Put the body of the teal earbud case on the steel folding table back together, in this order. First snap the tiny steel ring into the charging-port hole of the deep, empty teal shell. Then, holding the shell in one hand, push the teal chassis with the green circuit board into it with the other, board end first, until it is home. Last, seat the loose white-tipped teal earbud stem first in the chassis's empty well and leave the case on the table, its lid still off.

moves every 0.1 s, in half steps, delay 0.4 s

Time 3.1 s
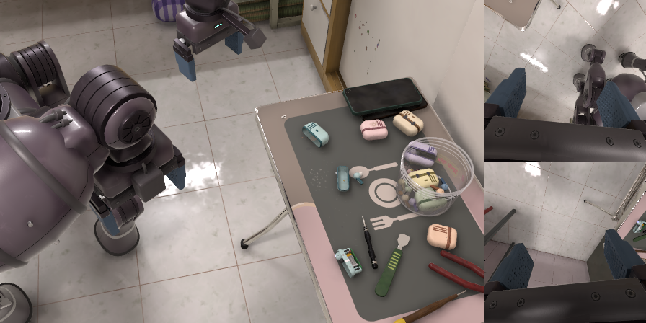C554 R468650341499600500576500565094e401619288 L486666426500600500425500434094e510556479

hold
R500508500e503498493 L500506502e500508502
R498526502502500502500e510502480 L499522504502500502500e502530510
R498548502503500504500e521518470 L499540504e498560523
R498562500503500504500e524534465 L506550487498500500500e511562502
R500558500e524540467 L516550454489502498500e526548465
R500546498e523540473 L509548464494504501500e530538454
R500540500e522542477 L484558521510500510500e523540469
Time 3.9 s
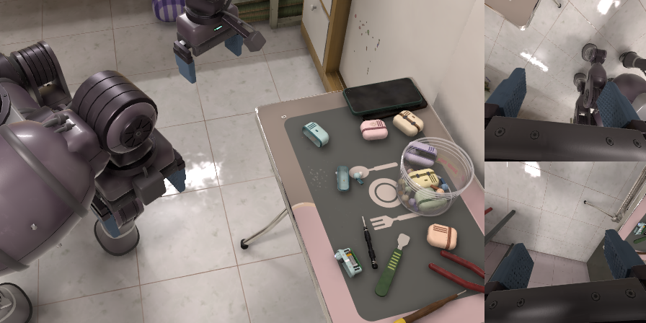C554 R467654341499600501576500565094e401618287 L486669426499600501425500434094e510558480

R500536502e521542480 L468564559521498514500e517542481
R500532500e521538480 L469562551519498513500e518546478
R501532496498500498500e521536480 L479556526512500510500e518550478
R504524497e523530481 L487544517510500508500e511544492
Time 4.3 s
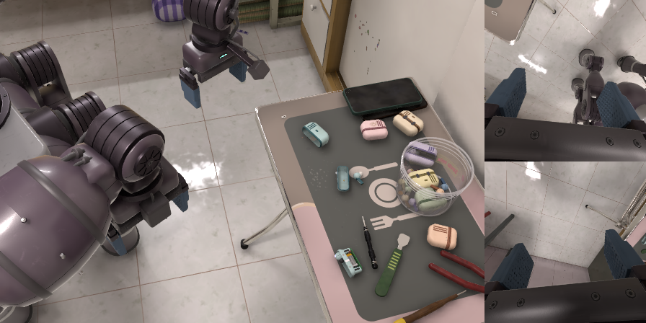C554 R467666341498600502576501565094e406626281 L488680421498600499424498435094e515569475

R502508498498500498500e519512484 L494522509e502526502
R502496498e510496490
hold
R500502502500500500500
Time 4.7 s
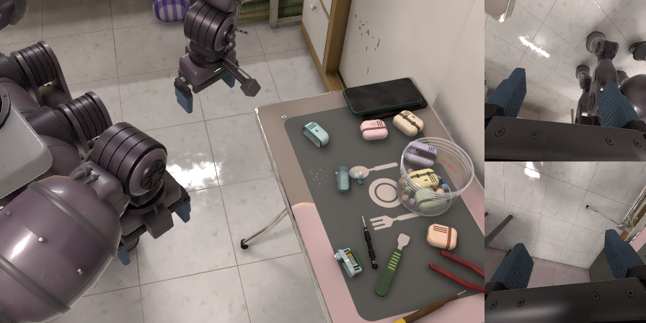C554 R467673341498600501576501565094e410635276 L482692431489599511425499434094e519579470

hold
L500502500500498500481
L506500499500494500500
L516500497500488498500
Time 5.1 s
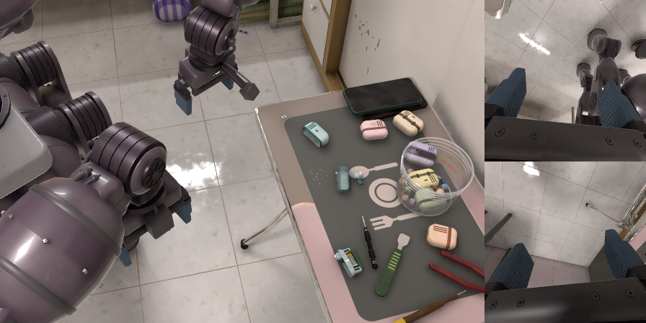C554 R468672341499600500576501565094e413636274 L482693431488598513425499434094e519582471

L533502494501474494500e488502521
L551502488502458491500e482504534
L564502486500446490500e475510541
L570504485500442490500e474516546
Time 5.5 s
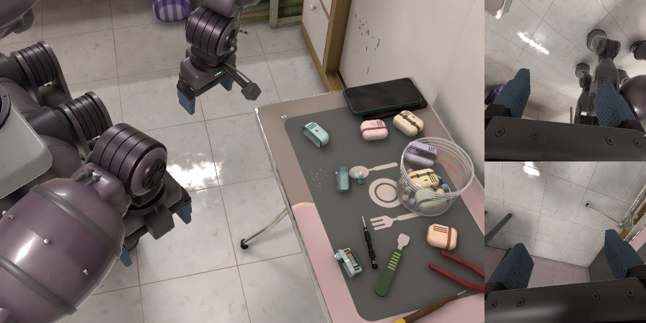C554 R468673341499600500576501565094e413636274 L482694431488598512426499432078e519582471

L572506484500440490500e480520536
L572508484500440490500
L574510482500438490500
L572512484499438492500
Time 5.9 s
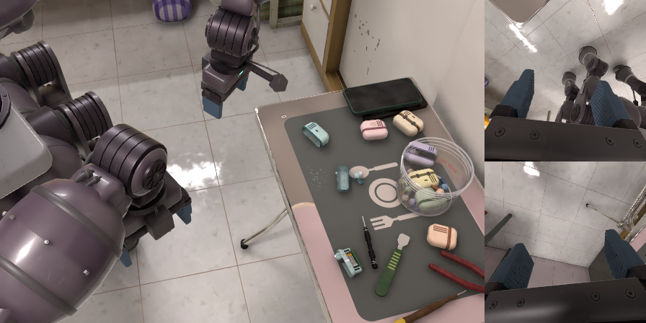C554 R468673341499600500576501565094e413636274 L493694429490599510451504413075e515582477

L572514482497440493500
L572516484497440493500
L572516484499440492500e519502474
L572520484497440493500
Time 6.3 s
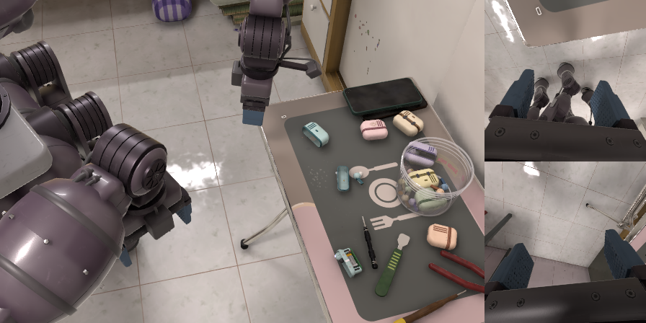C554 R468673341499600500576501565094e413636274 L508696425494600506493506400075e513586481

L566526483497444494500
L557532487497452494500
L539536491497470496500
L516538497498488498500
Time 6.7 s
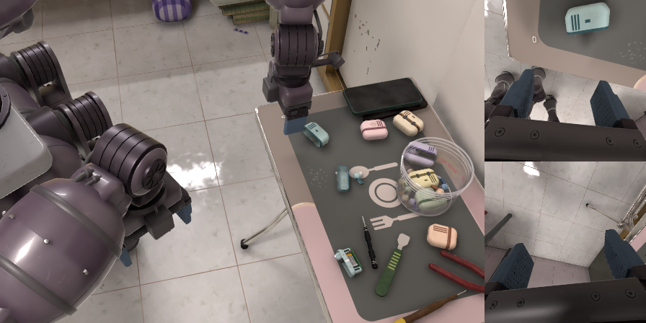C554 R468673341499600500576501565094e413636274 L523699422497600503536504407075e516588478

L502526500
hold
L500502500500500500500
L500500500
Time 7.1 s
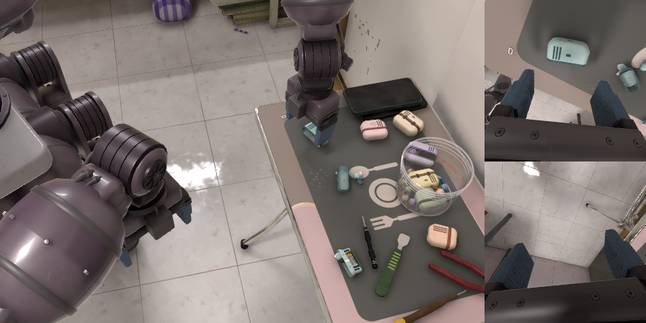C554 R468673341499600500576501565094e413636274 L533706420500600500561500421075e522588467

L500500500500500500496
R500500500 L498506500
L498514500
L498528500502502500500
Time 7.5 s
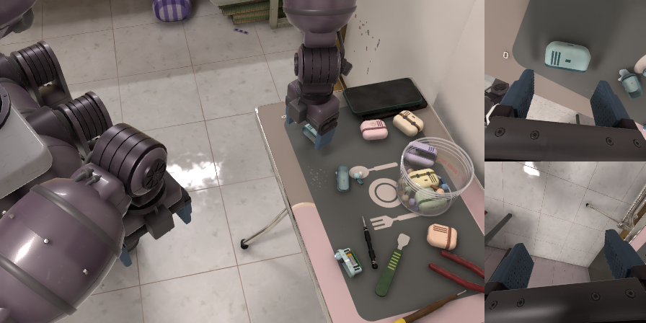C554 R468673341499600500576501565094e413636274 L533709420500600500562500421075e524587462

L498540502e523506430
L498538500e521510431
L498530500e513510453
L500514498e507506472
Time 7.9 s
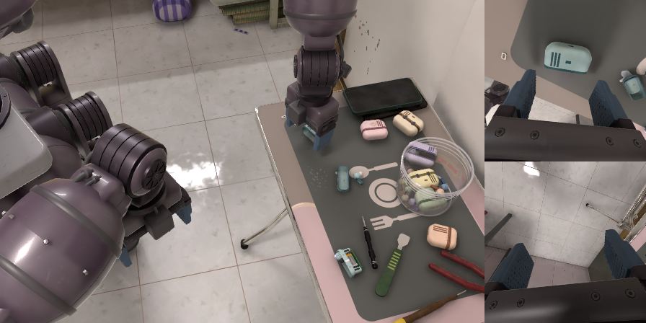C554 R468673341499600500576501565094e413636274 L533710420500600500562500421071e525587459

Le502502491
hold
hold
L500500502500500500460
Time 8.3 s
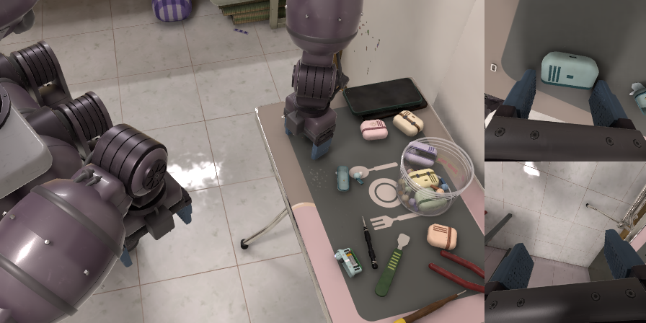C554 R468673341499600500576501565094e413636274 L533717420500600501561501421071e530588446

L502500502500500500460
L502502502500500500460
hold
hold
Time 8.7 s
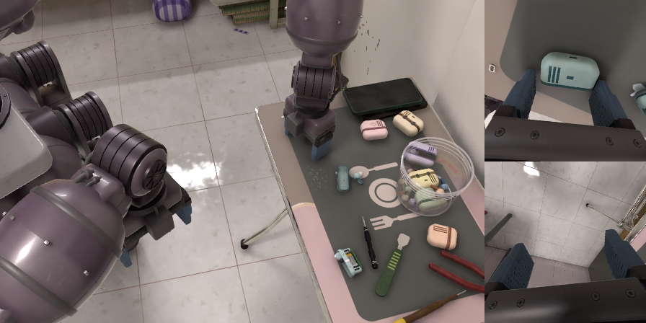C554 R468673341499600500576501565094e413636274 L533718420500600500561500421071e530589445

L500500500500500500460
L500500500500500500490
L500500500500500500490
L500500500500500500490
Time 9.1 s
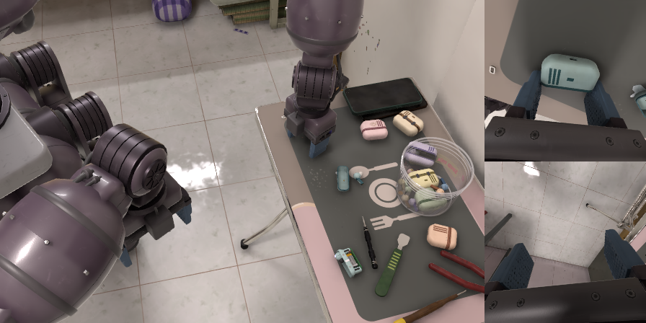C554 R468673341499600500576501565094e413636274 L533718420500600500561500421057e530589445

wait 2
R507500505503506495479 L500486500
R516502509510514490500 L500472500
R530502517519526482500 L502448500
R541502521526536477500 L501430496498500502500e450504634
R550502527531542472500 L499422486490500514500e442516633
R554500528535546471500 L501422475482500524500e448518600
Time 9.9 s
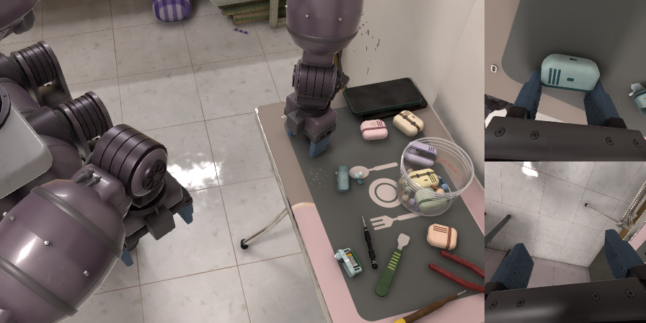C554 R469673341501600502578498563094e413636274 L533716420500600501561500421057e530588446

R556502526539546472500 L503430461476502535500
R554502526542544476500 L506436454471502542500
R554500526545540477500 L506438448468502545500
R554498528547540479500 L505442450468500545500
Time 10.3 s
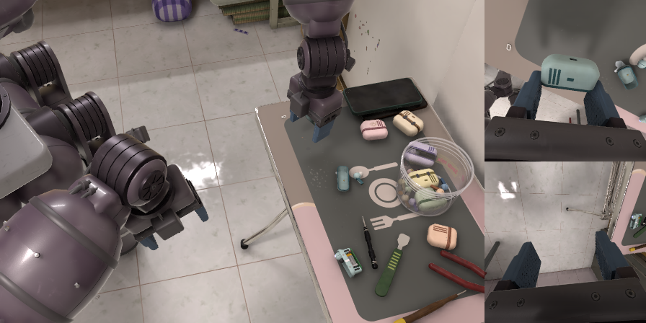C554 R477673346521596518589474538073e409643276 L533702418494600496561501421057e521589470

R554498526549538478500 L505446450470500544500
R554498526551536480500 L505446450468500545500
R554498524556532483500 L507448452467502543500
R552498525556528485500 L507452454469500542500
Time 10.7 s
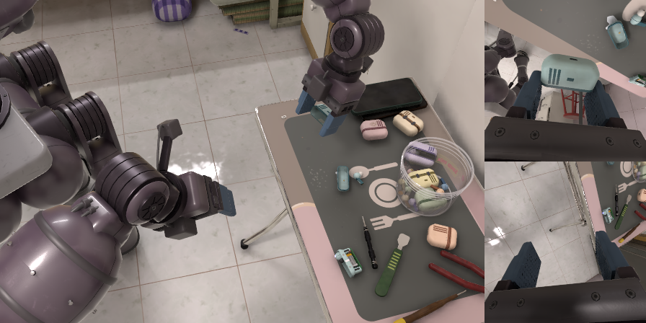C554 R488674351544583535589454499073e404655281 L534689409466591476560501420057e516593478

R547498522553524488500e487534537 L506458458473500538500e525506461
R541496521547520489500e487544560 L507462462474500534500e522510465
R538496519545516489500 L508466466475500531500e511536482
R537500522547514491500 L508468466476498533500e502582500
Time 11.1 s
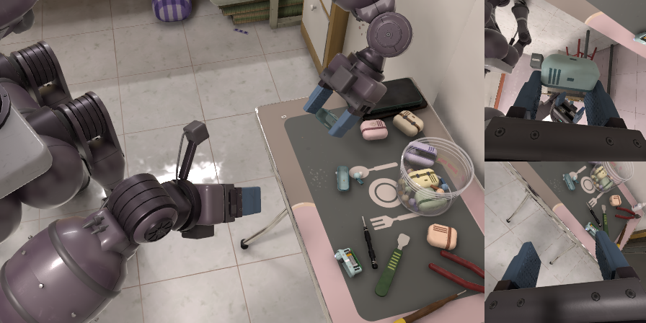C554 R499673356563561548578451460073e399668291 L535678399441569458559501419057e518597476

R542496518549512493500 L507468464475500537500e491612506
R543496522555510491500 L509466460471500540500e489628494
R547492524559510491500 L508466456469500541500e484632481
R554500528554508494500 L496476456476500535500e480616479
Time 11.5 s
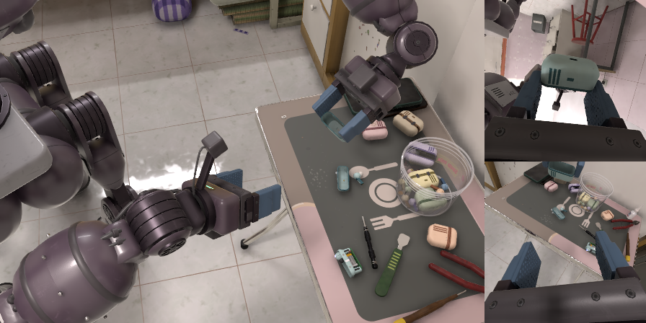C554 R508673361574538556567464435073e397678303 L537670391427544448558501419057e522601469

R561496533542506494500 L482482457482500524500e481588483
R556496536524504496500 L473488466490500512500e482558491
R542498531 L475496476e485536499
R524498518 L484498489
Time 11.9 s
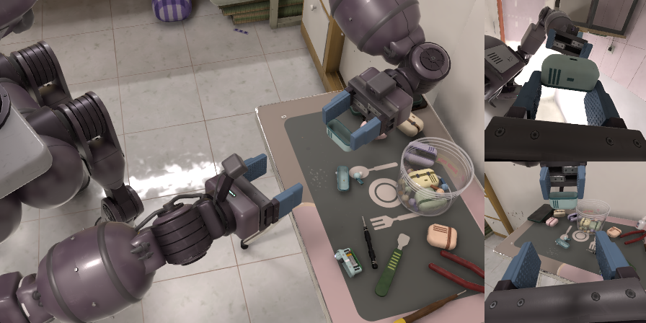C554 R517672365580510560560489421073e398681313 L538664382419511442558500419057e520625468

R507502507
R502500500
hold
R500500502500500500496
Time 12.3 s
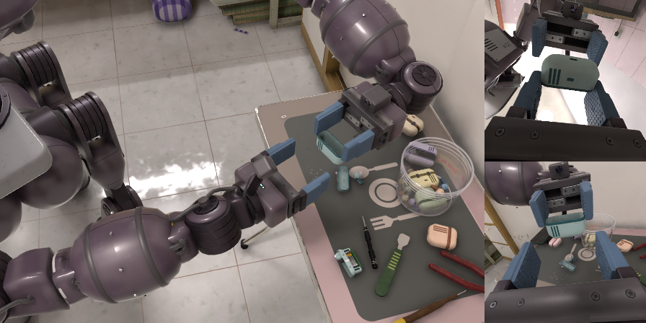C554 R528672372581500559559500419073e406679323 L533662376418501442558500418057e517639466

R505500503
R509502504
R516502509500502500500
R523506514
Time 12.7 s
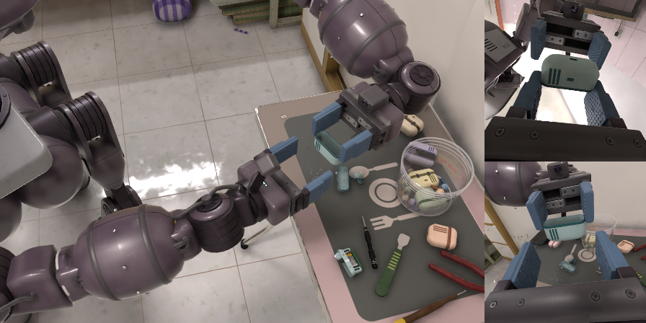C554 R528672372581500558558500419073e407678324 L533662376418501442558500418057e516639466

R528504519500502502500
R528502519
R523500516
R516500511
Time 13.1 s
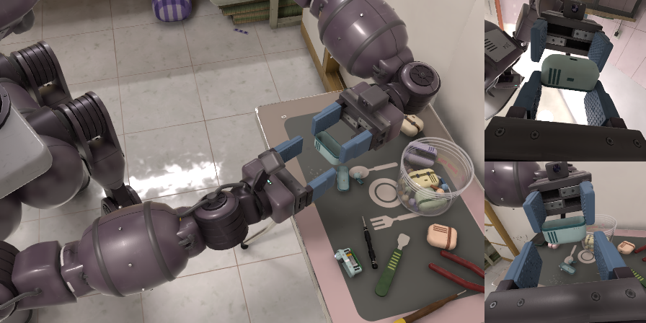C554 R530672374582500558558500418069e409677326 L533662376418501442558500418057e516639466

hold
hold
hold
hold
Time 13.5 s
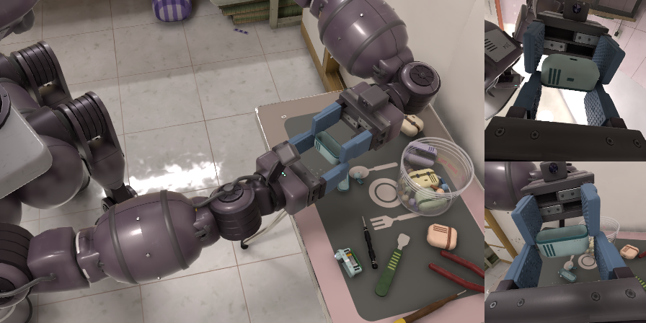C554 R536673377582500558558500418069e413674330 L533662376418501442558500418057e516639466

R500500500500500500460
R500500500500500500460
R500500500500500500460
R500500500500500500460
R500500500500500500490
R500500500500500500490
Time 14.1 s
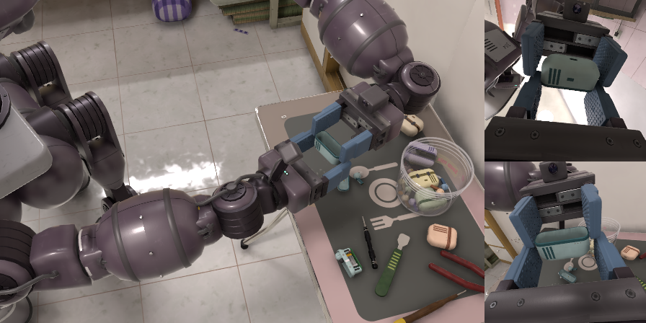C554 R536673378582500557557500418069e414674331 L533662376418501442558500418057e516639466

R500500500500500500490
hold
hold
hold
hold
L500500500500500502512
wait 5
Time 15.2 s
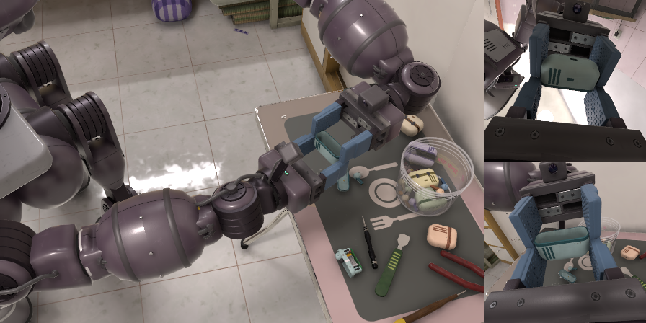C554 R536673378582500557557501418057e414674331 L533662376418501442558500418057e516639466

hold
hold
L509498506498500500460
L521498514500500498460e495512497
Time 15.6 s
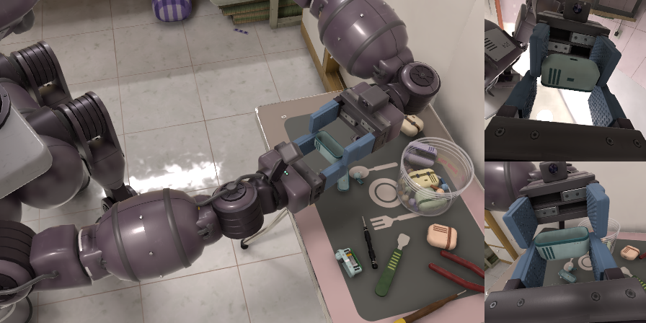C554 R536673378582500557557500418057e414674331 L533662376418500442558501418069e516639466

L534496528501500496460e489522498
L540500539503500493500e486524501
L524516550508500480467e487500519
R500500500502500500500 L498534555516502466500
R500498500507500505500 L479544559520502457500
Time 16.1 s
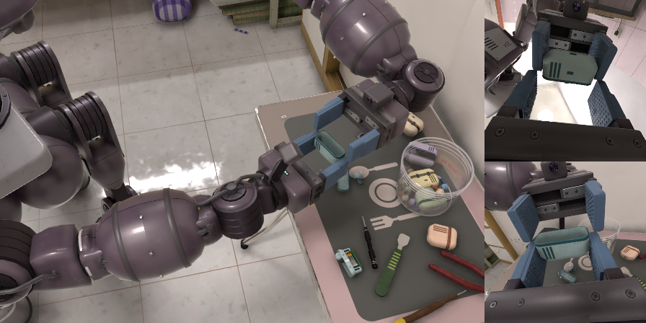C554 R536673378582500557557500418057e414674331 L536662378418501442558500418061e516640466

R500498500514500512500 L472552558522502455500
R502498500528500519500 L471554561522504453500
R500496502542500529500 L471550561524506453500
R500496502550500535500 L473550560524506453500
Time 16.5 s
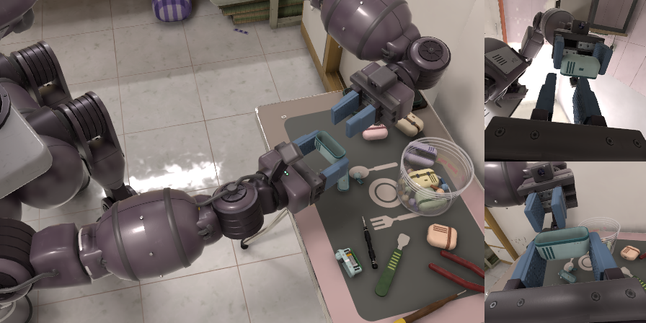C554 R536672378582500558558501418057e414673332 L539666389420519443557496418020e513640470

R500494500552500537500 L473550560524506453500
R500494500552500537500 L473550562524506453500
R500494500554498537500 L473550562524506455500
R500496500554498537500 L475550562524506457500
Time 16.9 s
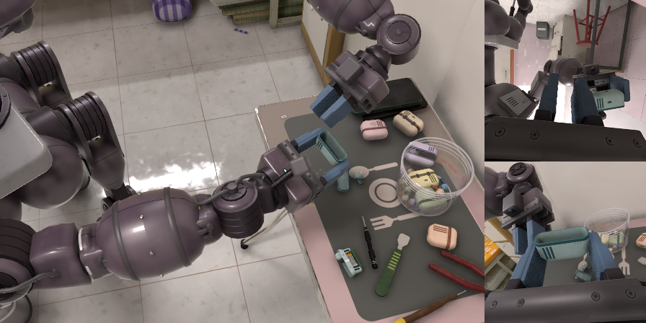C554 R536672378582500557555529422057e414673332 L533676401431553451553492416020e508630482

R500496500554500537500 L476548564526508456500
R500494500552500537500e502502498 L476546564526508454500
R500494500552498537500 L476546564526508454500
R500494502552498539500 L477546563528508456500
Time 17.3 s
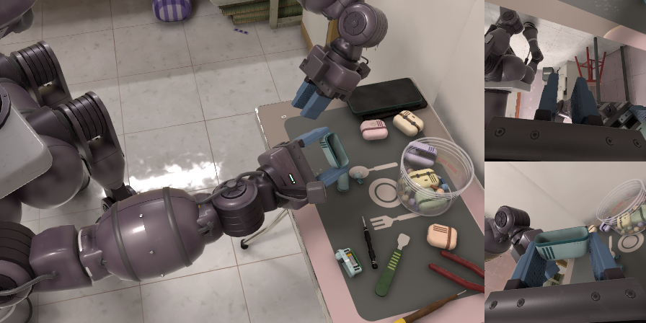C554 R536671378582500558542569441057e415673330 L527687414451580465546490412020e501622493

R500494502552500539500 L479544561527510458500
R500494502554500539500 L481546548522508467500
R500496500554500537500 L486548535516506477500
R500496500554498537500 L495542517510502486500
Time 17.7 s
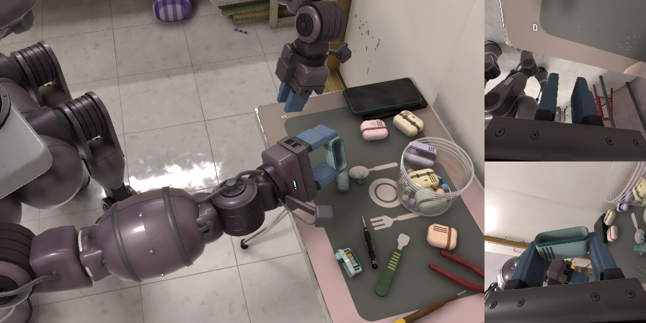C554 R536670378582500558520594472057e415673330 L522696427478596484539493408020e494614500

R500496500552498537500 L500530508
R500494502552498539500 L500516502
R500494500554500539500
R500496500554500539500
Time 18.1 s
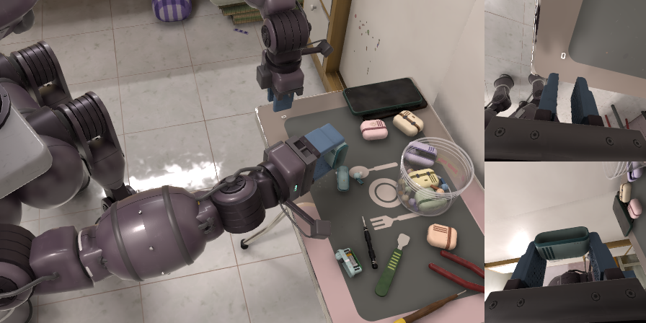C554 R536669378582500558494599509057e415672329 L518706436499600499533499406020e490612503

R500496500552498537500
R500496500552498537500e500500508
R500494500552500539500
R500494502554500539500
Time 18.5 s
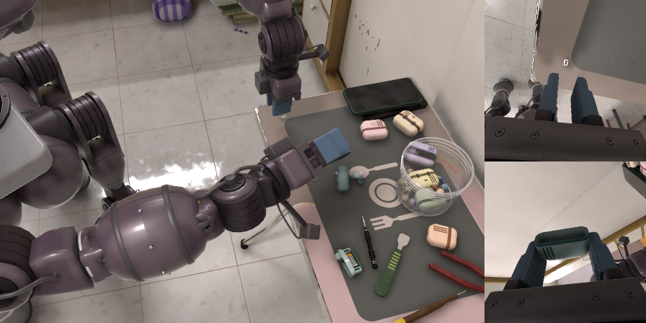C554 R536668378582500558468583545057e416672328 L518709437500600500533500406020e490615503

R500496502552498537500
R500496500552498537500
R500496500547500534500
R500496500535500526500
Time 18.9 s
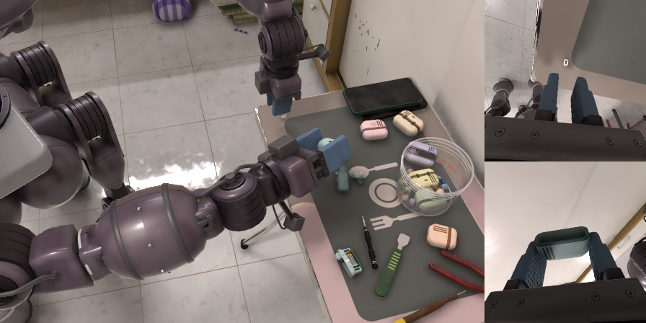C554 R537667378581500558450550570057e416672329 L518709437500600500533500406020e490614502

R500498502523500516500
R500498500512500508500
hold
hold
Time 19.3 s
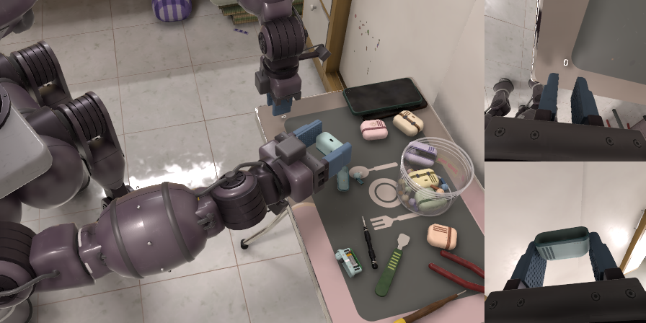C554 R537666378581500558442509581057e416672330 L518709437500600500533500406020e490615502

hold
L500508500500500500496
L500516500
L500528502
L500534502
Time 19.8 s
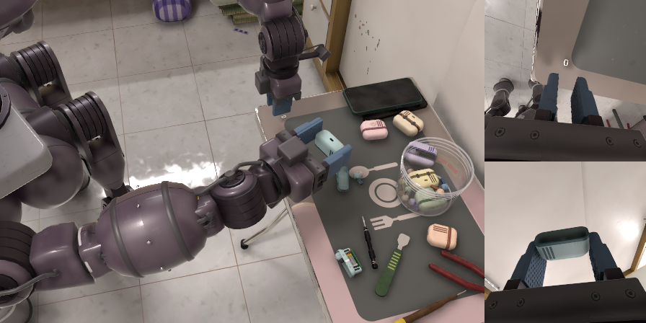C554 R537666378581499558442500581057e416672330 L518709437500600500533500406020e490614502

L500530500
L500522500e509508492
Le505504495
hold
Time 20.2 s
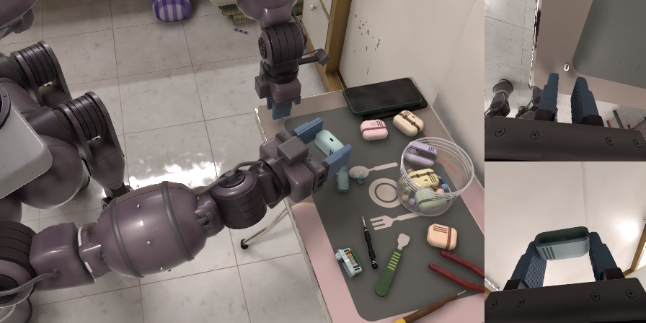C554 R537666378581500558442500581057e416672330 L518713437500600500533500406017e490617502

hold
hold
L500504500
L500508500
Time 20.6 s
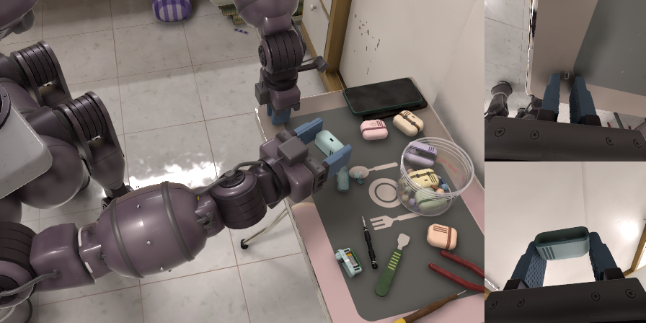C554 R537666378581500558442500581057e416672330 L518717437500600500533500406016e491619501

L500508500
L500508500
L500508500
L500508500
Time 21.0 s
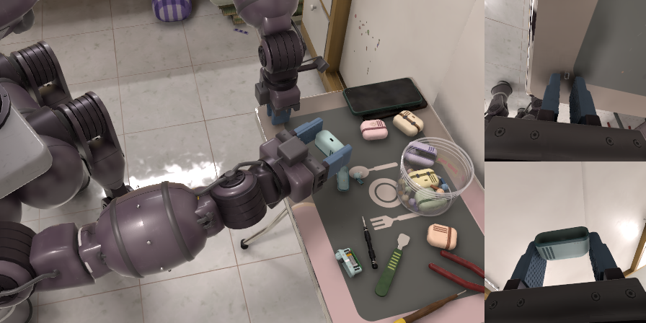C554 R537666378581499558442500581057e416672330 L518717437500600500533500406016e491620501

L500500500
hold
hold
hold
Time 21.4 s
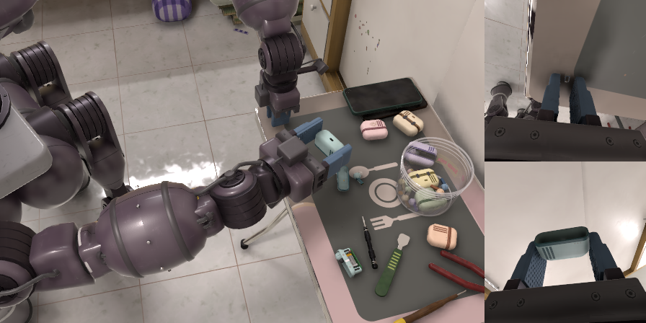C554 R536666378581499558442501581057e416672330 L518719437500600500533500406017e491621501

hold
hold
L500500500500500500484
hold
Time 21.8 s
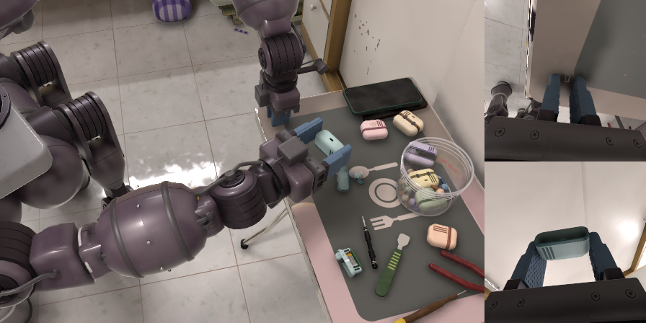C554 R537666378581499558442500581057e416672330 L518719437500600500533500406017e491621501

hold
hold
hold
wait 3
L500486500
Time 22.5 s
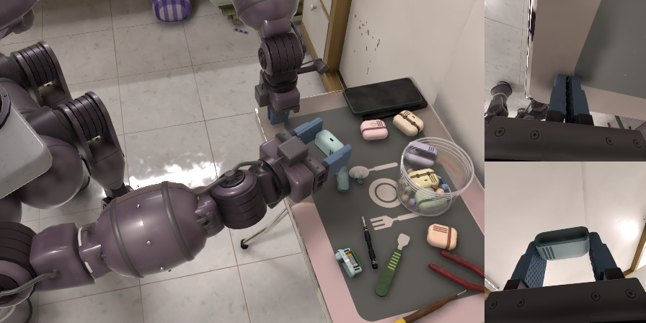C554 R537666378581499558442500581057e416672330 L518719437500600500533500406005e491621501

L500468500
L500450500492494500500
L502446502482486499500
L505458503467474498500
L507474503457466498500
L507486507451462497500
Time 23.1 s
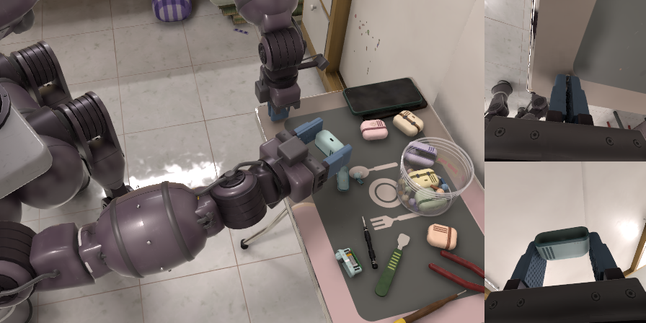C554 R537666378581499558442500581057e416672330 L518714437500600499534499406005e491619501

L509486506449462500500
L509484506447464502500
L509486506448466506500
L509486506449468508500
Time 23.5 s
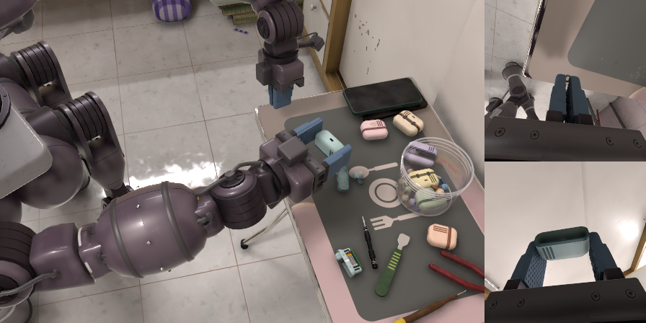C554 R537666378581499558442500581057e416672330 L519706437504597475551477417005e479616509

L509486506447470512500
L507486507446472514500
L507486507444474517500
L509486506445476519500
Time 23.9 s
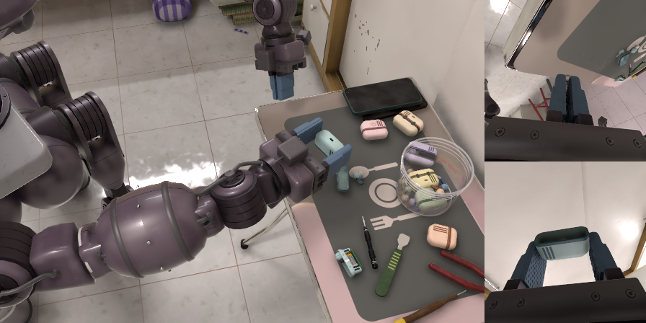C554 R537666378581499558442500581057e416672330 L521703439512582444570453446005e461622514

L510486508445480521500
L508486509443484523500
L508486509444486525500
L508488511444488525500
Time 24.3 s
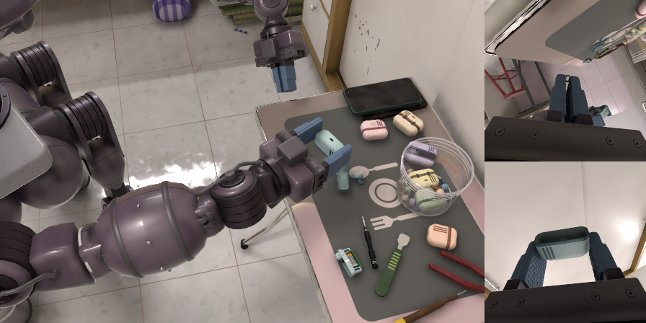C554 R537666378581499558442500581057e416672330 L523700440519557420582446481005e444638511

L507488513444492525500
L507488513444496525500e499562451
L509490513444500527500e498574435
L508494511444502527500e502580424
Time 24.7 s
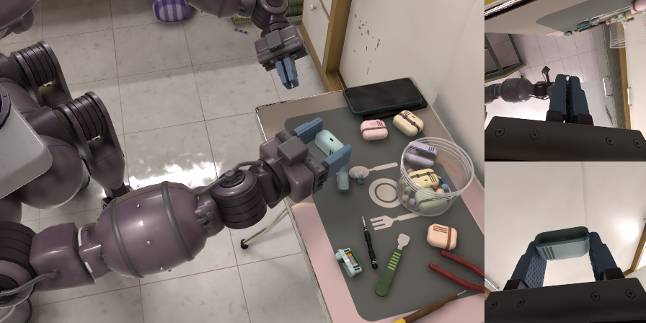C554 R537666378581500558442500581057e416672330 L525697442523525406591460511005e436653503

L508504511450502524500e507576421
L508536500464502515500e517570417
L506566491481502508500e527554430
L504568487
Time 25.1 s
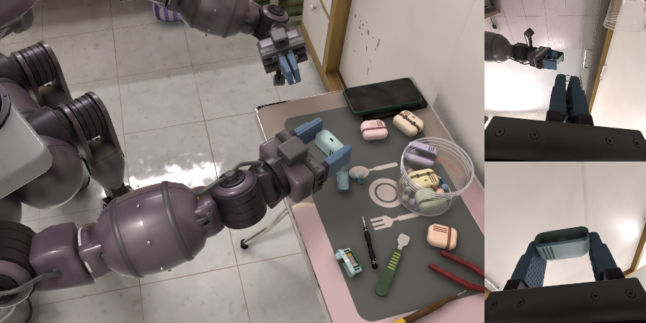C554 R537666378581499558442500581057e416672330 L526695445524490403596485525005e435666493

L503550495
L502526498
hold
hold
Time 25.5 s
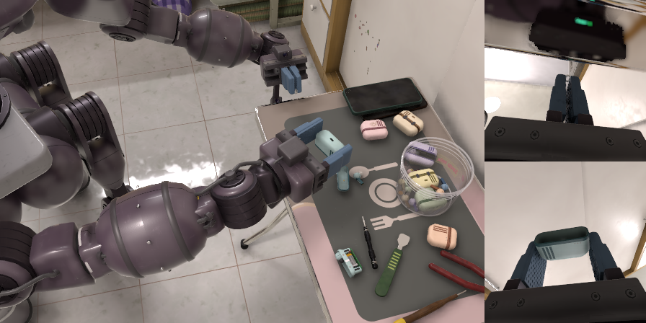C554 R537666378581500558442500581057e416672330 L527704445524470408597500526005e439680477

hold
hold
L500504502
L500506502498498502500
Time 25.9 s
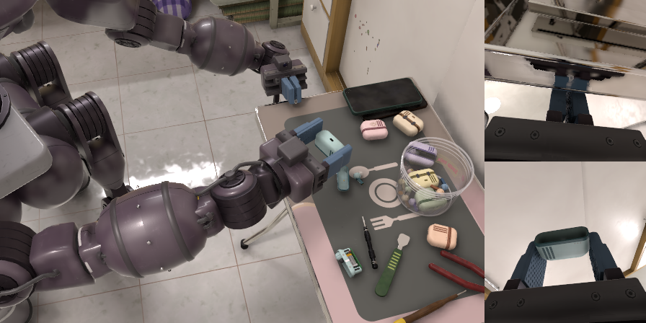C554 R537666378581499558442500581057e416672330 L528709444524471407597499525005e442682474

L500510500
L498510500
L500510500
L500508500
hold
L500502500
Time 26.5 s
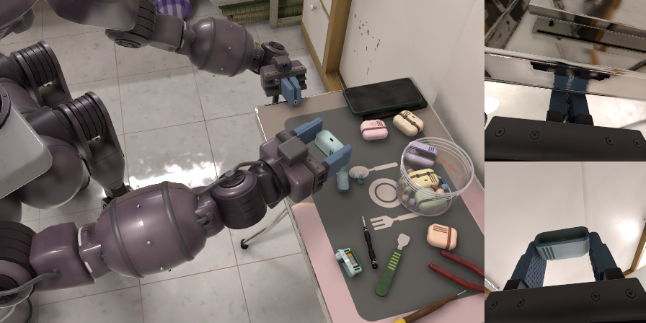C554 R537666378581499558442500581057e416672330 L528710445525471408596501526005e442682474

hold
hold
L500500500500500500516
hold
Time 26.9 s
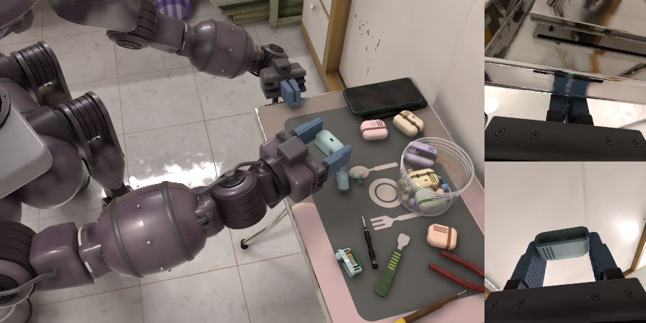C554 R537666378581499558442500581057e416672330 L527711445525471408596501526005e442682473

hold
hold
hold
hold
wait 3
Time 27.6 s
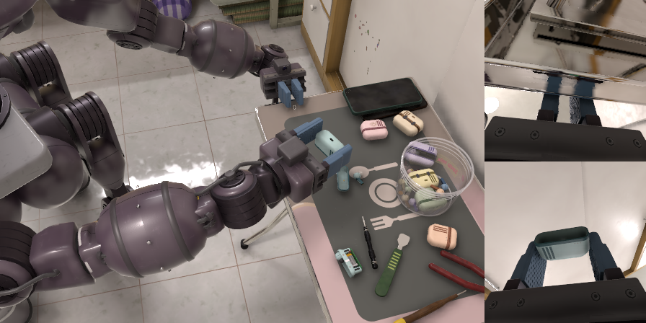C554 R537666378581499558442500581057e416672330 L527711445525471408596501526021e442682473

hold
L500486502
L499470504502500500500
L499458504515500503500
L498458502528500507500
L498466498543500512500
L499478496554500514500
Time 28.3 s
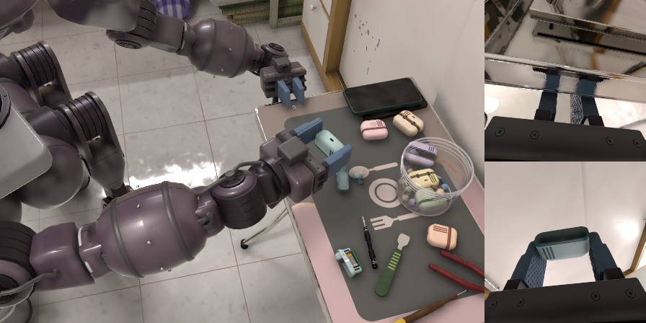C554 R537666378581499558442500581057e416672330 L528710445525471408596501526021e442682473

L499486496560500515500
L502490498560500515500
L500494498560500515500
L500496500558500515500
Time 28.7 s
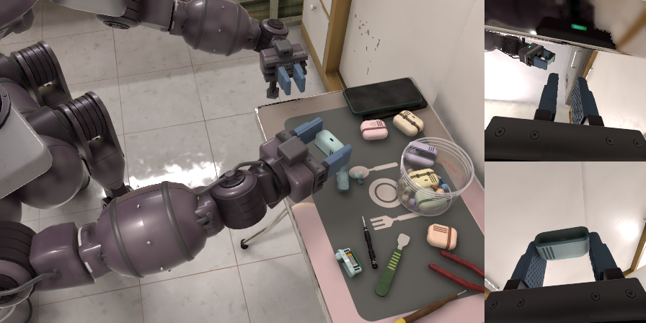C554 R537666378581499558442500581057e416672330 L527702445526494404597501526021e436676482

L498498502558498515500
L498500502560498515500
L498504502560500515500
L500506502560500515500e589390540
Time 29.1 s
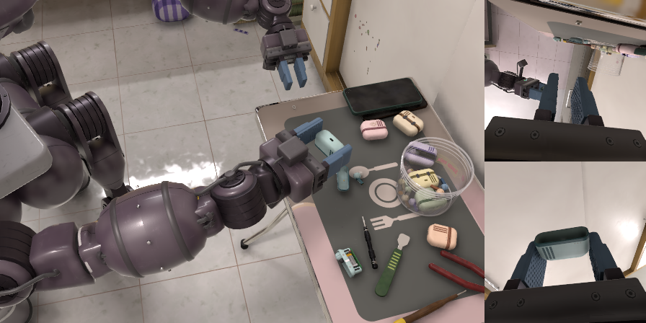C554 R537666378581499558442500581057e416672330 L528700444524538411597500526021e435661497

L501508504558500515500
L499510506558500515500
L497514507560500515500
L499516506560498515500
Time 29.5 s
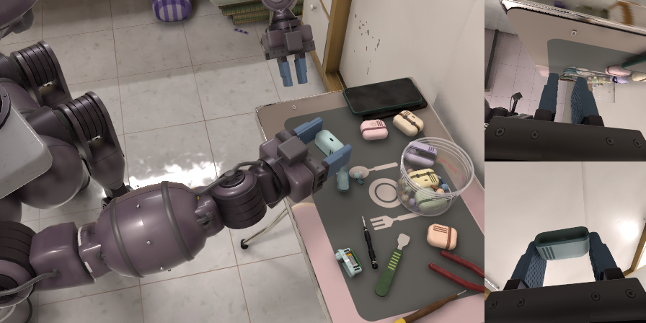C554 R537666378581499558442500581057e416672330 L527701445518574435596500526021e445639510

L501516506556498516500
L501518506549498513500
L501522504532500508500
L500526502515500503500
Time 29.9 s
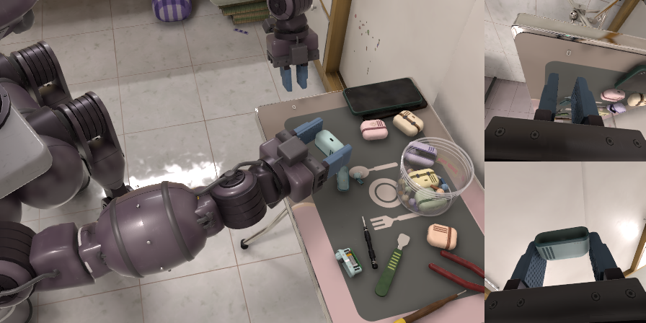C554 R537666378581499558442500581057e416672330 L527703446508595471597500526021e465621513

L500518502
hold
hold
hold
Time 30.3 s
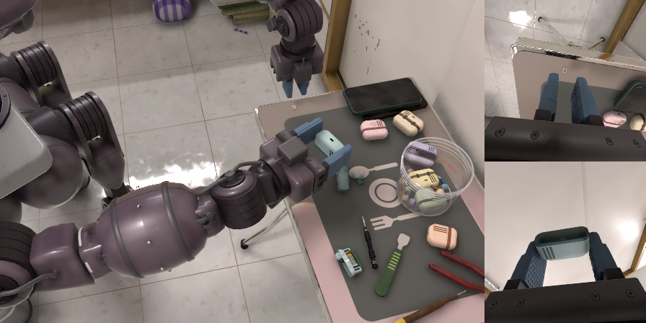C554 R537666378581500558442500581057e416672330 L527707447500600499596500526021e482617507

L500508500500502500496
L500518500500504500500
L500530500500506500500
L500538500500506500500
L500534500
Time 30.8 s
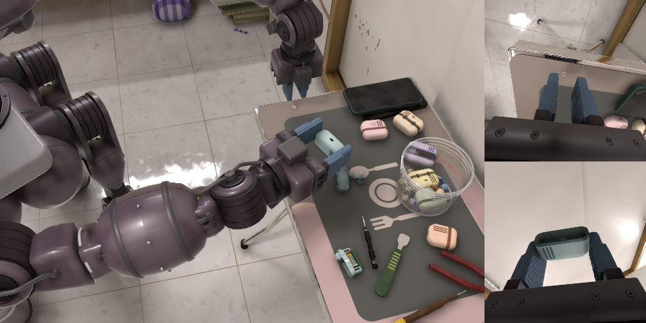C554 R537666378581499558442500581057e416672330 L527709447500600500596500526021e483618506

L500524500500502500500
hold
L500504500
hold
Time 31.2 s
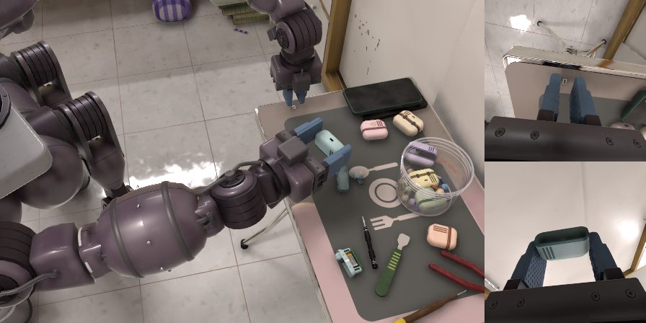C554 R537666378581500558442500581057e416672330 L527714447500600500597500523017e484622505

hold
hold
L500502500
L500506500
L500508500
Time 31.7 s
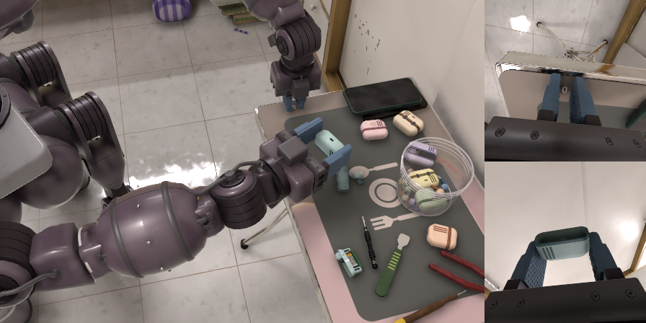C554 R537666378581499558442500581057e416672330 L527718447500600500598500522017e484624504

L500508500
L500500500
hold
hold
hold
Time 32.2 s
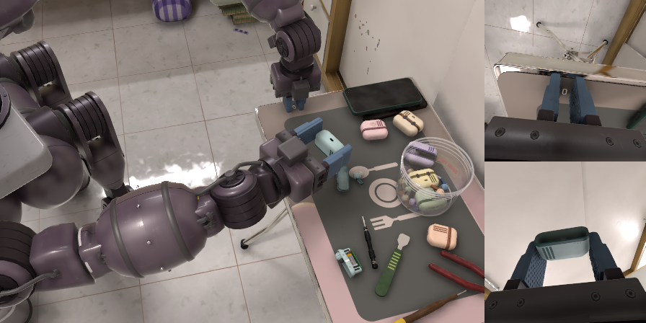C554 R537666378581499558442500581057e416672330 L527719447500600500598500522017e484625504

hold
hold
L500500500500500500483
hold
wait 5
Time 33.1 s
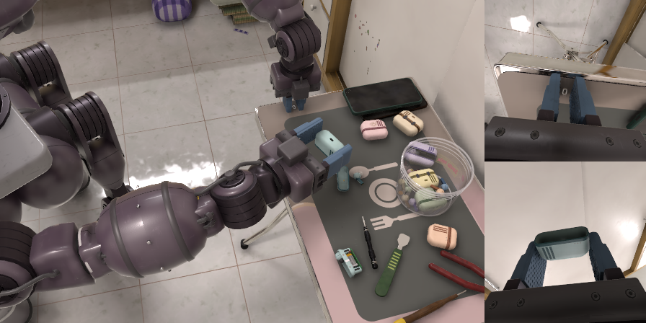C554 R537666378581499558442500581057e416672330 L527719447500600500598500522017e484625504

hold
L500484500
L500466498500502500500
L503438493500508500500
L506422487500518500500
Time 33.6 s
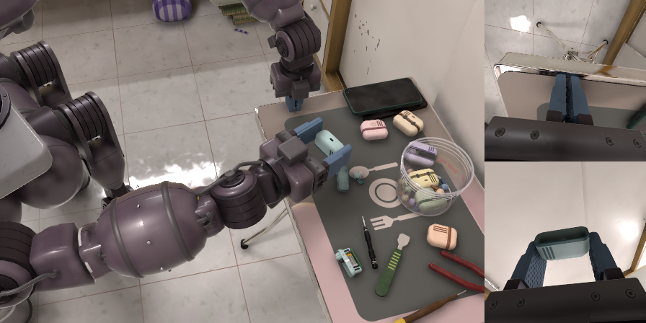C554 R537666378581499558442500581057e416672330 L527719447500600500598500522005e484625504

L509424474500536500500
L515436461500552500500
L520444453500562500500e546454477
L520446453500564500500e548454473
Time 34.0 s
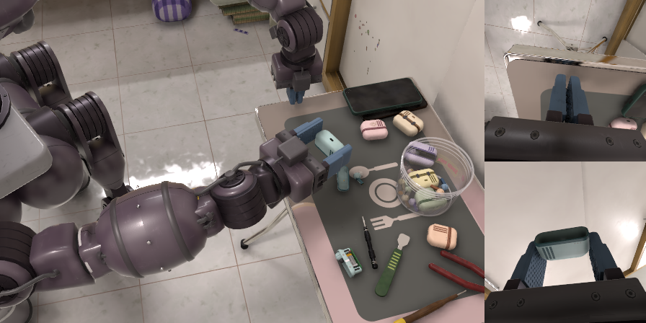C554 R537666378581499558442500581057e416672330 L527710446500600500598500518005e484620505

L517448452500564500500
L517450452502562502500
L517452450502562500500
L515452448500564500500
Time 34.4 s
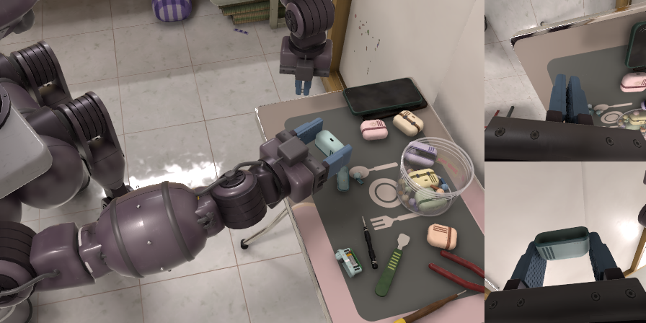C554 R537666378581499558442500581057e416672330 L531696438500600500598500481005e490610503

L513452449500564500500
L513454449500564500500
L512456447500564500500
L512456447500562500500
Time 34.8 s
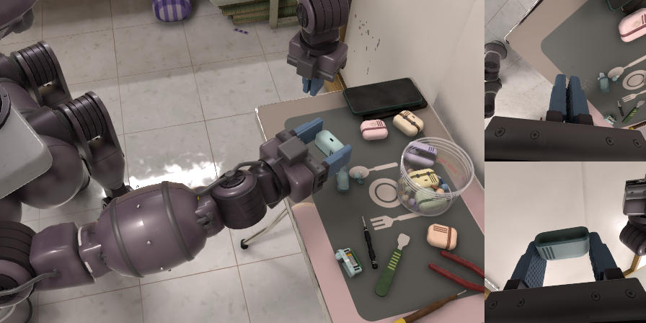C554 R537666378581499558442500581057e415672330 L534686428500600500580500440005e498603498

L510458445500562500500
L508460446502564500500
L508462444502564500500
L508462444500564500500
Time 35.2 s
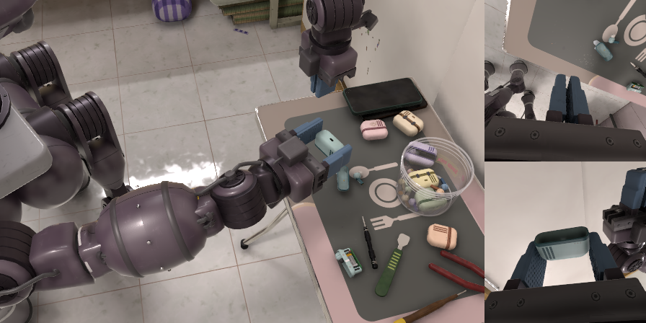C554 R537666378581499558442500581057e416672330 L537676417500600500545500411005e505599492

L506464444500564500500
L503466442500562500500
L503466440500562500500
L503468440500564500500
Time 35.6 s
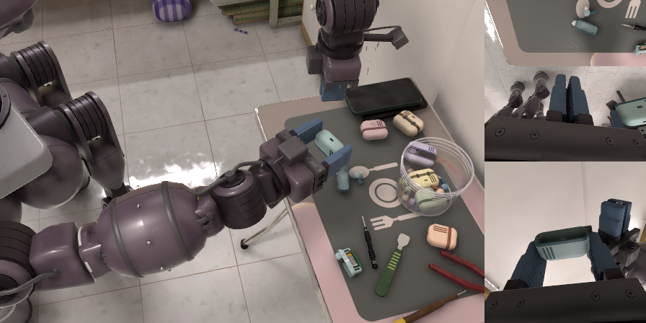C554 R537666378581499558442500581057e416672330 L539668406500600500501500400005e512596484

L501470439500564500500
L499472439502562500500
L493478442502556500500
L488488447500548500500
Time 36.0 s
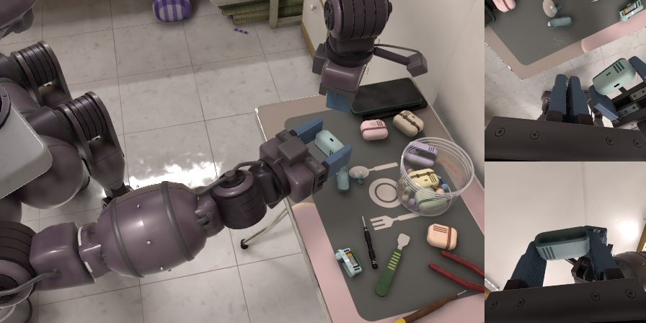C554 R537666378581499558442500581057e416672330 L540661394500600500457500410005e518592475

L482504461498528500500
L479514474498512500500
L486514488500502500500
hold
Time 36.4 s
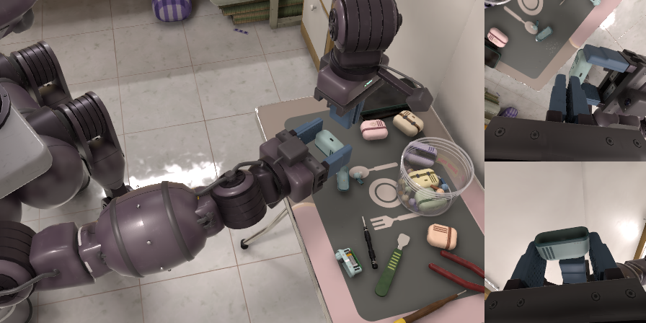C554 R537666378581499558442500581057e416672330 L539656381500600501424500435005e523586464

L500502500
hold
hold
L500506502
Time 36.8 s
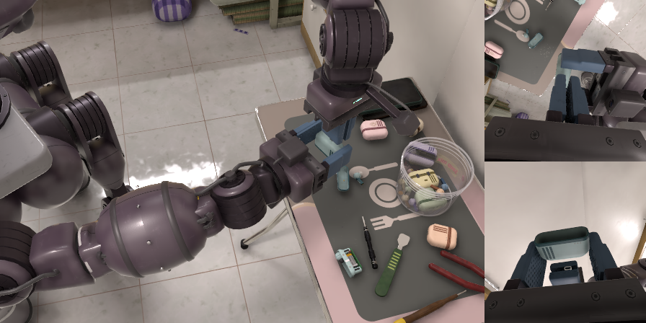C554 R537666378581499558442500581057e416672330 L536658377500600500418500443005e526583457

L501514504
L503520504
L502520502
L500516502
L500514500
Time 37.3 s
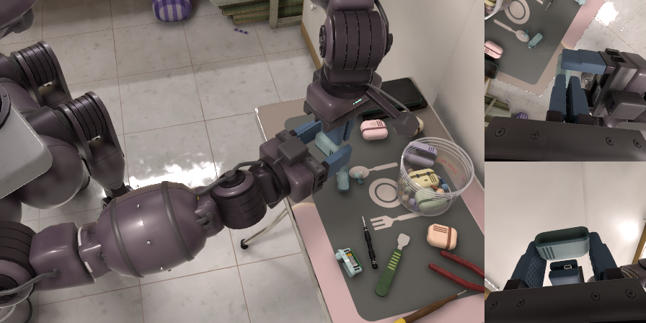C554 R537666378581499558442500581057e416672330 L536659377500600500418500442005e526583457

L500510500
L500508498
L500510500
L500512500
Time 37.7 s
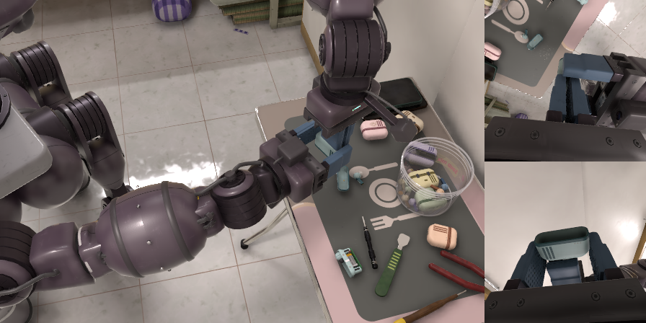C554 R537666378581499558442500581057e416672330 L536662377500600500419500442005e526583456

L500514502
L500516502
hold
hold
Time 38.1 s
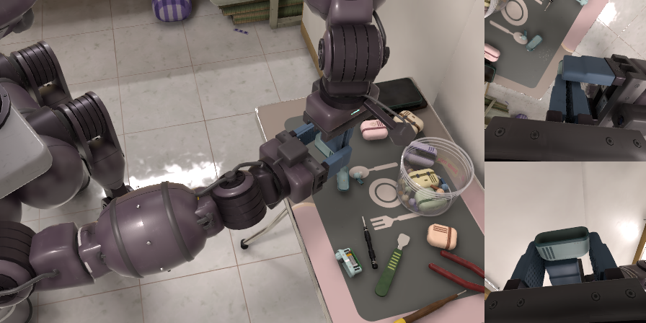C554 R537666378581500558442500581057e415672330 L536664377500600500418500442005e526582455

hold
L498508502
L498504502
L500500502
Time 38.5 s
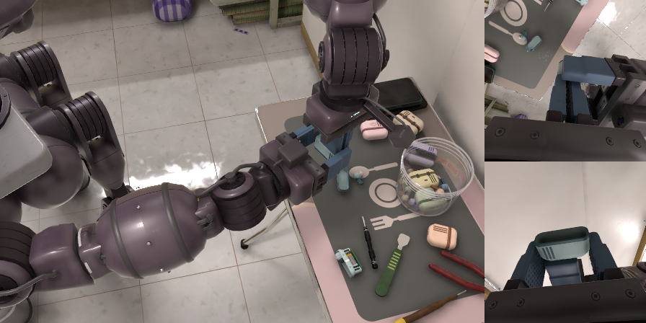C554 R537667378581501558442500581057e415672330 L536665377500600500418500442005e526582454

L500498502
hold
hold
hold
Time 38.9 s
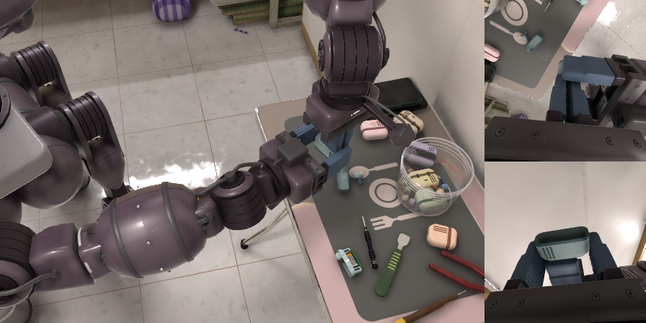C554 R537666378581500558442500581057e415672330 L536664377500600500418500442005e526582455

L500504500500500500510
L500502500500500500509
hold
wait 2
L498502500
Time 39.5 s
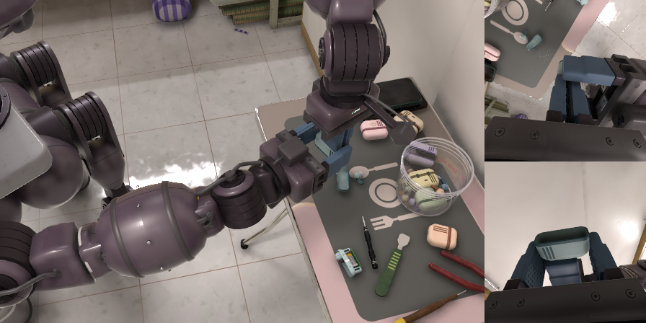C554 R537666378581500558442500581057e416672330 L536664377500600500418500442005e526582455

hold
hold
hold
hold
L500490500500500500540
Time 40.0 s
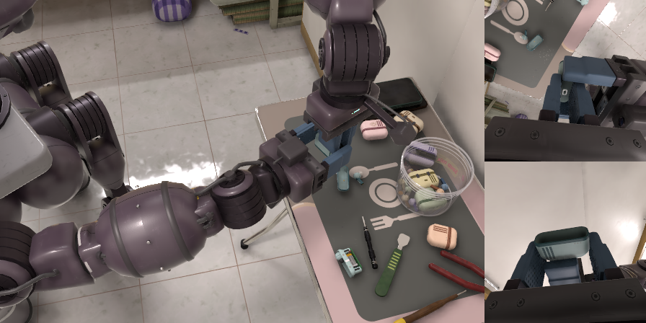C554 R536666378581499558442500581057e415672330 L536664377500600500419500442014e526582455

L500478500500498500540
L509464496500496500540
R498502498 L525458491500490500540
R484504493495500497500 L551470480500478500533
R466504482491500494500 L572492472500464500500
R436508465483500487500 L569518465500456500500e511482441
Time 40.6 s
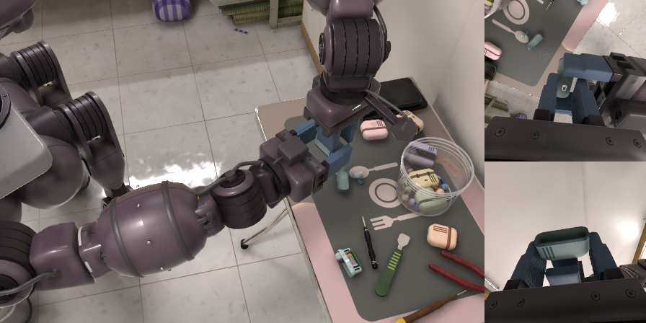C554 R537666378581499558442501581057e416672330 L536661377500600500419500441029e526583456

R410510454476500482500 L554538465500454500500e512490435
R395512449469500477500 L536552463500452500500e513494428
R397508450465500474500 L523560461498450500500e511496429
R420508462460500471500 L511566463498450498500
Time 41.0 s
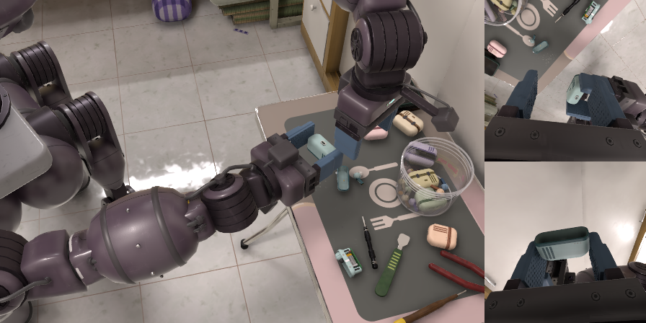C554 R532666376581500558442506581057e413674327 L547657373500600500431500427069e527580452

R446506476455500468500 L503572465500450498500
R475504486452500464500 L493574465500450500500
R489502494450500463500 L485574464498448500500
R496502499448500463500e511472451 L475576466498448500500
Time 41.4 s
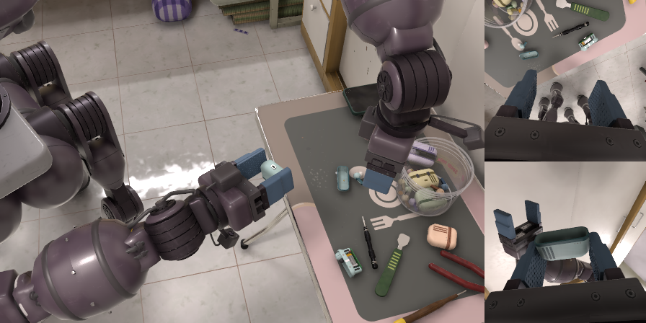C554 R512668366582500558446533577057e395683314 L554667365500600500460500408069e530579438

R496504499446500463500 L469578467500450500500
R495502497446500463500 L461578467500452500500
R496502499448500463500 L456580470498452500500e498544445
R496502499448500463500 L461578477498462500500e499552462
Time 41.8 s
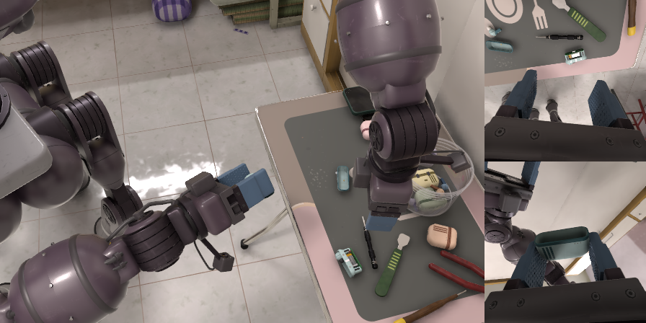C554 R506669363582499558459570559057e390682304 L553683358500600500496500400069e531581423

R498502498448500463500 L473570485500474500500e499554474
R495502497448500461500 L486552490500486500500e499540482
R496502499448500461500 L493532497
R496502499448500463500 L500516500
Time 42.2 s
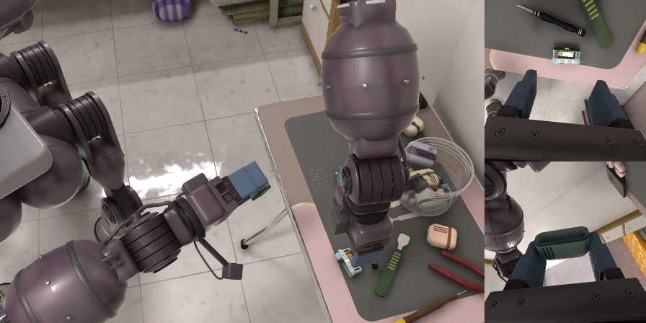C554 R506670363581500558481594527057e392676296 L545699352500600500530500405069e530587409

R496502499448500463500
R495502497448500463500 L500500500
R496504499448500463500
R496504499448502463500
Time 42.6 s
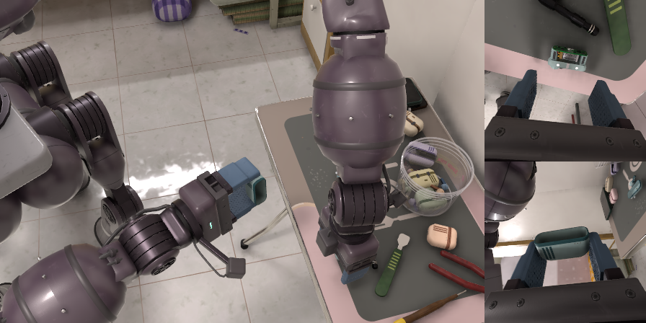C554 R505670362581500558508599489057e393673291 L542709350500600500539500408069e530596404

R497502496448502463500
R495502497448500463500
R497502496448500461500
R496502499448500461500
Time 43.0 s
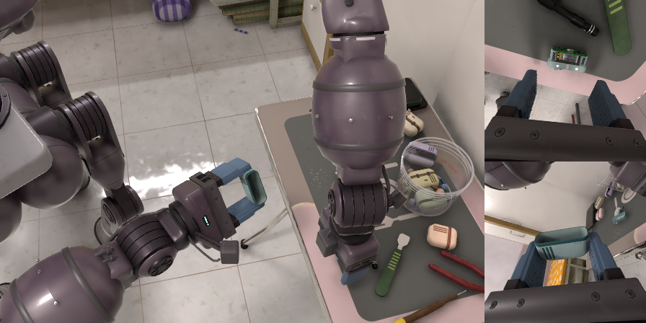C554 R504671362581500559533583454057e393671289 L542709350500600500538500408069e530596404

R496504499448500463500e494502501
R496502499450500465500
R496502499453500466500
R498502498465500474500
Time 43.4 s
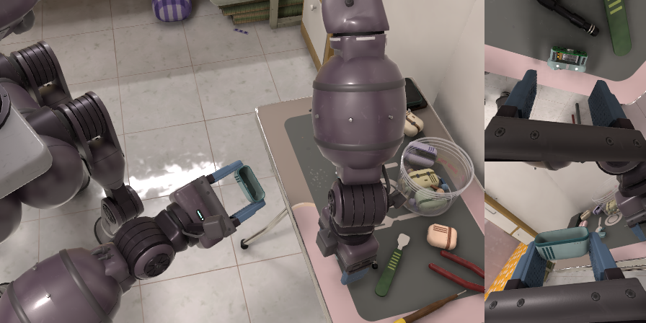C554 R503671361581500558551548429057e393670288 L542709350500600500538500408069e530596404

R498502500479500484500
R498500500488500492500
hold
hold
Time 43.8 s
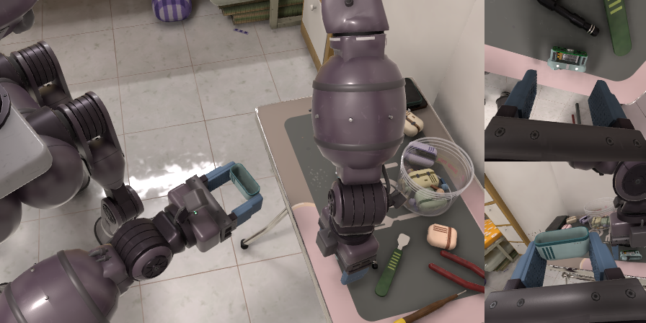C554 R502672361581500558558508419057e392670287 L542709350500600500538500408069e530596404

hold
L498508500500500500496
L498518500
L498532500500502500500
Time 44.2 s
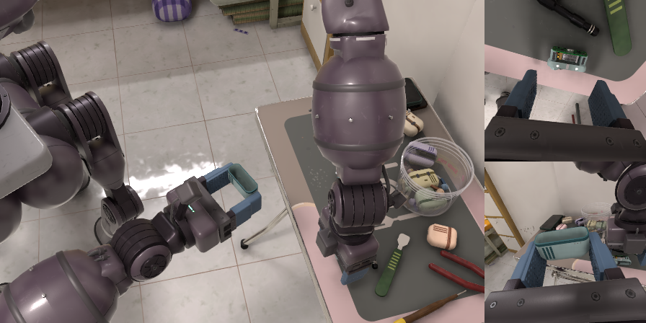C554 R502672361581500558558499419057e392670287 L542709350500600500538500408069e530596404

L498540498e496532491
L498536498e498536500
L500526500e499530506
Le501516506
L500504500
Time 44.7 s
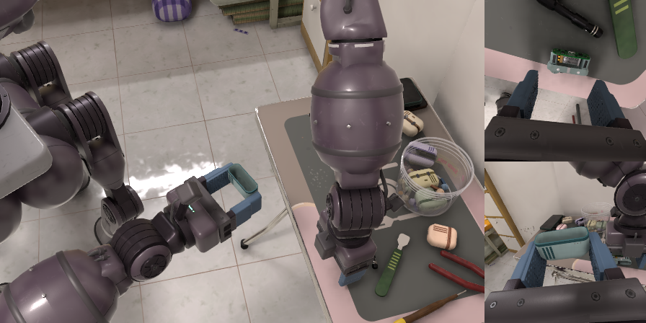C554 R502672361581500558558499419057e392670287 L542712350500600500538500407065e530598402

L500500500
hold
L500500500500500498483
L500500500
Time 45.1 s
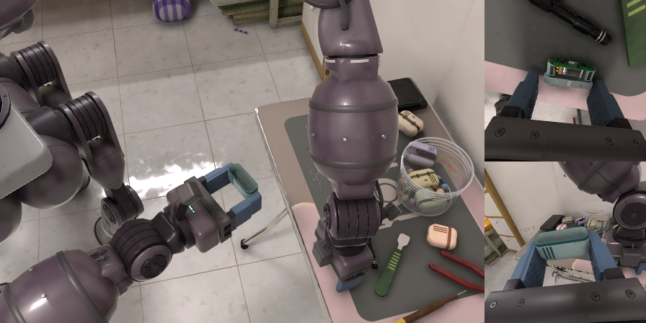C554 R502672361581500558558500419057e392670287 L542718350500600500538500407065e529604402

L500500500500500500500
hold
hold
hold
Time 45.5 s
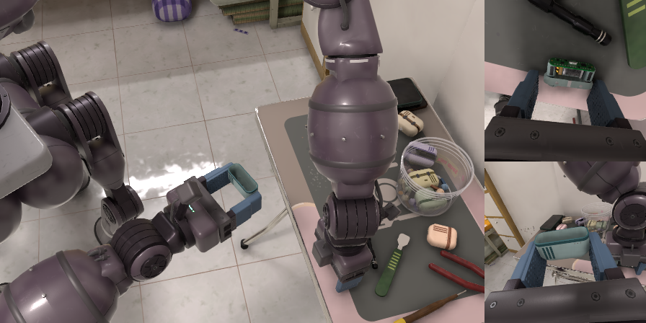C554 R502671361581500558558499419057e392670287 L542718350501600500538500407065e529604402

hold
L500500500500500500494
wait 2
L500484500
L500466500
L500436508496500503500
L501418524494498509500
L502416553487496519500
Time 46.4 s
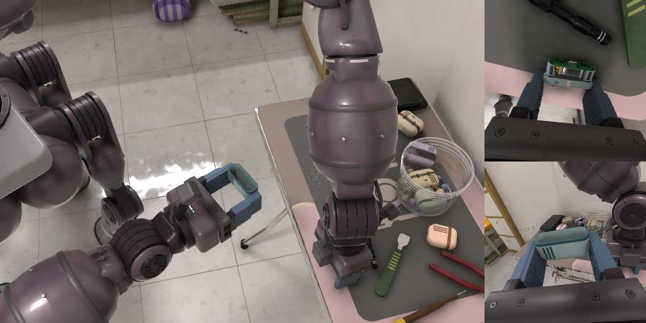C554 R502672361581500558558499419057e392670287 L542718350500600500537500407053e530604402

L500424577481494526500
L502432593478492533500
L502430595476492535500
L501430589477492537500
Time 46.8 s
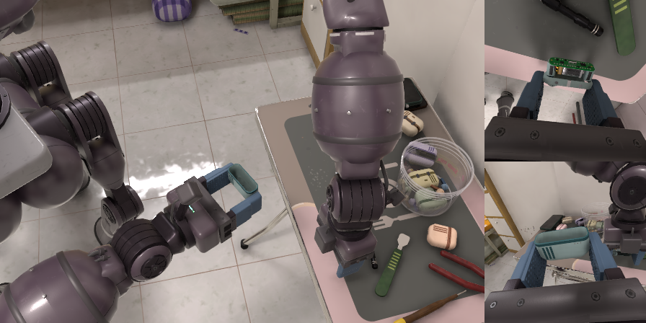C554 R502672361581500558558499419057e392670287 L542707352498600498538499407053e531597410

L500428584475490539500
L500426575473490542500
L499426567472492544500
L498430553472492546500
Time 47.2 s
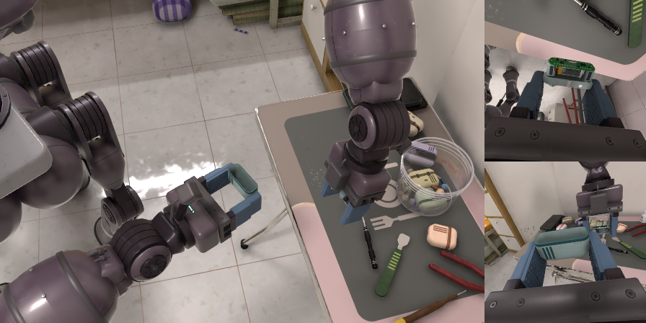C554 R502672361581500558558500419057e392670287 L542691369478596482543493410053e531589438

L497436539474492544500
R504500501 L498454523482494532500e491502526
R507500503e504504501 L500472510489498518500e495510515
R507500503e505496505 L500486502494500511500e498512509
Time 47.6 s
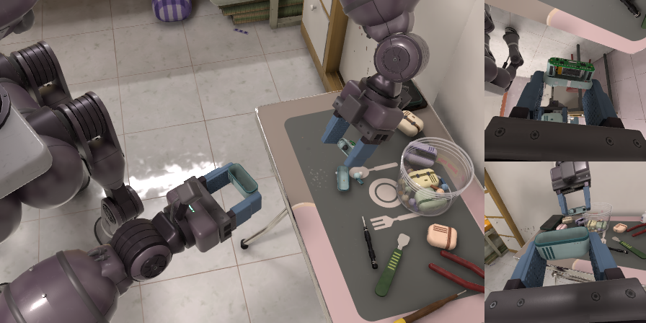C554 R502672361581500558558499419057e392670287 L542676385455581463552490415053e525585458

R507498503 L502484502494500509500e499514515
R505500505 L501484506496498509500e496518521
R507504503 L501490504496498509500e496530523
R506500501 L498490500494498509500e496528521
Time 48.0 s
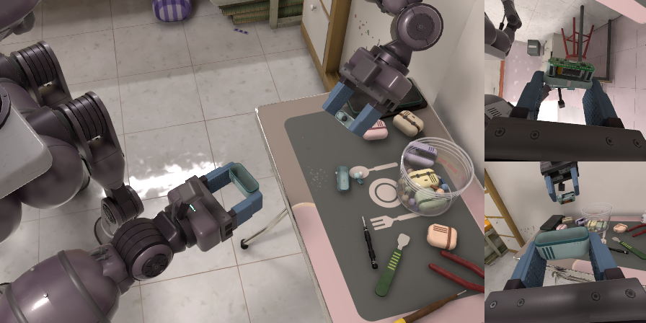C554 R503672361581500558558500419057e393671287 L541666390440563450557490419053e523585464

R505498503 L496488499494500509500e498522513
R507500503 L498488500494500511500e499514506
R511500506500498500500 L500486500494498511500e500516508
R525500512 L500480498491498516500e495534517
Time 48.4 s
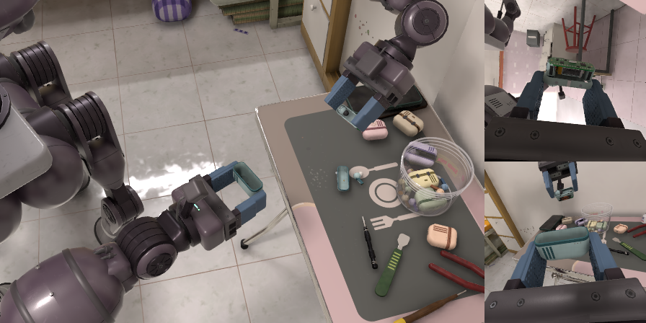C554 R504672362581500558558500419057e394670288 L541663391437557447559491420053e522589468

R538498519500498500500e541482514 L499474494490498520500e494550520
R543502522500498500500 L500472490488498525500e490560520
R550496525500498498500 L497466484485498527500e494568511
R561502533500496500500 L494468477482496532500e490590510
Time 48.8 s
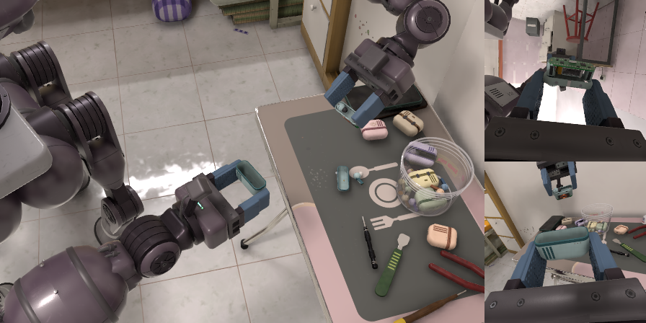C554 R505672363581500559559500419057e396669289 L540661391433549444560492420053e521593470

R579502538500494502500 L496468466480496536500e488608502
R586496543e598428542 L486474460480498534500e486608492
R582500543498496500500e592428554 L475488454485498527500e487596486
R567500532 L470502459491500518500e486576488
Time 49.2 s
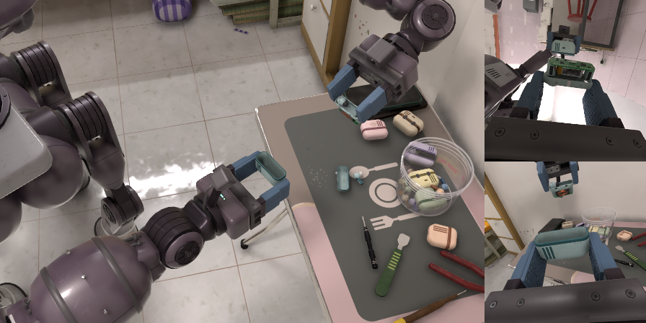C554 R514671367580500560560499420057e405665292 L540655389427532440562495422053e520605474

R543500522500498500500 L472510473e484558493
R518502509 L483510485e489534498
R507500503
L500502500
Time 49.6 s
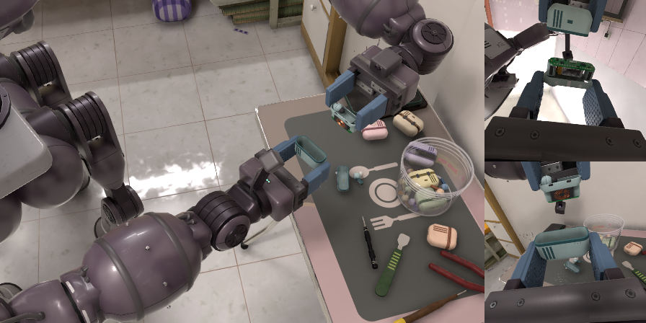C554 R531672375578500563563499422057e424652301 L537651380423507436564500423053e517626473

hold
hold
L500500500
L500502500500498498500
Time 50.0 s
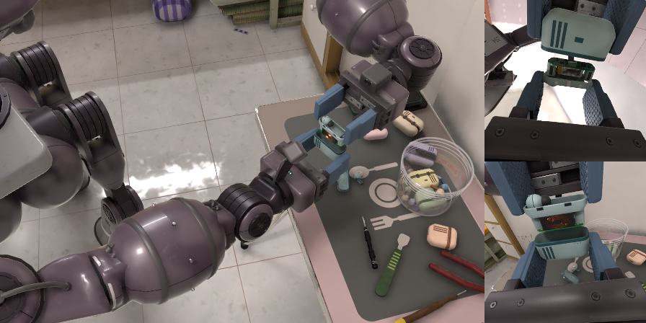C554 R536672378577500563563499423057e429648306 L533652376423503436564501423053e515634471

L498508502e493512503
L498512502502498498500e488522502
L498514502e488526500
L500510500e491520498
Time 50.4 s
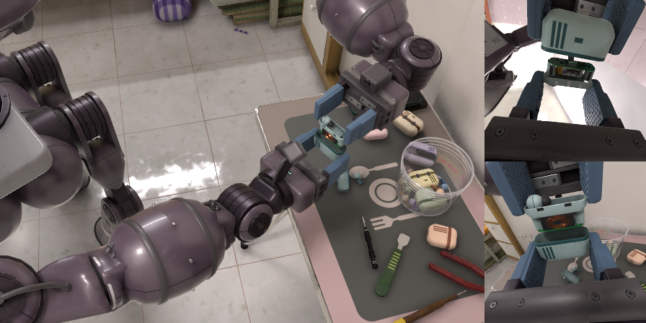C554 R536672378577500563563499423057e429648306 L533652377423503436564501423053e515634472

L500508500
hold
hold
hold
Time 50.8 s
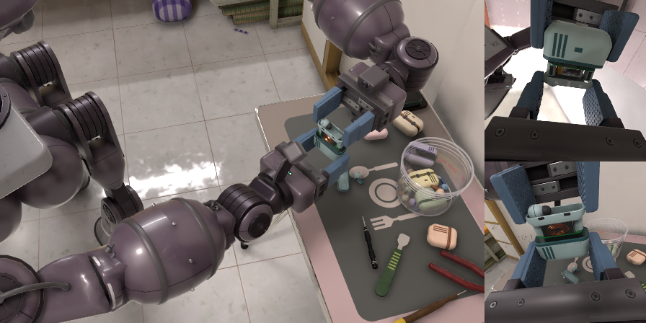C554 R536671378577500563563499423057e429648306 L533654377424505435565500424053e514637472

L500502500498500500500
L500506500e491522496
L500512500498500500500e489532494
L500514500e489530494
L500516500e491526494
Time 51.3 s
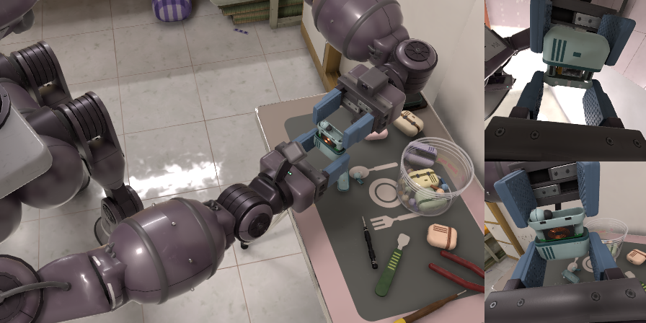C554 R536672378577500563563499423057e429648306 L533655377424505435565500424053e513639472

L500512500e492522491
L500508500e493516495
L500504500e498506498
hold
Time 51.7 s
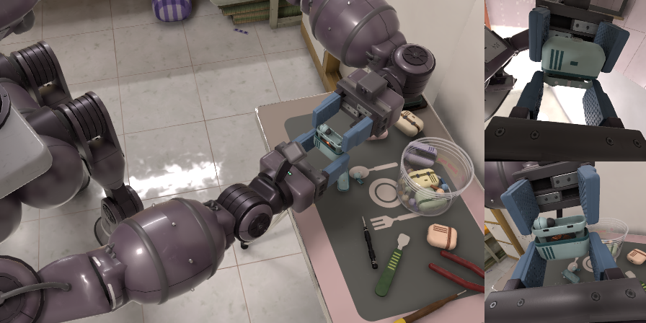C554 R536672378577500563563500423057e429648306 L533658377424504435565500424053e511644471

hold
L500500500500500500510
L500502500500500500506e493514495
hold
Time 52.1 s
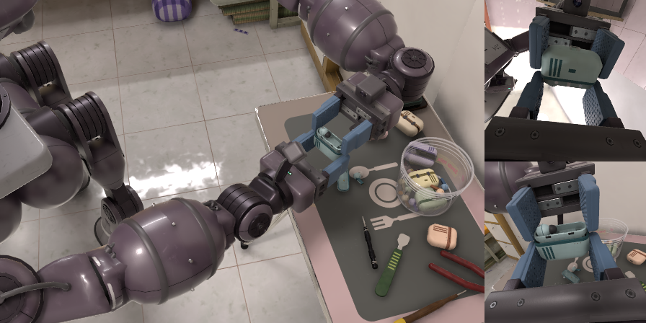C554 R536672378577500563563500423057e429648306 L533659377424504435565499424053e510647469

hold
hold
hold
hold
L497494505498502502500e494510499
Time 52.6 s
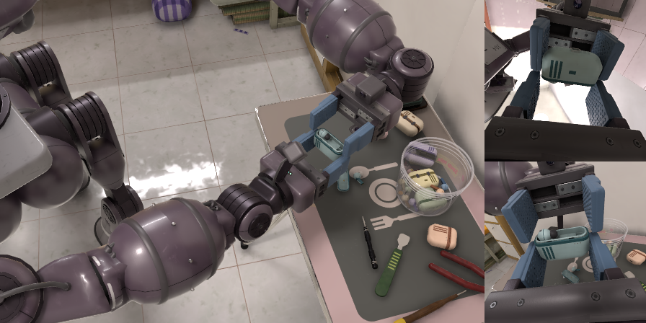C554 R536671378577500563563499423057e429648306 L533659377424504435565499424063e509649469

L492490510497502507500e488518500
L483494516e479524508
L477498521e475518517
L476502523
L481502520500502500500
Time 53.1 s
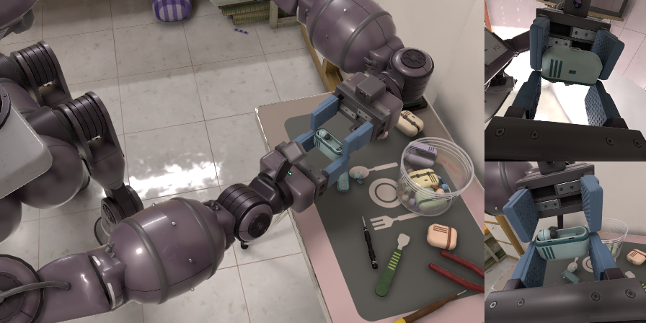C554 R536672378577500563563499423057e429648306 L533659377424503436564499423059e509649469

L488506512
L497508505
L498508500
L500510500
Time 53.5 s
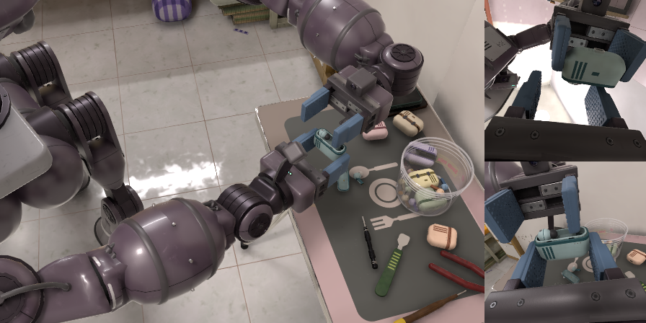C554 R536671378577500563563499423057e429648306 L529658381423501436564500423059e504653472

L500510500
L500512500
L500514500
L500516500
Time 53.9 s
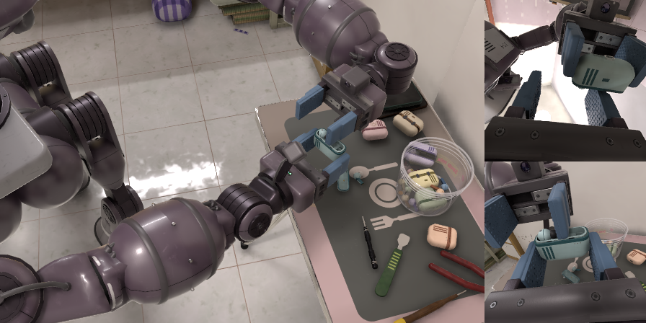C554 R536672378577500563563499423057e429648306 L527659383423501437563500423059e503653473

hold
L500512502
hold
hold
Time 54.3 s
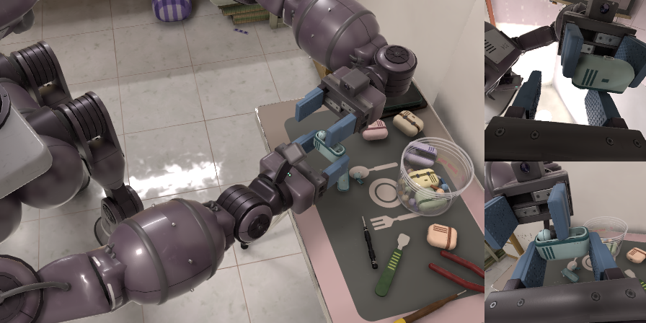C554 R536673378577501563563500423057e429648306 L527661382423500437563499423058e503654473

L500514500
L500518500
L500520500
L500522502
R500488502502498498500
hold
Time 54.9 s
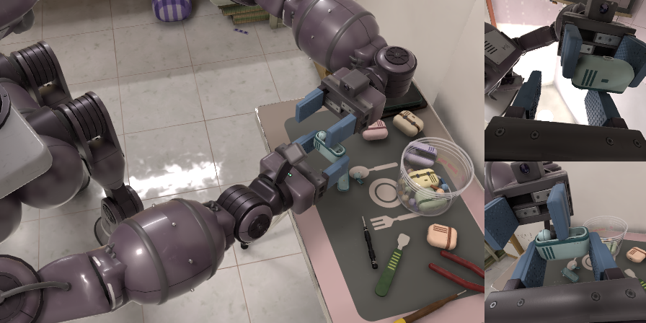C554 R536673378577501563563500423057e429648306 L527661383423500437563498423058e502654472

hold
hold
L498502500
L503484504
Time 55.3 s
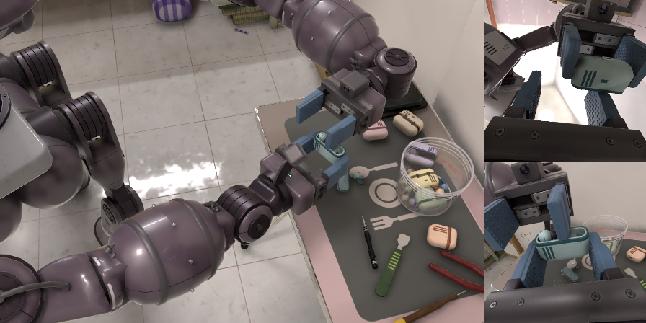C554 R536673378577502563563500423057e429648306 L528662383423500437563497423058e502655472

L526470519
L550466539506500499500
L562480549500498488500
L554498549493498473500
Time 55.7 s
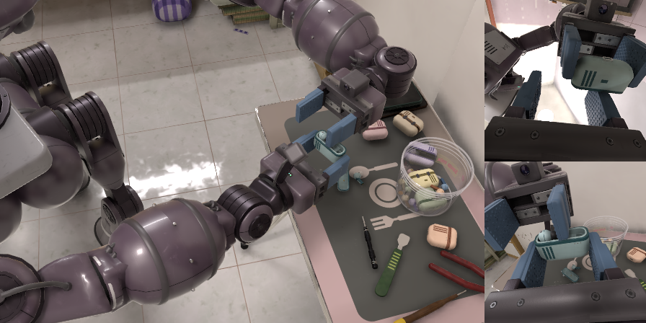C554 R536672378577501564564500423057e429647306 L528660383423500436564497423058e502654472

L540518537485496456500
L525526526481496445500
L514530520480496439500
L514532520480496437500
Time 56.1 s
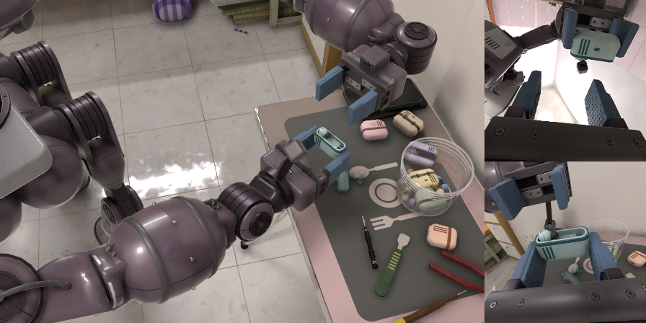C554 R536671378577499564564500423057e430647306 L537656390424505436564495423059e505649474

L514534518482500436500
L515536513486506436500
L514538512488508435500
L514538512490510437500
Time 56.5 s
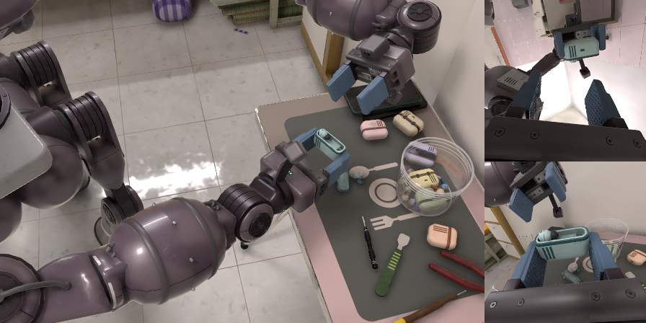C554 R536671378577500564564500423057e429647306 L542661396432525432557461428059e503649476

L514540510492512436500
L516540509492514436500
L516542507496518438500
L515544503501522439500
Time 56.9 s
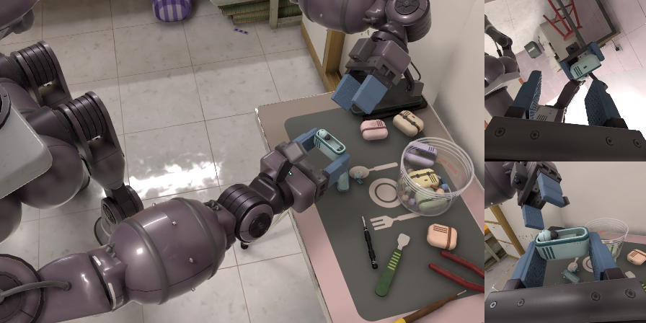C554 R536671378577500564564500423057e429647306 L545668399446546430530432433059e499652478

L515544501503524438500
L515546501504524438500
L515546501507526440500
L516548499507526442500
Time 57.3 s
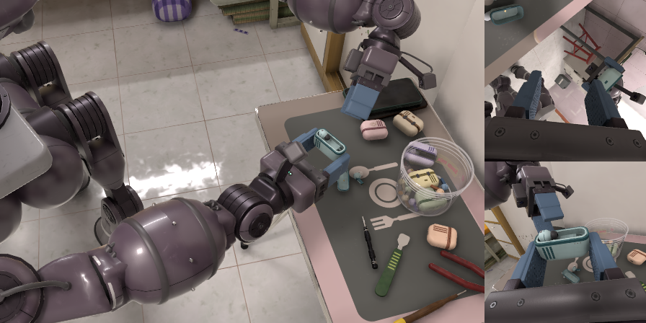C554 R536671378577500564564500423057e429647306 L548677401463564433489425434059e495654480

L515550495511530443500
L513552493516532446500
L515550491520532447500
L515552491520532447500
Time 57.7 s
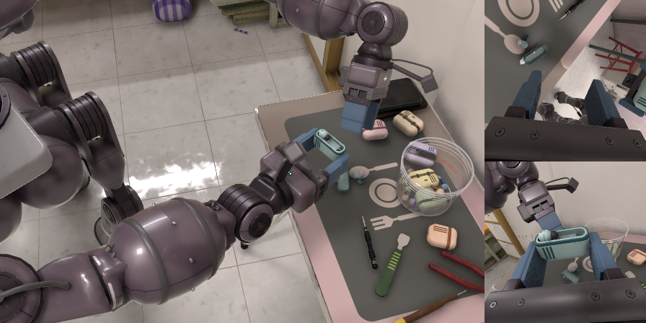C554 R536671378577500564564500423057e429647306 L551686401483579440448442438059e492655482

L514554489519530452500
L514556489517524460500
L513552491512514475500
L509544492
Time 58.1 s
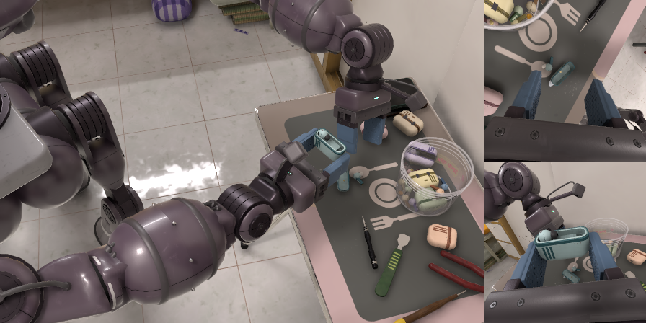C554 R536671378577500564564500423057e429647306 L554697400504588452418475448059e491655482

L503526495
L502510500500500500500
L500498500
hold
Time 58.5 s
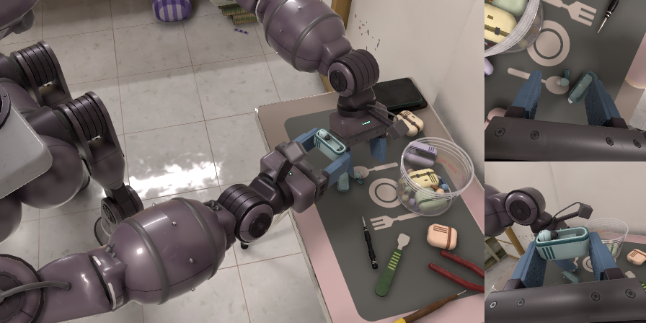C554 R536671378577500564564500423057e429647306 L557708397518589459408501460059e492657481

L500500500500500500460
L502500498500498500460
L501500494498494500460
L504498487498488500500
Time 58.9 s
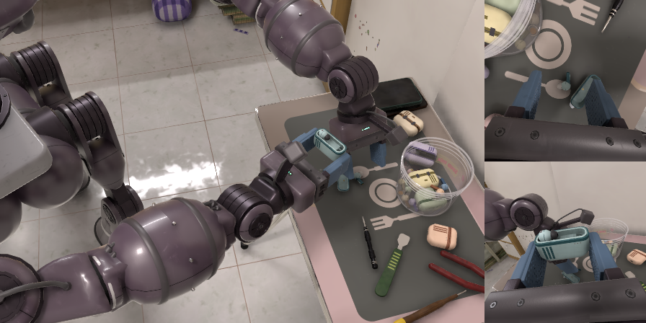C554 R536671378577500564564500423057e429647306 L557710397518589459408501461059e492658480

L505498485498482500500
L507500482500480500464
L505504483500482500500
L505506485498486500500
L502514491498490500500
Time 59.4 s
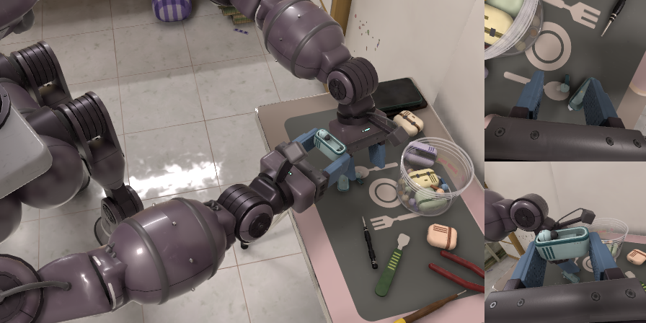C554 R536671378577500564564500423057e429647306 L558710396520589459410500457046e492659479

L502518498
L500518498
L500514500
L500510500
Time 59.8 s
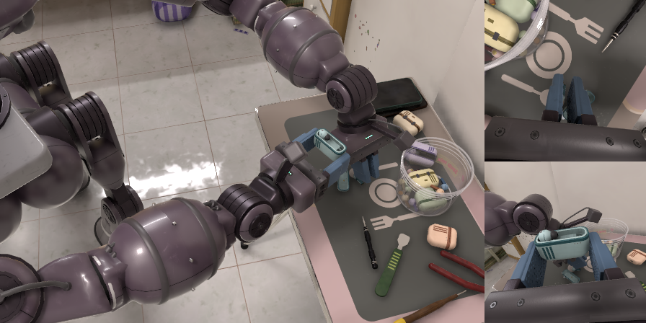C554 R536671378577500564564500423057e429647306 L559711392525589462416500446010e491663475

hold
hold
hold
hold
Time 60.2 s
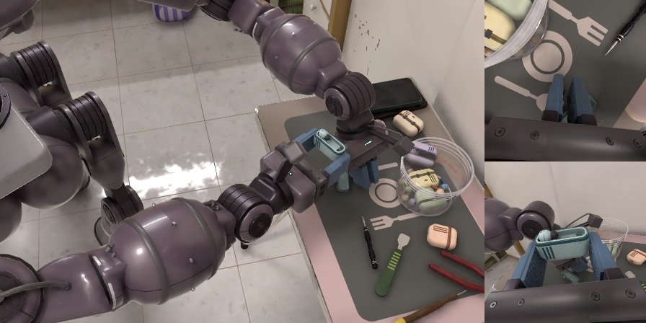C554 R536671378577500564564500423057e429647306 L559714392526589462417500444010e491664474

L502502498
L502506498
L502508498
L500508498
L500508498
L500508500
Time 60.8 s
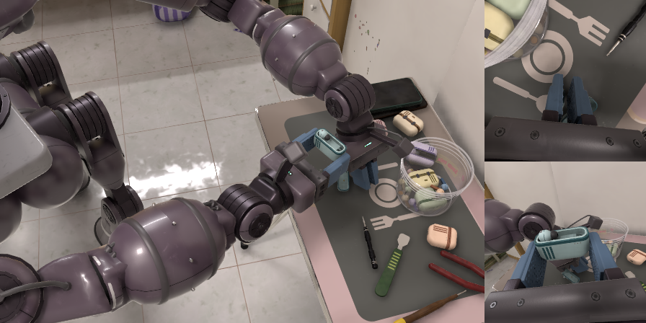C554 R536671378577500564564500423057e429647306 L559715392526589462417500444010e491665474

L500508500
L500500500
hold
hold
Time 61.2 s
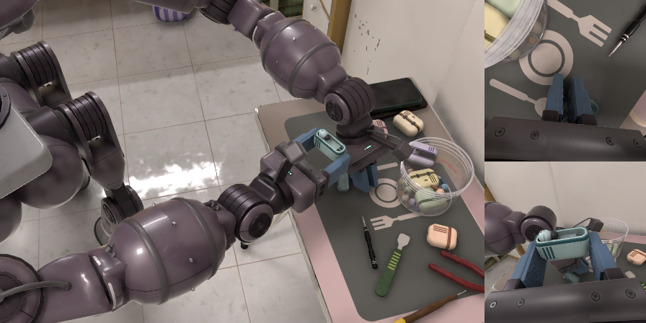C554 R536671378577500564564500423057e429647306 L559717391525589462417500444010e490665473

hold
hold
hold
L502500500500500500490
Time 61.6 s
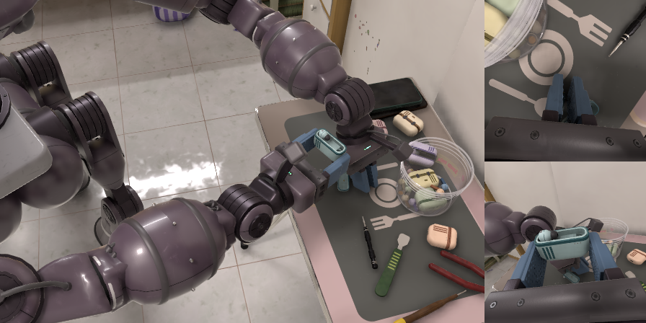C554 R536672378577500564564500423057e429647306 L559717391525589462417500444010e490665473

hold
hold
hold
hold
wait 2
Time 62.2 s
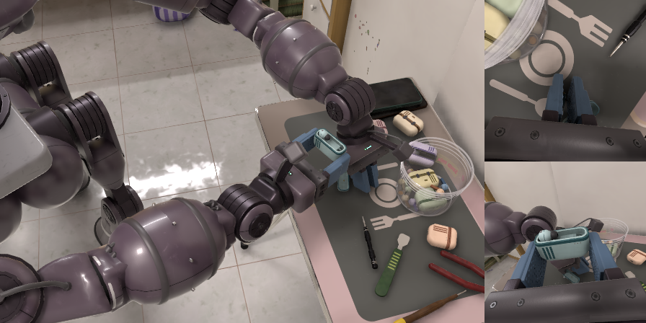C554 R536671378577500564564500423057e429647306 L559717391525589462417500444008e491665473

hold
L500494500
L500488502
L502482510500496500500
L504480522500494500500
L507486535500490500500
L508496543500488500500
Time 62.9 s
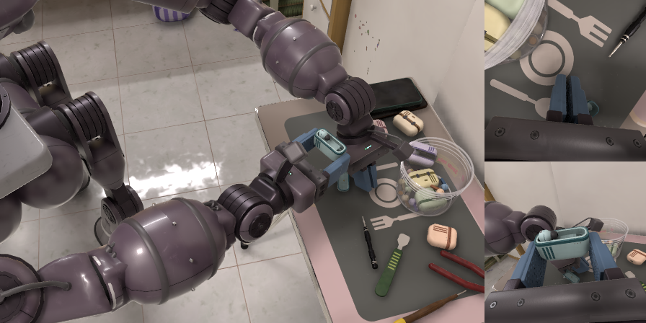C554 R536671378577500564564500423057e429647306 L559716391526589462417500444004e491665473

L506508540500488500500
L504516530500492500500
L503518516
L501516506
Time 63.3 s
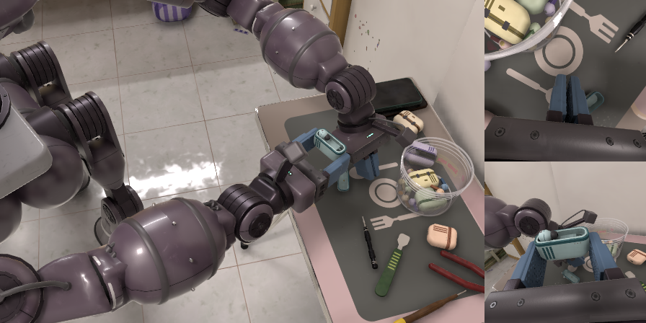C554 R536671378577500564564500423057e429647306 L560713397528589463420500440004e490663476

L500508500
hold
hold
L500500500500498500510
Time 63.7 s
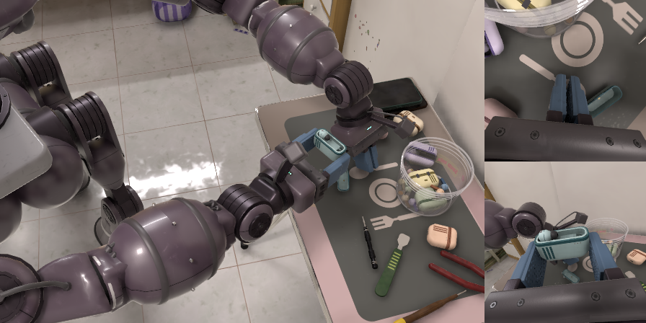C554 R536671378577500564564500423057e429647306 L561716402529589465423500436004e487663478

L500502500
hold
hold
hold
hold
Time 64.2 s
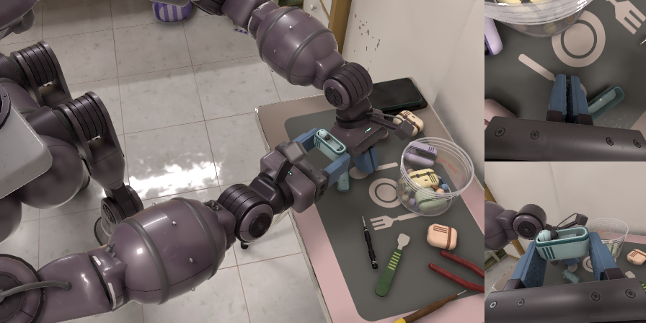C554 R536671378577500564564500423057e429647306 L561717402530589465424500435004e487664478

L502496502500500500517
L505492503502500502500
L503488507505502503500
L500488510509502506500
L493494518517500513500
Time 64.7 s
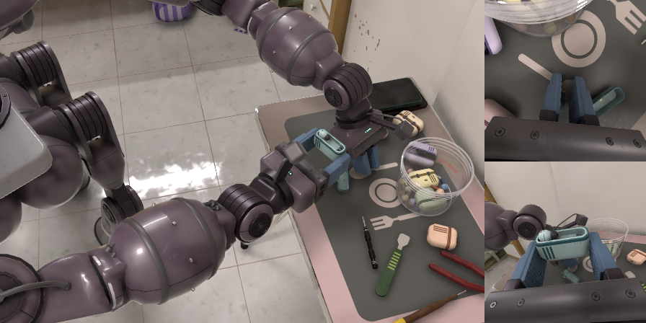C554 R536671378577500564564500423057e429647306 L561717402530589465424500435021e487664478

L486502521524500520500
L480508524529500523500
L480508524529502525500
L481508526529502523500
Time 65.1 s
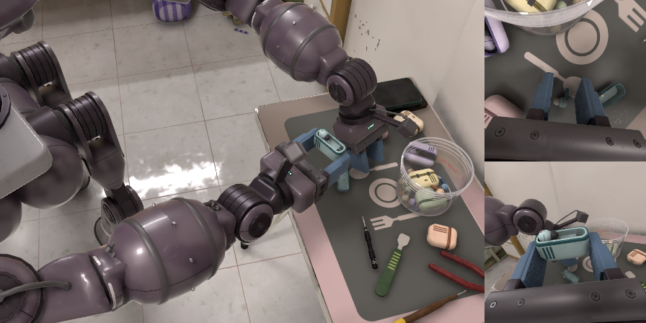C554 R536671378577500564564500423057e429647306 L561715404526591469423500436031e489662479

L482508524526500521500
L485506517519500517500
L492502510512500510500
L495502505507500505500
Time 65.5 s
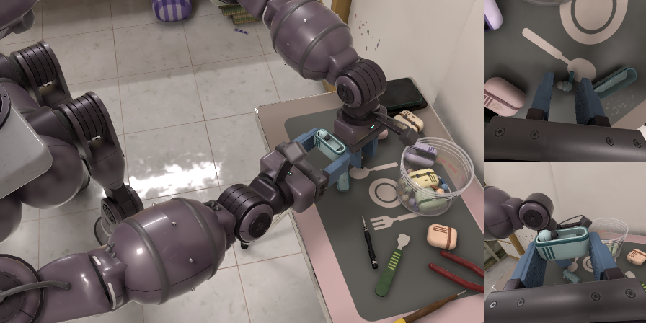C554 R536671378577500564564500423057e429647306 L557716409510599488423500437031e495657478

hold
hold
L500508500498496500497
L498512498498494500497
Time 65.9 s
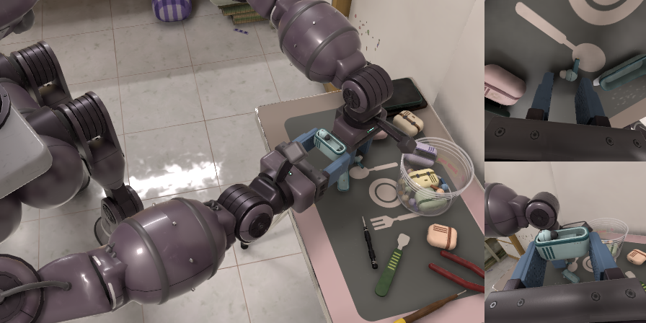C554 R536671378577500564564500423057e429647306 L555717412500600500422500437031e499654476

L498512498
hold
hold
hold
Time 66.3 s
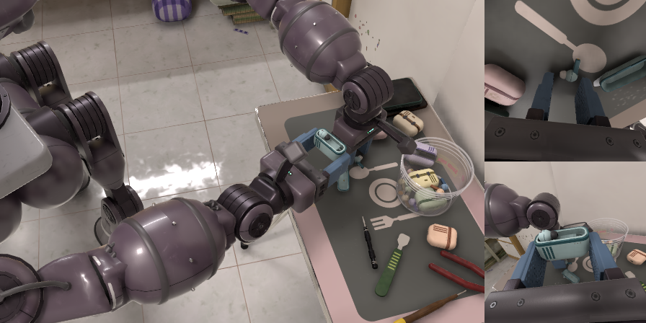C554 R536671378577500564564500423057e429647306 L555718412500600500424500435030e500654476

hold
hold
L500500500500500500472
hold
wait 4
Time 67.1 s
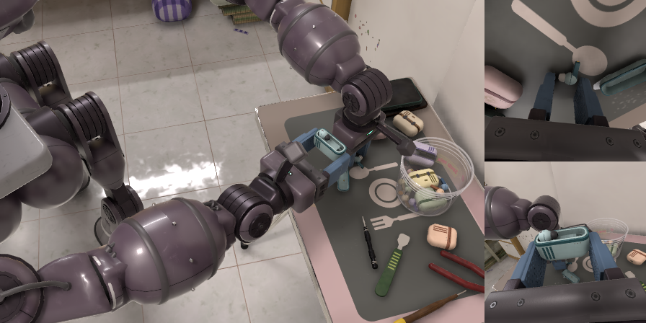C554 R536671378577500564564500423057e429647306 L554719411500600500424500435028e499655475

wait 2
L500482500
L500460500
L500424500
L498398500498498502500
L493388497496490509500
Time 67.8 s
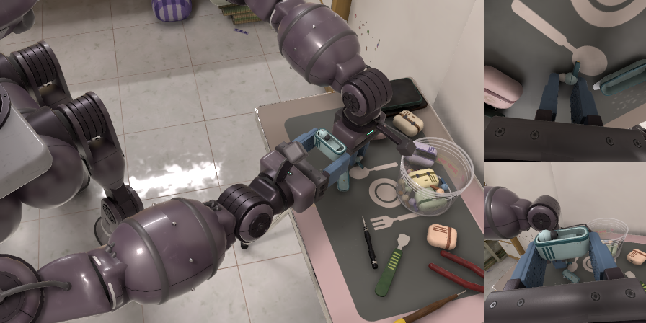C554 R536671378577500564564500423057e429647306 L554719411500600500424500435019e499655475

L488398492493482516500e509482504
L483416483487470527500e505502493
L477430478482460534500e504510489
L475438476481454540500e509494496
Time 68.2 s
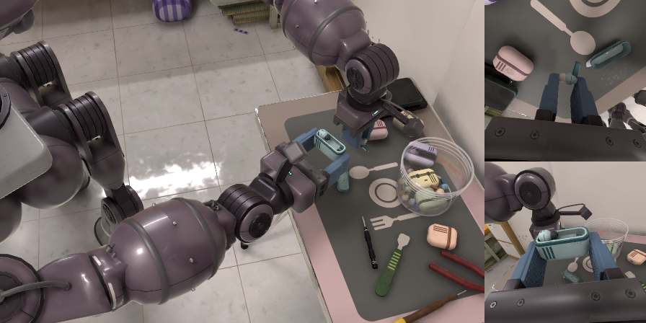C554 R536671378577500564564500423057e429647306 L554702412499600499425499434019e501649479

L475442474482454544500e515474503
L476444472484454546500e518470501
L478446470489456549500e513484495
L480450469491458551500e517480495
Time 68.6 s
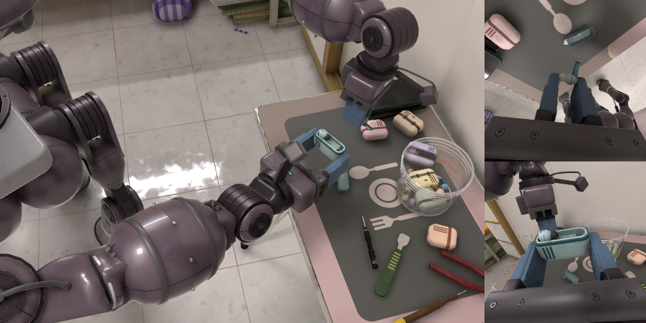C554 R536672378577500564564500423057e429647306 L550685408482597487444479420019e502648478

L483448467494460552500e515484493
L483450467496464554500e514494487
L485452462496466556500e512508479
L489456461501468557500e510514478
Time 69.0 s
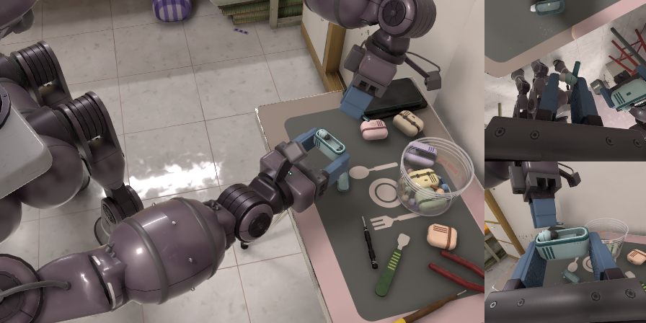C554 R536671378577500564564500423057e429647306 L546674402458585468483458411019e505643478

L489456461501470559500
L493456461503474558500
L494460458505478560500
L496462456508482562500
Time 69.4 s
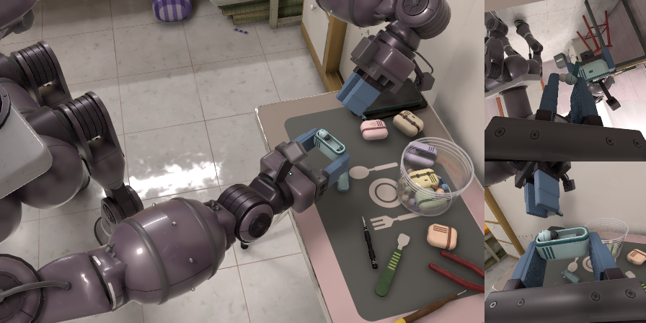C554 R536672378577500564564500423057e429647306 L543663395439564453523457412019e508642476

L496468456508484562500e507528464
L489480453506488554500e498536468
L479494453504490542500e491536475
L472508461503494524500
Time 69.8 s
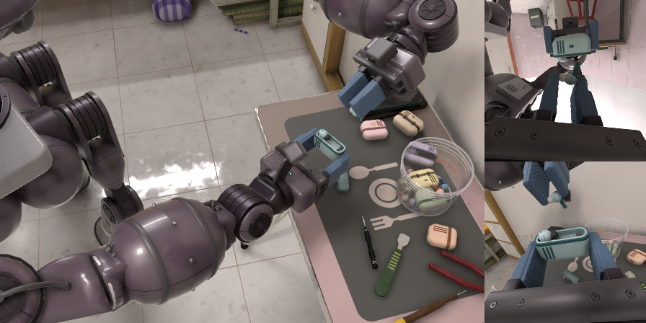C554 R536671378577500564564500423057e429647306 L541655386426536443552477418019e511644471

L472516473
L483514485
L493506495
hold
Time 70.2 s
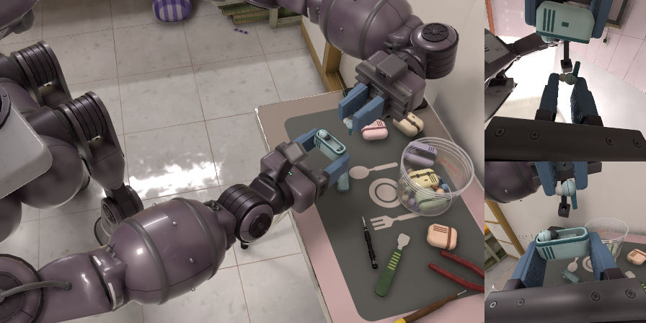C554 R536671378577500564564500423057e429647306 L538651377423512438563501422019e511650464

hold
L500502502502502500500
L500504502502504498500
L500508500504506497500
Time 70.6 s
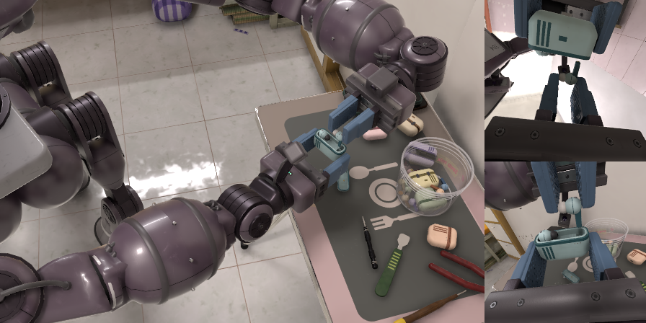C554 R536671378577500564564500423057e429647306 L535653374423511437563502422019e510653463

L500510500504506497500
L500512500
L500512500
L500508500500502500500
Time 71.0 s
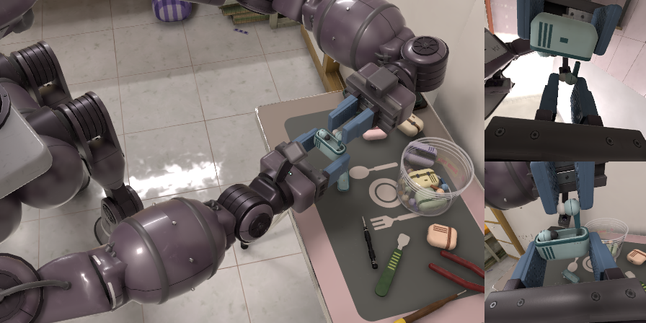C554 R536671378577500564564500423057e429647306 L535654375422512439562502421019e510652463

L500504500
L500502500
hold
hold
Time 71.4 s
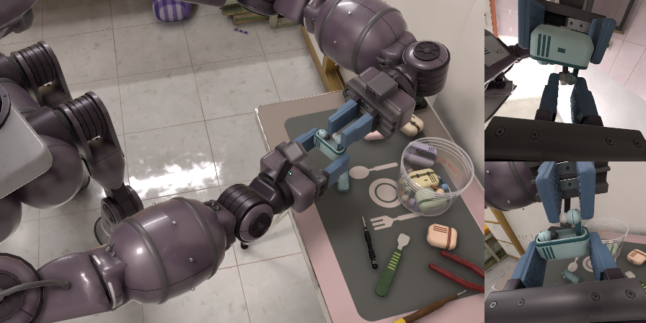C554 R536671378577500564564500423057e429647306 L535656374420514441560503420019e511652462

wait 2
L500502498
L500504498
L500506500
L500506500
hold
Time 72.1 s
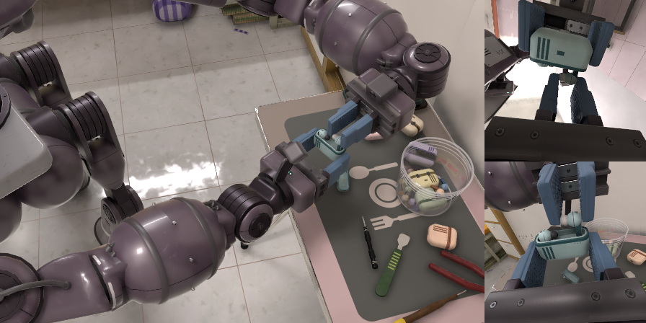C554 R536671378577500564564500423057e429647306 L535656374420514442559503419019e511652462

L500502500
hold
hold
L500502500
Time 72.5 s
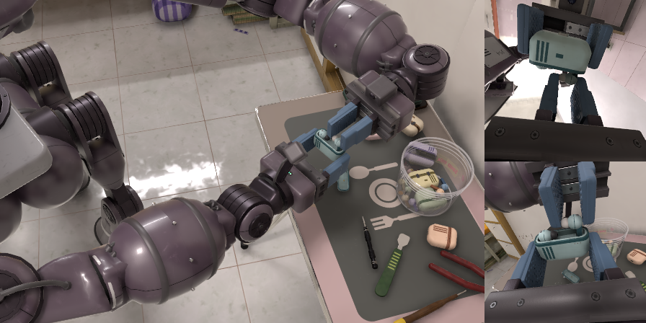C554 R536672378577500564564500423057e429647306 L535658374420514442559503419019e511653462

L500504500
hold
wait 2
L500500500500500500510
L500500500500500500507
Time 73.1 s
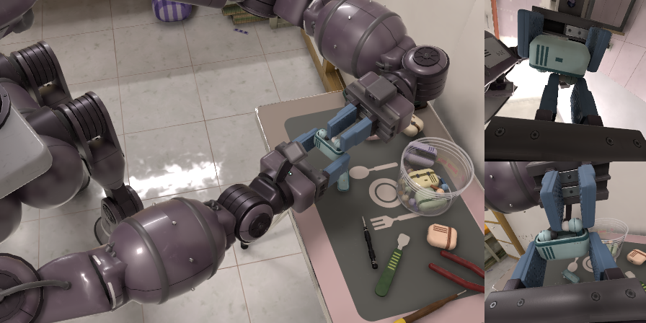C554 R536671378577500564564500423057e429647306 L535658374420514442559503419019e511653462

hold
hold
hold
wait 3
L500496500
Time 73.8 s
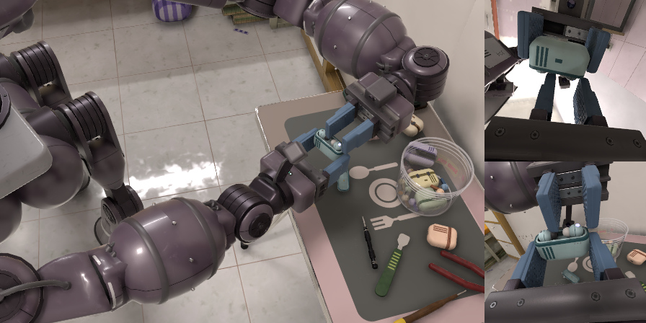C554 R536671378577500564564500423057e429647306 L535658374420514442559503419026e511653462

L500492500
L503490495496496503500
L510490488491494508500
L515494483486492513500
L517498481487492515500
L510504488490494510500
L505506495495498505500
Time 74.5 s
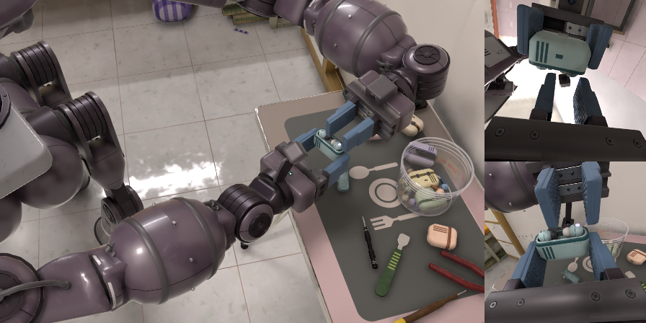C554 R536671378577500564564500423057e429647306 L535657374420513441560502420026e511653462

L502508498
L500510500
L500510500
L500510500
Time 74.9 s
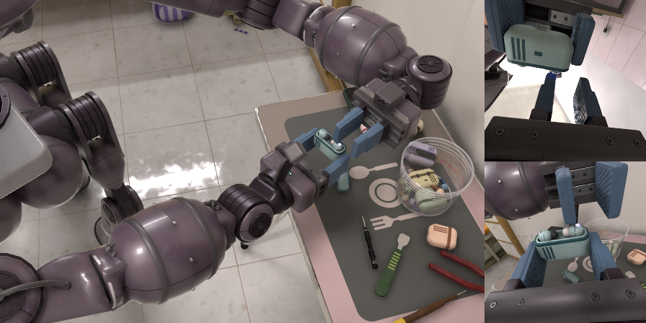C554 R536672378577500564564500423057e429647306 L538657371423501436564501423026e510657458

hold
hold
hold
L498498500
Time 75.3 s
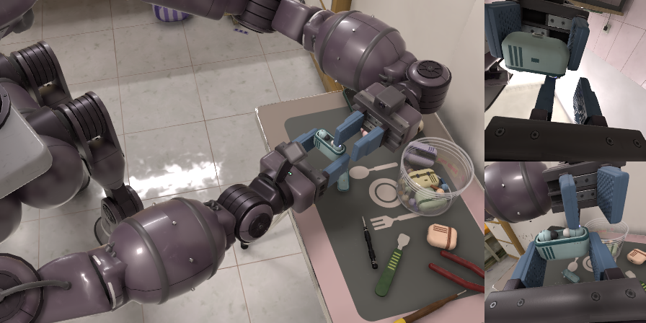C554 R536672378577500564564500423057e429647306 L539658371423500436564501423026e509658457

L498492502
L498488502
L498486502
L498490500
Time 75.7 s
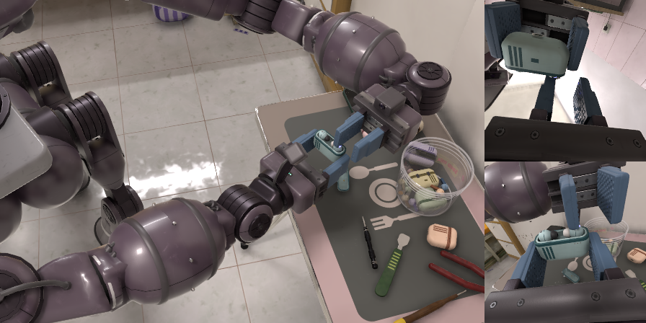C554 R536672378577501564564500423057e429647306 L539658370423499436564501423026e509659457

hold
hold
hold
L498500502500500500540
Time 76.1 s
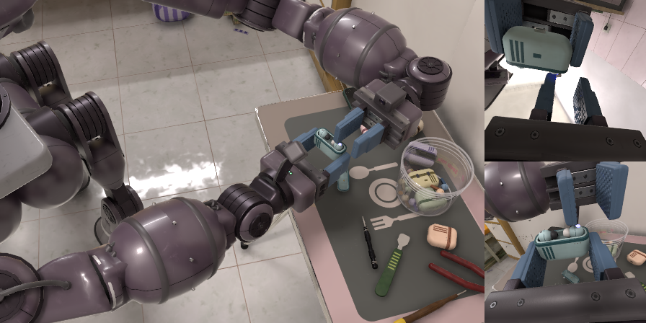C554 R536671378577500564564500423057e429647306 L538656371423500436564501423026e510658457

L497500505500500500540
L492500510500500500540
L488500514500500500540
L487502517500500500535
L485502517
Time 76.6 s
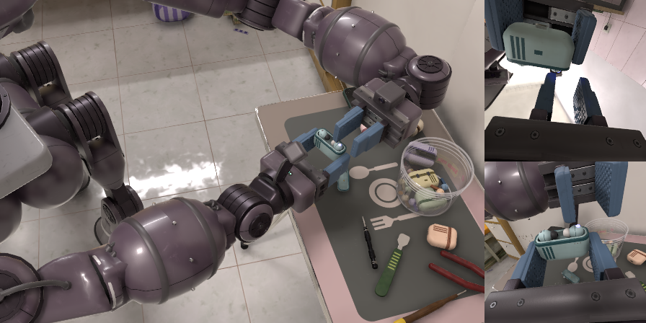C554 R536671378577500564564500423057e429647306 L538656371423500436564501423026e509658458

L485500517
L487500517
L490500512
L493502507
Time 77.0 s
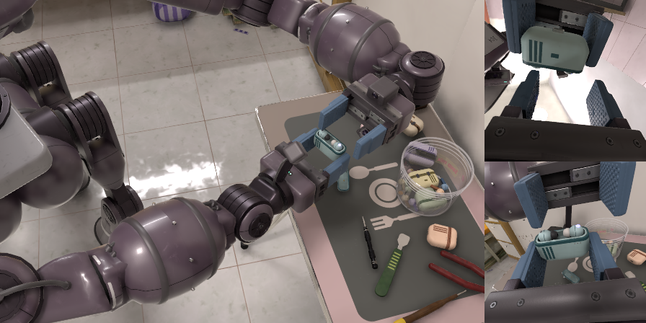C554 R536671378577500564564500423057e429647306 L536656374423500436564501423066e508658461

hold
hold
hold
L500506498
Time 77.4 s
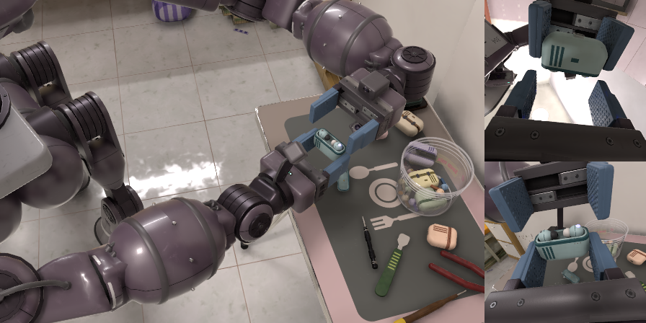C554 R536671378577500564564500423057e429647306 L533656377423500436564501423069e505658464

L500512498
L502516498
L502516498
L500516498
L498512500
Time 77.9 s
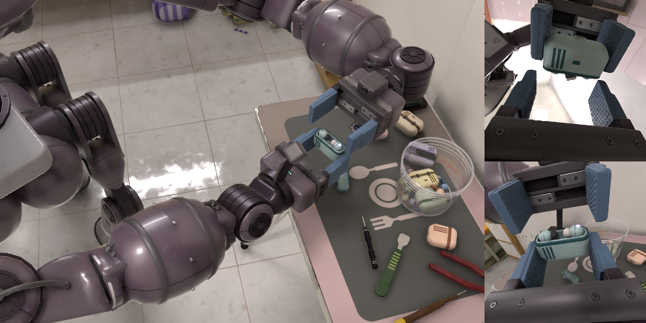C554 R536671378577500564564500423057e429647306 L533657377423500436564501423069e505658465

L500508500
L500506500
hold
hold
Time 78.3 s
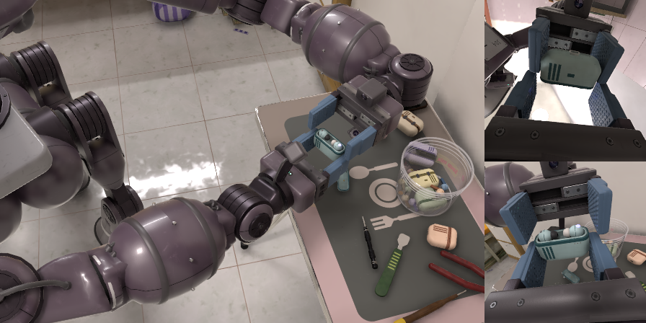C554 R536671378577500564564500423057e429647306 L533660377423500436564501423069e505659464

hold
L500500500500500500460
L500500500500500500460
L500500500500500500460
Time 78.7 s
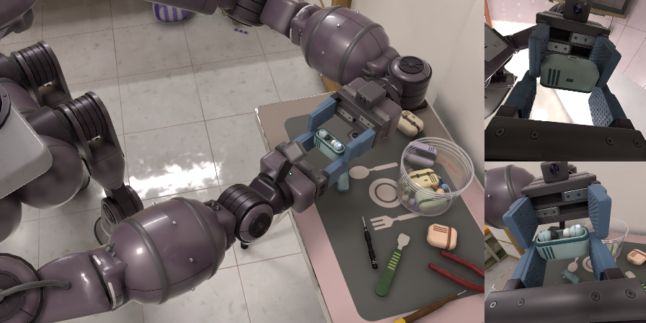C554 R536671378577500564564500423057e429647306 L533661377423500436564501423069e504660463

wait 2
L500500500500500500460
L500500500500500500490
L500500500500500500490
L500500500500500500490
hold
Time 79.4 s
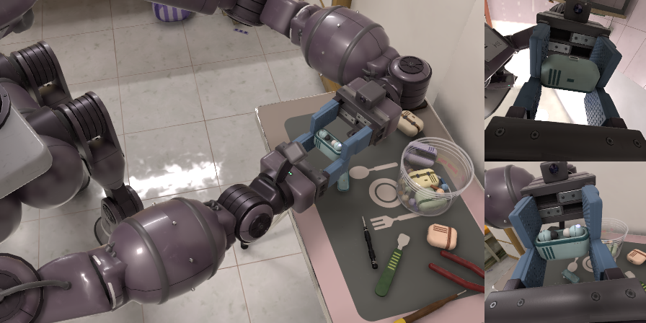C554 R536671378577500564564500423057e429647306 L533661377423500436564501423057e504660464

hold
hold
hold
hold
R500500500500500500514
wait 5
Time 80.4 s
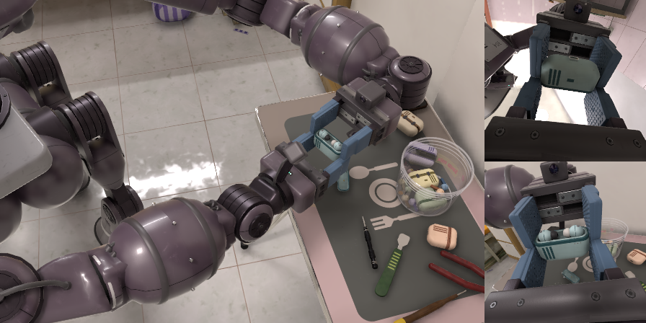C554 R536671378577500564564500423057e429647306 L533661377423500436564501423057e504659464

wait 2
R493502495 L514496510
R486502488 L527494523502500498500
R471506475 L534502538506500491500
R459504465 L530516549515500481500
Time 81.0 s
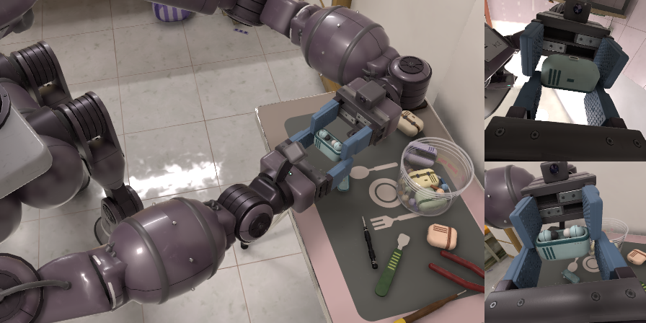C554 R536671378577500564564500423071e429647306 L533661377423500436564501423057e504660464

R446504453 L516536550524500467500
R437498449 L499552549533500457500
R433496446 L487562547536500452500
R433496446 L487566547538500452500
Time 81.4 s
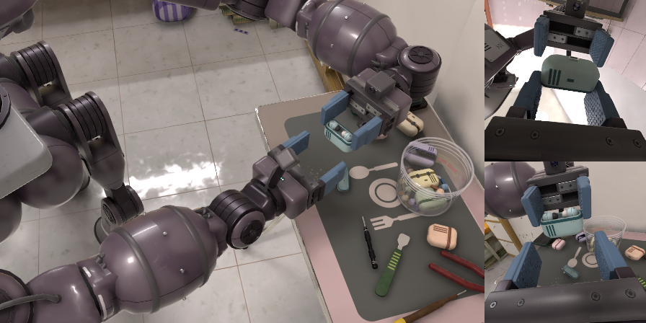C554 R532672375577500564564500423071e427649303 L538661382423505436564500423057e506657465

R442498450 L489568549538502452500
R451498458 L491568549538502452500
R466498472 L491568551537502450500
R478498482 L491568551537500450500
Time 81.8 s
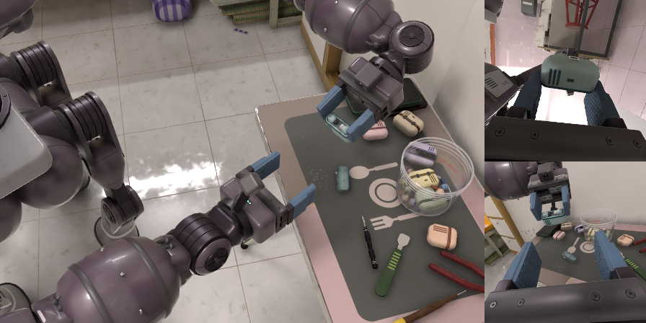C554 R519672364577500564564500423071e415653290 L538672392430541441564499423057e505648474

R490498492 L491570551538500452500
L493570550538502452500
L494572552538502452500e488474523
L494572552538502452500e491482516
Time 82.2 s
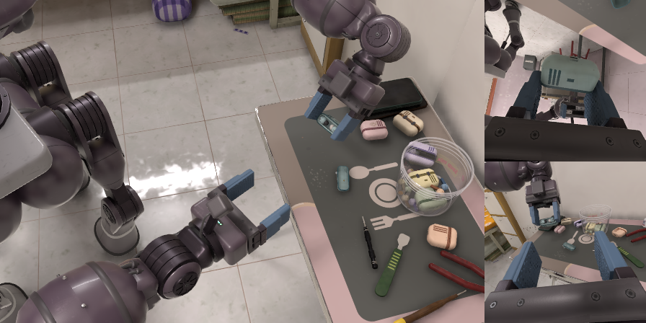C554 R510672356577500564564500423071e405654280 L536686403451576458563498422057e502639484

L495572548535500457500
R500500500 L497570539530502464500
L499560525518500478500
L500546510506500491500
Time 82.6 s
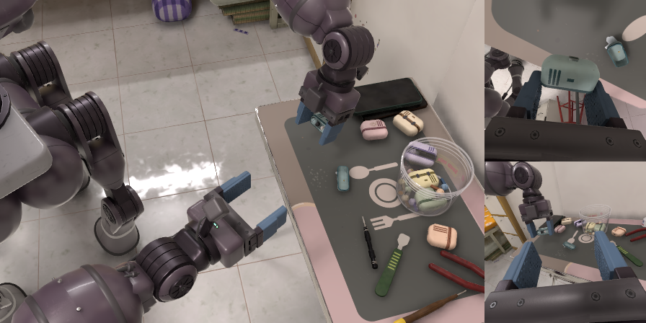C554 R509671356577500564564500423071e404653279 L534701413480596483561498421057e499632490

L500526502
hold
hold
hold
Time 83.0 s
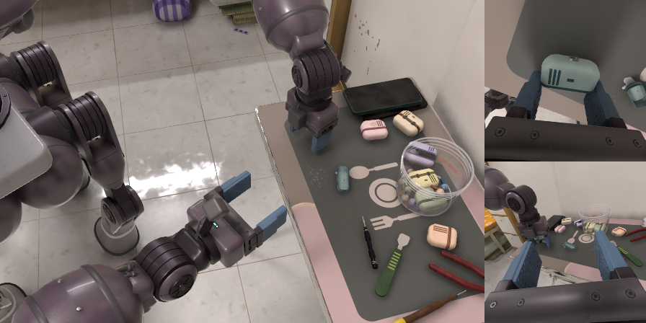C554 R509671356577500564564500423071e404654279 L533715420501600500561499421057e498633491

L500500500
L500504500
L500506500
L500510500
L500510500
L500510500
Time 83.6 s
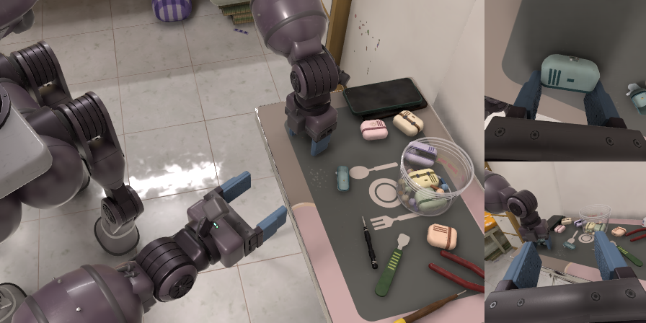C554 R509671356577500564564500423071e404654279 L533717420501600500561499420057e498635491

L500500500
hold
hold
hold
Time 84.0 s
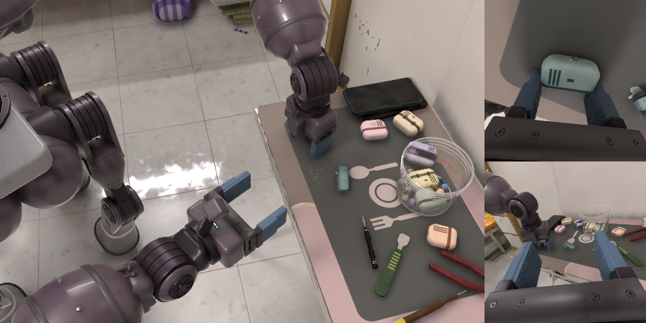C554 R509671356577500564564500423071e404654279 L533718420501600500561499420057e498636490

hold
hold
L500500500500500500515
hold
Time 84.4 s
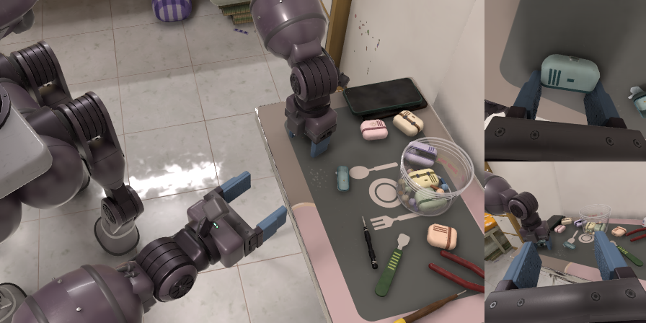C554 R509671356577500564564500423071e404654279 L533718420501600500561499420057e498636490

hold
hold
hold
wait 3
L500486498
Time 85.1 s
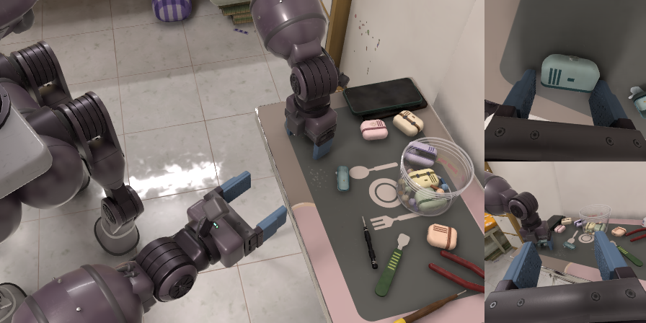C554 R509671356577500564564500423071e404654279 L533718420501600500561499420072e498636490

L500470498
L500440500
L500416500
L500402500
L500406500
L500428500
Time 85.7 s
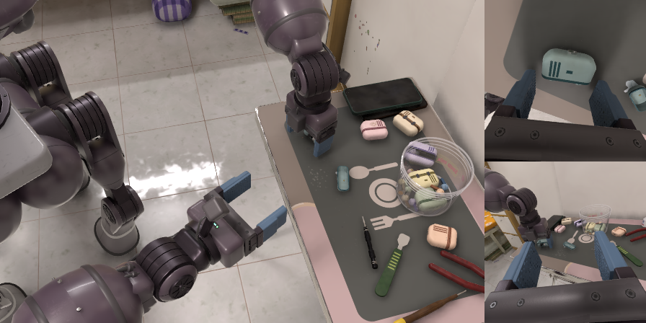C554 R509671356577500564564500423071e404654279 L533714420501600500561499420072e498634491

L500454498
L500480500
hold
hold
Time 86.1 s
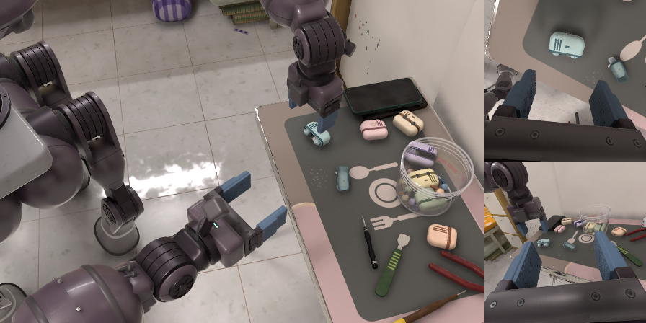C554 R509671356577500564564500423071e404654279 L533695420502600500561499420072e498624495

L500500500
hold
hold
hold
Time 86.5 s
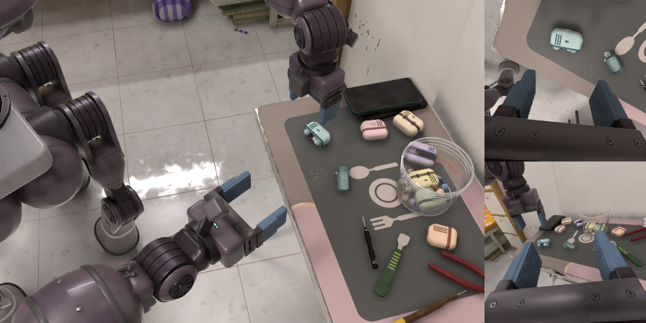C554 R509671356577500564564500423071e404654279 L533691420501600500561499420072e498622495

hold
hold
hold
hold
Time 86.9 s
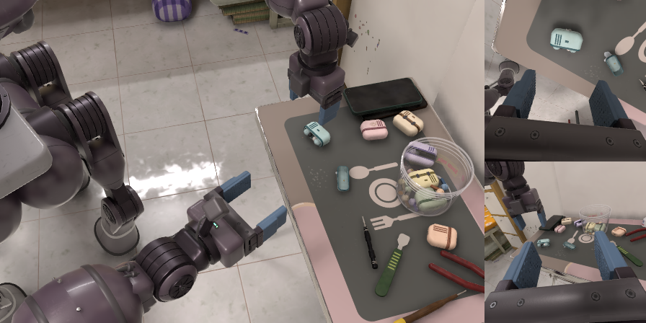C554 R509671356577500564564500423071e404654279 L533691420501600500561499420072e498622495

hold
hold
hold
hold
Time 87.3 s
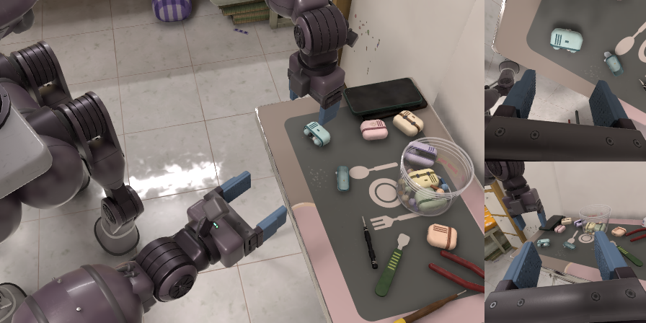C554 R509671356577500564564500423071e404654279 L533691420501600500561499420072e498622495

done
